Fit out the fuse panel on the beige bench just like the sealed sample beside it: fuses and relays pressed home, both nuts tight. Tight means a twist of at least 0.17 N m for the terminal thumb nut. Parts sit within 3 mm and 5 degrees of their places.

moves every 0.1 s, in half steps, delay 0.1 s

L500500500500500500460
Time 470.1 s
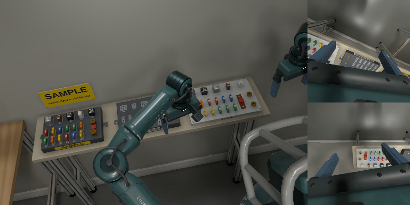C550 R591690412500600499408500462110e652639368 L499711394500600499408499461110e454667336

R503500502 L505510496500496500460
R508500503 L511524491500490500460
R519500508 L524548480500484500460
R531500512 L536570469500484500460
R537500513 L544586465501484498460
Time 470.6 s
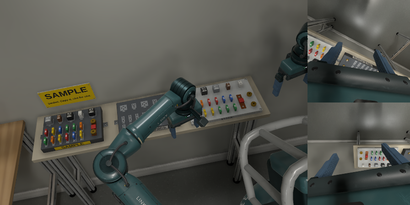C550 R595690413500600499408500462110e654641368 L504720390499600499412499452072e453671337

R537500516 L545590463501484498460
R531500514 L537576467500484500460
R520500509 L526552477500484500500
R512500504 L516528487501488498500
hold
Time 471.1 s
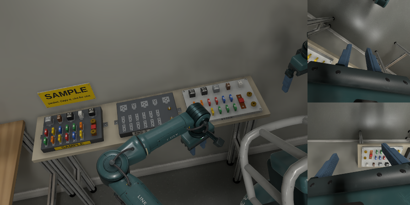C550 R602690416500600499408500462110e658643367 L513737383500600500420500440027e452678339

R500500500
hold
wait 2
B501500499
B507501491
B519502477
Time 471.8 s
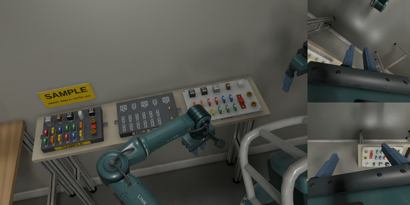C550 R602690416500600499407500462110e658643367 L513737384500600501419500441023e452678341

B532503461
L499504504 B543504448
B551504437
B557504431
B559503429
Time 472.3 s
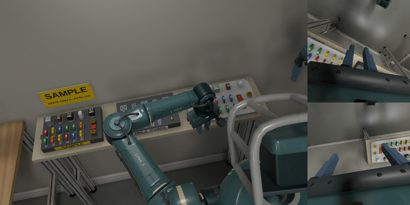C550 R614690426500600499402500479110e660644368 L521738409500600501410500455023e453678371

B557503430
B553503435
B546504443
B536503455
B524502469
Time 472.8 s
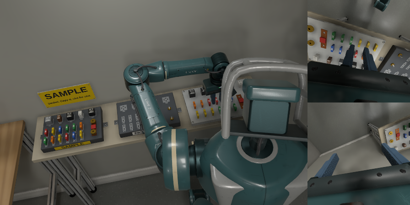C550 R634690438500600499400500504110e664644369 L539738444500600500402500479023e466678430

B512501485
hold
L498498499500500500500
hold
hold
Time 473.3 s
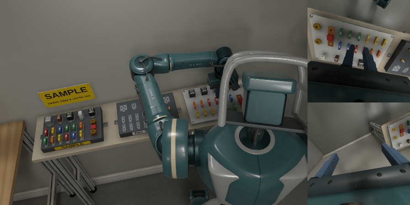C550 R636690438500600499400500507110e664643369 L542737447500600500402500482023e468678435

hold
hold
L500518500
L500538500
L499564497
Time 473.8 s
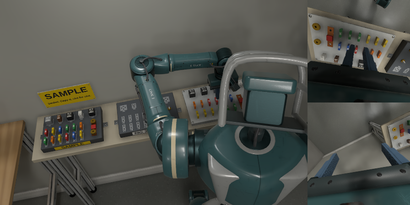C550 R636690438500600499400500507110e664643369 L542741447500600500402500482023e468680435

L499578497
L499570497
L500548500
L500524500
L500508500
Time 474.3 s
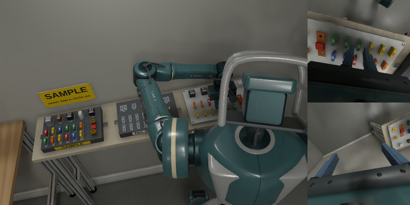C550 R636690438500600499400500507110e664643369 L542756447500600500402500482023e469687436

hold
hold
L500514500
L500528500
L499532497
L501526498
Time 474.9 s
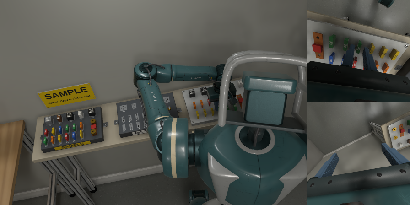C550 R636690438500600499400500507110e664643369 L542759447500600500402500482023e469689437

hold
L500506500
hold
L500500500500500500477
hold
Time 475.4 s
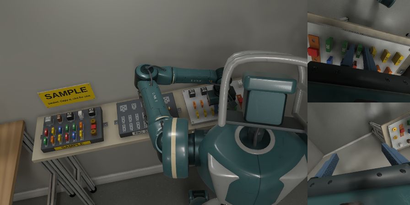C550 R636690438500600499400500507110e664643369 L542763447500600500402500482023e469691437

hold
hold
hold
hold
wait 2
L500474500
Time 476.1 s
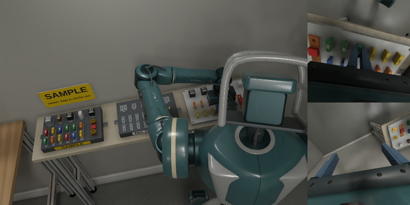C550 R636690438500600499400500507110e664643369 L542763447500600500402500482007e469691437

L493448500
L465438495
L435446489e433464473
L410468486
L397488484
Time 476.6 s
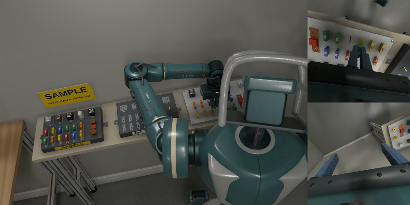C550 R636690438500600499400500507110e664644369 L530750445501600500402501482007e456684431

L389500484
L388500483
L388500483
L389500484e418502414
L389502484
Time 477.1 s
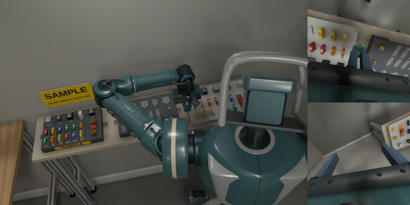C550 R636690438500600499400500507110e664644369 L500750440501600500402501482007e431685411

L390500483
L389500484501500503500
L389500484
L389500484
L389500484
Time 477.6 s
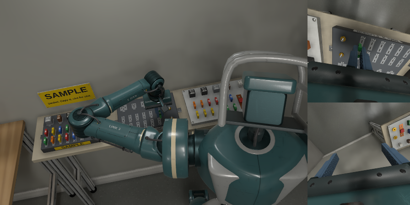C550 R636690438500600499400500507110e664644369 L470750434500600500402500482007e416690382

L388500483
L389500484
L389500484
L394504485
L422518490e502514455
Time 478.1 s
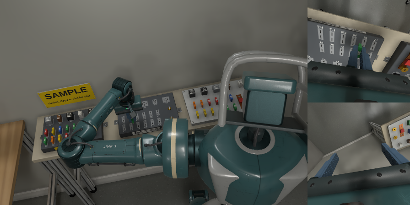C550 R636690438500600499400500507110e664644369 L441750429501600500402501482007e414694359

L453530494
L481522499
L496508499
hold
hold
hold
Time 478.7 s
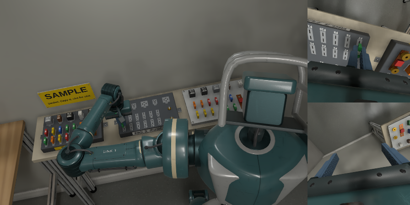C550 R636690438500600499400500507110e664644369 L435754428500600500402500482007e414696356

L501504498
L502508497500498500500
L501514498
L500520500
L500524500
L500528500
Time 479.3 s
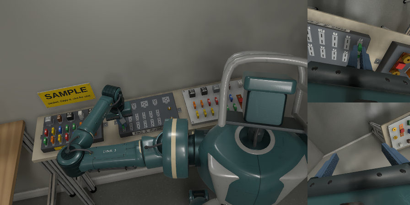C550 R636690438500600499400500507110e664644369 L435757428500600500402500481007e414696357

L501524498
L501518498
L501504498
L501498498
L501496498
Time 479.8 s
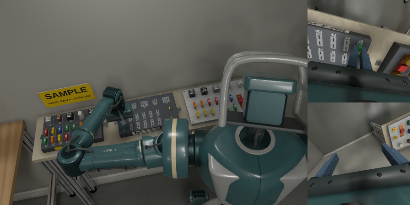C550 R636690438500600499400500507110e664644369 L435759428500600500402500482007e414696357

hold
L501496498500500500500
hold
L500500500
hold
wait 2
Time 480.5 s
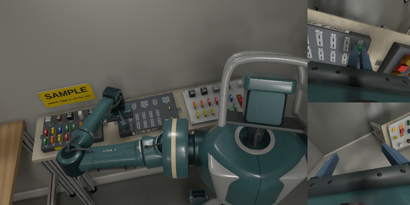C550 R636690438500600499400500507110e664644369 L435759428500600500402500482007e414695357

L500500500500500500511
hold
hold
hold
L500498500500500500504
L501476498
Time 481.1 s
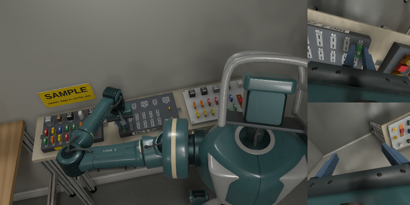C550 R636690438500600499400500507110e664644369 L435759428500600500402500482022e414695356

L504450498
L530442506
L562452519
L588474527
L602496532
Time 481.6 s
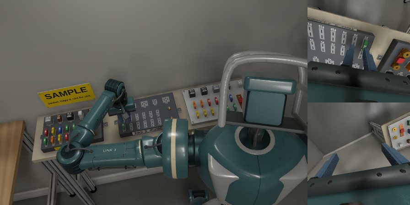C550 R636690438500600499400500507110e664644369 L444747431500600501402500482022e414694364

L607510532
L608514531
L608514531499500497500
L609512532e538480604
L608510533
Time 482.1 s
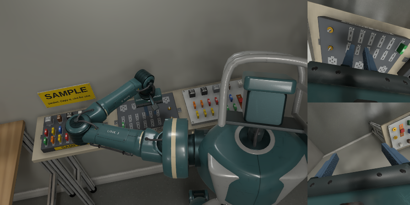C550 R636690438500600499400500507110e664644369 L469750439499600500402500482022e417691385

L607510532
L608512531
L608512531
L607512532
L607512532e586496579
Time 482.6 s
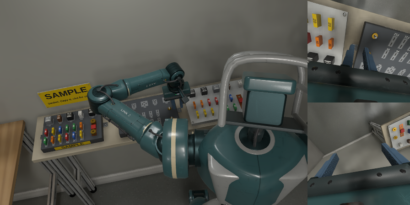C550 R636690438500600499400500507110e664644369 L501753449500600500402500482022e437688418

L608510531
L608510531
L591510527
L570508522
L540504513
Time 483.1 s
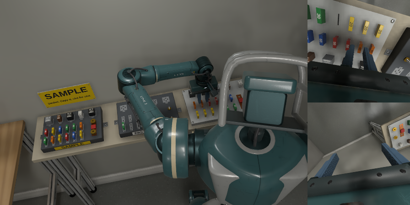C550 R636690438500600499400500507110e664644369 L526756457499600500402500482022e456688432

hold
hold
hold
hold
hold
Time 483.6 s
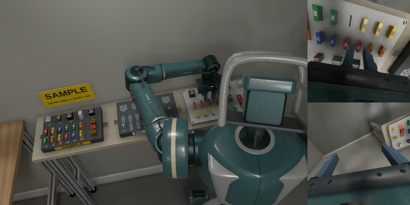C550 R636690438500600499400500507110e664644369 L531756458500600501402500482022e461689434

L499514502
L499528502
L500532500
L500528500
L500516500
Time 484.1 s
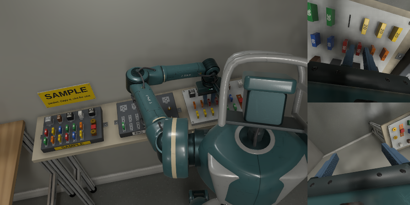C550 R636690438500600499400500507110e664644369 L531762459500600501402500482022e461692434

hold
hold
L500500500498500499477
hold
hold
hold
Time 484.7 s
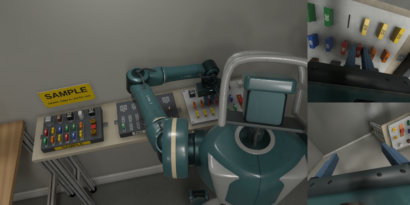C550 R636690438500600499400500507110e664644369 L531763459500600500402500482008e461693434

hold
hold
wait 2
L500476500
L496448499
L475430495
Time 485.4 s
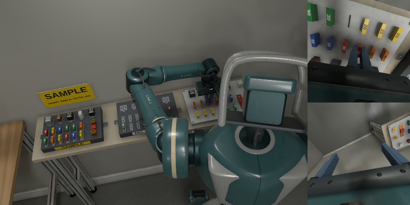C550 R636690438500600499400500507110e664644369 L531759459500600500402500482007e461692434

L451428490
L421450487e434470462
L402478483
L394496480499500502500
L393500482
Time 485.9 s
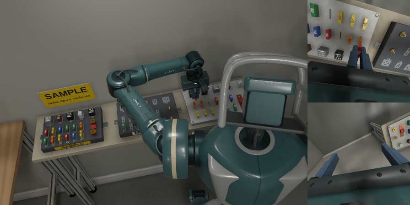C550 R636690438500600499400500507110e664644369 L512747455501600500402501482007e447685425

L393502482
L392500481
L392500481e436506420
L393500482502500501500e443504414
L394500480
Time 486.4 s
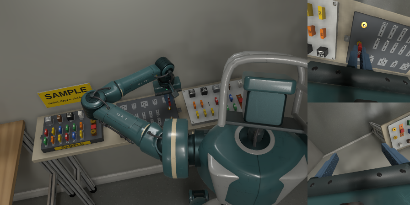C550 R636690438500600499400500507110e664644369 L484747449501600500402500482007e427687405

L394500480
L393498482
L392500481
L392500481
L393502482
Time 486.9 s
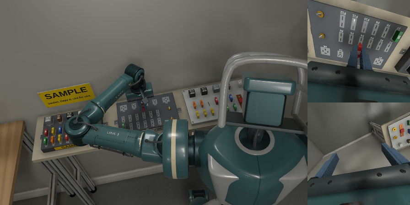C550 R636690438500600499400500507110e664644369 L452747443501600500402501482007e415692377

L399510484
L411520485
L442532489
L472538495
L491528499
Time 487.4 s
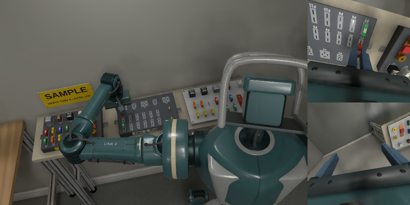C550 R636690438500600499400500507110e664644369 L434752439501600500402501482007e414694367

hold
hold
L502500501
hold
L501502503
L501506503
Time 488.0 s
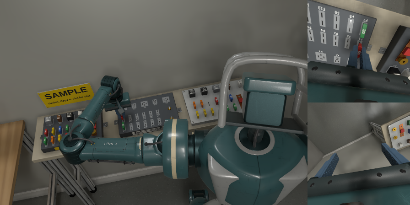C550 R636690438500600499400500507110e664644369 L433755439500600500402500482007e414694367

L502514501
L502522501
L500526500
L501530498
L501524498
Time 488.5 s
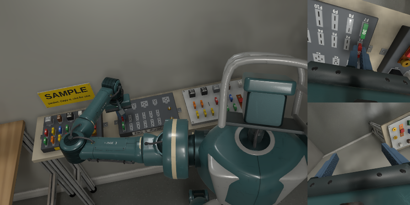C550 R636690438500600499400500507110e664644369 L433758440500600500402500482007e414694367

hold
L501506498
L501498498
hold
hold
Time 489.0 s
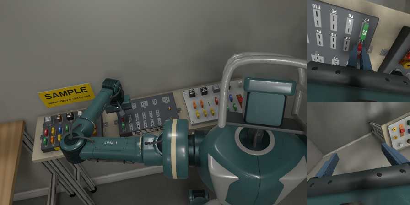C550 R636690438500600499400500507110e664644369 L433759440500600500402500482007e414694367

hold
hold
L501496498500500500511
hold
hold
hold
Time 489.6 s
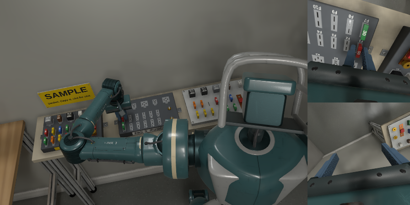C550 R636690438500600499400500507110e664644369 L433758439500600500402500482018e414694367

L499486502500500500504
L500462500
L522450503
L561460510
L592478518
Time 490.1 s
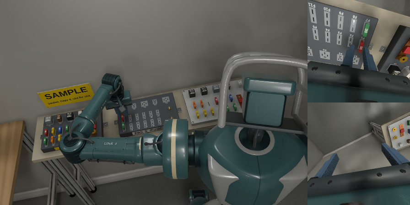C550 R636690438500600499400500507110e664644369 L436751440500600501402500482022e414694367

L606492520e511484566
L611498519e518482573
L611500519e525482580
L611502519498500499500e532482588
L613500520
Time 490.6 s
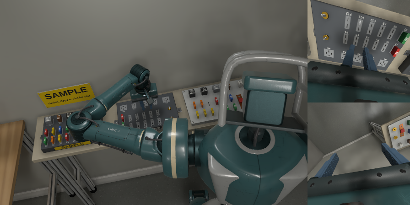C550 R636690438500600499400500507110e664643369 L465749446499600500402499482022e417690385

L613500520
L610500520
L610500520
L613500520
L608504519e571492576
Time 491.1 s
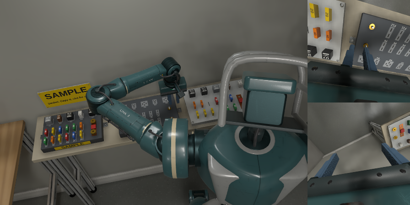C550 R636690438500600499400500507110e664644369 L498749452499600500402499482022e434687414

L602512517e577492568
L577526512e559504548
L539538507
L512534504
hold
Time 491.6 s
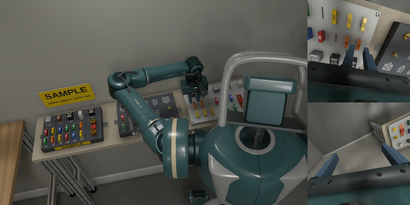C550 R636690438500600499400500507110e664644369 L514756456499600500402499482022e447688426

L500504500
hold
hold
L499514502
L501528503
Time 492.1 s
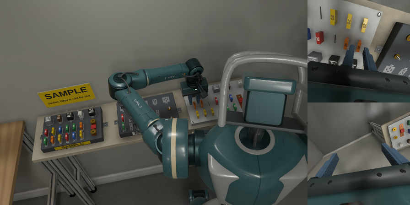C550 R636690438500600499400500507110e664644369 L514757456500600500402500482022e447689426

L500532500
L500526500
L500514500
hold
hold
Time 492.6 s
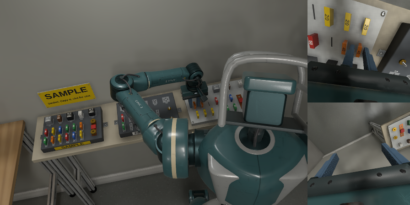C550 R636690438500600499400500507110e664644369 L514763456500600500402500482022e447692426

L501500498500500500477
hold
L500500500
hold
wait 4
L500476500
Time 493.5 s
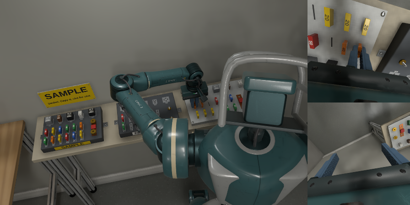C550 R636690438500600499400500507110e664644369 L514763456500600500402500482007e447692426

L496450499
L477430491
L453426484
L426448473
L408478468e427492430
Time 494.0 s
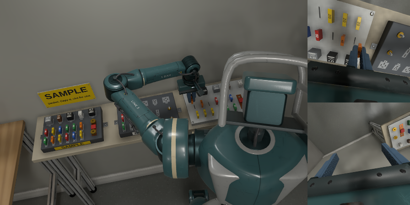C550 R636690438500600499400500507110e664644369 L509750454500600501402500482007e442686422

L397496465e425504419
L397500465e431508413
L397502465
L397502465
L396500464
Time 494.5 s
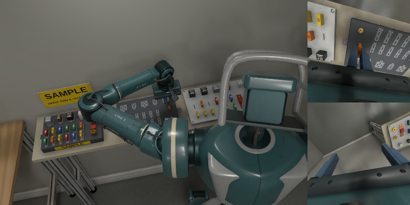C550 R636690438500600499400500507110e665643369 L480747443500600500402500482007e420688394

L397500465
L397500465
L397502465e479524403
L403508467e488522412
L416518471e496518424
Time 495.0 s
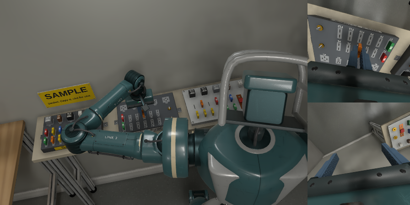C550 R636690438500600499400500507110e664644369 L453747433501600500402501482007e414693367

L445532481e499510453
L474540492
L491528499
hold
hold
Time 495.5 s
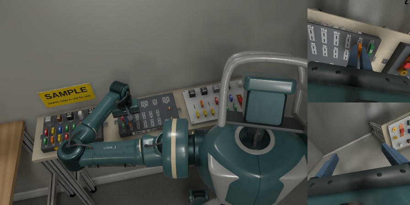C550 R636690438500600499400500507110e664644369 L443754430500600500402500482007e414695361

hold
L500502500
L500508500
L500516500
L500522500
L502524501
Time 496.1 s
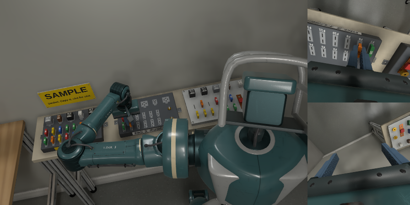C550 R636690438500600499400500507110e664644369 L443756430500600500402500482007e414695361

L501528498500500500500
L501524498
hold
L501506498
L501498498
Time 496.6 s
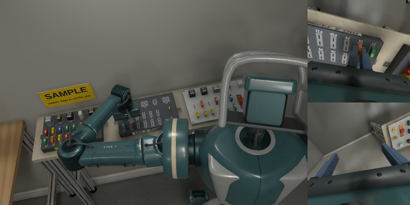C550 R636690438500600499400500507110e664644369 L443759430500600500402500482007e414695361

L501496498
hold
hold
L500500500500500500500
hold
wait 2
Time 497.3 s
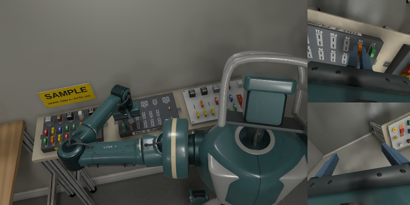C550 R636690438500600499400500507110e664644369 L443759430500600500402500482007e414695361

L501500498500500500511
hold
hold
hold
L499498502500500500504
L500476500
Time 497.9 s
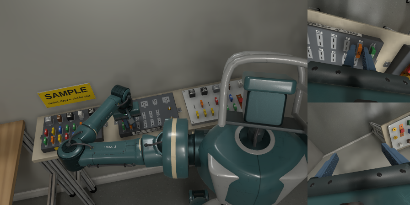C550 R636690438500600499400500507110e664644369 L443759430500600500402500482022e414695361

L504450501
L527436504
L556438507
L584464512
L601496516
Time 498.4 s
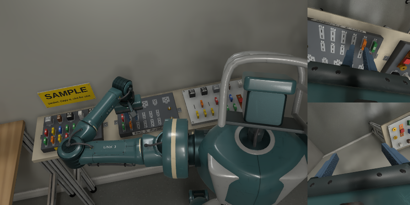C550 R636690438500600499400500507110e664644369 L449747431500600501402500482022e414694364

L610516517498500499500
L612522517
L611522516e533486603
L611520516e544484606
L610518517
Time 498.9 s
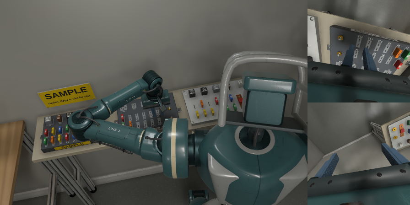C550 R636690438500600499400500507110e664644369 L480750436499600500402499482022e421689395

L610520517
L611520516
L609520515499500497500
L593516513e575500571
L572512511
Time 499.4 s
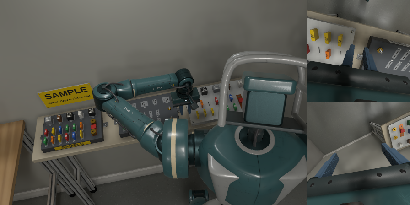C550 R636690438500600499400500507110e664644369 L509755441500600500402500482022e440689421

L541506507
L515502503
hold
hold
L498516499
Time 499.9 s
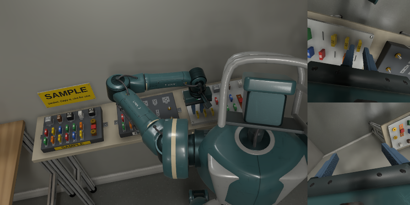C550 R636690438500600499400500507110e664644369 L517756442500600500402500482022e445690424

L498530499
L497532501
L499526502
L500516500
hold
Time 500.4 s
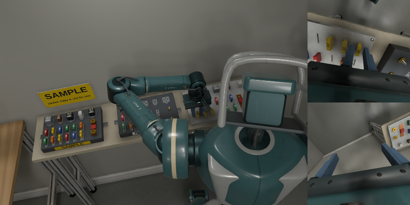C550 R636690438500600499400500507110e664644369 L516762442500600500402500482022e445693424

hold
L500500500500500500477
hold
hold
hold
hold
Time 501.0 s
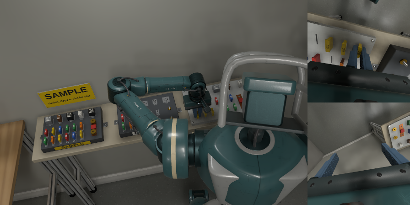C550 R636690438500600499400500507110e664644369 L516763442500600500402500482008e445693425

hold
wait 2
L500474500
L496448499
L476430500
L450428499
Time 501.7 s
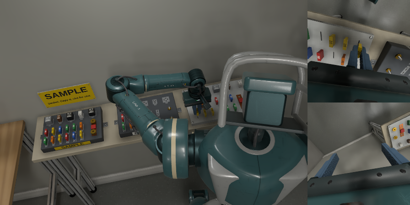C550 R636690438500600499400500507110e664644369 L514754442500600500402500482007e442689422

L422450500
L402480501e432494429
L392496501e430502418
L391500500e437508412
L391500500501500503500e445510414
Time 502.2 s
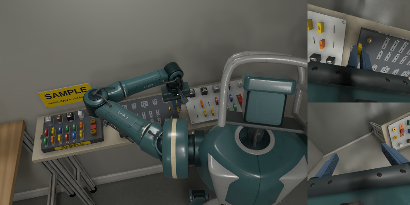C550 R636690438500600499400500507110e664644369 L489747442501600500402501482007e425688402

L392500501
L392500501
L392502501
L392500501
L392502501
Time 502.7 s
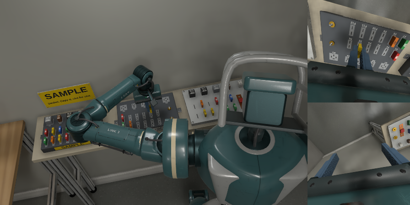C550 R636690438500600499400500507110e664644369 L460747441500600500402500482007e416691380

L400508501
L410518501
L441532501
L473540501
L492528502
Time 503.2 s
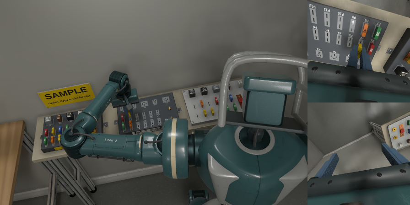C550 R636690438500600499400500507110e664644369 L441752441500600500402500482007e414693371

hold
hold
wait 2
L500504500
L502508501
L502516501
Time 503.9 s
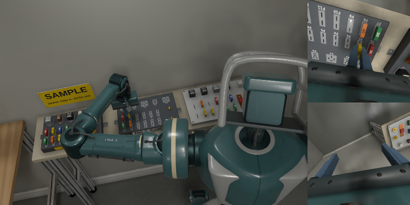C550 R636690438500600499400500507110e664644369 L441755441500600500402500482007e414693371

L500522500
L500526500
L500528500
L501524498
hold
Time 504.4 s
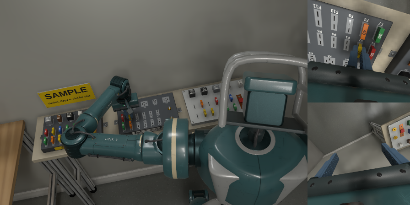C550 R636690438500600499400500507110e664644369 L441759441500600500402500482008e414693372

L501506498
L501500498
L501498498
hold
hold
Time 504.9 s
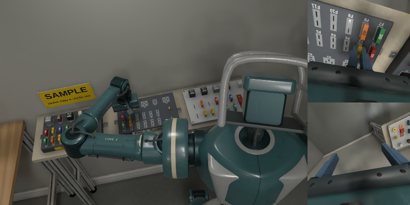C550 R636690438500600499400500507110e664644369 L441759441500600500402500482007e414693372

L501498498500500500511
hold
L500498500
hold
L502486501500500500504
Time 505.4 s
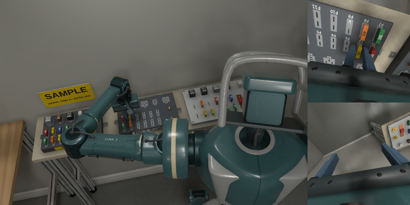C550 R636690438500600499400500507110e664644369 L441759441500600500402500482018e414693371

L502462501
L516442499
L542434500
L572450501
L595482503
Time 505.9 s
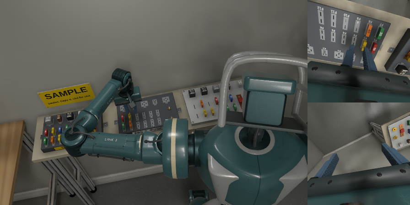C550 R636690438500600499400500507110e664644369 L449746441500600500402500482022e415692375

Re500500500 L607508501e514488563
L609516500e520486570
L608516502e525488576
L609518500e532492580
L609518500499500497500e545494587
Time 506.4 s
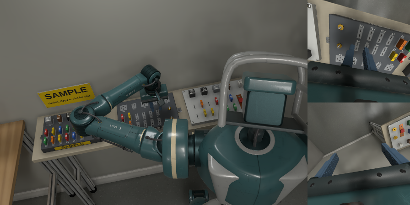C550 R636690438500600499400500507110e664644369 L478749442499600500402499482022e421689395

L609518500e550494586
L609518500
L608516502
L608516502
L608518502
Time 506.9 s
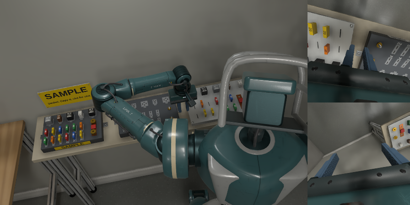C550 R636690438500600499400500507110e664644369 L507754443500600500402500482022e438689418

L597516501
L578512500e566500546
L550506501
L522502500
L503500499498500499500
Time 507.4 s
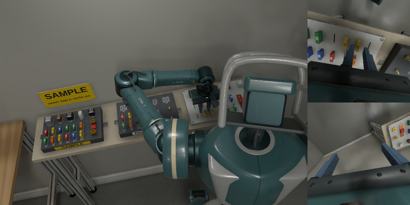C550 R636690438500600499400500507110e664644369 L525756444500600501402500482022e452690429

hold
L500500500
L500508500
L500522500
L499530502
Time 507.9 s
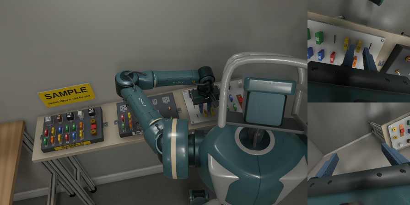C550 R636690438500600499400500507110e664644369 L525759444500600500402500482022e452691429

L500530500
L500522500
hold
hold
L500500500500500500477
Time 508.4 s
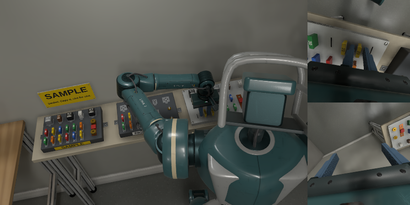C550 R636690438500600499400500507110e664644369 L525763444500600500402500482022e453693430

hold
hold
hold
hold
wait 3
L498476499
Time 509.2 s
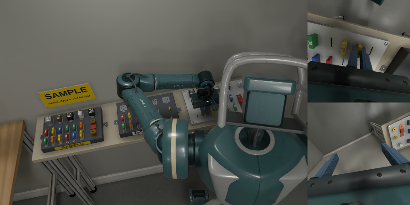C550 R636690438500600499400500507110e664644369 L525763444500600500402500482008e453693430

L496450499
L476430496
L451426493
L423448488
L404478484500500500500e416492432
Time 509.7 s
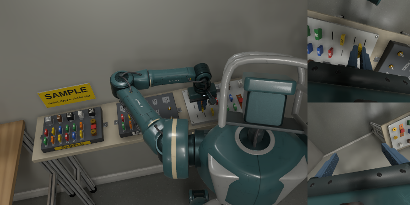C550 R636690438500600499400500507110e664644369 L520750443500600500402500482007e447687426

L394496485e418500421
L394500485e419506413
L394502485e430512408
L394500485501500503500e436508402
L394502485
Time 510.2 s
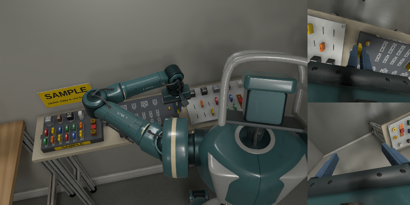C550 R636690438500600499400500507110e664644369 L490747438501600500402501482007e422688398

L394500485
L394500485
L394500485
L400510487
L411520487
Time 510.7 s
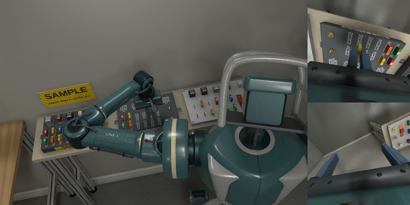C550 R636690438500600499400500507110e664644369 L461747433500600500402500482007e414693372

L442532492
L473538496
L493528500
hold
hold
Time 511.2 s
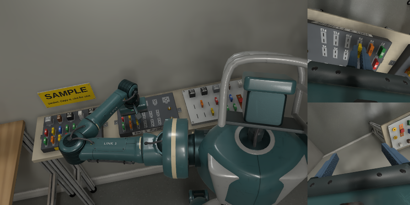C550 R636690438500600499400500507110e664644369 L451755431500600500402500482007e414694366

hold
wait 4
L502502501
L502508501
L500516500
L500522500
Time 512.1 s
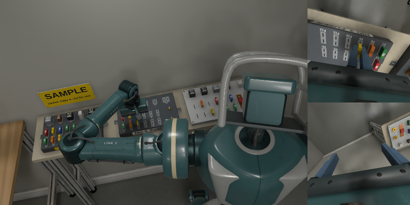C550 R636690438500600499400500507110e664644369 L451756431500600500402500482007e414694367

L500528500
L498538499
L498538499
hold
L503504499
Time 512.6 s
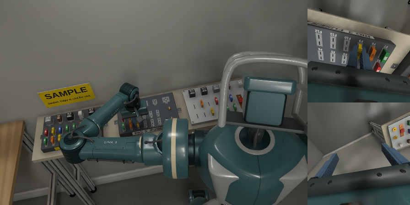C550 R636690438500600499400500507110e664644369 L451760431500600500402500482008e414694367

L503492499
hold
hold
L503492499
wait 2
L503500499
L503508499
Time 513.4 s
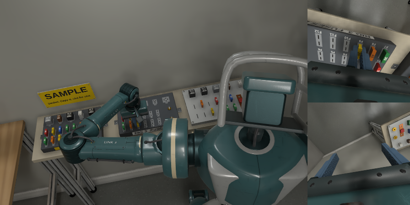C550 R636690438500600499400500507110e664644369 L451760431500600500402500482007e414694367

hold
hold
L503502499
L503496499
L503494499
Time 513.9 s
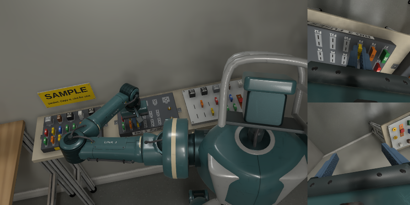C550 R636690438500600499400500507110e664644369 L451760431499600500402499482007e414694367

hold
hold
L501498498500500500500
hold
hold
hold
L500500500
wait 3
L500500500500500500511
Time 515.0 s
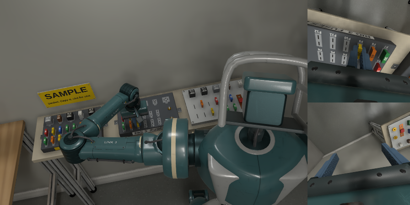C550 R636690438500600499400500507110e664644369 L451760431499600500402500482007e414694367

hold
hold
hold
L500494500500500500504
L503468499
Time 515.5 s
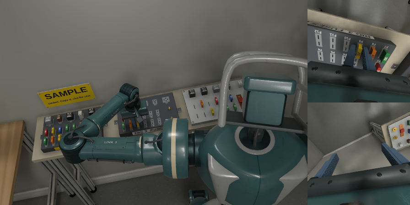C550 R636690438500600499400500507110e664644369 L451759431499600500402500482022e414694367

L510444502
L539442510
L571456520
L594482529
L605502531
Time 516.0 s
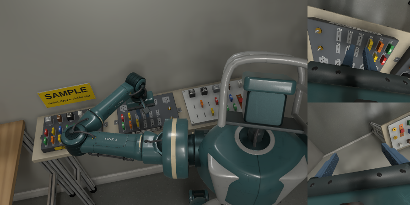C550 R636690438500600499400500507110e664644369 L464748436499600500402499482022e415692379

L609510532499500497500
L609512532e545488604
L609512532
L608510531
L608510531
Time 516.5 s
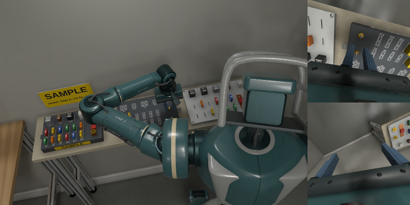C550 R636690438500600499400500507110e664644369 L490751444500600500402500482022e425690402

L608510531
L609510532
L608512533
L608512533e595498563
L608510531
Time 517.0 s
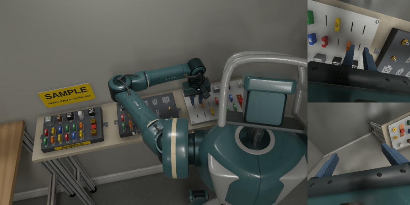C550 R636690438500600499400500507110e664644369 L519754453500600500402500482022e447692426

L608510531
L603510530
L586508528
L562506519
L532504510
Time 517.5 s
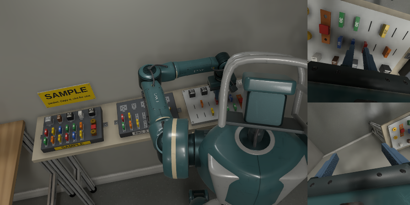C550 R636690438500600499400500507110e664644369 L546756461499600500402499482022e476693438

hold
hold
hold
hold
hold
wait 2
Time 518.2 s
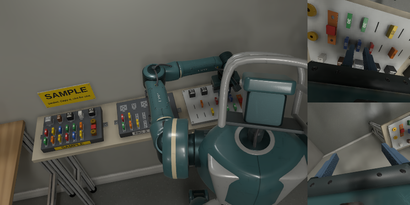C550 R636690438500600499400500507110e664644369 L547756462500600501402500482022e477693438

L500514500
L500528500
L500532500
L500526500
L500516500
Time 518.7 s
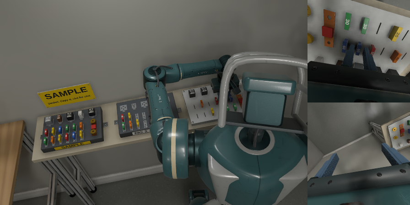C550 R636690438500600499400500507110e664644369 L547762462500600501402500482022e477696438

hold
hold
L500500500500500500477
hold
hold
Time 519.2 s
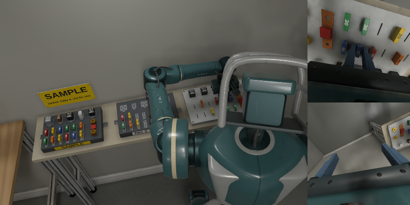C550 R636690438500600499400500507110e664644369 L547763462500600501402500482008e477697438

hold
hold
hold
L500474500
L496448499
L475430495
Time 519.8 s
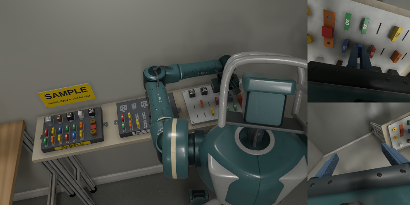C550 R636690438500600499400500507110e664644369 L547758462500600501402500482008e476694438

L448428491
L420450486
L402478483
L392496481
L392500481
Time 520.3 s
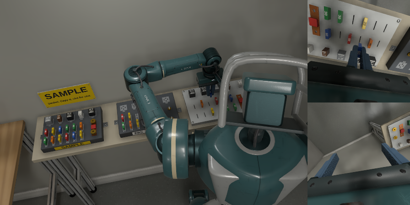C550 R636690438500600499400500507110e664644369 L526747458500600501402501482008e455689431

L392502481e408498443
L392502481e412498437
L392500481e417502430
L392502481e426502424
Re498506499 L392502484
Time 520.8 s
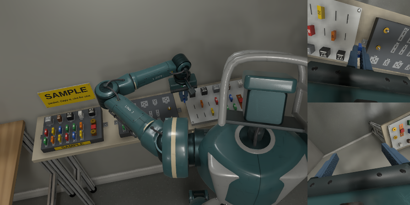C550 R636690438500600499400500507110e664643369 L500747452501600500402501482007e436689417

L393498482
L393496482
L392502481
L392500484
L393502482
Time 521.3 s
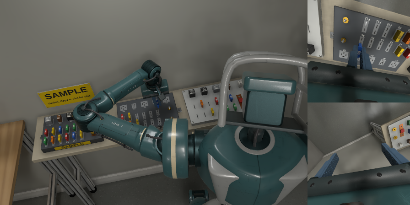C550 R636690438500600499400500507110e664644369 L468747447501600500402501482007e419691389

L399510481501500503500
L409520483
L438532491
L471538497
L491528499
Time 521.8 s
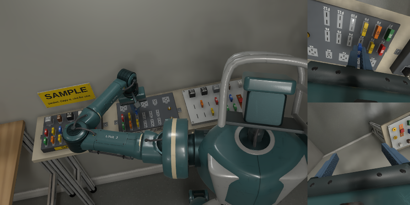C550 R636690438500600499400500507110e664644369 L449752443500600500402500482007e415693376

hold
hold
hold
L502504501
L502508501500498500500
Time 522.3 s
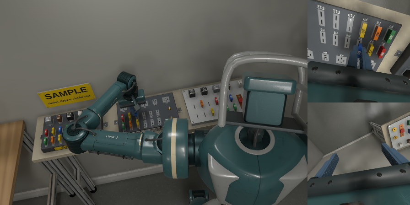C550 R636690438500600499400500507110e664644369 L449755443500600500402500482007e415693376

L502516501
L500522500
L502526501
L500530500
L500526500
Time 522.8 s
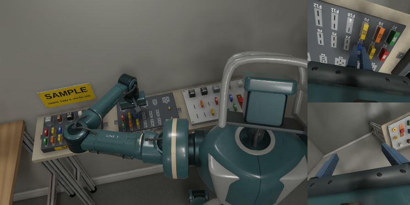C550 R636690437500600499400500507110e664644369 L449758443499600500402499481007e415693376

L500518500
L500508500
L500500500
L500498500
hold
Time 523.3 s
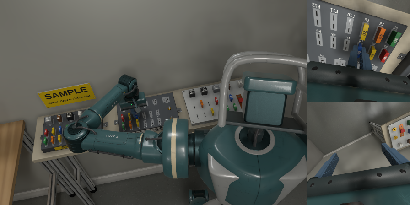C550 R636690438500600499400500507110e664644369 L449759443500600500402500482007e415694376

hold
L500498500500500500511
hold
hold
hold
L500486500500500500504
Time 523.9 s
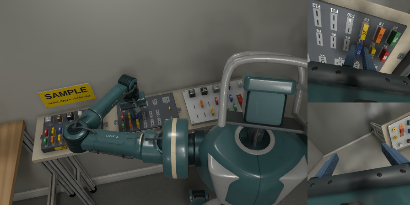C550 R636690438500600499400500507110e664644369 L448759443500600500402500482018e415693376

L500460500
L520448502
L556452510
L589468515
L604486518e526490579
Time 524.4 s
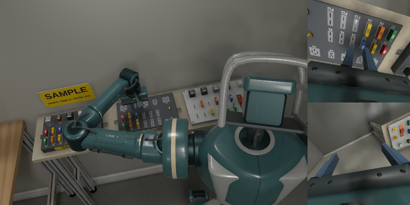C550 R636690438500600499400500507110e664644369 L456749444500600501402500482022e416692383

L610498517e533488586
L611500519e542490590
L613500520e549492590
L613500520499500497500e558492589
L613500520
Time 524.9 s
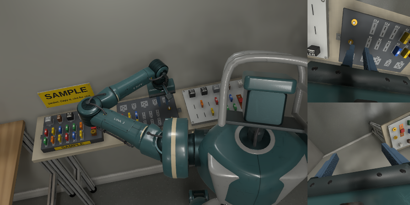C550 R636690438500600499400500507110e664644369 L483748449499600500402499482022e425690402

L611500519
L611500519
L613500520
L613500520
L611500519
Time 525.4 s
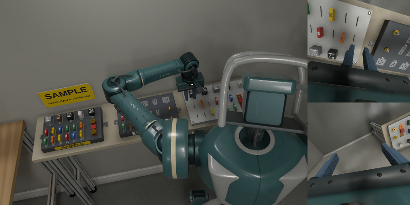C550 R636690438500600499400500507110e664644369 L516748456500600500402500482022e450689428

L605508517e590496545
L592520515
L564534513
L530544506
L506536502
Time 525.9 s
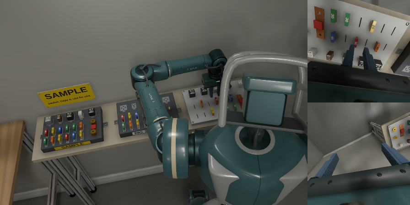C550 R636690438500600499400500507110e664644369 L538752460500600500402500482022e467690436

L497518501
L499504502
hold
hold
L500514500
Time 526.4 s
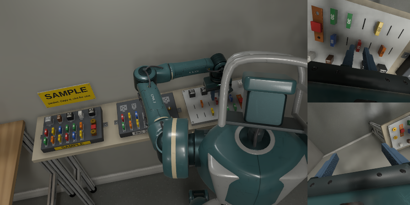C550 R636690438500600499400500507110e664644369 L539757460500600501402500482022e468693436

L500528500
L500532500
L500526500
hold
L500504500
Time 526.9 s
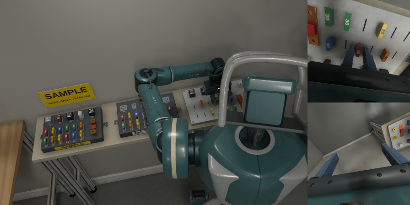C550 R636690438500600499400500507110e664644369 L539763460500600501402500482022e469696436

hold
L500500500500500500477
hold
hold
hold
hold
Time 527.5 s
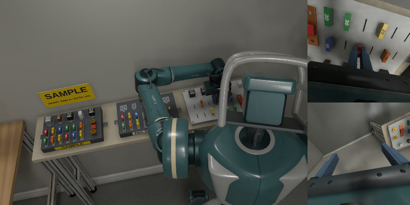C550 R636690438500600499400500507110e664644369 L539763460500600501402500482008e469696436

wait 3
L500474500
L494448498
L468438490
L436444480
L410466472
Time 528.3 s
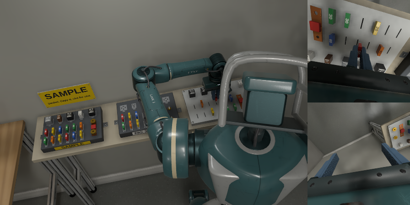C550 R636690438500600499400500507110e664644369 L535753459500600501402500482007e461690434

L399488467
L393500465
L392502467
L392502467
L393500465e420494418
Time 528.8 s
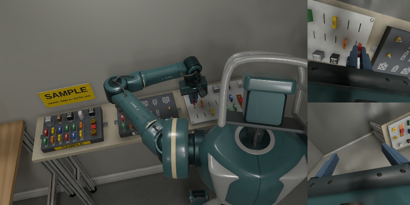C550 R636690438500600499400500507110e664644369 L507750450501600501402501482007e436691417

L393500465
L393500465
L392500467499500502500
L392502467
L392502467
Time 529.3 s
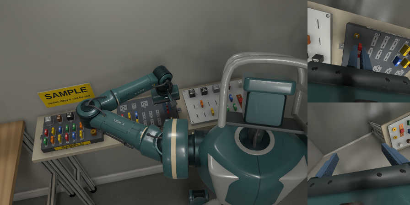C550 R636690438500600499400500507110e664644369 L482750441501600500402501482007e421691395

L398504468
L424516476
L454530485
L480524494
hold
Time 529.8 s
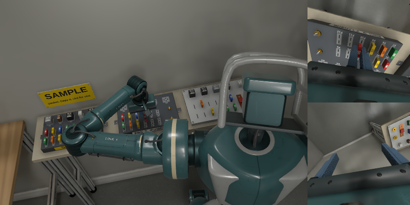C550 R636690438500600499400500507110e664644369 L459754433500600500402500482007e414694372

hold
hold
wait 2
L502500501
hold
hold
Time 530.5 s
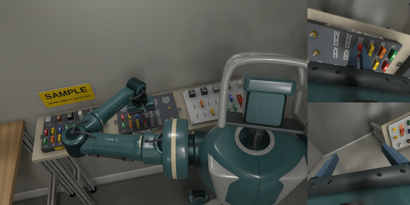C550 R636690438500600499400500507110e664644369 L459754433500600500402500482007e414694372

hold
L500504500
L499510502
L499516502
L500522500
L501528498
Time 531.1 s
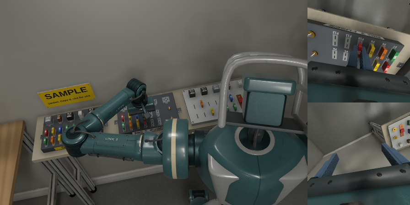C550 R636690438500600499400500507110e664644369 L458757433500600500402500482007e414694373

L502530501
L503524499
hold
L502506501
L502500501
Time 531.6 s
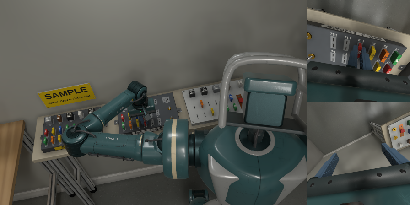C550 R636690438500600499400500507110e664644369 L458759433499600500402499482007e414694373

L503498499
hold
hold
L502498501500500500511
hold
hold
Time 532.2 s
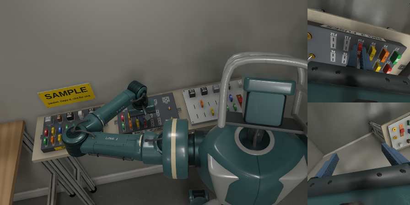C550 R636690438500600499400500507110e664644369 L459759433499600500402499482017e414694373

hold
L500486500501500498504
L501462498
L523452502500500500500
L560460508
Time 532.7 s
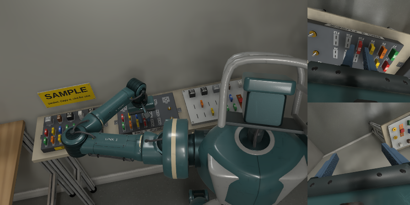C550 R636690438500600499400500507110e664644369 L459753433500600500402500482022e414694372

L590474514e521488582
L605490517e529484598
L610498517e542484604
L609502515
L611500516
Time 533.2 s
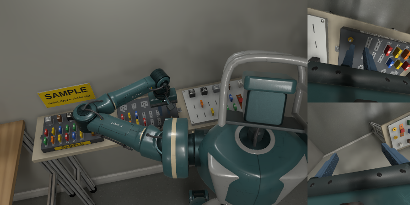C550 R636690438500600499400500507110e664643369 L484749437499600500402499482022e420691394

L611500516
L611500516
L609500515
L608500516e587496575
L610500517499500497500e597492567
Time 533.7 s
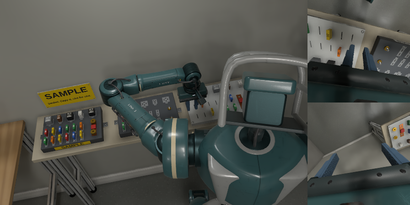C550 R636690438500600499400500507110e664644369 L517749443499600500402499482022e445689424

L611500516
L608500516
L605504514
L599512515
L574524512
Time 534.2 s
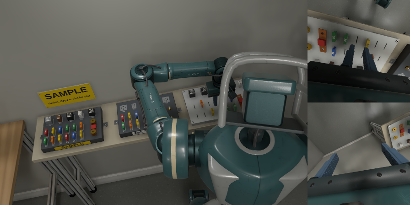C550 R636690438500600499400500507110e664644369 L543750447500600500402500482022e466689436

L539538507
L510536502
L500518500
hold
hold
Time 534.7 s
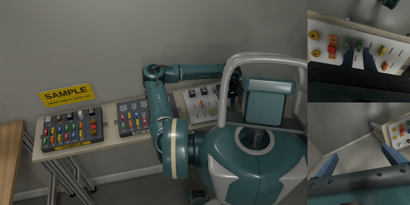C550 R636690438500600499400500507110e664644369 L550756448500600500402500482022e477693438

hold
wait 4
L497516501
L497530501
L498532499
L500524500
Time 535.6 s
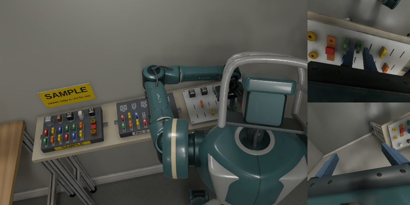C550 R636690438500600499400500507110e664644369 L550760448500600500402500482022e476696438

L500514500
L500506500
hold
L500500500500500500477
hold
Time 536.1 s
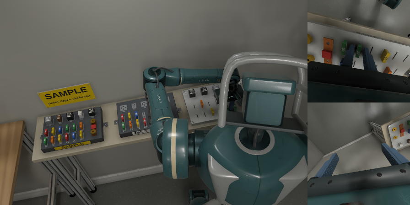C550 R636690438500600499400500507110e664644369 L550763448500600500402500482022e476697438

hold
hold
hold
hold
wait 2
L500474500
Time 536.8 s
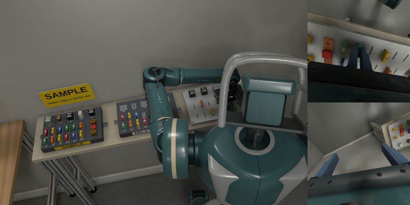C550 R636690438500600499400500507110e664644369 L550763448500600500402500482008e476697438

L494446501
L470428498
L441428498
L412452497
L395482498e406486464
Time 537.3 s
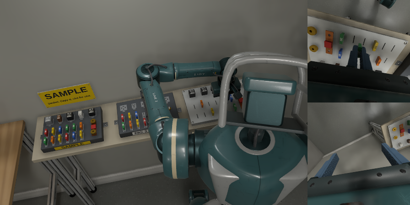C550 R636690438500600499400500507110e664644369 L542748448501600501402501482008e464689435

L387498498e397494453
L386500496e402496444
L386502496
L386500496
L385500498
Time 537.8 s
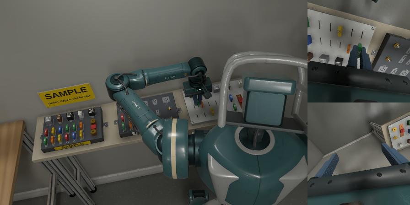C550 R636690438500600499400500507110e664644369 L514747447501600500402501482008e443688423

L386500499501500503500
L387500498
L387500498
L385500498
L386502499
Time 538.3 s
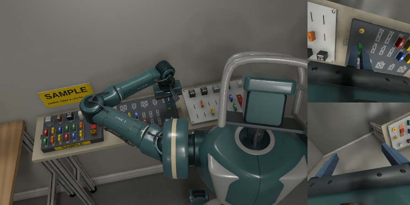C550 R636690438500600499400500507110e664644369 L481747445500600500402500482007e421691395

L392508498
L402518498
L435532499
L468540500
L490528500
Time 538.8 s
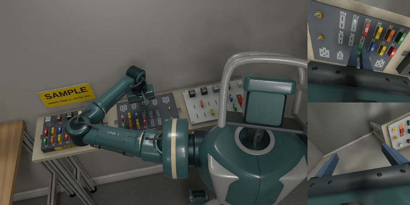C550 R636690438500600499400500507110e664644369 L457752444500600500402500482007e416693381

L498510499
hold
hold
L502504501
L502508501
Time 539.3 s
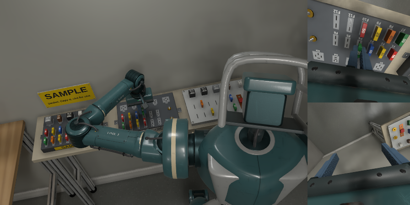C550 R636690438500600499400500507110e664644369 L456755444500600500402500482007e416693381

L500516500
L500522500
L501526498
L501530498
L501524498
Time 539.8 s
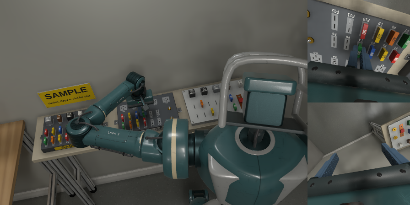C550 R636690438500600499400500507110e664644369 L456758444500600500402500482007e416694381

hold
L501506498
L501500498
L501498498
hold
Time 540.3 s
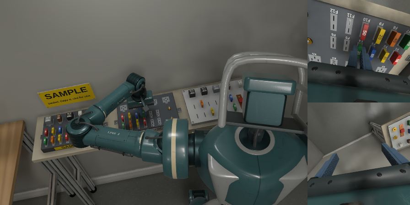C550 R636690438500600499400500507110e664644369 L456759444500600500402500482007e416694381

hold
L501498498500500500511
hold
L500498500
hold
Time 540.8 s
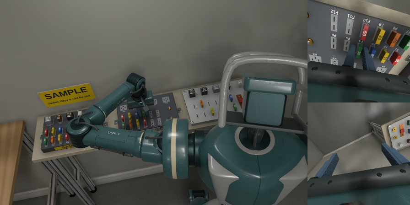C550 R636690438500600499400500507110e664644369 L457759444500600500402500482018e416694381

L499486502500500500504
L500460500
L520446502e502486511
Re501494498 L555448509e512482540
L586466516e523484565
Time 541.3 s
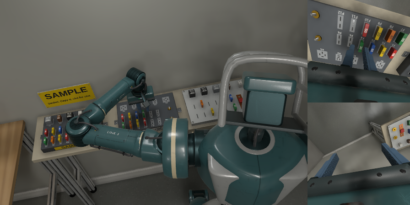C550 R636690438500600499400500507110e664643369 L462749445500600500402500482022e417692385

L602492517
L608508519498500499500
L611512519
L611512519
L613512520
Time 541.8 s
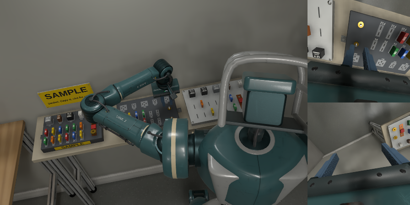C550 R636690438500600499400500507110e664644369 L490750450499600500402499482022e429691408

L611512519e575494581
L610512520e581494576
L610510520
L611512519
L611512519
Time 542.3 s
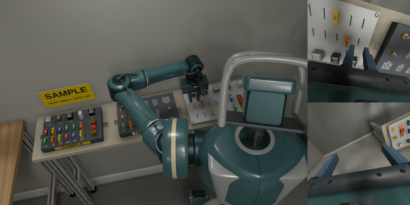C550 R636690438500600499400500507110e664644369 L520753456499600500402499482022e451691429

L611512519
L610510520
L610510520
L600510518
L580510514
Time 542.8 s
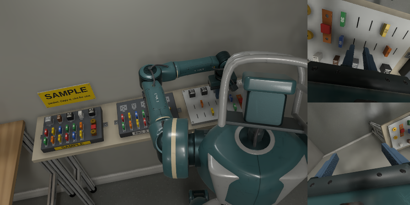C550 R636690438500600499400500507110e664644369 L549756462499600500402499482022e479694439

L551506511
L521502505
hold
hold
hold
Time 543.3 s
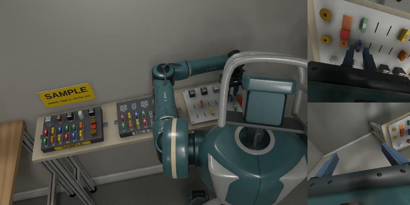C550 R636690438500600499400500507110e664644369 L556757463500600500402500482022e485694440

L499514502
L499528502
L500532500
L500524500
L500514500
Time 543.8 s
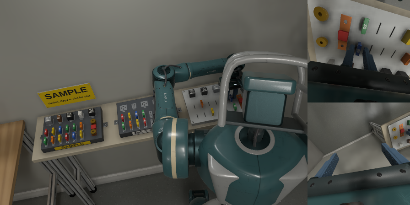C550 R636690438500600499400500507110e664644369 L556762463500600500402500482022e485697439

hold
hold
L500500500498500499477
hold
L500500500
hold
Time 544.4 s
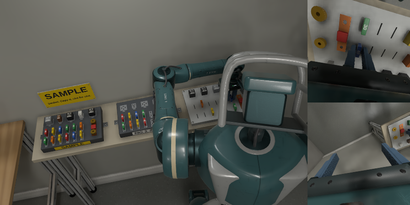C550 R636690438500600499400500507110e664644369 L556763463500600500402500482008e485698439

hold
hold
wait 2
L500474500
L496446499
L472432491
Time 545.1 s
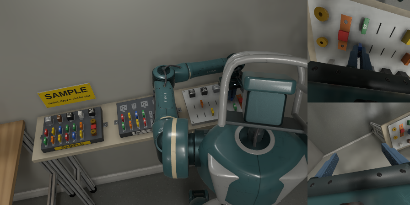C550 R636690438500600499400500507110e664644369 L556757463500600500402500482007e485695440

L444436483
L418460475
L400486469e402484476
L392498467
L390500465
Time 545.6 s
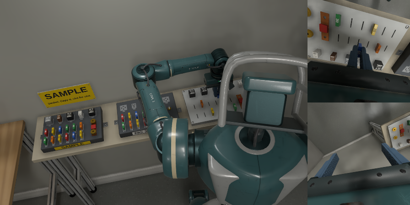C550 R636690438500600499400500507110e664644369 L534748456501600500402501482007e462689434

L392502467
L391502468501500503500
L391502468
L391502468
L392502467
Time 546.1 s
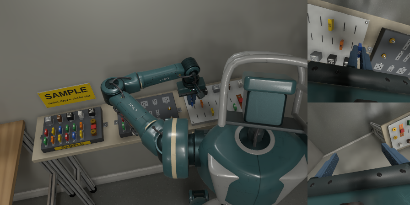C550 R636690438500600499400500507110e664644369 L508748448500600501402500482007e441690421

L392500467
L392500467
L392502467
L393504468
L401508471
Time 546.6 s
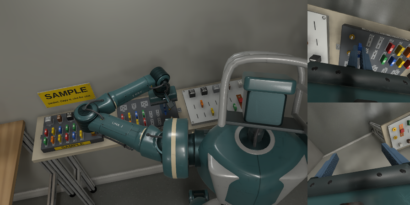C550 R636690438500600499400500507110e664644369 L476749437500600500402500482007e418692389

L432524479
L464536489
L487528498
hold
hold
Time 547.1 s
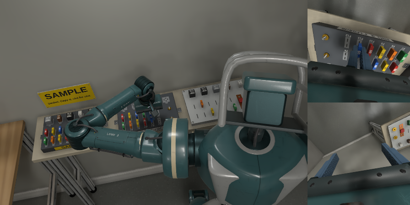C550 R636690438500600499400500507110e664644369 L466755434500600500402500482007e415693379

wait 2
L502504501
L502508501
L501516503
L499522502
L500526500
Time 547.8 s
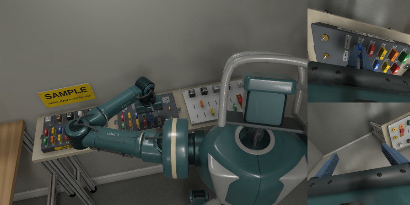C550 R636690438500600499400500507110e664644369 L466757434500600500402500482008e416694380

L500528500
L500524500
hold
L500508500
L500500500
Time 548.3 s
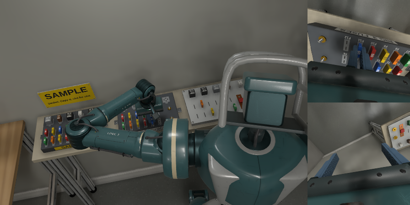C550 R636690438500600499400500507110e664644369 L466759434500600500402500482007e416694380

L500498500
hold
hold
L500498500500500500511
hold
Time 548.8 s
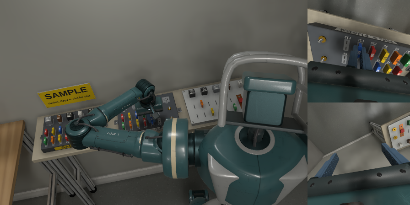C550 R636690438500600499400500507110e664644369 L466759434500600500402500482013e416694380

hold
hold
L500486500500500500504
L500462500
L522452503
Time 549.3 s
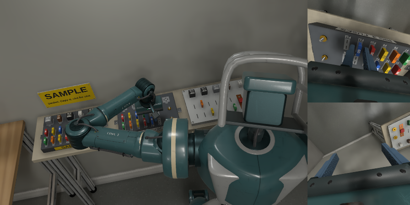C550 R636690438500600499400500507110e664644369 L466756434500600500402500482022e416694380

Re500500500 L562460509e516486555
L593476513500500500500
L606490515
L609500515
L609500515
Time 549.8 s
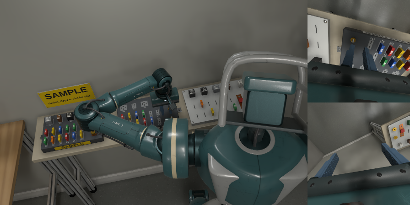C550 R636690438500600499400500507110e664644369 L489749438499600500402499482022e424691401

L611500516e574492597
L611500516e581488590
L611500516
L609500515
L610498517499500497500
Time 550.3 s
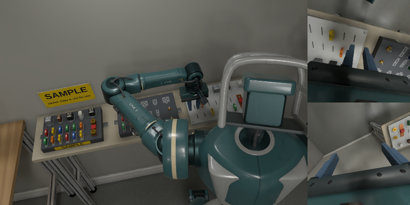C550 R636690438500600499400500507110e664644369 L519749443499600500402499482022e446689425

L610500517
L609500515
L609500515
L606504515
L601512516
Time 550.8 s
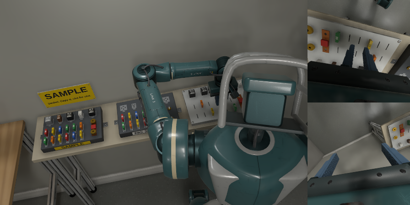C550 R636690438500600499400500507110e664644369 L548749448500600500402500482022e474690438

L576524514
L539538507
L510536502
L500520500
hold
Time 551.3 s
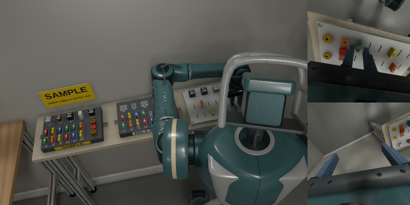C550 R636690438500600499400500507110e664644369 L559756449500600500402500482022e485694440

hold
hold
L499514502
L501528503
L501532503
L499526502
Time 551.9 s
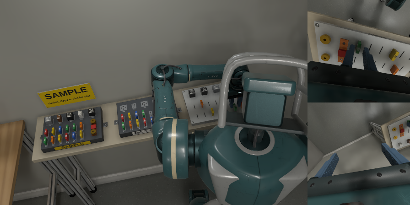C550 R636690438500600499400500507110e664644369 L558760450500600500402500482022e485697440

L500514500
L500504500
hold
L500500500500500500477
hold
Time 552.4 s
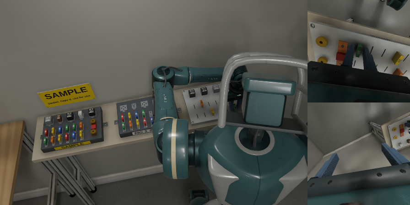C550 R636690438500600499400500507110e664644369 L558763450500600500402500482021e485698439

hold
hold
hold
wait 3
L498474499
L494448498
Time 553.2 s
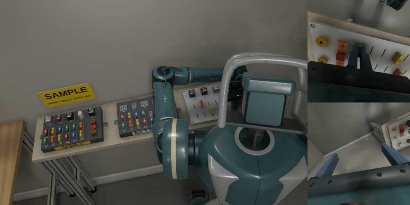C550 R636690438500600499400500507110e664644369 L558763450500600500402500482007e484697439

L471432500e472458498
L442436499
L413458499
L396488496
L389498499
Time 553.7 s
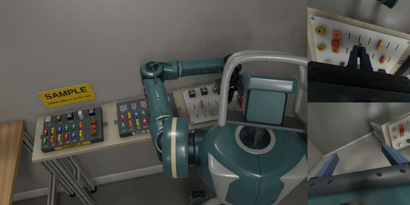C550 R636690438500600499400500507110e664643369 L544748449501600501402501482007e467689436

L387500498
L386500496
L386502496
L387502498
L387500498
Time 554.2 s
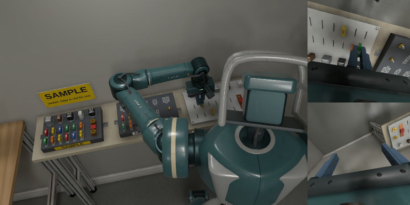C550 R636690438500600499400500507110e664643369 L517748448501600500402501482007e445690425

L387500498
L387500498501500503500
L387500498
L387500498
L390504497
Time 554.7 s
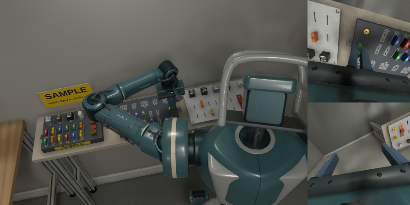C550 R636690438500600499400500507110e664643369 L484748446500600500402500482007e423691398

L397510497
L428524499
L461536500
L487528501
hold
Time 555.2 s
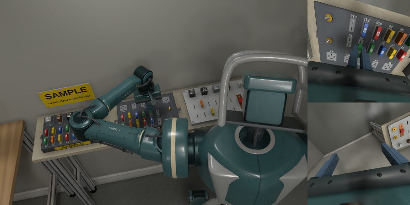C550 R636690438500600499400500507110e664643369 L464754445500600500402500482007e418693387

hold
hold
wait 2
L500502500
L501508503
L499516502
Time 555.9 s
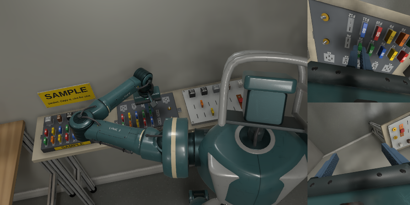C550 R636690438500600499400500507110e664643369 L464755445500600500402500482007e418693387

L500522500
L501526498
L500530500
L500524500
hold
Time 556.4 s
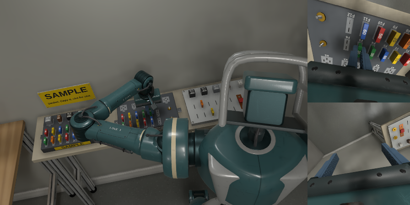C550 R636690438500600499400500507110e664643369 L464759446499600500402500482008e418694388

L500506500
L500500500
L500498500
hold
hold
L500498500500500500511
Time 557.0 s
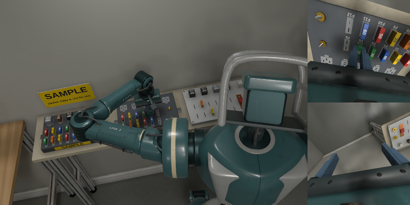C550 R636690438500600499400500507110e664643369 L464759446500600500402500482007e418694388

hold
hold
hold
L500486500500500500504
L501462498
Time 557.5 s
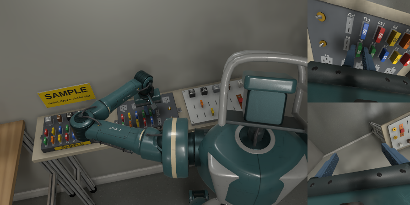C550 R636690438500600499400500507110e664643369 L464759446500600500402500482018e418694388

L523452499
Re498500499 L562460499e515484537
L593474499
L606488498
L610498496
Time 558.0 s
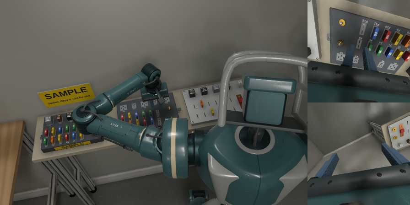C550 R636690438500600499400500507110e664643369 L476749446500600500402500482022e421691395

L610502496e554494581
L612502497e561492581
Re502506501 L612500497e572494579
L612500497499500497500e578494573
L610500496
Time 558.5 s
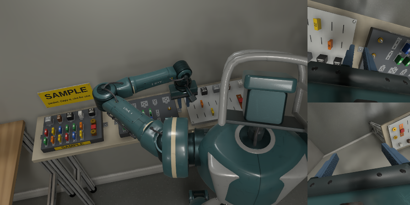C550 R636690438500600499400500507110e664644369 L508749445499600500402499482022e441689421

L606502498
L599514498
L576526499
L540538498
L511534498
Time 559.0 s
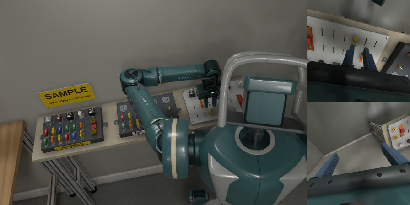C550 R636690438500600499400500507110e664644369 L532752445499600500402499482022e458691432

L500518500
hold
hold
hold
L500514500
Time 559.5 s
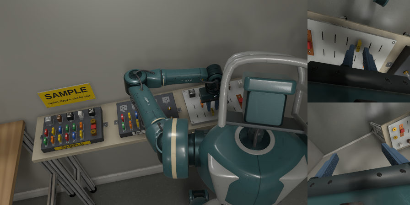C550 R636690438500600499400500507110e664644369 L533756445500600500402500482022e460693433

L502528501
L502532501
L500526500
L498516499
hold
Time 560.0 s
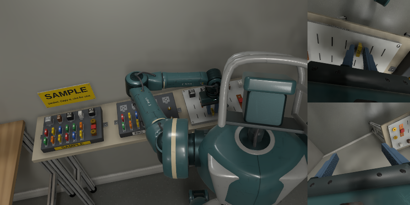C550 R636690438500600499400500507110e664644369 L533763445500600500402500482022e460697433

hold
L500500500500500500477
hold
hold
hold
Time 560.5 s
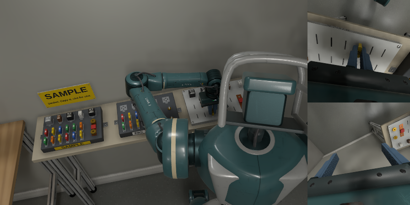C550 R636690438500600499400500507110e664644369 L533763445500600500402500482008e460697433

hold
hold
L500474500
L496448499
L467438494
L435446489
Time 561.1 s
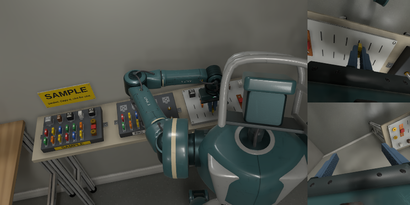C550 R636690438500600499400500507110e664644369 L531754445500600500402500482007e457692432

L409466488
L395488486e411490439
L389500484e406492425
L389502484
L389502484
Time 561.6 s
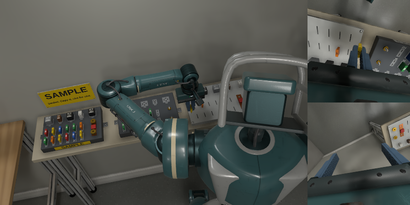C550 R636690438500600499400500507110e664644369 L504750440501600500402501482007e433690414

L389500484
L389500484
L397504484
L423518488501500503500
L455530495
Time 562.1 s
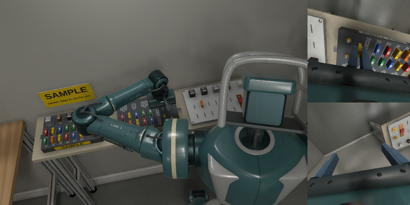C550 R636690438500600499400500507110e664644369 L478751436501600500402501482007e420692392

L481524499
hold
L500500500
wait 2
L500502500
L500506500
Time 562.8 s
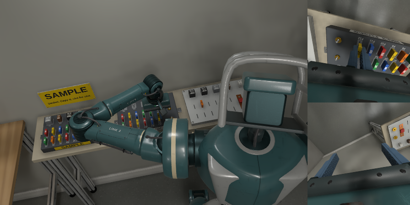C550 R636690438500600499400500507110e664644369 L474755436500600500402500482007e418693387

L500516500
L500522500
L500526500
L500528500
L501524498
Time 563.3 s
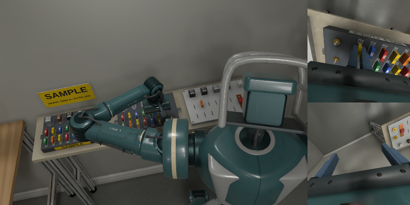C550 R636690438500600499400500507110e664644369 L474759436499600501402499482007e418694387

L501516498
L501506498
L501498498
hold
L501496498
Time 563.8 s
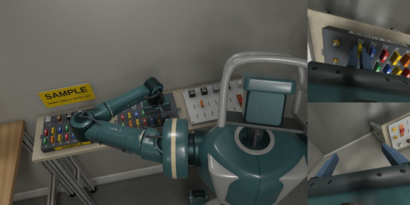C550 R636690438500600499400500507110e664644369 L474759436499600500402500482007e418694387

hold
hold
L500500500
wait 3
L500500500500500500511
hold
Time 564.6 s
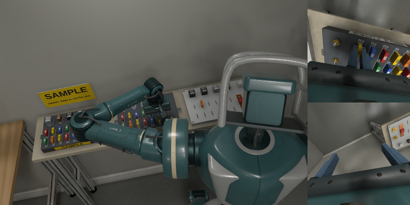C550 R636690438500600499400500507110e664644369 L474759436500600500402500482008e418694387

hold
hold
L500490500500500500504
L501464498500498500500
L514448505
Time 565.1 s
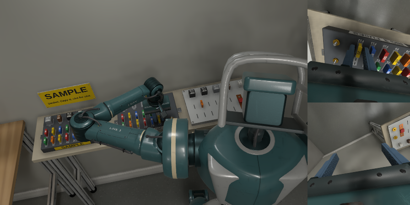C550 R636690438500600499400500507110e664644369 L474758436500600500402500482022e418694387

L545456519
L577478533
L595500542
L601514543
L604518543e574502597
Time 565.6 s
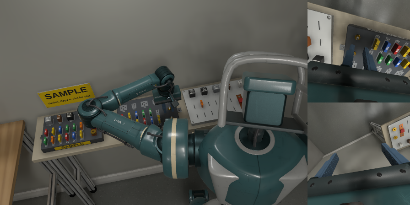C550 R636690438500600499400500507110e664644369 L491751443499600500402499481022e429693408

L604518543499502497500e579502589
L603518544e585502578
L596518540
L579514533
L555510523
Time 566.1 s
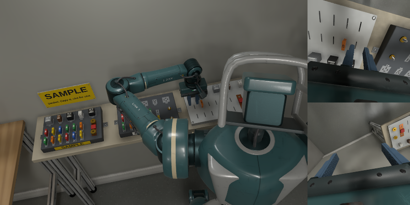C550 R636690438500600499400500507110e664644369 L518755455500600499402500482022e450694428

L525504513
hold
L500500500
hold
L500506500
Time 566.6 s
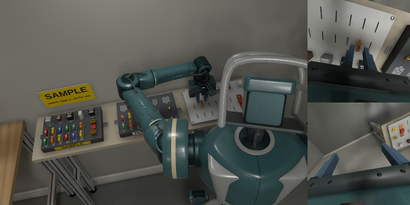C550 R636690438500600499400500507110e664644369 L523756457500600500402500482022e453694430

L498520499
L497530501
L499530502
L500522500
L501512498
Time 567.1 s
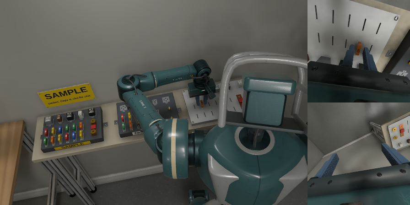C550 R636690438500600499400500507110e664644369 L522762457500600500402500482022e453697430

hold
L500500500
L500500500500500500477
hold
hold
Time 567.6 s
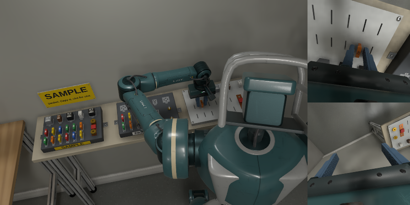C550 R636690438500600499400500507110e664644369 L522763457500600500402500482020e453698430

hold
hold
hold
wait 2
L500476500
L496450499
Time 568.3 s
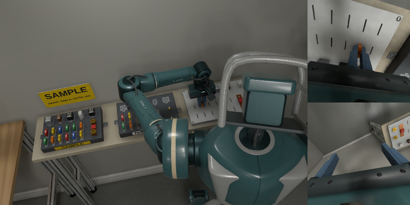C550 R636690438500600499400500507110e664644369 L523761457500600500402500482008e453697430

L476430496
L452428491
L424450486
L405478483
L394494480
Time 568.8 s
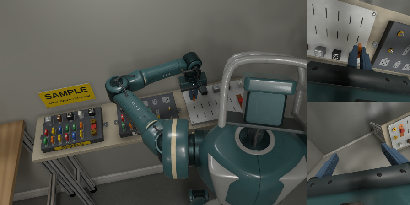C550 R636690438500600499400500507110e664644369 L508747454501600500402501482008e440691420

L394500480
L394502480e436498424
L397502480
L403510482
L414522484501500503500
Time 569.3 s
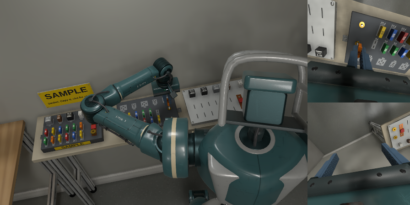C550 R636690438500600499400500507110e664643369 L480748448501600500402501482007e423692399

L444532490
L473538496
L493526500
hold
L500500500
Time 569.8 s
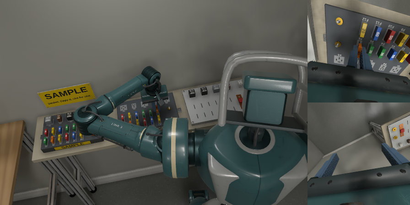C550 R636690438500600499400500507110e664643369 L472755447500600500402500482007e420693393

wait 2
L502502501
L502508501500498500500
L502516501
L500522500
L500526500
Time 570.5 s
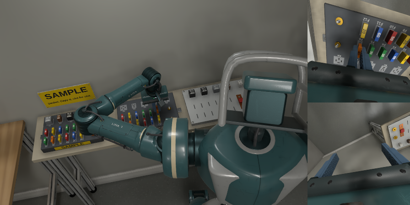C550 R636690438500600499400500507110e664643369 L472757447499600500402499481008e420694393

L500530500
L500524500
hold
L500506500
L500498500
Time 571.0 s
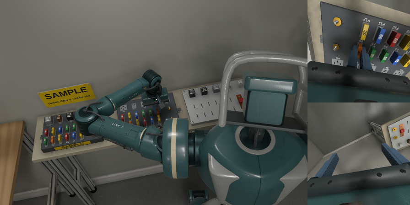C550 R636690438500600499400500507110e664643369 L472759447499600501402499482007e420695394

hold
hold
hold
hold
L500498500500500500511
hold
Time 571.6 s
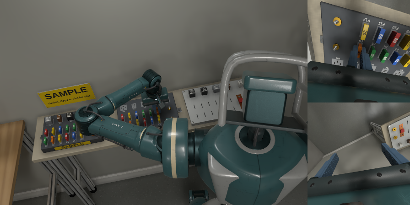C550 R636690438500600499400500507110e664643369 L472759447499600500402500482007e420695394

hold
hold
L500496500500500500504
L500474500
L506452502500500500518
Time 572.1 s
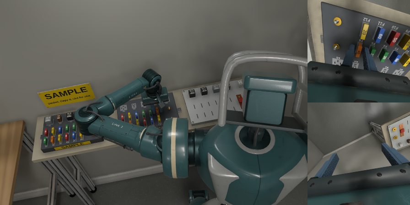C550 R636690438500600499400500507110e664643369 L472758447499600500402499482022e420694394

L533446513
Re498500499 L564456527e531484560
L588480539e550488583
L597502543e562496589
L601514543e569502587
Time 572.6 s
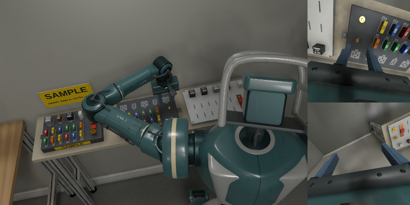C550 R636690438500600499400500507110e664643369 L489748455499600500402499482040e430691410

Re500504500 L601514543499500497500e575502578
L601514543
L603514544
L603514544
L601514543
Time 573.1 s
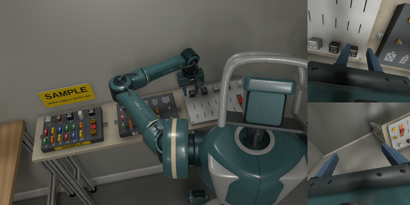C550 R636690438500600499400500507110e664644369 L514752466500600499402500482040e447692426

L600514545
L599514544
L581512537
L561508528
L533504516
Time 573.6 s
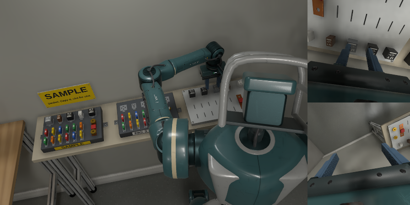C550 R636690438500600499400500507110e664644369 L539755478500600500402500481040e476695438

hold
hold
hold
hold
L500516500
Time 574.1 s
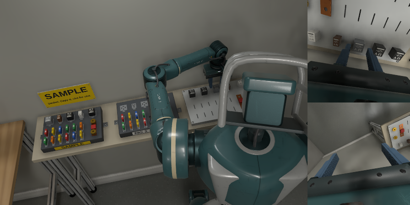C550 R636690438500600499400500507110e664644369 L541756478500600500402500482040e477695439

L500530500
L500534500
L500526500
L500516500
hold
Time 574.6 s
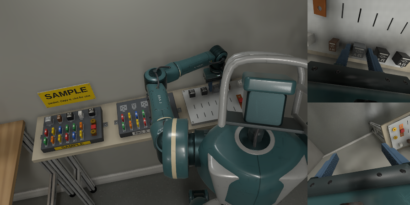C550 R636690438500600499400500507110e664644369 L541762478500600500402500482040e478698438

hold
L500500500500502500460
hold
L500500500500500500500
hold
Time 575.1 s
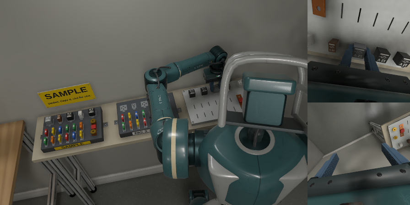C550 R636690438500600499400500507110e664644369 L541763478500600500402500483028e478699438

hold
hold
L500474500
L494448498
L466444493
L433458488
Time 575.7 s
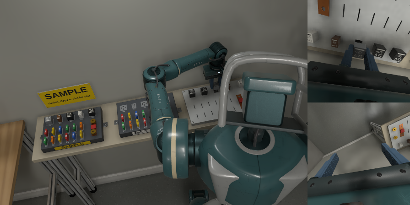C550 R636690438500600499400500507110e664644369 L538754478500600500402500482027e474695438

L407476484
L394492480
L388500479e404494460
L387500480e410494450
L387500480e415492446
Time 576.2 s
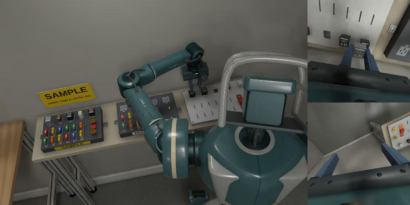C550 R636690438500600499400500507110e664644369 L510751472500600500402501482027e450693428

L390500480e421500443
L390500480e425500436
L388500479
L388500479
L389500481
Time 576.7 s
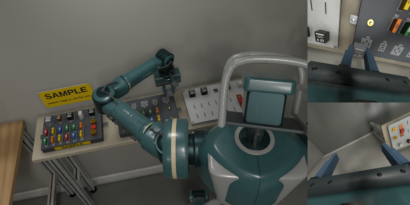C550 R636690438500600499400500507110e664644369 L480751466501600500402501482027e430693410

L389500481
L389500481
L388500479501498503500
L388500479
L389500481
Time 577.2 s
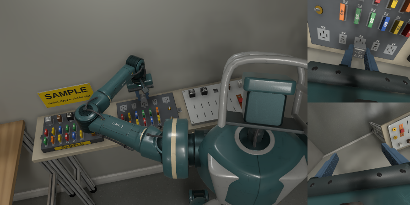C550 R636690438500600499400500507110e664644369 L451751460500600500402500482027e419693392

L393502482
L415512485
L444520490
L473516496
L491506499
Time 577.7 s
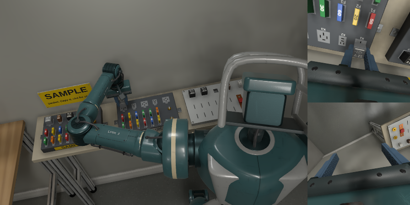C550 R636690438500600499400500507110e664644369 L431754456500600500402500482027e416694383

hold
hold
L502502501
L502508501
L502514501
L500518500
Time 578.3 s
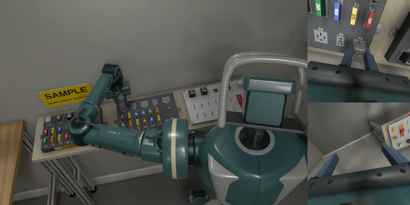C550 R636690438500600499400500507110e664644369 L431756456500600500402500481027e417694383

L500524500500502500500
L498528499
L498524499500500500500
hold
L498506499
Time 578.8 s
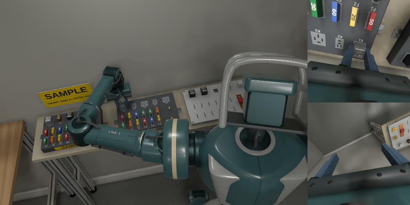C550 R636690438500600499400500507110e664644369 L432758456500600501402500482027e417694383

L498500499
L498498499
hold
hold
L500498500500500500511
hold
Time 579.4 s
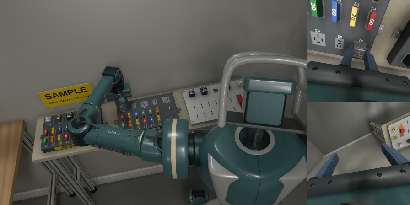C550 R636690438500600499400500507110e664644369 L432758456500600500402500482027e417695383

hold
hold
L500486500500500500504
L500460500
L518442503
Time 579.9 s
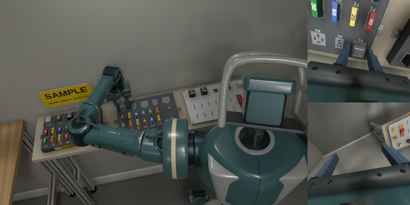C550 R636690438500600499400500507110e664644369 L431756456500600500402500482042e416694383

L550442508e505486521
Re501494498 L582462515500500500488e513486538
L603488520e519494550
L611506519e525500559
L613510520e530498562
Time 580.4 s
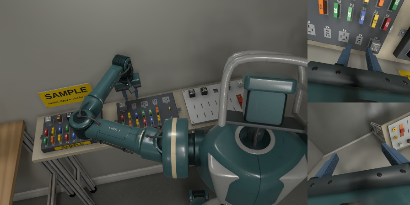C550 R636690438500600499400500507110e664643369 L447746459500600501402500482033e419692390

L613510520
L613510520
L612510521
L610510520
L611510519
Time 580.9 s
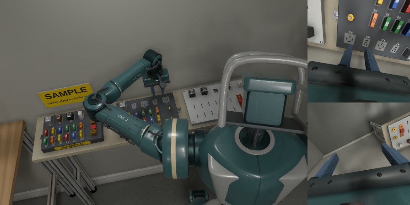C550 R636690438500600499400500507110e664644369 L480749466500600500402500482030e432692412

L613510520e567500568
L613510520498500499500e574500566
L610510520e579502562
L610510520e583504555
L612508521e590502550
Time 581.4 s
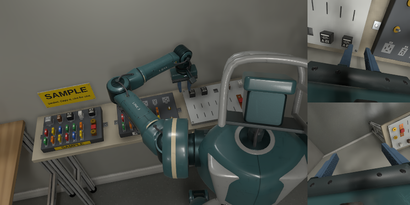C550 R636690438500600499400500507110e664644369 L510752472500600499402499482030e452693429

L613508520
L611510519
L611510519
L612510521
L601508519
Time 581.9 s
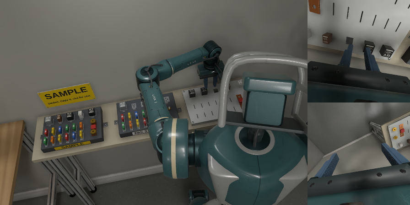C550 R636690438500600499400500507110e664644369 L537754477500600499402499482030e474694438

L582506515
L552504509
L522502503
hold
L499500502
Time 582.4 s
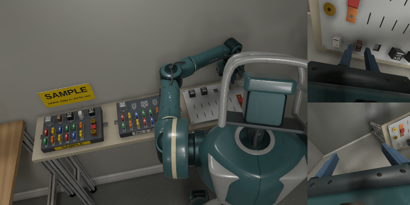C550 R636690438500600499400500507110e664644369 L555756481500600500402500482030e493696440

hold
hold
L500516500
L499530502
L499534502
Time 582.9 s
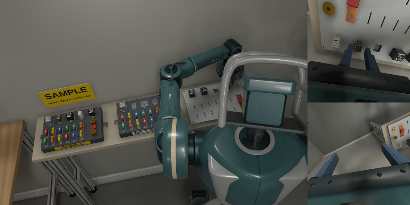C550 R636690438500600499400500507110e664644369 L555759481500600500402500482030e493697440

L500526500
L501516498
hold
hold
L500500500500500500470
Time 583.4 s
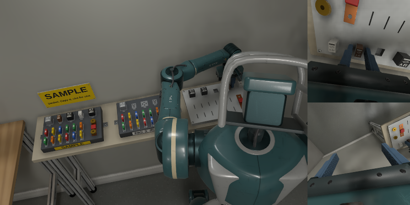C550 R636690438500600499400500507110e664644369 L555763481500600500402500482030e493699440

hold
hold
hold
hold
hold
L499474502
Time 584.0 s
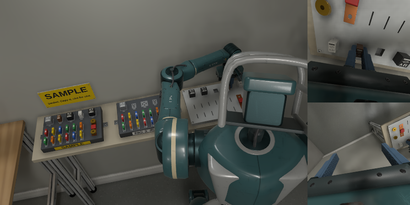C550 R636690438500600499400500507110e664644369 L555763481500600500402500482014e493699440

L494448501
L472430495
L445430489
L418452485
L400480482
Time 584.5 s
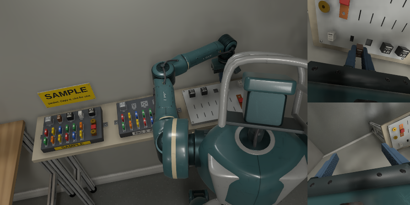C550 R636690438500600499400500507110e664644369 L544748479500600501402500482014e481691439

L393496479
L391498478
L390500480
L392500481
L392502481
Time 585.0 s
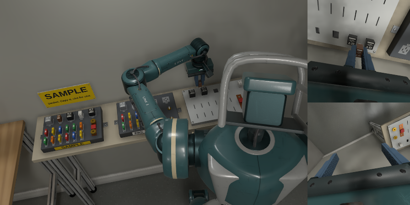C550 R636690438500600499400500507110e664644369 L516747473500600500402500482014e454691430

L392502481
L392500481e420492440
L393500479e427492437
L393500479
L393500479
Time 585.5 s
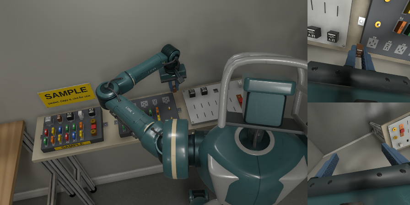C550 R636690438500600499400500507110e664644369 L490747467500600500402500482014e437691417

L392500481
L392500481502500501500
L392500481
L394502480
L399510481
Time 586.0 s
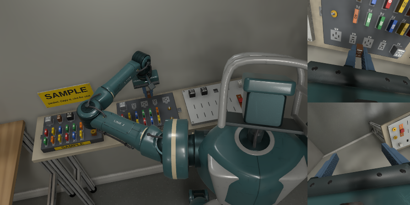C550 R636690438500600499400500507110e664644369 L458747461501600501402501482014e421693395

L409518483
L439532490
L471538497
L491528499
hold
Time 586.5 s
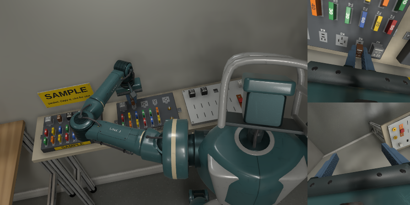C550 R636690438500600499400500507110e664644369 L444754458500600500402500482014e418694388

hold
hold
L502504501
L501508503
L501514503
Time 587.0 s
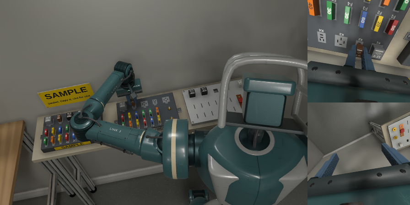C550 R636690438500600499400500507110e664644369 L444755458500600500402500482014e418694388

L502518501e501496506
L502522501
L500528500
hold
hold
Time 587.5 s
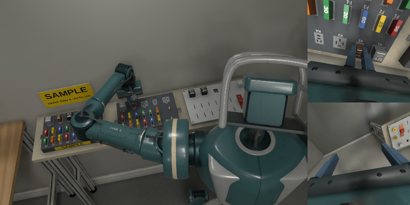C550 R636690437500600499400500507110e664644369 L444758459500600501402500482014e418694388

L501508498
L501498498
hold
L502496501
hold
hold
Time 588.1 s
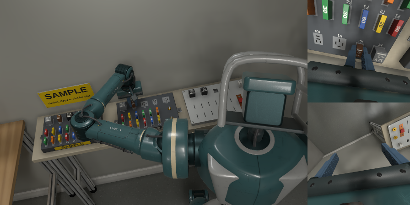C550 R636690438500600499400500507110e664644369 L444759459500600500402500482014e418694388

L501496498500500500511
hold
L500498500
hold
L500498500500500500504
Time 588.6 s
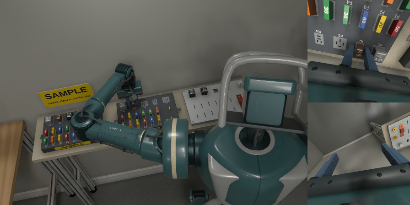C550 R636690438500600499400500507110e664644369 L444758459500600500402500482025e418694389

L500474500
L507452500500500500511
L540452506
L577464515
L600480521
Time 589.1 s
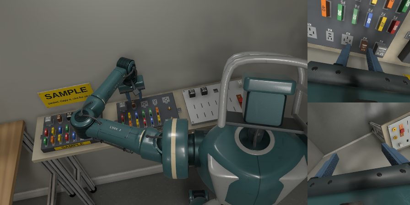C550 R636690438500600499400500507110e664644369 L452749460500600500402500482040e420693392

L609494522
Re499500502 L610500520e542492570
L610502520
L612500521
L612500521
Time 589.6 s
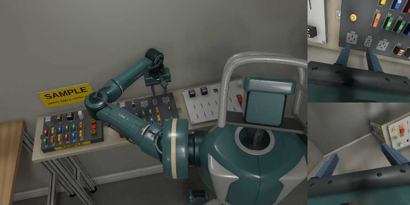C550 R636690438500600499400500507110e664644369 L482748467499600500402499482040e431692411

L610500520
L610502520
L603510520
L590520518e566504546
L556534510e542508527
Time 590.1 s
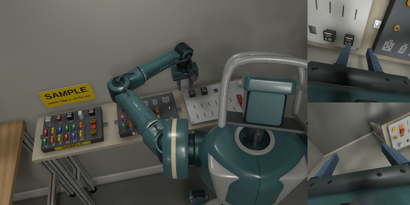C550 R636690438500600499400500507110e664643369 L509750472499600500402499482040e450693428

L522540503
L502528501
hold
L500502500
L500500500498500499500
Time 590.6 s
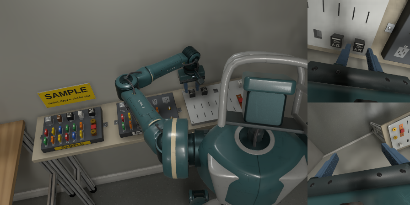C550 R636690438500600499400500507110e664644369 L512756473499600501402500482040e452695429

L500500500
hold
L500502500
L500516500
L500530500
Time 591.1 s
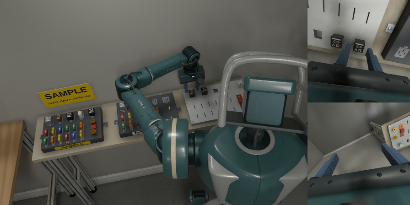C550 R636690438500600499400500507110e664644369 L512756473500600500402500482040e452695429

L500532500
L500526500
L500516500
hold
hold
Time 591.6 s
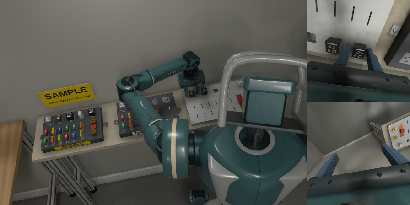C550 R636690438500600499400500507110e664644369 L512763473500600500402500482040e452698429

L500498500500500500460
hold
hold
hold
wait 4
L500474500
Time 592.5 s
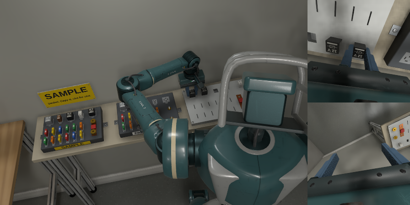C550 R636690438500600499400500507110e664644369 L512762473500600500402500482027e452698429

L494448498
L470434494
L443438487
L415460482
L398486478500500500500
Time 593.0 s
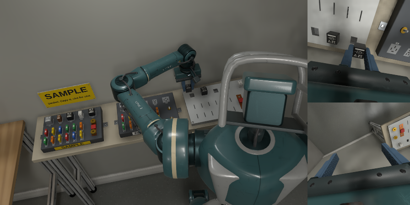C550 R636690438500600499400500507110e664644369 L506750472500600500402500482027e447693426

L391500478
L390502480
L391500478
L391500478
L393504479e455496432
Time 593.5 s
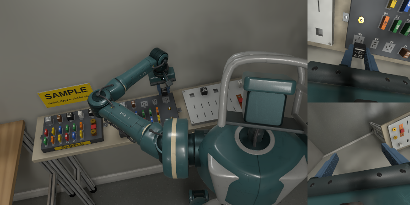C550 R636690438500600499400500507110e664644369 L478748465501600500402501482027e429693408

L400510479
L431526487
L463538494
L487526498
L497508501
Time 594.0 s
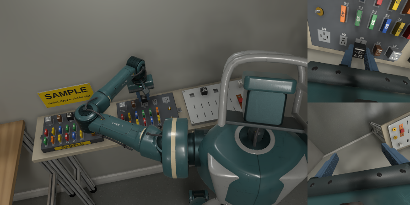C550 R636690438500600499400500507110e664643369 L456754461500600500402500482027e421694395

hold
hold
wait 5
L502504501
L502508501
L500514500
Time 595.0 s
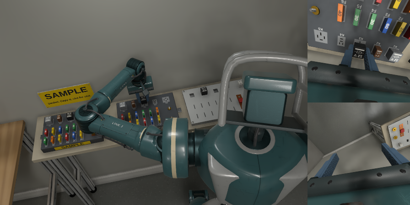C550 R636690438500600499400500507110e664643369 L457755461500600500402500482027e421694395

L500518500
L500526500
L498536499
L498538499
L498534499
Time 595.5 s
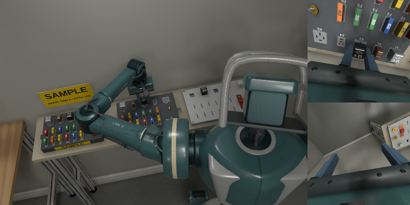C550 R636690437500600500400500507110e664643369 L457756461500600501402500482028e421694395

L499522497
L498514499
hold
hold
L498512499
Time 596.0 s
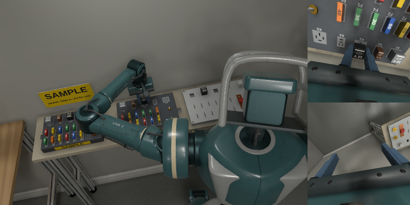C550 R636690438500600499400500507110e664643369 L457757461500600501402500482027e421694395

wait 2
L498506499
L498498499
L499490497
L498484499
L500488500
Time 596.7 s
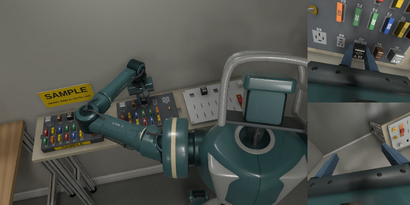C550 R636690438500600499400500507110e664643369 L457756461500600500402500482027e421694395

hold
hold
hold
L500504500500502500500
L498510499
L498516499
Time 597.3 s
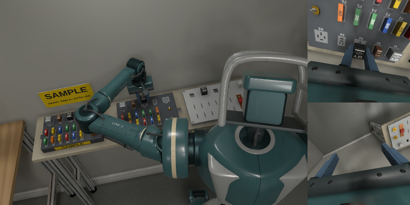C550 R636690438500600499400500507110e664643369 L456755461500600500402500482027e421694395

L500518500
L500522500
L501526498
L501522498
L501516498
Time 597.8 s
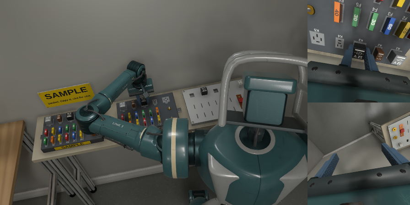C550 R636690438500600499400500507110e664643369 L456758461500600501402500482027e421695395

L501506498
L501496498
hold
hold
hold
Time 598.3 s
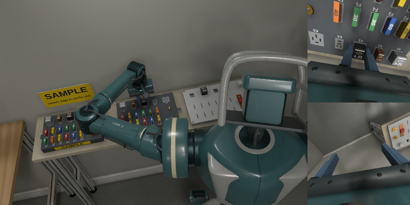C550 R636690438500600499400500507110e664643369 L456759461500600500402500483027e421695395

L501498498500500500500
hold
hold
hold
L500500500500500500500
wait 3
L500500500500500500511
hold
hold
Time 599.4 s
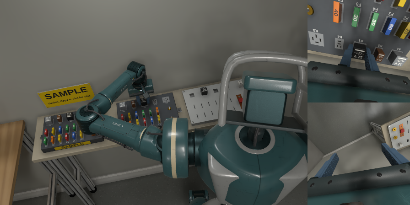C550 R636690438500600499400500507110e664643369 L456759461500600500402500483034e421695395

hold
L500492500500500500504
L501468498
L512446501
L546452507
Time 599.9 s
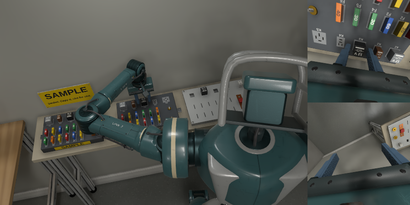C550 R636690438500600499400500507110e664643369 L457753461500600501402500482042e421694395

L582470515500500500488
L603492520
L610502520
L611508519e555500572
L613508520498500499500
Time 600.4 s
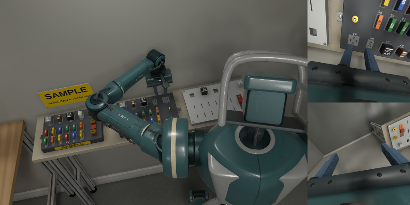C550 R636690438500600499400500507110e664643369 L483750466500600500402500483030e431694412

L612508521
L613508520
L613508520
L613508520
L610508520
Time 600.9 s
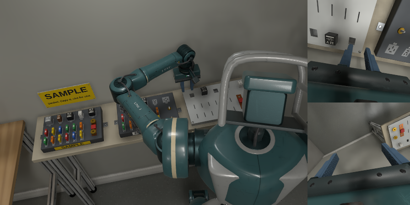C550 R636690438500600499400500507110e664643369 L510752472500600500402500482030e447695426

L610508520
L613508520
L613508520
L610508520
L610506520
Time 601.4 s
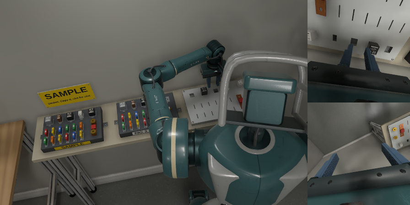C550 R636690438500600499400500507110e664643369 L540754478500600500402500482030e474697438

L612506521
L608508519501498498500
L589508515
L564504513
L533502508
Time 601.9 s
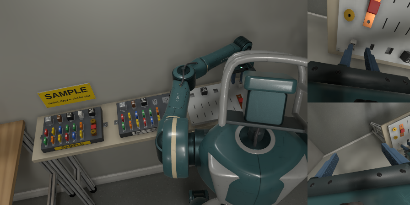C550 R636690438500600499400500507110e664643369 L568756483500600500402500481030e508698438

L509500504
hold
hold
hold
L500502500
L500514500
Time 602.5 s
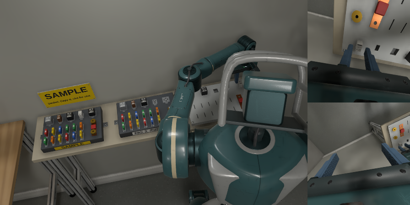C550 R636690438500600499400500507110e664643369 L570756483500600500402500482030e510698437

L500528500499502502500
L500532500
L501526498
L500514500
hold
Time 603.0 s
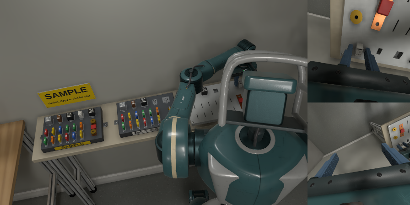C550 R636690438500600499400500507110e664643369 L570762483500600500402499482030e511701437

hold
L500502500501500498470
hold
hold
hold
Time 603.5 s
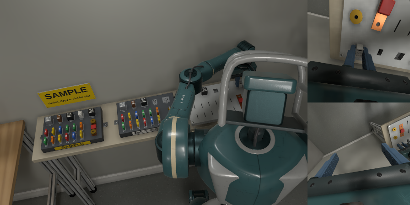C550 R636690438500600499400500507110e664643369 L570762483500600500402500482015e511701437

hold
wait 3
L500474500
L496446499
L476428496500500500500
L448430491
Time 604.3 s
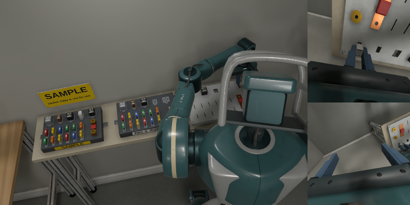C550 R636690438500600499400500507110e664643369 L569755483500600501402500482014e507696438

L418454485
L398482483
L390498480
L388502479
L388502479
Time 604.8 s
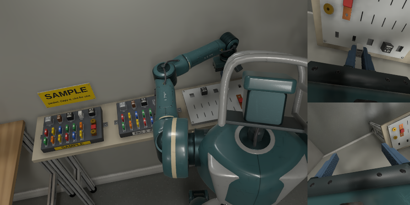C550 R636690438500600499400500507110e664643369 L548747479500600501402500482014e484693439

L387502480
L387502480
L388502479
L390500480
L390500480e413490450
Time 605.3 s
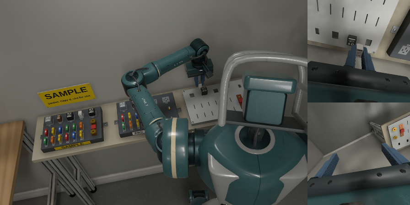C550 R636690438500600499400500507110e664643369 L515747472501600500402501482014e451694428

L390500480e421490443
L389500481
L389500481
L390502480
L396510482501498503500
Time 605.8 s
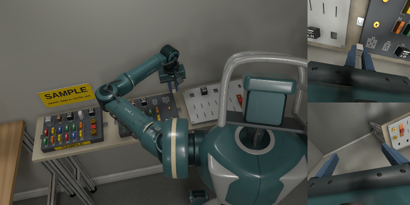C550 R636690438500600499400500507110e664643369 L489747467501600500402501482014e434693415

L408518482
L438532488
L469540496
L491530499
hold
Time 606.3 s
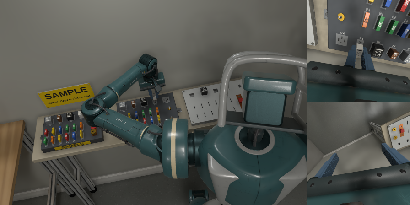C550 R636690438500600499400500507110e664643369 L469754463500600500402500482014e425695402

L500500500
hold
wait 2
L501504503
L501508503500502500500
L499516502
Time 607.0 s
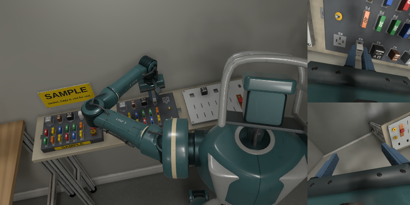C550 R636690438500600499400500507110e664643369 L469755463500600500402500482014e425695402

L500520500
L500528500
L501532503
hold
hold
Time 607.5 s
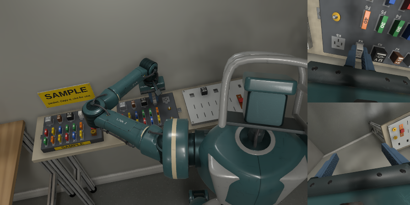C550 R636690437500600499400500507110e664643369 L468759463499600500402499482015e425697403

L501510503
L501502503
L501500503
L501500503501500498500
hold
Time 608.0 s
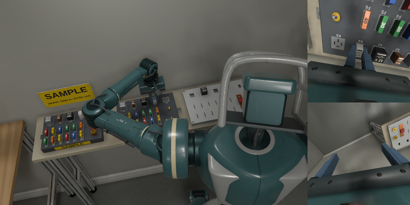C550 R636690438500600499400500507110e664643369 L468759463500600500402499482014e425697403

hold
hold
L501498503
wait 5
L501496503500500500511
hold
hold
hold
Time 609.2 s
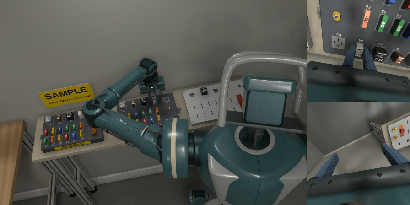C550 R636690438500600499400500507110e664643369 L468758463500600500402500482025e425697403

L500488500501500498504
L500464500
L483450496
L458454490
L443476487499500502470e479488464
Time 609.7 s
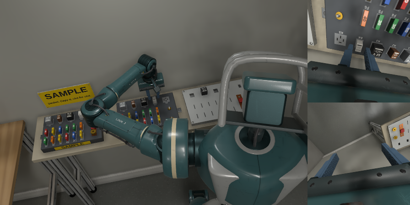C550 R636690438500600499400500507110e664643369 L466751463500600500402500482029e423694399

L445508489e483492469
L461526493
L482522497
L496516499
L500516500
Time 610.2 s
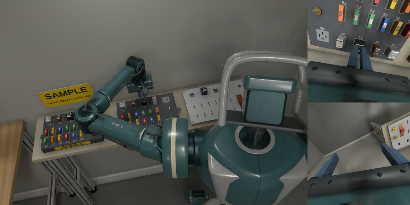C550 R636690438500600499400500507110e664643369 L456753461500600500402500482000e421694395

L502516501
L502520501
L501522503
hold
L502514501
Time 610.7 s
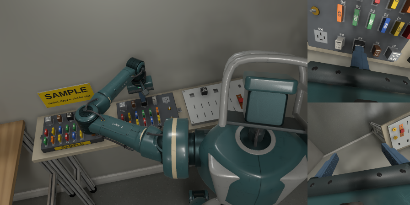C550 R636690437500600499400500507110e664643369 L456754460500600500402500482000e421694395

L502504501
L502496501
L502486501
L500484500
hold
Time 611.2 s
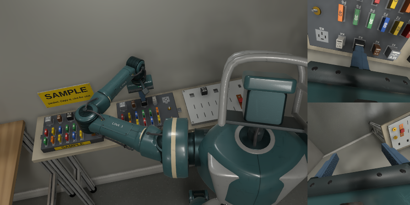C550 R636690438500600499400500507110e664643369 L456752461500600500402500482000e421694395

L500498500
hold
hold
L522496503500498500540
L548494509500498500540
L577498515500500500540
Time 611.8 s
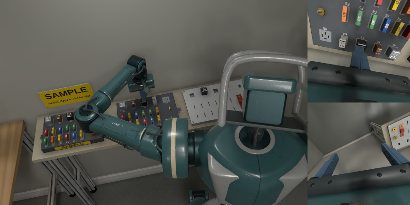C550 R636690438500600499400500507110e664643369 L459751461500600500402500482004e421694396

L598504519500500500533
L609508522
L609510522e553504568
L609510522e560500568
L610510520
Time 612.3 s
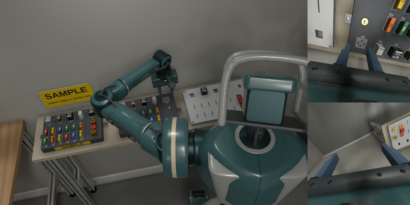C550 R636690438500600499400500507110e664643369 L489753468499600500402499481041e435695416

L608508519
L608508519
L609508522
L607508521
L589508515
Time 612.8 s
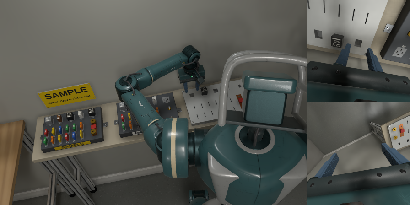C550 R636690438500600499400500507110e664643369 L515755473499600500402499481041e452697429

L565506511501500498500
L534502507
hold
hold
hold
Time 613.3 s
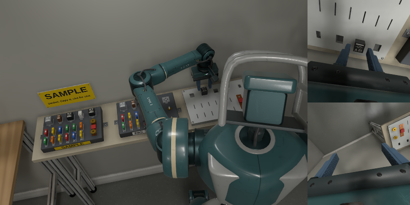C550 R636690438500600499400500507110e664643369 L527756475500600500402500481041e464698435

hold
hold
L497502501
hold
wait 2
L500516500
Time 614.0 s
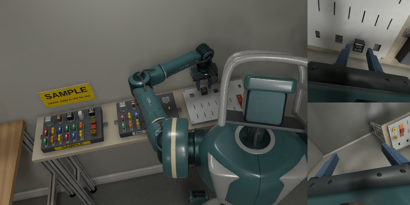C550 R636690438500600499400500507110e664643369 L526756475500600500402500482041e464698435

L500530500
L500534500
L500526500
L500516500500502500500
hold
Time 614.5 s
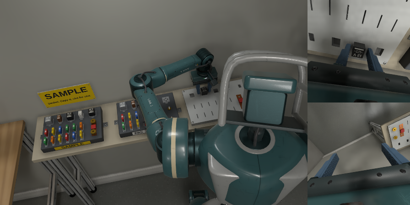C550 R636690438500600499400500507110e664643369 L526762475500600500402500482041e464701434

hold
L500500500500500500460
hold
hold
hold
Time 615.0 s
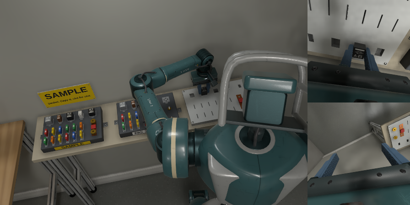C550 R636690438500600499400500507110e664643369 L526763475500600500402500482027e464701434

hold
hold
L500474500
L496446499
L470432494
L440438488
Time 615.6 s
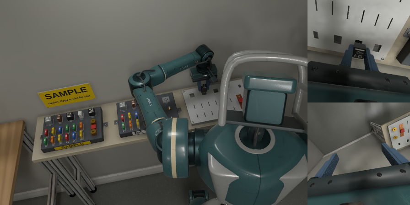C550 R636690438500600499400500507110e664643369 L526755475500600500402500482027e463698434

L412462483
L396488479
L389500477
L389502477e418494439
L392504477e428490438
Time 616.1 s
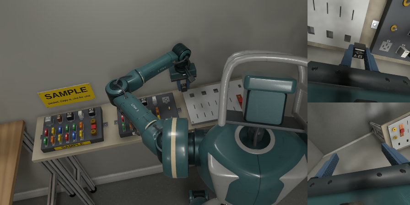C550 R636690438500600499400500507110e664643369 L497749469500600500402500482027e440694420

L400508479
L430524485
L461536493
L485528497
hold
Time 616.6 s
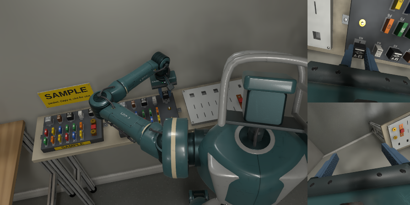C550 R636690438500600499400500507110e664643369 L481755465500600500402500482027e430695410

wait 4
L502500501
hold
L502500501
hold
hold
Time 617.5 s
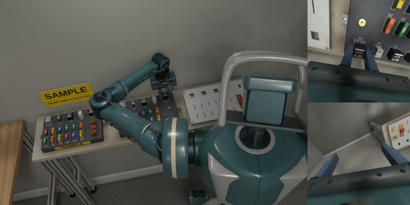C550 R636690438500600499400500507110e664643369 L482755465500600500402500482027e431695411

L500502500
L500508500
L500514500
L500518500
L500522500
L502528501
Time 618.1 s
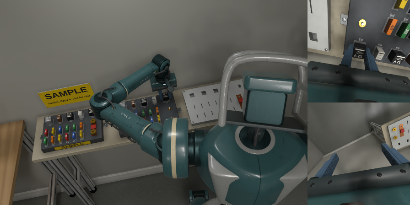C550 R636690438500600499400500507110e664643369 L482757465500600500402500482027e431696411

L502526501
L502520501
L502506501
L500500500
L502498501
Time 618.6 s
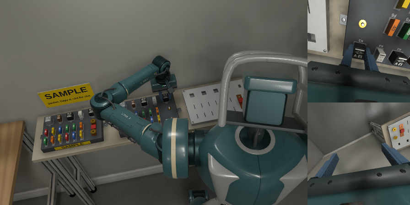C550 R636690438500600499400500507110e664643369 L482759465500600500402500482027e431697411

hold
hold
L502498501500500500511
hold
hold
hold
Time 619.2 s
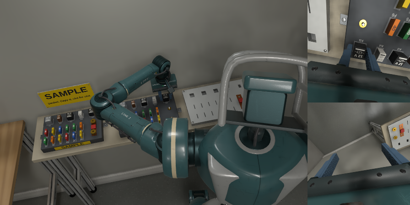C550 R636690438500600499400500507110e664643369 L482758466500600500402500482038e431697411

L500486500500500500504
L500460500
L516440499
L542430495
L573448492500500500493
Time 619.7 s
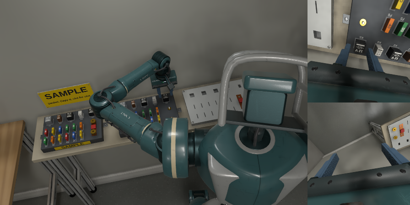C550 R636690438500600499400500507110e664643369 L483751465500600500402500482042e431695411

L596482491
L607510489500502500500
L612518490e566500556
L612520490
L609518490498502499500
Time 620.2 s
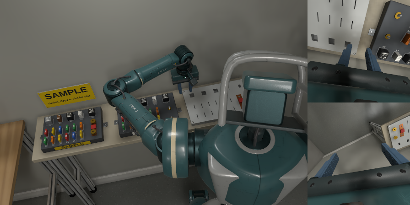C550 R636690438500600499400500507110e664643369 L511747463499600500402499483035e448693427

L609518490
L611518491501502498500
L612520490
L610518489500502500500
L612518490
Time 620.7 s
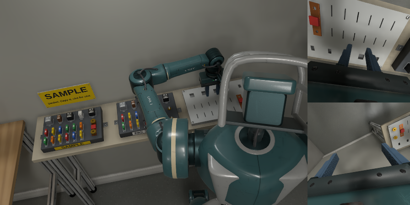C550 R636690438500600499400500507110e664643369 L541752461500600500401500484035e473696437

L612518490501502498500
L599516491
L579514491
L551510496
L523504499
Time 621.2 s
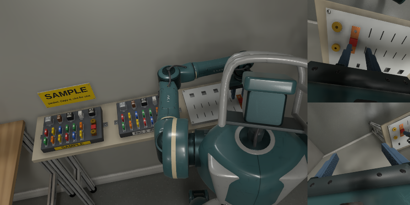C550 R636690438500600499400500507110e664643369 L566756459500600500401500485035e495698440

hold
hold
hold
hold
L499516502
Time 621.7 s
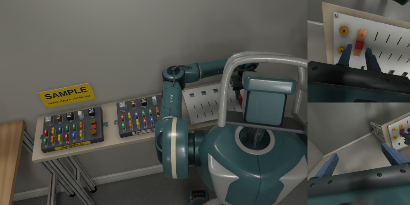C550 R636690438500600499400500507110e664643369 L568756459500600501401500485035e495698440

L497530501
L497536501
L500528500
L500516500
hold
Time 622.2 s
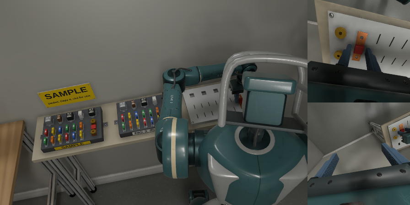C550 R636690438500600499400500507110e664643369 L567763459500600501401500486035e495702439

hold
L500500500500500500465
hold
hold
hold
hold
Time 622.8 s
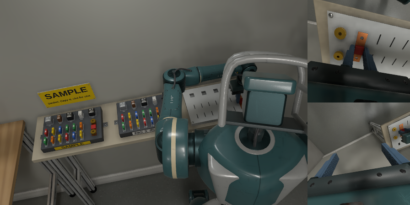C550 R636690438500600499400500507110e664643369 L567763459500600501401500486022e495702439

hold
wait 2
L500474500
L496448499
L472428495
L442428489
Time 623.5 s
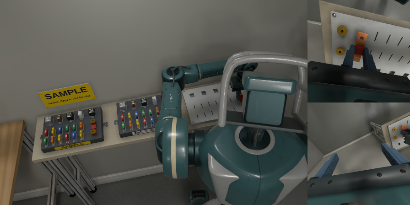C550 R636690438500600499400500507110e664643369 L566756459500600501401500486021e494699439

L414452487499498502500
L397480484
L389498481
L387500480498498499500
L387502480
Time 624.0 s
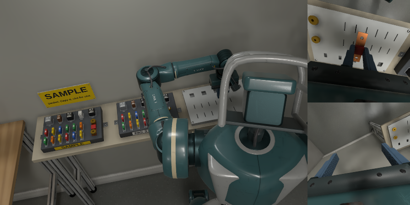C550 R636690438500600499400500507110e664643369 L539748454500600501401501484021e466694435

L389502481499498502500
L390502480
L389500481
L387500480
L389502481500498500500e413490422
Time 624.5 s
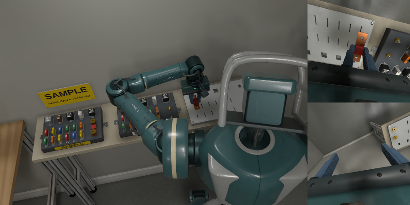C550 R636690438500600499400500507110e664643369 L509748449500600500401500483021e439695420

L390504483
L399508484499498502500
L429526487
L463538494
L487526498
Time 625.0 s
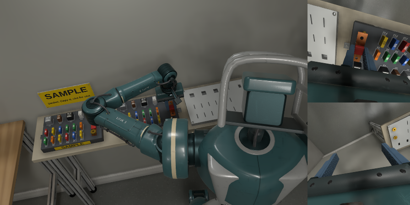C550 R636690438500600499400500507110e664643369 L488752444500600500402500482021e426694404

L497508501
L500500500
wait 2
L500502500
L500506500
L500510500
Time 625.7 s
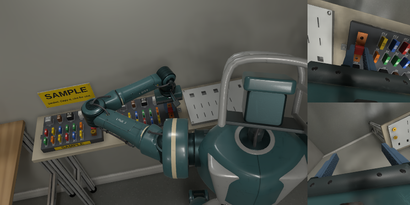C550 R636690438500600499400500507110e664643369 L487754444500600500402500482021e425696402

L502514501
L502516501
L500514500
L500510500
L500506500
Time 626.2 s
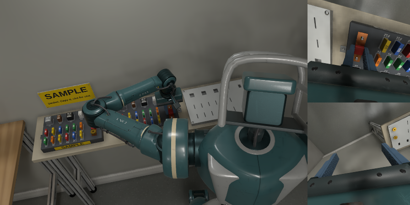C550 R636690438500600499400500507110e664643369 L487758444500600500402500482021e425697403

L500504500
hold
hold
L500502500500502500511
hold
L500502500500500500500
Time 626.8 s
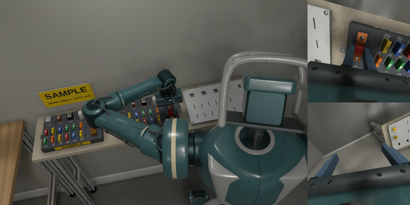C550 R636690438500600499400500507110e664643369 L487759444500600500401500483026e425697403

L500500500
L500486500500500500503
L500460500
L521450505
L559458514
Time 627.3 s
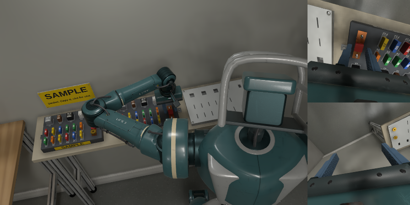C550 R636690438500600499400500507110e664643369 L489752445500600500402500483035e426695404

L590474521
L604488526e576496584
L609498525e585498581
L609502525e586496572
L608502526
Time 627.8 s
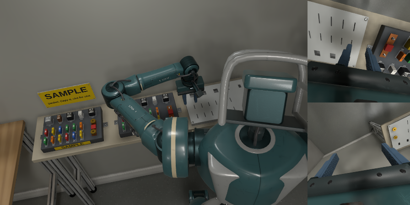C550 R636690438500600499400500507110e664643369 L515749452499600500402499483035e446694425

L608498526
L609498525
L608500526
L608500526501498498500
L608500526
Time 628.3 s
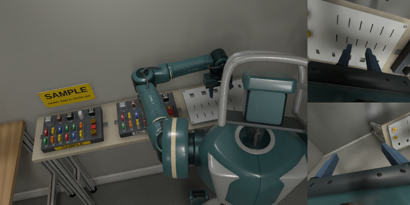C550 R636690438500600499400500507110e664643369 L544749459499600500402499482035e473695438

L610500527
L610500527
L606504527
L597514526
L571528520
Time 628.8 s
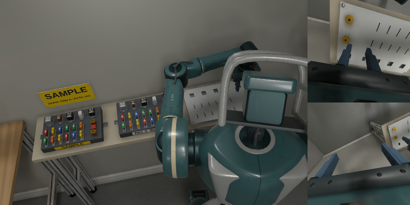C550 R636690438500600499400500507110e664643369 L570749466499600500402499482035e497695440

L536540511
L510536507
L501518503
hold
hold
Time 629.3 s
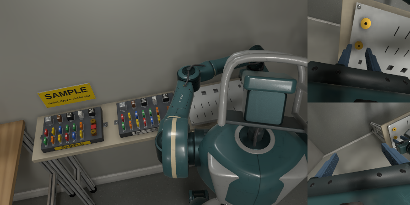C550 R636690438500600499400500507110e664643369 L577756468500600501402500482035e509698438

hold
hold
hold
L499500502
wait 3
L500514500
L500528500
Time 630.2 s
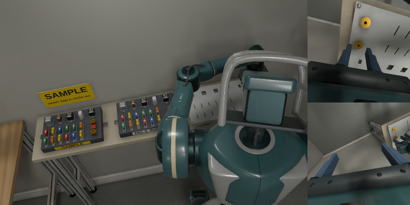C550 R636690438500600499400500507110e664643369 L577756468500600501402500482035e509698438

L501530498498500499500
L501524498
L500514500
hold
hold
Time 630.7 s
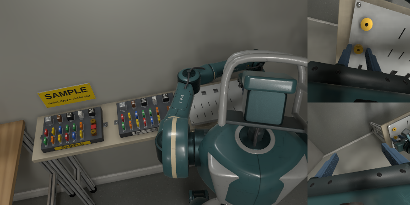C550 R636690438500600499400500507110e664643369 L577763468500600500402500482035e509701437

L500500500500500500464
hold
hold
hold
hold
hold
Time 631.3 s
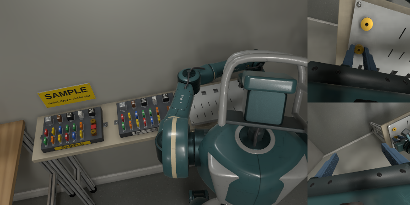C550 R636690438500600499400500507110e664643369 L577763468500600500402500482022e509701437

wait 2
L500474500
L496446499
L476426496
L450428492
L419452488
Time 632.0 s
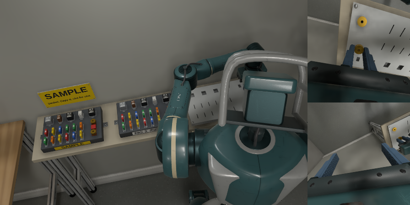C550 R636690438500600499400500507110e664643369 L574751467500600500402500482022e506696438

L397484484
L389500481499500502500
L387502480
L387502480
L386502482
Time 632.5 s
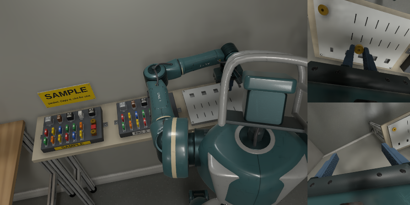C550 R636690438500600499400500507110e664643369 L544747462500600501402500482022e472694438

L388502483
L389500481
L389500481
L386502482
L386502482
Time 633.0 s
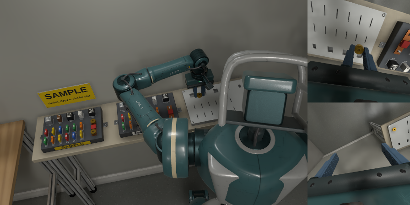C550 R636690438500600499400500507110e664643369 L514747457500600500402500482022e445694425

L389502481
L390504483
L397508484
L429524490502500501500
L463536494
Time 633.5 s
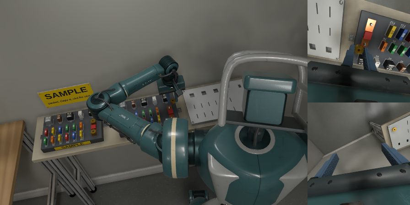C550 R636690438500600499400500507110e664643369 L487749452501600500402501482022e427695406

L487528498
hold
hold
hold
L500504500
L500508500
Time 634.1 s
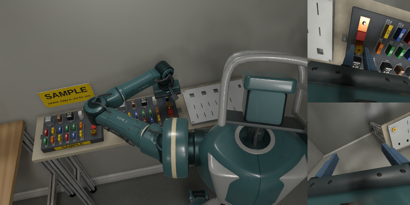C550 R636690438500600499400500507110e664643369 L485753451500600500402500482022e426696405

L500510500
L502508501
L502508501
L500508500500506500500
L500504500500540500500e498496499
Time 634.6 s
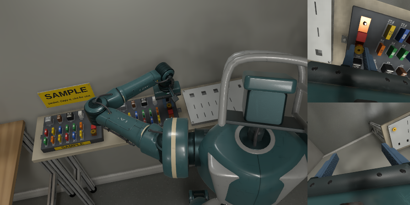C550 R636690438500600499400500507110e664643369 L486755452500600500402500482022e427697405

L498504499499578502500
L498504499499596502500
L498504499501594503500
L497504501502560501500
hold
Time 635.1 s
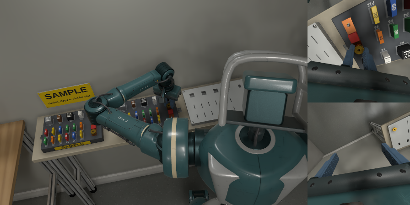C550 R636690438500600499400500507110e664643369 L486755452500600500414500551022e427696405

L497504501499504502500
hold
hold
L500500500500500500500
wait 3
L497502501500454500510
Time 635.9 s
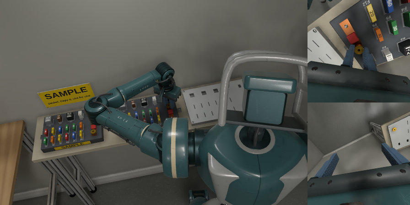C550 R636690438500600499400500507110e664643369 L486755452500600500415500552022e427696405

L497504501500408500507
L497502501498388499500
L500500500498388499500
L498500499498386499500
L500500500500386500500e497496498
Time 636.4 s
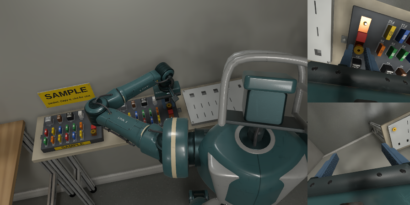C550 R636690438500600499400500507110e664643369 L485756452500600500405500470029e427698405

L500498500500386500500
L501498498500388500500
L501500498499388497500
L500498500499386497500
L500498500498386499500
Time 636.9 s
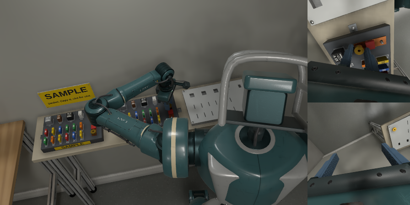C550 R636690438500600499400500507110e664643369 L485755451500600500489500401029e427698405

L500500500500388500500e498498499
L500500500500388500500
L500498500500386500500
L500500500498386499500
L500500500499388497500
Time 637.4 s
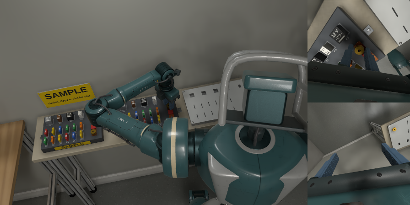C550 R636690438500600499400500507110e664643369 L485755451500600500580500440029e427699405

L500500500500386500500e497498498
L500498500500386500500
L500498500498388499500
L500500500498388499500
L500500500500386500500
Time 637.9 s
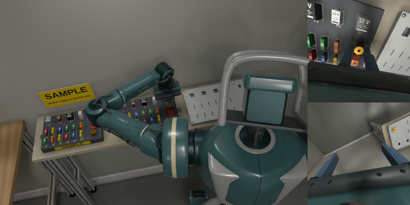C550 R636690438500600499400500507110e664643369 L485755451500600500592500539029e427699405

L500498500500386500500e498498499
L500498500498386499500
L500500500498402499471
L501502498500480500500
L500500500502564501500
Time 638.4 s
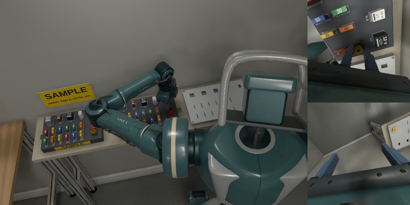C550 R636690438500600499400500507110e664643369 L485755451500600500538500593022e427699405

L500498500502606501500
L500498500500614500500e498494499
L500498500500614500500
L500498500502612501500
L498498499502612501500
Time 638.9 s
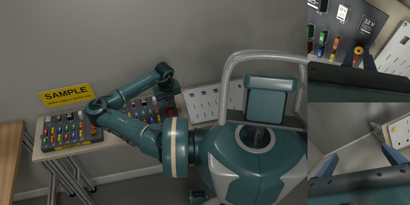C550 R636690438500600499400500507110e664642369 L486755451500600500599500517022e427699405

L498498499502614501500e498494499
L498498499501614503500
L498498499501614503500
L498498499502614501500
L497498501502612501500
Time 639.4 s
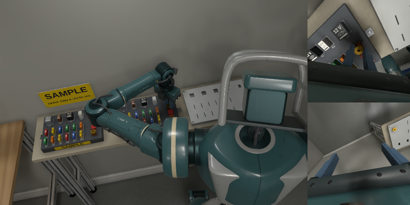C550 R636690438500600499400500507110e664643369 L486755451500600500571500430022e427698405

L497498501501612503500e501492503
L497498501501614503500
L497498501502614501500
L497498501502612501500
L497498501502612501500
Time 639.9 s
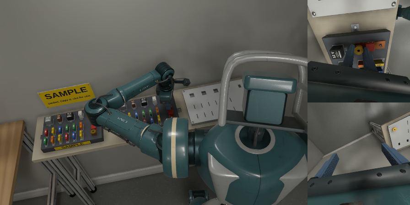C550 R636690438500600499400500507110e664643369 L486755451500600500465500406022e427698405

L496498502502614501500
L496498502502614501500e498492499
L496498502503612502500
L498498503503612502500
L498498503502614501500
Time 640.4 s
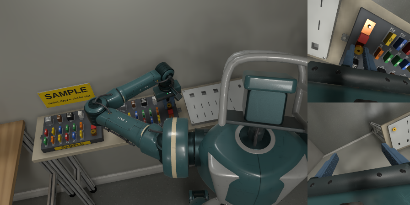C550 R636690438500600499400500507110e664643369 L486755451500600500401500483022e427697405

L498498503502614501500
L499498502502604501500
L499498502502566501500
hold
L499498502502504501500
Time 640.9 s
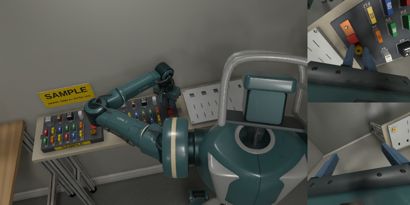C550 R636690438500600499400500507110e664643369 L486755451500600500415501552022e426697405

hold
L499498502502492501510
L499498502500454500507e498494499
L500498500500412500500
L500500500500390500500
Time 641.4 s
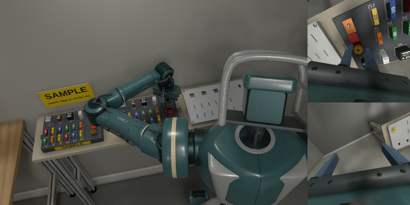C550 R636690438500600499400500507110e664642369 L485754451500600500402500522029e427697405

L500502500498386499500
L500500500498386499500
L500500500498388499500e498498499
L503500499501388498500
L500500500500386500500
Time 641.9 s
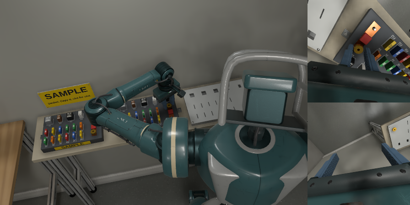C550 R636690438500600499400500507110e664642369 L485755451500600500432500427029e427697405

L500500500498386499500
L500500500499388497500
L500500500500388500500e497498498
L500500500500386500500
L502500501500386500500
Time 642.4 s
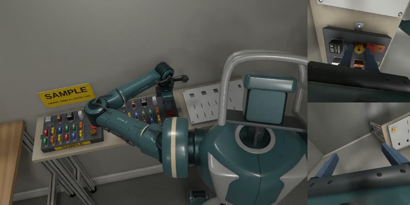C550 R636690438500600499400500507110e664643369 L485755451500600500530500405029e427698405

L500500500498388499500
L500500500499388497500e500496500
L500500500501386498500
L500500500500386500500
L498500499498388499500
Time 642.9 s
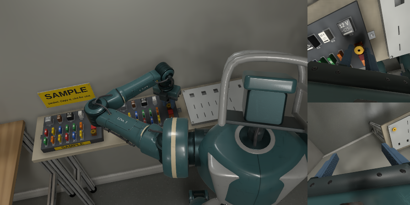C550 R636690438500600499400500507110e664643369 L485755451500600500598500478029e427698405

L500500500498386499500
L500500500498386499500
L500500500500386500500
L500500500500388500500e498498499
L500500500498388499500
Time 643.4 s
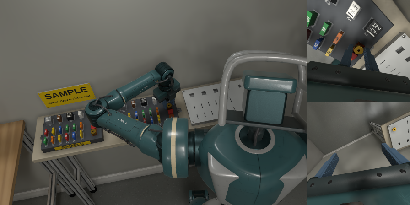C550 R636690438500600499400500507110e664643369 L485755451500600500575500566029e427699405

L500500500498402499471
L500500500500480500500
L500500500502564501500
L500500500502606501500
L500500500500612500500e498494499
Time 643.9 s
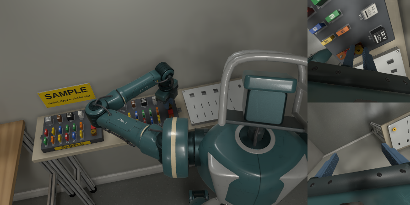C550 R636690438500600499400500507110e664643369 L485755451500600500562500578021e427699405

L500500500500612500500
L500500500502614501500
L500500500502614501500
L498500499502614501500
L498500499501612503500e501490503
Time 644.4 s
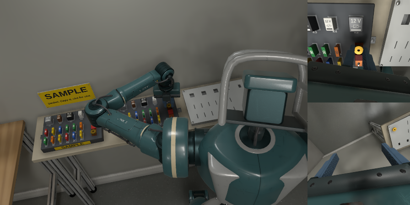C550 R636690438500600499400500507110e664642369 L486755451501600500597500475021e427699405

L498500499501612503500
L497500501501614503500
L497500501502614501500
L497500501502612501500
L497500501502612501500
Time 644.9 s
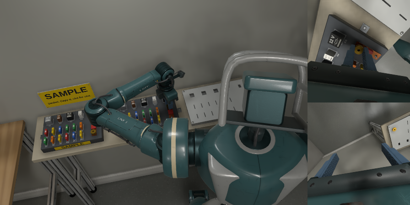C550 R636690438500600499400500507110e664643369 L486755451500600500527500404021e427698405

L497500501501614503500
L497500501501614503500
L497500501502612501500e500492500
L497500501502612501500
L497500501502614501500
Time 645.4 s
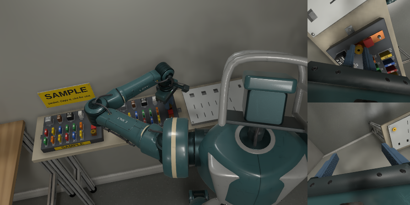C550 R636690438500600499400500507110e664643369 L486755451500600500430500428020e427697405

L499498502502614501500
L499498502502612501500
L499498502502612501500
L499498502502614501500e498494499
L499498502503606502500
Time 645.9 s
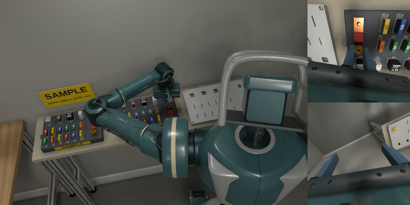C550 R636690438500600499400500507110e664642369 L486755451501600499403501525020e426697405

L499498502503566502500
L499498502502524501500
hold
hold
L499498502500454500510
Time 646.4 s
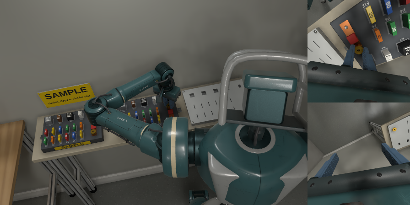C550 R636690438500600499400500507110e664642369 L486755451500600500415500552020e426697405

L499498502500406500508
L500500500498386499500e502496504
L501502498498386499500
L500500500500388500500
L500500500500388500500
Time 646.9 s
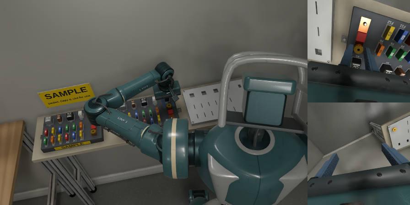C550 R636690438500600499400500507110e664644369 L485755451500600500408500460028e427697405

L500502500498388499500
L500502500498386499500
L500500500499386497500
L500498500501388498500e498496496
L500500500500388500500
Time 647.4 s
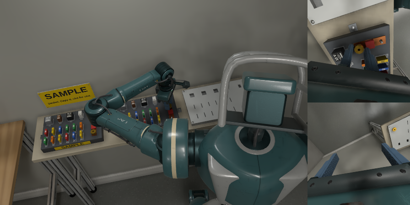C550 R636690438500600499400500507110e664643369 L485755451500600500488500401028e426698405

L501502498498386499500
L500502500498386499500
L500500500500386500500
L500500500500386500500
L500500500501388498500e498496499
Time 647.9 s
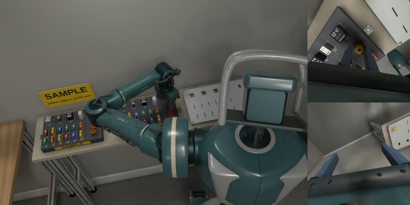C550 R636690438500600499400500507110e664642369 L485755451500600500574500433028e427698405

L500500500499388497500
L500498500498386499500
L500500500498386499500
L500502500500388500500
L500500500500388500500
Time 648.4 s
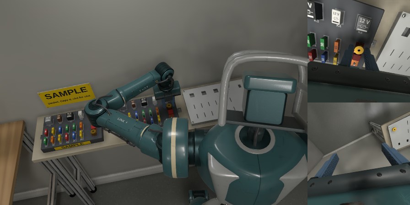C550 R636690438500600499400500507110e664643369 L485755451500600500592500540028e427699405

L500500500498386499500e498500499
L500500500498386499500
L500500500500402500471
L500500500500480500500
L500500500500564500500
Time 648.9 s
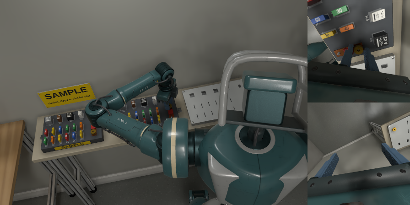C550 R636690438500600499400500507110e664643369 L485755451500600500533500594023e427699405

L500500500500604500500e498494499
L500500500502614501500
L500500500502614501500
L500500500502614501500
L498500499502614501500
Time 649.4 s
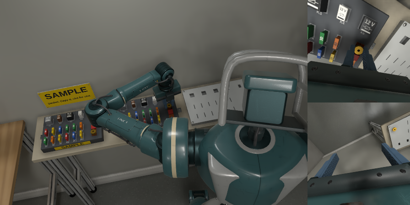C550 R636690438500600499400500507110e664643369 L486755451500600500599500517020e427699405

L498500499501614503500e501492503
L498500499501612503500
L498500499501612503500
L498500499502614501500
L498500499502614501500
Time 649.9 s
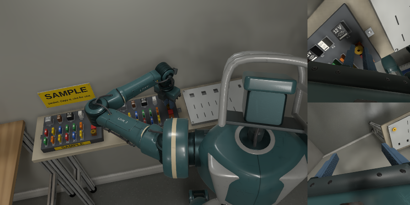C550 R636690438500600499400500507110e664643369 L486755451500600500571500430020e427698405

L497500501501612503500
L497500501501612503500e498494499
L497500501502612501500
L497500501502614501500
L496500502502614501500
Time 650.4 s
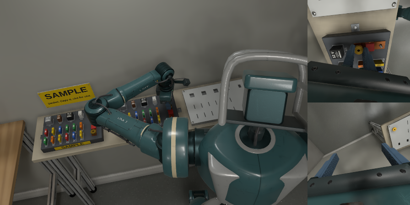C550 R636690438500600499400500507110e664642369 L486755451501600500465500406020e427698405

L496500502502612501500
L496500502503612502500e498494499
L496500502503614502500
L498500503502614501500
L498500503502612501500
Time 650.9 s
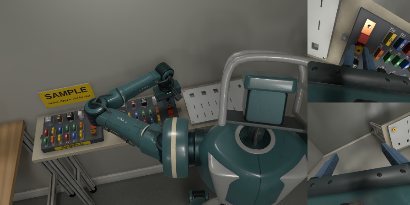C550 R636690438500600499400500507110e664643369 L486755451501600499401501484020e426697405

L498500503503612502500
L498500503503606502500e502490504
L499500502502566501500
L499498502502524501500
hold
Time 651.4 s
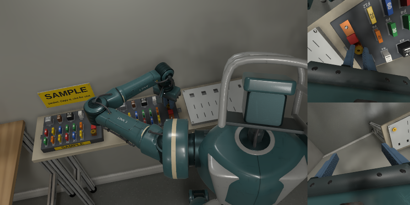C550 R636690438500600499400500507110e664644369 L485755451500600500414500552020e426696405

hold
L501500503500454500510
L501500503500406500508
L499500502500388500500
L500500500500388500500
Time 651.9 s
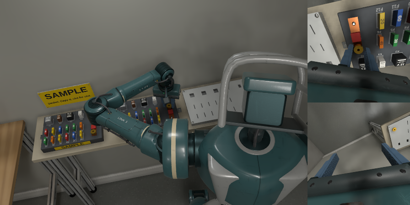C550 R636690438500600499400500507110e664644369 L485755451500600500400500501028e427697405

L500500500500386500500
L500500500498386499500e498498499
L500500500499386497500
L500500500501386498500
L500500500500388500500
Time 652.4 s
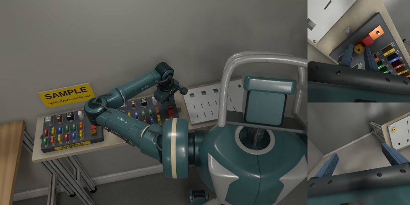C550 R636690438500600499400500507110e664643369 L485755451500600500449500414028e426697405

L500500500498388499500e498500499
L500500500498386499500
L500500500498386499500
L500502500500388500500e498500499
L500500500501388498500
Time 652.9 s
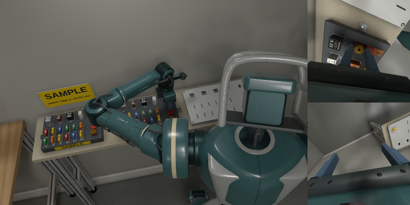C550 R636690438500600499400500507110e664643369 L485755451500600500549500413028e427698405

L500500500501388498500
L500500500498386499500
L500500500498386499500e502496504
L500500500498386499500
L500500500500388500500
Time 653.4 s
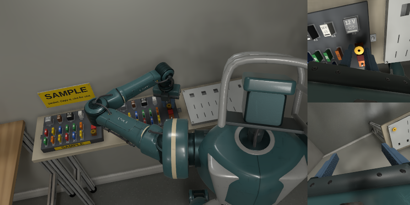C550 R636690438500600499400500507110e664644369 L485755451500600500600500499028e427698405

L500500500500388500500
L500500500498386499500
L500500500498386499500
L500500500500386500500
L500500500500402500471e500496500
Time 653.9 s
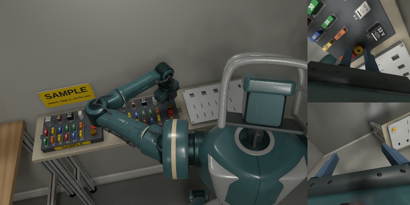C550 R636690438500600499400500507110e664644369 L485755451500600500559500580028e427699405

L500502500500480500500
L500502500500564500500
L500502500500606500500
L500502500500614500500
L500502500502614501500
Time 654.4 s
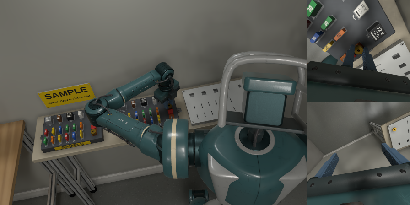C550 R636690438500600499400500507110e664644369 L485755451500600500583500556020e427698405

L500502500502614501500e498496499
L498502499502614501500
L498500499502612501500
L498500499501612503500
L498500499501614503500e498496499
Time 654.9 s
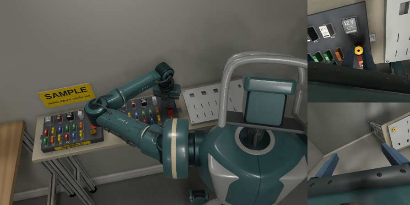C550 R636690438500600499400500507110e664644369 L486755451500600500590500456020e427698405

L498500499501614503500
L498500499501612503500
L496500499501612503500
L496500499502614501500e500492500
L497500501502614501500
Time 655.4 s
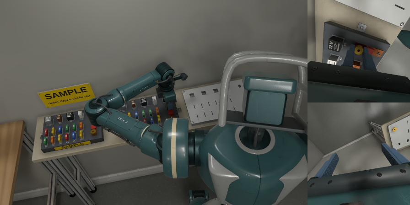C550 R636690438500600499400500507110e664644369 L486755451501600500506500400020e427697405

L497500501501612503500
L496500502501612503500
L496500502502614501500
L496500502502614501500
L496500502502612501500e500494500
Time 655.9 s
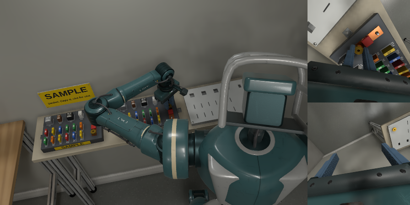C550 R636690438500600499400500507110e664644369 L486755451500600500423500437020e427697405

L498500503502612501500
L498500503503612502500
L498500503503614502500
L498500503502606501500
L498500503502566501500
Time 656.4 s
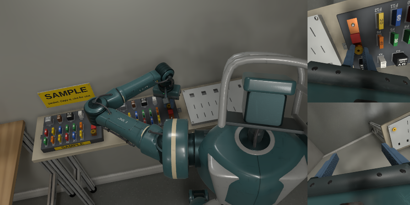C550 R636690438500600499400500507110e664644369 L485755451500600500410500543020e426697405

L501500503502524501500
hold
hold
L501500503500454500510
L501500503500406500508e498496499
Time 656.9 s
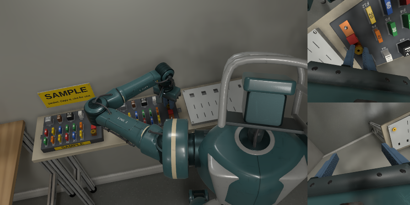C550 R636690438500600499400500507110e664644369 L485755451500600500409500542026e427697405

L499500502500386500500
L500500500500388500500
L500500500501388498500
L500498500501386498500e500498500
L500500500498386499500
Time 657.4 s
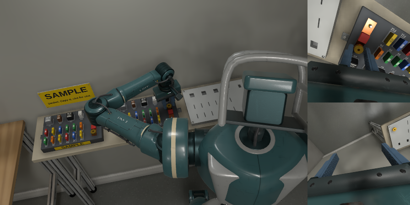C550 R636690438500600499400500507110e664643369 L485755451500600500419500442028e427697405

L500500500498388499500
L500500500498388499500
L500500500500386500500
L500500500500386500500e498498499
L500500500501388498500
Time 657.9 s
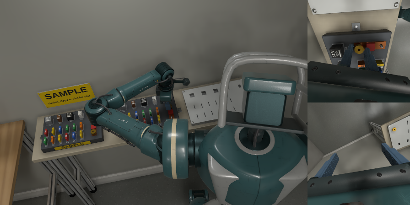C550 R636690438500600499400500507110e664644369 L485755451500600500510500400028e427697405

L500500500501388498500
L500500500498386499500
L500500500498386499500
L500500500498386499500e498498499
L500500500500388500500
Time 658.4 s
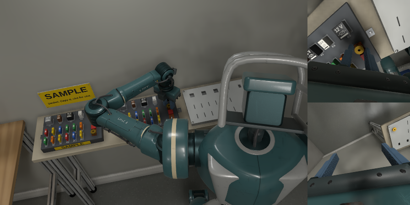C550 R636690438500600499400500507110e664644369 L485755451500600500586500449028e427698405

L500500500500388500500
L500500500500388500500
L500500500499386497500e500496500
L500500500499386497500
L500498500500388500500
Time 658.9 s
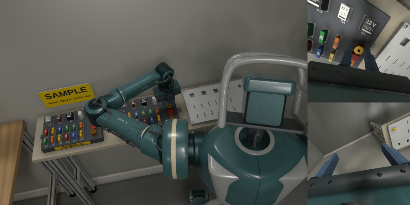C550 R636690438500600499400500507110e664644369 L485755451500600500582500558028e426698405

L500500500498386499500
L500502500498402499471
L500500500500480500500
L500500500502564501500
L500500500502604501500e502492501
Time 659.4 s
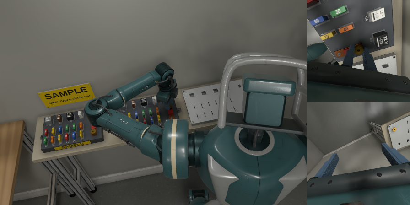C550 R636690438500600499400500507110e664644369 L485755451500600500554500584021e426699405

L500500500500612500500
L500500500499614502500
L500500500501614503500
L498500499502614501500
L498500499502614501500
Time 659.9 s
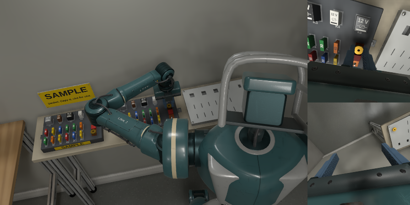C550 R636690438500600499400500507110e664644369 L486755451500600500600500496020e427698405

L498500499502612501500
L498500499502612501500e500492500
L498500499501614503500
L497500501501614503500
L497500501501614503500
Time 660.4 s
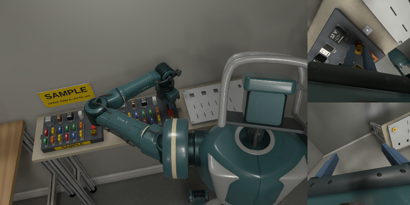C550 R636690438500600499400500507110e664644369 L486755451500600500546500411020e427697405

L497500501502612501500
L497500501502612501500
L497500501502612501500e498492499
L497500501501614503500
L497500501503614502500
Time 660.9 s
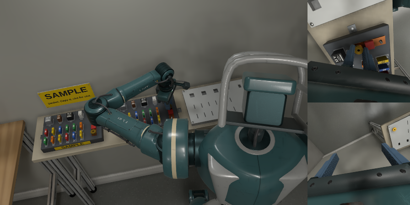C550 R636690438500600499400500507110e664644369 L486755451500600500446500416020e427697405

L497498501502612501500
L499498502502612501500
L499498502502614501500
L499498502502614501500
L499498502502612501500e500494500
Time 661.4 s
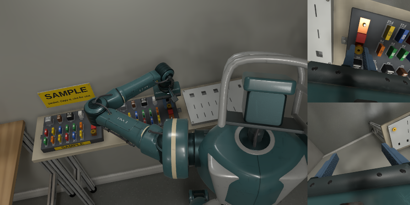C550 R636690438500600499400500507110e664644369 L486755451501600500400501494020e426697405

L499498502502606501500
L499498502502568501500
hold
L499498502502504501500
hold
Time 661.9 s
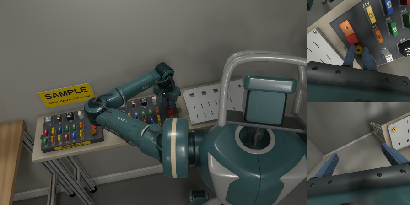C550 R636690438500600499400500507110e664643369 L486755451501600499415501552020e426697405

hold
L499498502502452501510
L499498502502406501508
L500500500500386500500e498498499
L501502498498386499500
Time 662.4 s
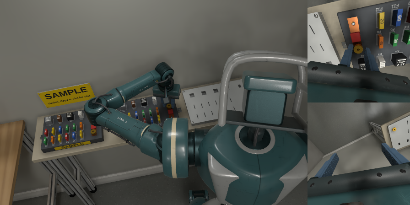C550 R636690438500600499400500507110e664643369 L485755451500600500400500501028e426697405

L500500500498386499500
L500500500498388499500
L500500500500388500500
L500500500500386500500e501496503
L500500500499386497500
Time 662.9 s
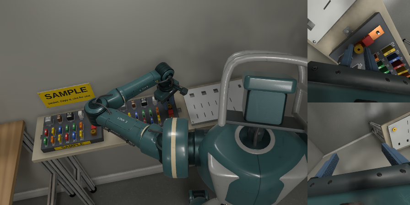C550 R636690438500600499400500507110e664644369 L485755451500600500449500414028e427697405

L500498500499386497500
L500498500498386499500
L500502500500388500500
L500502500500388500500
L500500500498386499500e500496500
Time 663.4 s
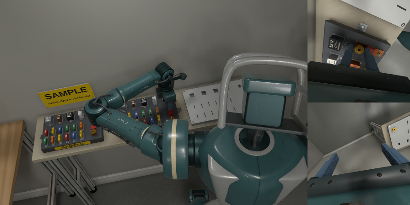C550 R636690438500600499400500507110e664644369 L485755451500600500549500413028e427698405

L500500500498386499500
L500500500500388500500
L500500500500388500500
L500500500500386500500
L500500500499386497500
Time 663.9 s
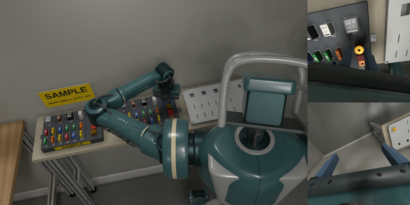C550 R636690438500600499400500507110e664644369 L485755451500600500599500488028e427698405

L500500500499388497500e500494500
L500500500498388499500
L500498500500386500500
L500500500500386500500
L498502499498402499471
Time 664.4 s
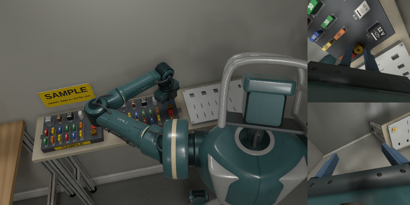C550 R636690438500600499400500507110e664644369 L486755451500600500560500580028e426698405

L500500500498480499500
L500500500500564500500
L500500500502606501500
L500500500502612501500e500494500
L500500500502612501500
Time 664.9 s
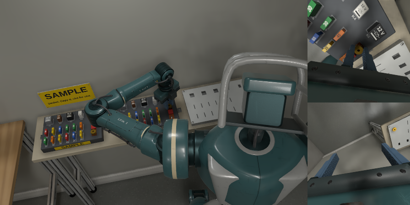C550 R636690438500600499400500507110e664644369 L485755451500600500583500556020e427698405

L500500500502614501500
L498500499502614501500
L498500499501614503500
L498500499501614503500e501492503
L498500499501612503500
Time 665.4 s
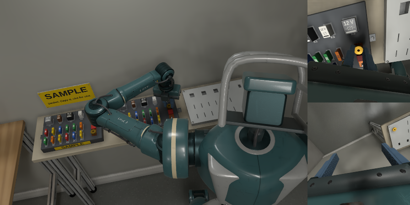C550 R636690438500600499400500507110e664644369 L486755451500600500589500455020e427698405

L498500499502612501500
L497498498502614501500
L496498499501614503500
L496498499501612503500
L497498501501612503500e498494499
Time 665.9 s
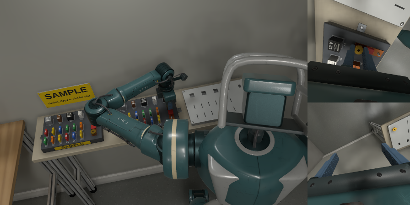C550 R636690438500600499400500507110e664644369 L486755451501600500506500400020e427698405

L497498501502612501500
L496498502502614501500
L496498502502614501500
L496498502503612502500
L496498502503612502500e498494499
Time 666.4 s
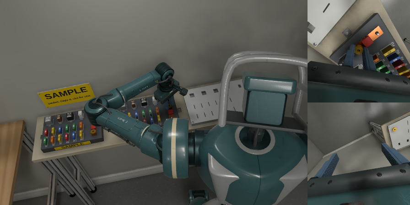C550 R636690438500600499400500507110e664643369 L486755451501600499417500445020e427697405

L498498503503612502500
L498498503502614501500
L498498503502614501500
L498498503502606501500
L498498503502566501500
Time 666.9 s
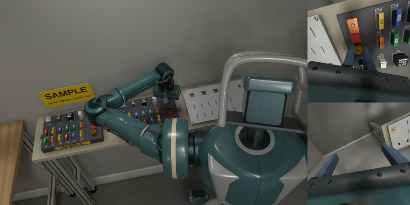C550 R636690438500600499400500507110e664643369 L485755451500600499410501543020e426697405

L501498503502524501500
hold
hold
L501498503502454501510e501492503
L501498503502408501509
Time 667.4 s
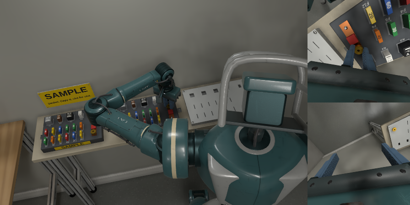C550 R636690438500600499400500507110e664644369 L485755451500600499409500542022e427696405

L499498502501388498500
L500500500499386497500
L500500500498386499500
L500500500500388500500
L500502500500388500500e500496500
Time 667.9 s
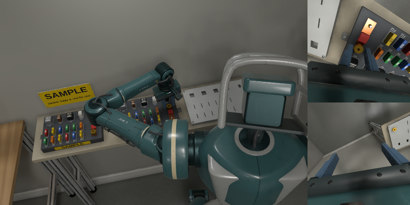C550 R636690438500600499400500507110e664644369 L485755451500600500418500443029e427697405

L500500500498388499500
L500500500499388497500
L500502500500388500500
L500500500500388500500
L500498500498388499500
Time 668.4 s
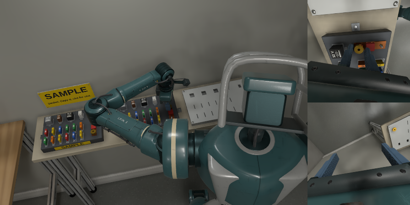C550 R636690438500600499400500507110e664644369 L486755451500600500508500400029e427698405

L500500500498388499500e497496498
L500500500500388500500
L500500500500388500500
L500500500501388498500
L500500500500388500500
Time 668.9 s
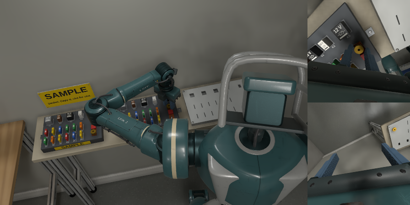C550 R636690438500600499400500507110e664644369 L485755451500600500590500456029e427698405

L500500500498388499500
L500500500498386499500e498498499
L500500500500402500470
L500500500500476500500
L500500500500556500500
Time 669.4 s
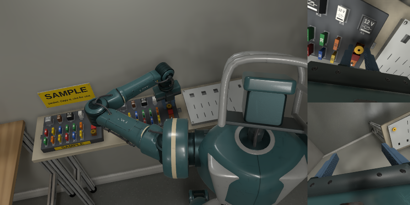C550 R636690438500600499400500507110e664643369 L486755451500600500595500531021e427698405

L498500499500594500500
L498500499502602501500
L498500499502602501500e498494499
L498500499502602501500
L498500499501602503500
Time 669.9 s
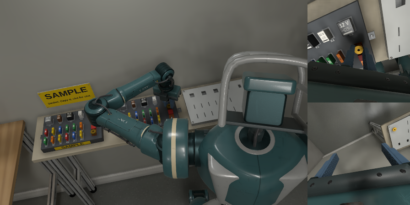C550 R636690438500600499400500507110e664644369 L486755451501600500583500445020e426698405

L497500501501604503500
L497500501501602503500
L497500501501602503500e498496499
L497500501501602503500
L497500501502598501500
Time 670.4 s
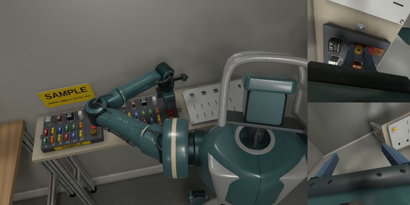C550 R636690438500600499400500507110e664643369 L486755451500600500503500400020e427697405

L497500501502580501500
L497500501502562501500
L497500501502552501500
L497500501502548501500
L500500500500490500500
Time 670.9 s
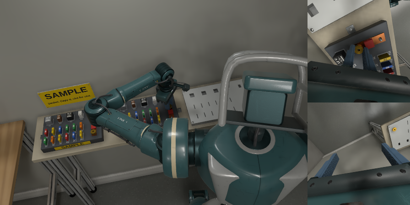C550 R636690438500600499400500507110e664643369 L486755451500600500447500415021e426698405

hold
hold
hold
hold
L500500500500514500500
L500500500499528502500
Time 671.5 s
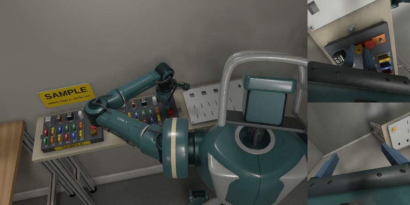C550 R636690438500600499400500507110e664643369 L486755451500600500458500409020e427698405

L500500500499536502500
L500500500500534500500
L500500500500522500500
L500500500500510500500
hold
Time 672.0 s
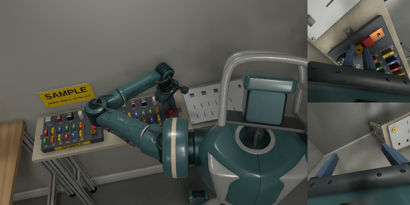C550 R636690438500600499400500507110e664643369 L486755451500600499438500422021e427698405

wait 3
L501500498
hold
hold
L501500498500508500500
L501500498500512500500
L501500498500510500500
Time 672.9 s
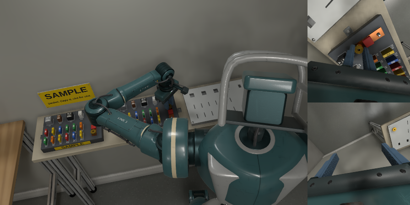C550 R636690438500600499400500507110e664643369 L486755451500600500435500424021e427698405

hold
hold
L501500498500502500512
hold
hold
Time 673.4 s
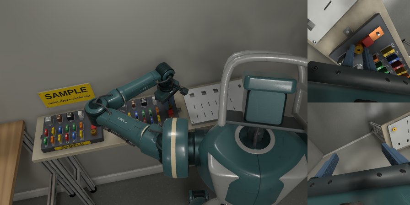C550 R636690438500600499400500507110e664643369 L486755451500600500433500426028e427698405

hold
L499496502500500500504
L499476502
L504452501
L526436498
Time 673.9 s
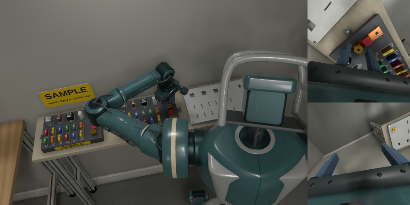C550 R636690438500600499400500507110e664643369 L486752451500600500432500426037e427697405

Re500500500 L553434500e529476539
L582462501500510500500e545482558
L599496501500520500497
L607516501500524500500
L607520501498524499500
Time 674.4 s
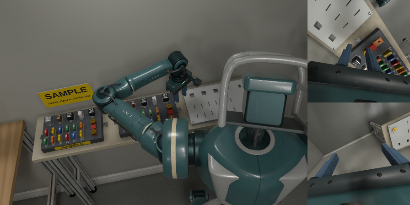C550 R636690438500600499400500507110e664644369 L502742451500600500427500431034e436693417

L607520501498524499500
L609520500501526498500
L608520499501526498500
L607520501501524498500
L607520501501524498500
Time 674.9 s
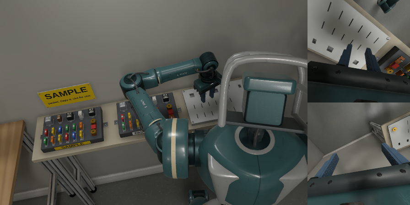C550 R636690438500600499400500507110e664643369 L534748452500600499412499452034e464697435

L607520501501524498500
L608518499500524500500
L607518501500524500500
L607520501501526498500
L604520501501524498500
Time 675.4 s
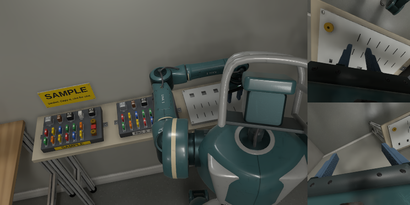C550 R636690438500600499400500507110e664643369 L560753453499600499404499470034e486699439

L587516501501514498500
L565512501
L533506501
hold
hold
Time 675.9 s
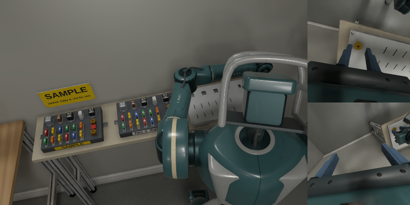C550 R636690438500600499400500507110e664643369 L580756453500600500402500482034e506700438

hold
hold
hold
L502514501
L502526501
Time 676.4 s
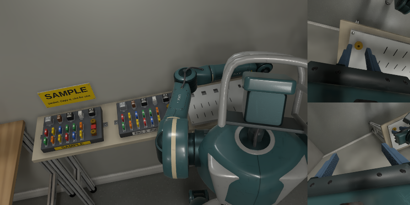C550 R636690438500600499400500507110e664643369 L580757453500600500402500481034e506701438

L502530501
L500524500
L498514499
L500504500
hold
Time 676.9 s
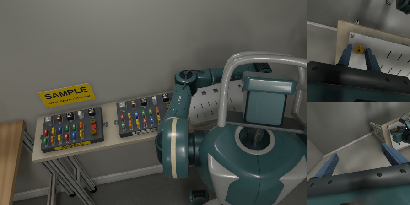C550 R636690438500600499400500507110e664643369 L580762453500600500402500481034e506703438

L500500500500500500466
hold
hold
hold
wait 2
L500474500
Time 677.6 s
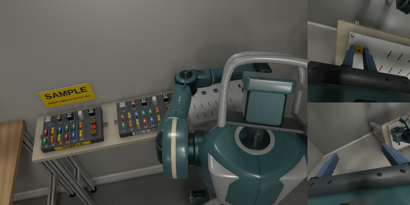C550 R636690438500600499400500507110e664643369 L580762453500600500402500481022e506703438

L496446499
L476428496
L450428492
L420454489
L399484484
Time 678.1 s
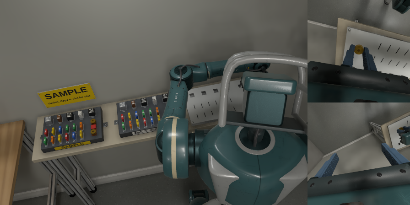C550 R636690438500600499400500507110e664643369 L573748452501600501402501481022e496696440

L389500481
L387500480
L389502481
L388502483
L386502482
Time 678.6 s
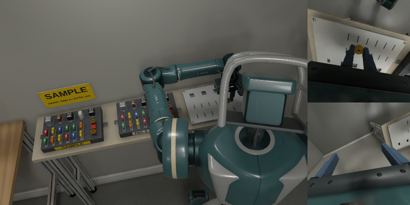C550 R636690438500600499400500507110e664644369 L543747447501600500402501481022e466697435

L387502480
L387502480
L388502483
L388502483501500503500
L389502481e409490417
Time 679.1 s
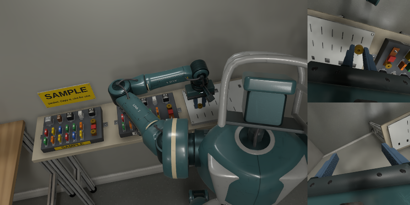C550 R636690438500600499400500507110e664644369 L513747442501600500402501481022e439697419

L392504481e414488409
L399510484
L428526489
L463536494
L487526498
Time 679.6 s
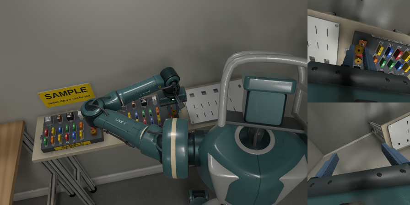C550 R636690438500600499400500507110e664643369 L489751437500600500402500481022e424696400

L496510499
hold
hold
L501502503
L501506503
L501508503
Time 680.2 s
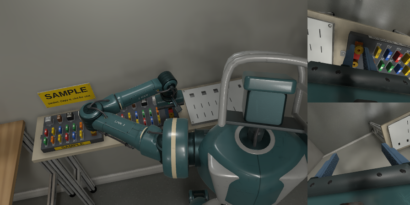C550 R636690438500600499400500507110e664643369 L488753437500600500402500481022e423697400

L500508500
L500508500
L500508500500508500500
L500506500500548500500
L500504500500588500500
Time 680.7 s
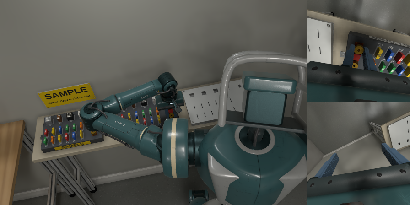C550 R636690438500600499400500507110e664643369 L488755437500600500401500483022e423697400

L500504500500610500500
L500504500502606501500
L500504500502568501500
L500504500500526500500
hold
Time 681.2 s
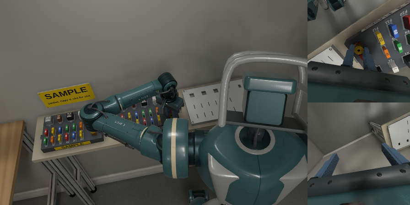C550 R636690438500600499400500507110e664643369 L488755437500600500420500560022e423698399

hold
L500500500
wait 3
L500502500500454500510
L500504500500408500507
L500502500498390499500
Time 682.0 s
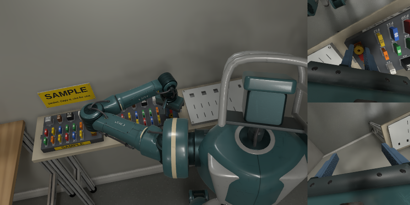C550 R636690438500600499400500507110e664643369 L488756437500600500405500531029e423698399

L500500500498388499500
L500498500498386499500
L500500500500386500500e498498499
L500500500500386500500
L500498500498388499500
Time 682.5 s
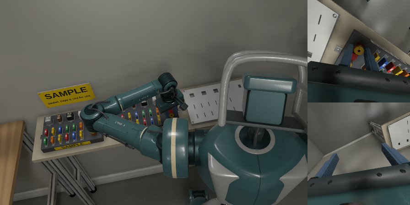C550 R636690438500600499400500507110e664643369 L488755437500600500425500434029e424699400

L500498500498388499500
L500500500500386500500
L500500500500386500500e497498498
L500498500501386498500
L500498500500386500500
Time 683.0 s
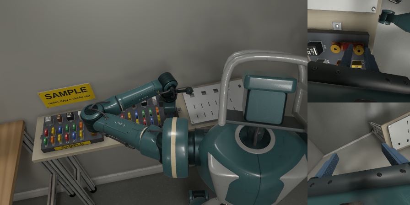C550 R636690438500600499400500507110e664643369 L488755437500600500510500400029e424699400

L500500500498388499500
L500500500498388499500
L500500500498386499500e499496502
L500500500500386500500
L500498500500386500500
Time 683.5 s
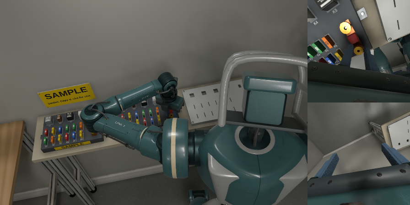C550 R636690438500600499400500507110e664643369 L488755437500600500591500459029e424699400

L500498500500388500500
L500500500500388500500
L500500500498386499500
L500498500498386499500e498494499
L500498500500388500500
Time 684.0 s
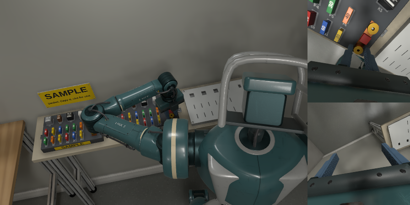C550 R636690438500600499400500507110e664643369 L488755437500600499575500567029e424700399

L500498500500402500471
L500500500500480500500
L500500500500564500500
L501500503500606500500
L501500503502614501500
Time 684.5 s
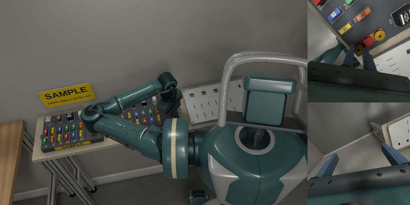C550 R636690438500600499400500507110e664643369 L488754437500600499570501572021e424700399

L501500503503614499500
L501500503503614499500
L501500503502612501500e499490502
L501500503502612501500
L502500501500614500500
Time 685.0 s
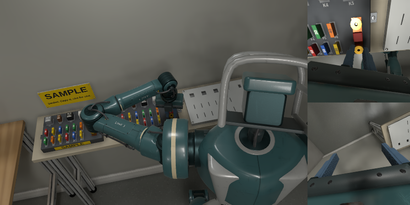C550 R636690438500600499400500507110e664644369 L488754437500600500597500476021e424699400

L500500500500614500500
L500500500500614500500
L500500500500614500500
L500500500502612501500
L499500502502612501500e498492499
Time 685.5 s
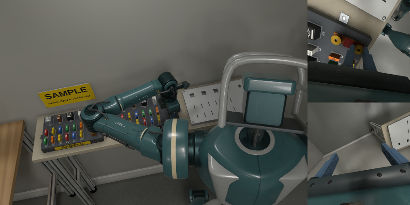C550 R636690438500600499400500507110e664644369 L488754437500600500527500404021e423699400

L499500502500614500500
L499500502500614500500
L499500502502612501500
L499500502502612501500
L501500503502614501500
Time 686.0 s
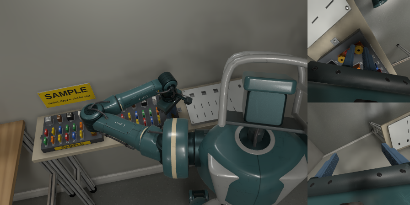C550 R636690438500600499400500507110e664643369 L488755437500600500423500436021e423699399

L501500503502614501500
L501500503502614501500e499490502
L501500503502612501500
L501500503500612500500
L501500503500606500500
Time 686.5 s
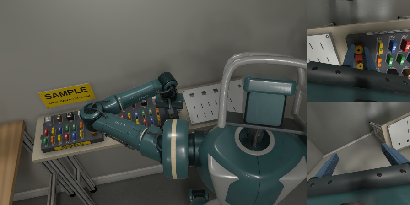C550 R636690438500600499400500507110e664644369 L488755437500600499406500534021e423698400

L501500503503568499500
hold
hold
L501500503500500500500
hold
hold
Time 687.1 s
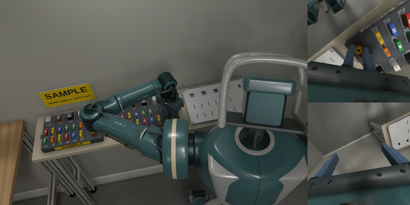C550 R636690438500600499400500507110e664644369 L488755437500600499421501561020e423698399

L501500503500452500510
L501500503500406500508
L502500501500386500500
L501500498500386500500
L500500500500388500500e500496500
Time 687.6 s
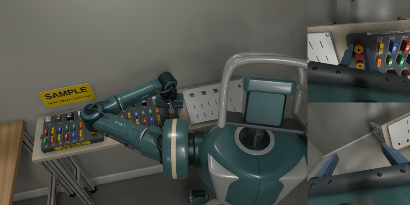C550 R636690438500600499400500507110e664644369 L488755437500600500400500490028e423699400

L500500500500386500500
L500500500499386497500
L500500500499388497500
L500500500500388500500
L500500500500386500500
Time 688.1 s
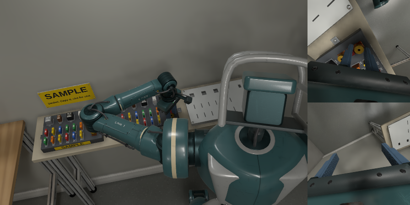C550 R636690438500600499400500507110e664643369 L488754437500600500449500414028e423699399

L500500500498386499500e500498500
L500500500498388499500
L500500500500388500500
L500502500500386500500
L500500500498386499500
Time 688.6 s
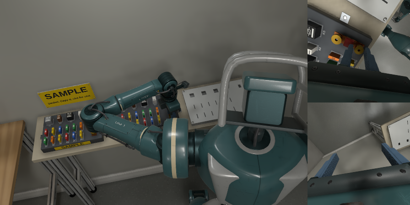C550 R636690438500600499400500507110e664643369 L488755437500600500558500419028e423699399

L500500500498386499500e498498499
L500500500500388500500
L500500500500388500500
L500500500500386500500
L500500500500386500500
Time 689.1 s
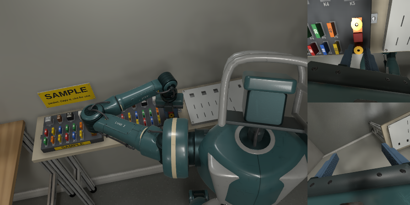C550 R636690438500600499400500507110e664643369 L488755437500600500600500499028e424700399

L500500500498386499500e498500499
L500500500498388499500
L500500500500388500500
L500502500500402500471
L500500500500480500500
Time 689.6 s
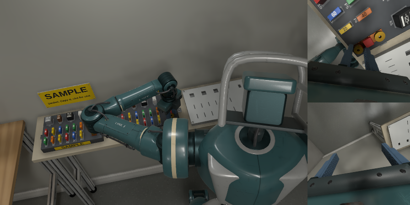C550 R636690438500600499400500507110e664643369 L488755437500600500552500586028e424700399

L500500500500564500500e498494499
L502500501500604500500
L502500501502612501500
L502500501502614501500
L502500501500614500500
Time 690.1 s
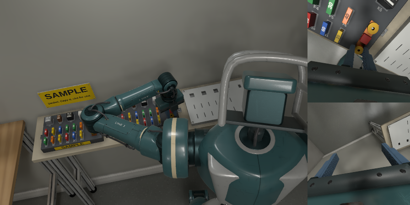C550 R636690438500600499400500507110e664643369 L488755437500600500596501527020e424700399

L502500501500614500500e497490501
L502500501500614500500
L502500501503614499500
L502500501503614499500
L502500501502612501500
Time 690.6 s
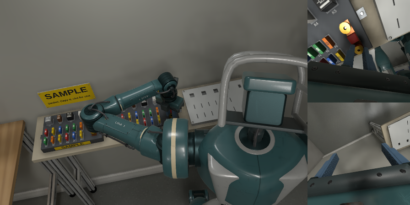C550 R636690438500600499400500507110e664643369 L488755437500600500571500430020e423699399

L502500501500612500500
L502500501500614500500
L502500501502614501500
L502500501502614501500e499490502
L501500503500614500500
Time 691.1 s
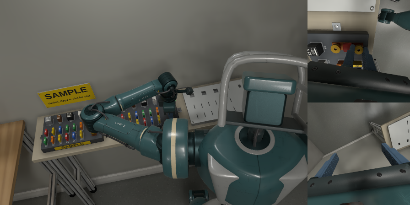C550 R636690438500600499400500507110e664644369 L488755437500600500475500403020e424699400

L501500503501614498500
L501500503503612499500
L501498503502612501500
L501498503502614501500
L501498503502614501500
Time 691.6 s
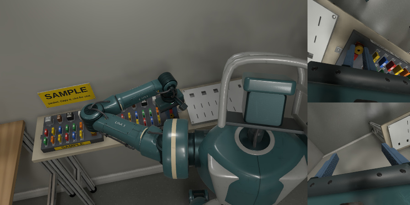C550 R636690438500600499400500507110e664644369 L488755437500600499404500473020e423698400

L501498503502612501500
L501498503503614499500e501494498
L501498503503606499500
L502498501502566501500
L502498501500524500500
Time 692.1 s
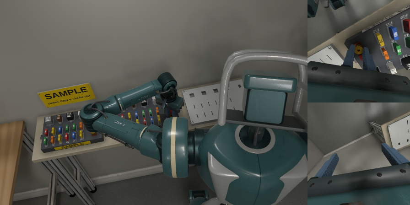C550 R636690438500600499400500507110e664642369 L488755437500600500419500559020e423698399

hold
hold
L502498501500454500510
L502498501500406500508
L500500500500386500500
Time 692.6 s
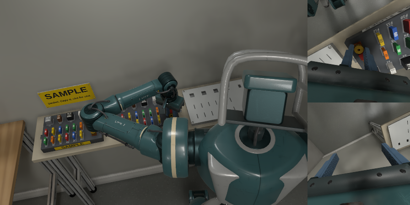C550 R636690438500600499400500507110e664642369 L488755437500600500409500542030e424698400

L498500499501386498500
L498500499499388497500
L500500500498388499500
L500500500498386499500e502498501
L500502500498386499500
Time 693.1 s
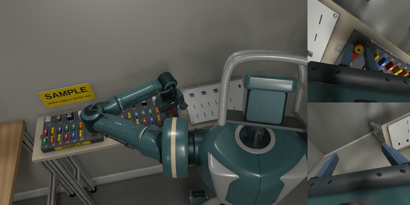C550 R636690438500600499400500507110e664642369 L488755437500600500425500434028e424699399

L500500500500388500500
L500500500500388500500
L500500500498386499500
L500500500498386499500e497498498
L500500500500388500500
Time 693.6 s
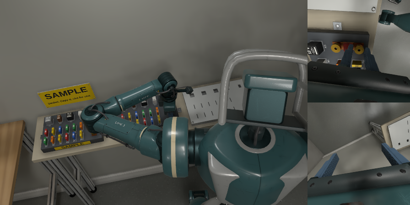C550 R636690438500600499400500507110e664642369 L488755437500600499520499402028e424700399

L500500500500388500500
L500500500500386500500
L500500500500386500500
L500500500500388500500e499496502
L500500500499388497500
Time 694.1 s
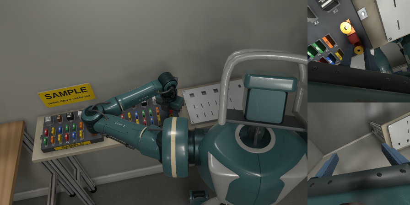C550 R636690438500600499400500507110e664643369 L488755437500600500595500468028e424700399

L500500500499386497500
L500500500498386499500
L500500500499386502500
L500500500500388500500
L500500500498388499500
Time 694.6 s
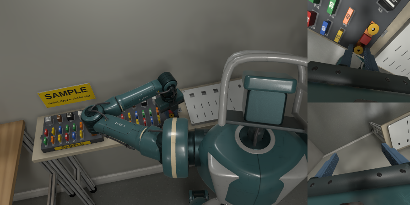C550 R636690438500600499400500507110e664643369 L488755437500600500575500566028e424701399

L500500500498402499471
L500500500500480500500e502496501
L502500501502564501500
L502500501502604501500
L502500501500612500500
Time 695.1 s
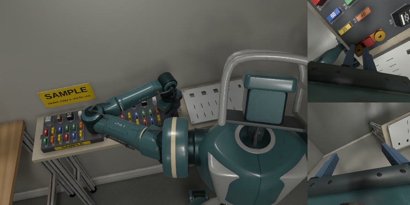C550 R636690438500600499400500507110e664642369 L488755437500600500576500565021e424701399

L502500501500616500500
L502500501502614501500e499490502
L502500501502614501500
L502500501500614500500
L502500501500614500500
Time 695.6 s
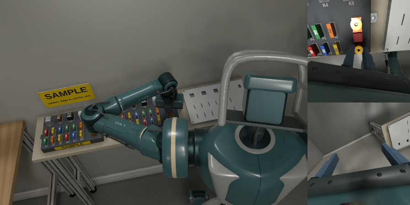C550 R636690438500600499400500507110e664643369 L488755437500600500597500475020e424700399

L502500501501614498500
L502500501503614499500
L502500501502612501500
L502500501502612501500
L502500501500614500500
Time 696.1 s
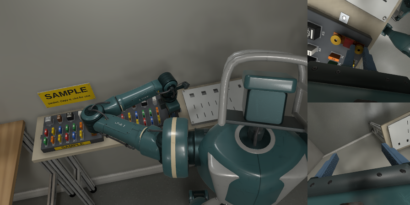C550 R636690438500600499400500507110e664643369 L488755437500600500517500401020e424700399

L501500503500614500500e497490501
L501500503503614499500
L501498503503612499500
L501498503502612501500
L501498503502612501500
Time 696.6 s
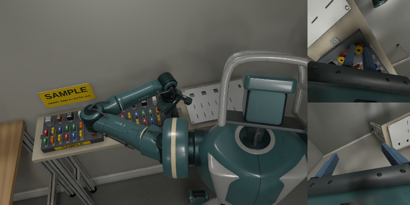C550 R636690438500600499400500507110e664643369 L488755437500600499423500436020e423699399

L501498503502614501500
L501498503502614501500
L501498503502614501500
L501498503503614499500e502490501
L501498503503606499500
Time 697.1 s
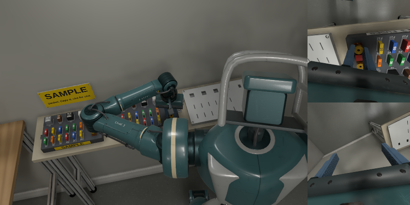C550 R636690438500600499400500507110e664643369 L488755437500600499403500525020e424699399

L501498503502566501500
L502498501500524500500
hold
hold
L502498501500454500510
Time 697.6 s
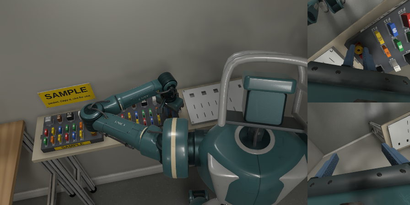C550 R636690438500600499400500507110e664643369 L488755437500600499421500561020e423698400

L501498503501406498508
L500500500500386500500
L498502499498386499500
L500500500498388499500
L500500500500388500500
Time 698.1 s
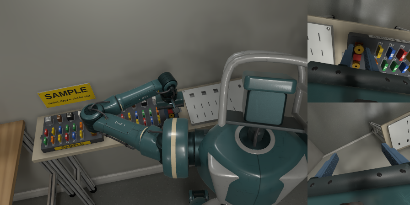C550 R636690438500600499400500507110e664643369 L488755437500600500405500470028e423699399

L500500500500388500500e500496500
L500500500498386499500
L500500500498386499500
L501502498498386499500
L500500500500386500500
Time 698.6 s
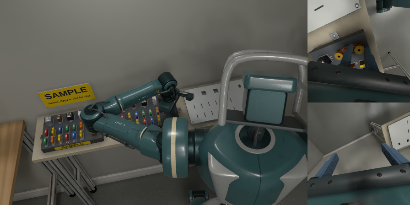C550 R636690438500600499400500507110e664643369 L488755437500600499468499405028e424699399

L500500500500388500500
L500500500500388500500
L500500500500386500500e497498498
L500500500500386500500
L500500500500388500500
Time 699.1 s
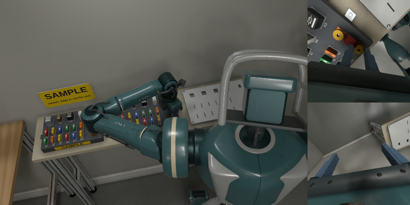C550 R636690438500600499400500507110e664642369 L488755437500600500574500433028e424700399

L500502500499388497500
L500502500499386497500
L500500500500386500500e499494502
L500500500500388500500
L500498500498388499500
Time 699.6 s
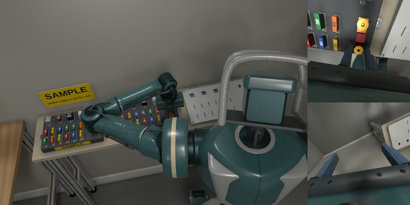C550 R636690438500600499400500507110e664643369 L488755437500600500595500530028e423700399

L500500500498386499500
L500500500498386499500
L500500500498402499471
L500500500500480500500
L500500500502564501500
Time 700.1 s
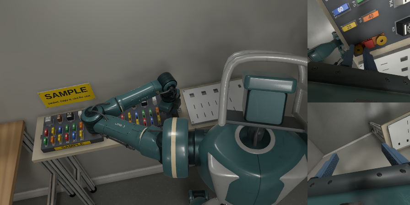C550 R636690438500600499400500507110e664643369 L488755437500600500547500588022e423701399

L502500501502606501500
L501500503502614501500e502490504
L501500503502614501500
L501500503502612501500
L501500503502612501500
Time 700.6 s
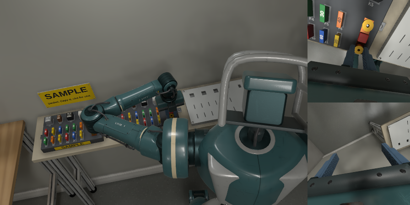C550 R636690438500600499400500507110e664643369 L488755437500600500600500507020e423700399

L501500503502614501500
L501500503502614501500
L501500503502614501500
L502500501502612501500
L502500501502612501500e498494499
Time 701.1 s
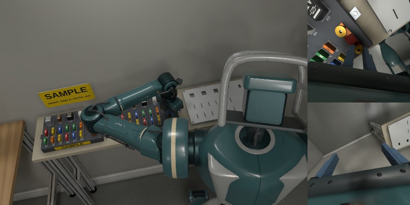C550 R636690438500600499400500507110e664643369 L488755437500600500564500423020e424700399

L502500501500614500500
L502500501500614500500
L502500501502614501500
L502500501503614499500
L502500501501612498500
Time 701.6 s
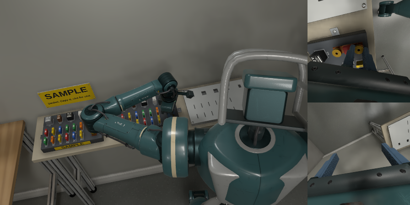C550 R636690438500600499400500507110e664642369 L488755437500600500455500410020e424700399

L502500501500612500500e499492502
L502500501502614501500
L502500501502614501500
L502500501500614500500
L502500501500614500500
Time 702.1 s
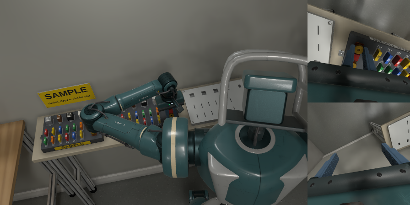C550 R636690438500600499400500507110e664642369 L488755437500600500400500494020e423699399

L502500501502612501500
L502500501502604501500
L502500501500566500500
L502500501500526500500
hold
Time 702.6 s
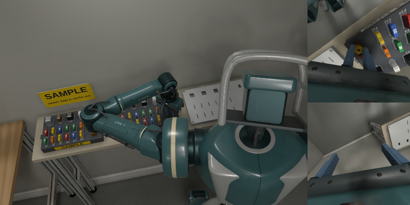C550 R636690438500600499400500507110e664642369 L488755437500600499421500561020e424699399

hold
L502500501500452500510e499492502
L502500501500406500508
L500500500500386500500
L498500499501386498500
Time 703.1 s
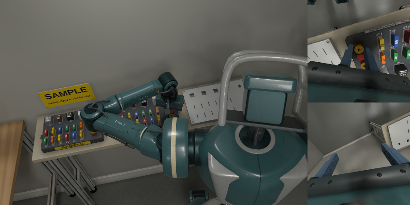C550 R636690438500600499400500507110e664643369 L489755437500600500402500522028e424698400

L498500499499386497500
L500498500498386499500
L500500500498388499500
L500500500500388500500
L500500500500386500500e498498499
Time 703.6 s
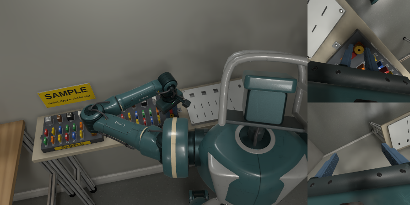C550 R636690438500600499400500507110e664643369 L488755437500600500441500420028e423700399

L500500500498386499500
L500500500498388499500
L500502500498388499500
L500500500500386500500
L500500500500386500500e498500499
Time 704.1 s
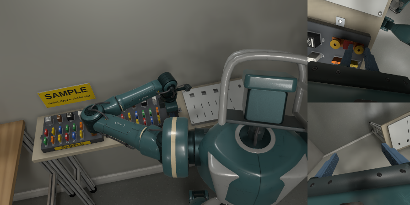C550 R636690438500600499400500507110e664642369 L488755437500600499530499405028e424700399

L500500500500388500500
L500500500500388500500
L500500500498386499500
L500500500498386499500e497500498
L499500502500386500500
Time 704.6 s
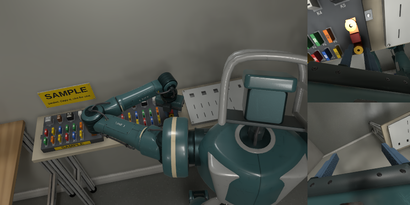C550 R636690438500600499400500507110e664642369 L488755437500600499598500479028e424701399

L500500500500388500500
L501500498500388500500
L500500500500386500500e498500499
L500500500498386499500
L500500500498402499471
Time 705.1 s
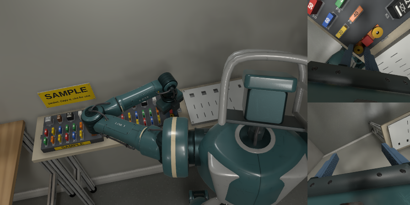C550 R636690438500600499400500507110e664642369 L488755437500600500567500574028e424701399

L500500500500480500500
L500500500502564501500
L501500503502606501500e497494501
L501500503500614500500
L501500503500614500500
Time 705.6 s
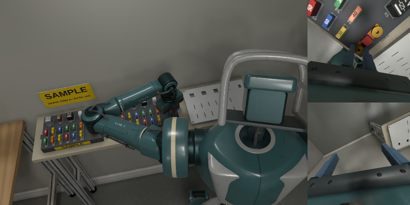C550 R636690438500600499400500507110e664643369 L488755437500600499589500547020e424701399

L501500503502614501500
L501500503503612499500
L501498503503612499500e500492500
L501498503502614501500
L501498503502614501500
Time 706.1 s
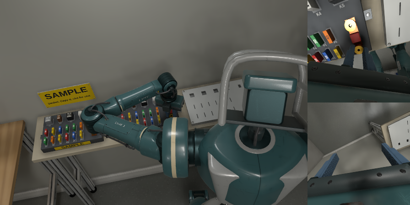C550 R636690438500600499400500507110e664642369 L488755437500600499590500456020e424700399

L502498501503612499500
L502498501503614499500
L502498501502614501500
L502498501502614501500
L502498501500612500500e499490502
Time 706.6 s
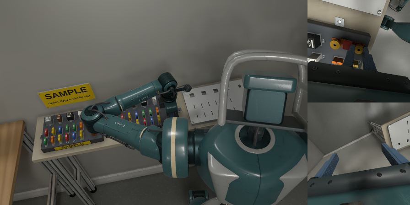C550 R636690438500600499400500507110e664642369 L488755437500600500496500400020e424700399

L502498501500612500500
L502498501500614500500
L502498501502614501500
L502498501503614499500
L502498501500614500500
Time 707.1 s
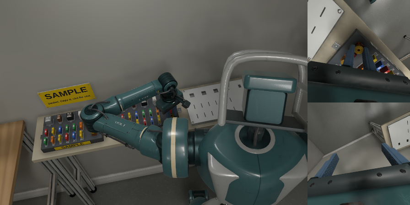C550 R636690438500600499400500507110e664643369 L488755437500600500411500453020e423699399

L502498501500614500500
L502498501502612501500e499490502
L502498501502612501500
L502498501500606500500
L502498501500568500500
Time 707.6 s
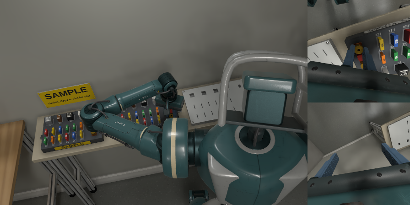C550 R636690438500600499400500507110e664643369 L488755437500600500410500544020e423698400

hold
hold
hold
L502498501501454498510
L502498501501406498508
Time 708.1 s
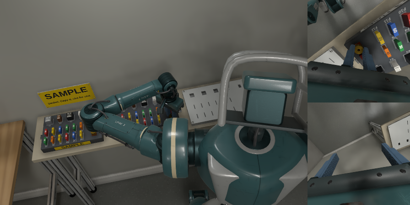C550 R636690438500600499400500507110e664643369 L488755437500600499419500558020e424698400

L500500500500386500500
L498502499498386499500
L498500499498388499500
L500500500498388499500e500496500
L500500500498386499500
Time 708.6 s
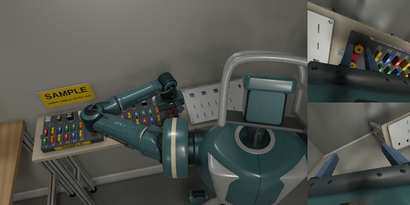C550 R636690438500600499400500507110e664643369 L488755437500600500408500460028e423699399

L500500500500386500500
L500500500500386500500
L500500500498388499500
L500500500498388499500
L498500499500386500500
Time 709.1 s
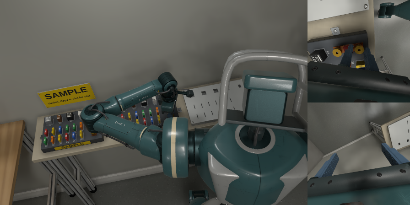C550 R636690438500600499400500507110e664642369 L488755437500600499499499400028e424700399

L500500500500386500500e497498498
L500500500500386500500
L500500500500388500500
L500500500498388499500
L500500500499386497500
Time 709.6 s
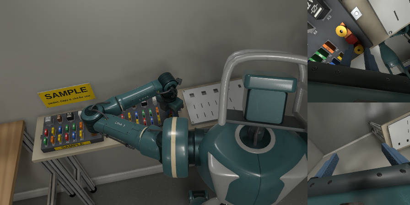C550 R636690438500600499400500507110e664642369 L488755437500600500580500440028e424700399

L500500500500386500500e498500499
L500500500500388500500
L502500501500388500500
L500500500498386499500
L500500500498386499500e498500499
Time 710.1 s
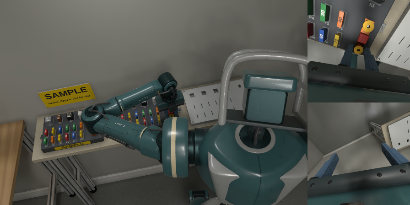C550 R636690438500600499400500507110e664642369 L488755437500600500587500549028e424701399

L500500500500386500500
L500500500500402500471
L500500500500480500500
L500500500500564500500
L501500503500606500500e499492502
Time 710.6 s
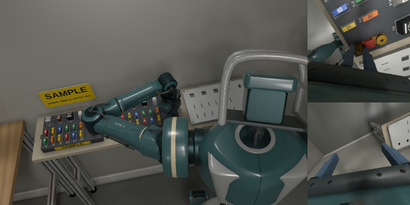C550 R636690438500600499400500507110e664642369 L488755437500600500562500579021e424701399

L502500501502614501500
L502500501502614501500
L502500501502614501500
L502500501500614500500
L502500501500614500500
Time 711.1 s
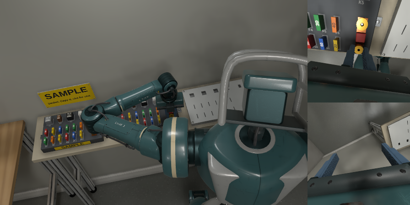C550 R636690438500600499400500507110e664642369 L488755437500600500600500496020e424701399

L502500501502612501500
L502500501503612499500e498492499
L502498501500614500500
L502498501500614500500
L502498501502614501500
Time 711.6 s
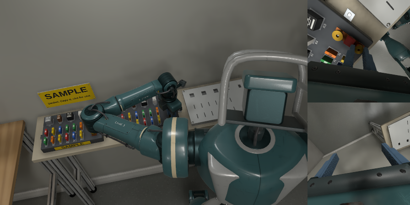C550 R636690438500600499400500507110e664642369 L488755437500600499547500411020e424700399

L502498501503614499500
L502498501501614498500
L502498501500612500500
L502498501502612501500e501490503
L502498501502614501500
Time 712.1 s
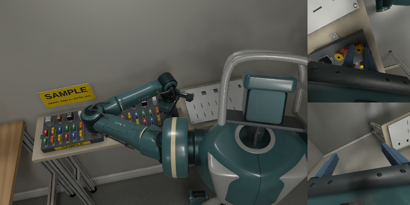C550 R636690438500600499400500507110e664642369 L488755437500600500438499421020e424699399

L502498501500614500500
L502498501500614500500
L502498501501612498500
L501498503503612499500
L501498503502614501500
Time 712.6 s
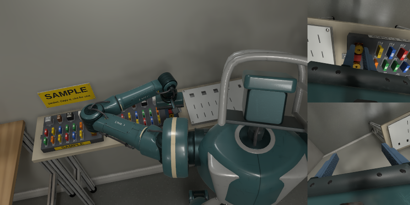C550 R636690438500600499400500507110e664643369 L488755437500600500401500514020e423699399

L502498501502606501500
L502498501500566500500
L502498501500524500500
hold
hold
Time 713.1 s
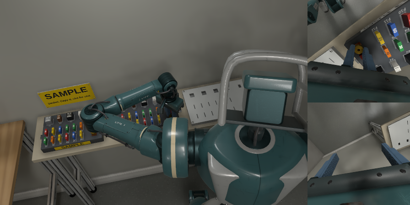C550 R636690438500600499400500507110e664643369 L488755437500600499421500561020e424699399

L502498501501456498510e498490499
L502498501501410498509
L500500500500390500500
L498502499498390499500
L500500500498390499500
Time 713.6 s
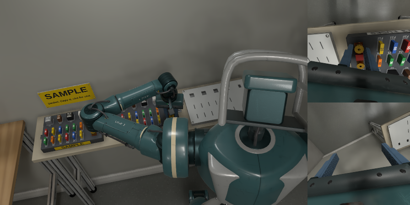C550 R636690438500600499400500507110e664643369 L488755437500600500400500493029e423698399

L500498500498390499500
L500500500500390500500
L500502500500392500500
L500500500498392499500
L500500500498390499500e498498499
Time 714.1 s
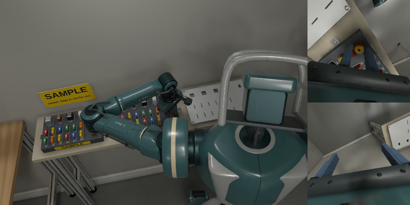C550 R636690438500600499400500507110e664643369 L488755437500600500453500412029e424700399

L500500500500390500500
L500500500500390500500
L500500500498392499500
L500500500498392499500
L500500500500390500500e497498498
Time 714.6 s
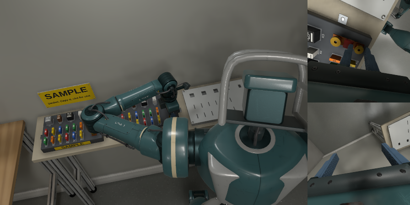C550 R636690438500600499400500507110e664642369 L488755437500600499541499409029e424700399

L500500500500390500500
L500500500500390500500
L500500500500390500500
L500500500500392500500
L500500500500406500471
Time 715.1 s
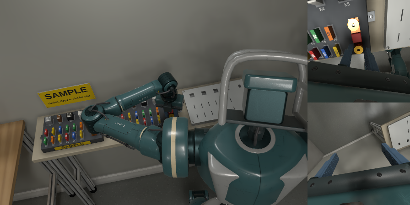C550 R636690438500600499400500507110e664642369 L488755437500600500600500497029e424701399

L500500500500476500500e497492501
L500500500500552500500
L502498501500590500500
L500498500500598500500
L500498500500598500500
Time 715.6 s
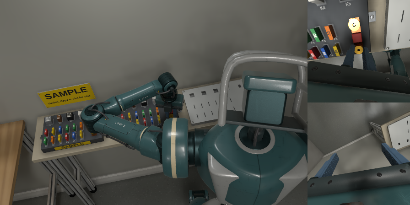C550 R636690438500600499400500507110e664643369 L488755437500600500592500462020e424700399

L500498500500598500500
L500498500502596501500
L500498500502596501500
L500498500500598500500
L500498500500598500500e500494500
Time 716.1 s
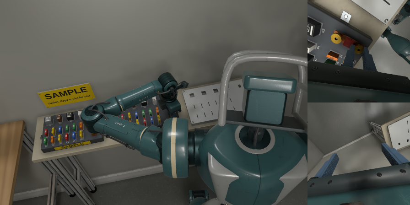C550 R636690438500600499400500507110e664643369 L488755437500600500527500404020e424700399

L499498502502598501500
L499498502502594501500
L499498502502578501500
L499498502500560500500
L501498503500550500500
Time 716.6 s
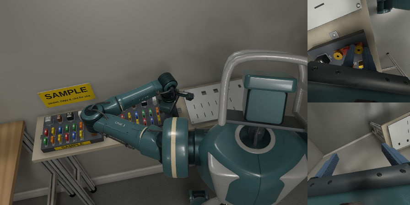C550 R636690438500600499400500507110e664642369 L488755437500600499453499412020e424700399

L500500500500500500500
hold
hold
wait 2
L500500500500500500500
L500500500500514500500
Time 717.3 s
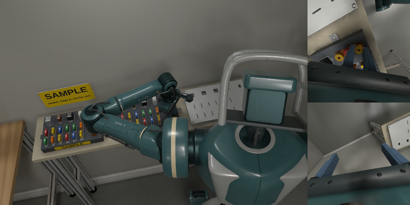C550 R636690438500600499400500507110e664642369 L488755437500600499453499412020e424700399

L500500500502528501500
L500500500503534499500
L500500500501534498500
L500500500500522500500
hold
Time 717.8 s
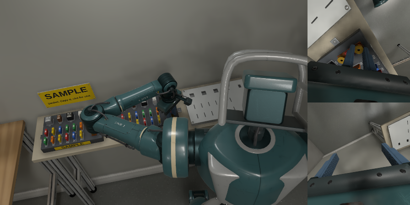C550 R636690438500600499400500507110e664642369 L488755437500600500434500425021e423700399

L500500500500504500500
hold
hold
L500500500500502500512
hold
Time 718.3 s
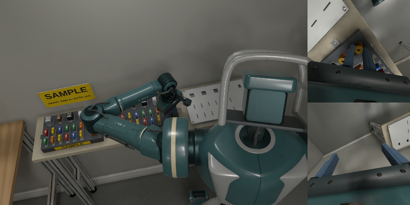C550 R636690438500600499400500507110e664642369 L488755437500600500433500426021e423700399

hold
hold
L500498500500500500504
L500484500
L502464501500502500540
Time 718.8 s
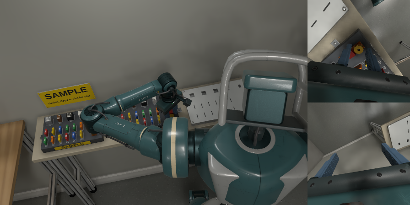C550 R636690438500600499400500507110e664642369 L488754437500600500432500426037e423699399

L507438500500512500540
L517418500500524500540
L538418502500530500540
L559428507499534502540e540476564
L576444509499536502538
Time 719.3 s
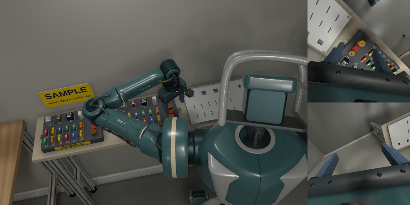C550 R636690438500600499400500507110e664642369 L494737437501600500420501440077e426696404

L585456508500536500500
L590464507500536500500e569472569
L586468506500536500500e574462561
L569476506500534500500e561472545
L545484505500532500500e539488527
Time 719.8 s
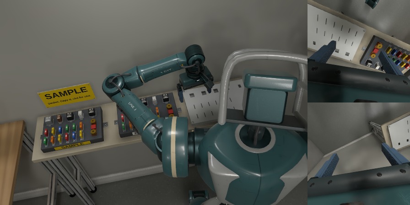C550 R636690438500600499400500507110e664642369 L518725440499600500404499473110e446687425

L522490503501520498500
L507496500501508498500
hold
hold
L480508498500500500460
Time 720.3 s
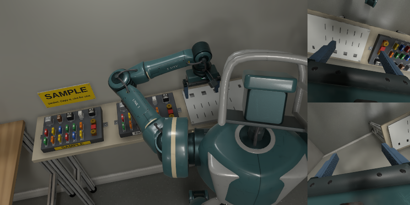C550 R636690438500600499400500507110e664642369 L521724440500600500402500482110e449686427

L457518495500500500460
L432528492500498500460
L416534491500500500460
L408536490500500500460
L408538490500500500460
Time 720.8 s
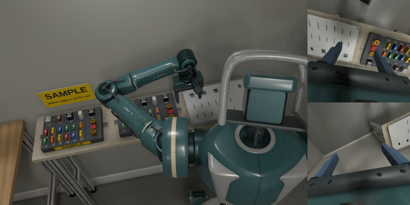C550 R636690438500600499400500507110e664642369 L503731438500600500402500482072e433691414

L408538490500500500460
L408536490502500501460
L408536490501500503460
L408536490499500502460
L408536490500500500464
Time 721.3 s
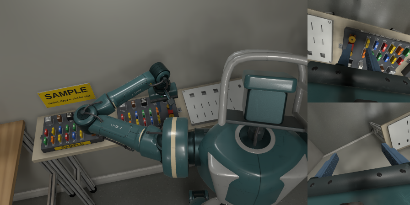C550 R636690438500600499400500507110e664642369 L478741435500600500402500482027e418693389

L408538490
L406538491
L409536491
L425528492
L449520494
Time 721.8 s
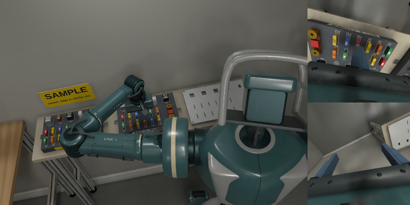C550 R636690438500600499400500507110e664642369 L454751432501600500402501482000e414690368

L473510496
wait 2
L500500500
hold
L500506500
L502512501
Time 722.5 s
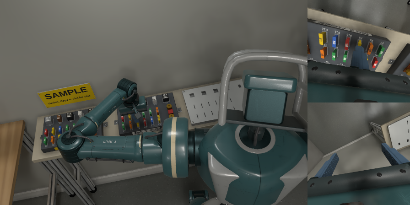C550 R636690438500600499400500507110e664642369 L451752431500600500402500482000e414690366

L502516501
L500516500
L500516500
L499518502
L499520502
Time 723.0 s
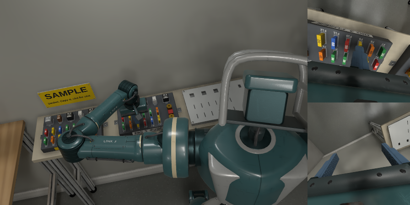C550 R636690438500600499400500507110e664642369 L451755431500600501402500482000e414690366

L499518502
L499508502
L499498502
L499490502
L501480503502500501540
L504472512500500500540
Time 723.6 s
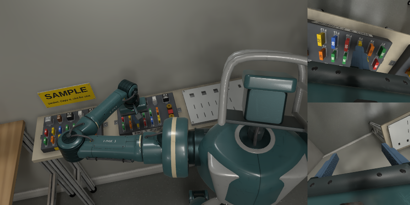C550 R636690438500600499400500507110e664642369 L451753431500600500402500482000e414690366

L506470531500500500540
L513482562500500500534
L518494590
L520500601e524518599
L521502597e528508593
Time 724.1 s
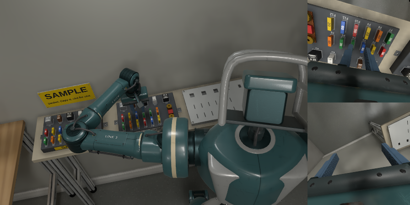C550 R636690438500600499400500507110e664642369 L453749446500600500402500482039e417694384

L515510573e527508570
L509520547
L504516522
hold
hold
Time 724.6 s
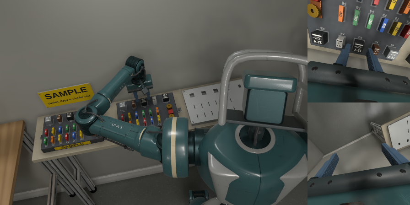C550 R636690438500600499400500507110e664642369 L456752461500600500402500482041e421696394

L500500500
L500504500
L500516500
L500528500
L502532501
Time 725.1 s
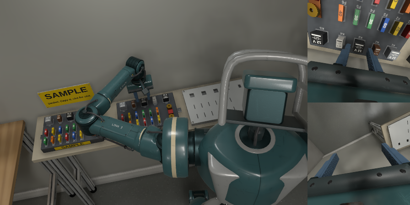C550 R636690438500600499400500507110e664642369 L456753460500600500402500482041e421696394

L500528500
L500516500
hold
hold
L500500500500500500460
hold
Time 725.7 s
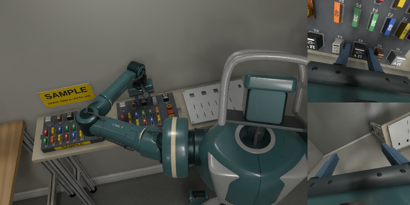C550 R636690438500600499400500507110e664642369 L456758461500600500402500482041e421697395

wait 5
L500498500
hold
hold
L500496500
hold
hold
L500500500
hold
hold
hold
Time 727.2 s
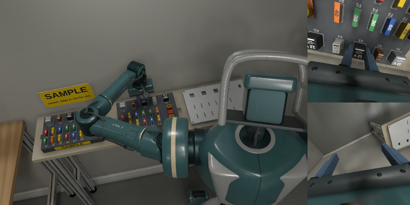C550 R636690438500600499400500507110e664642369 L456758461500600500402500482027e421697395

L500500500500500500511
hold
hold
hold
L500492500500500500504
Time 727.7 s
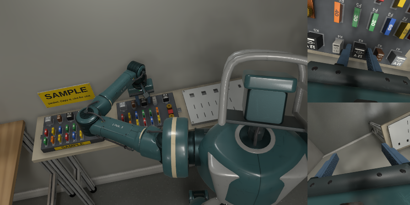C550 R636690438500600499400500507110e664642369 L456758461500600500402500482038e421697395

L501476498
L503454499500500500540
L510428500500500500540
L523416502500500500540
L544420504500500500540
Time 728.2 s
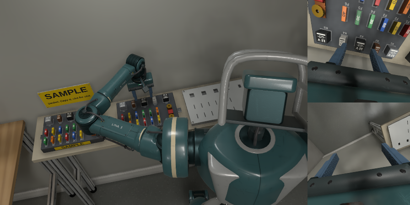C550 R636690438500600499400500507110e664642369 L459744461500600501402500482069e421695396

L564432506500500500540
L580448507498500499532
L586460509
L589464508
L580468507e540484552
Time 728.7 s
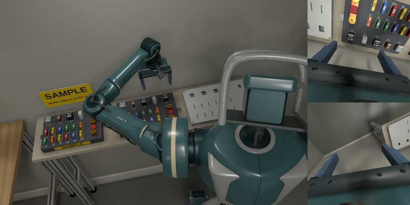C550 R636690438500600499400500507110e664642369 L477731463500600500402500482109e427693406

L561478503
L539486503500500500500
L518496503
hold
L500500500
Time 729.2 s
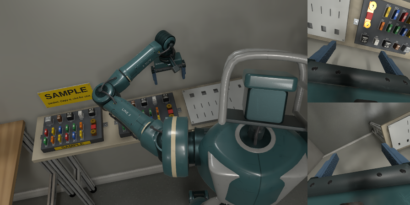C550 R636690438500600499400500507110e664642369 L489727464500600500402500482110e435690415

hold
hold
hold
hold
hold
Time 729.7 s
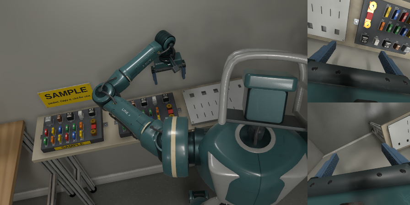C550 R636690438500600499400500507110e664642369 L489727464500600500402500482110e435690415

hold
hold
hold
hold
hold
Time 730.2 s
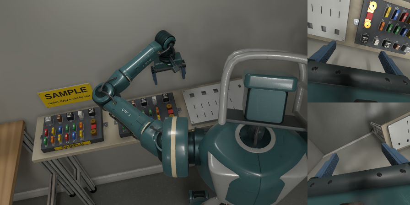C550 R636690438500600499400500507110e664642369 L489727464500600500402500482110e435690415

done
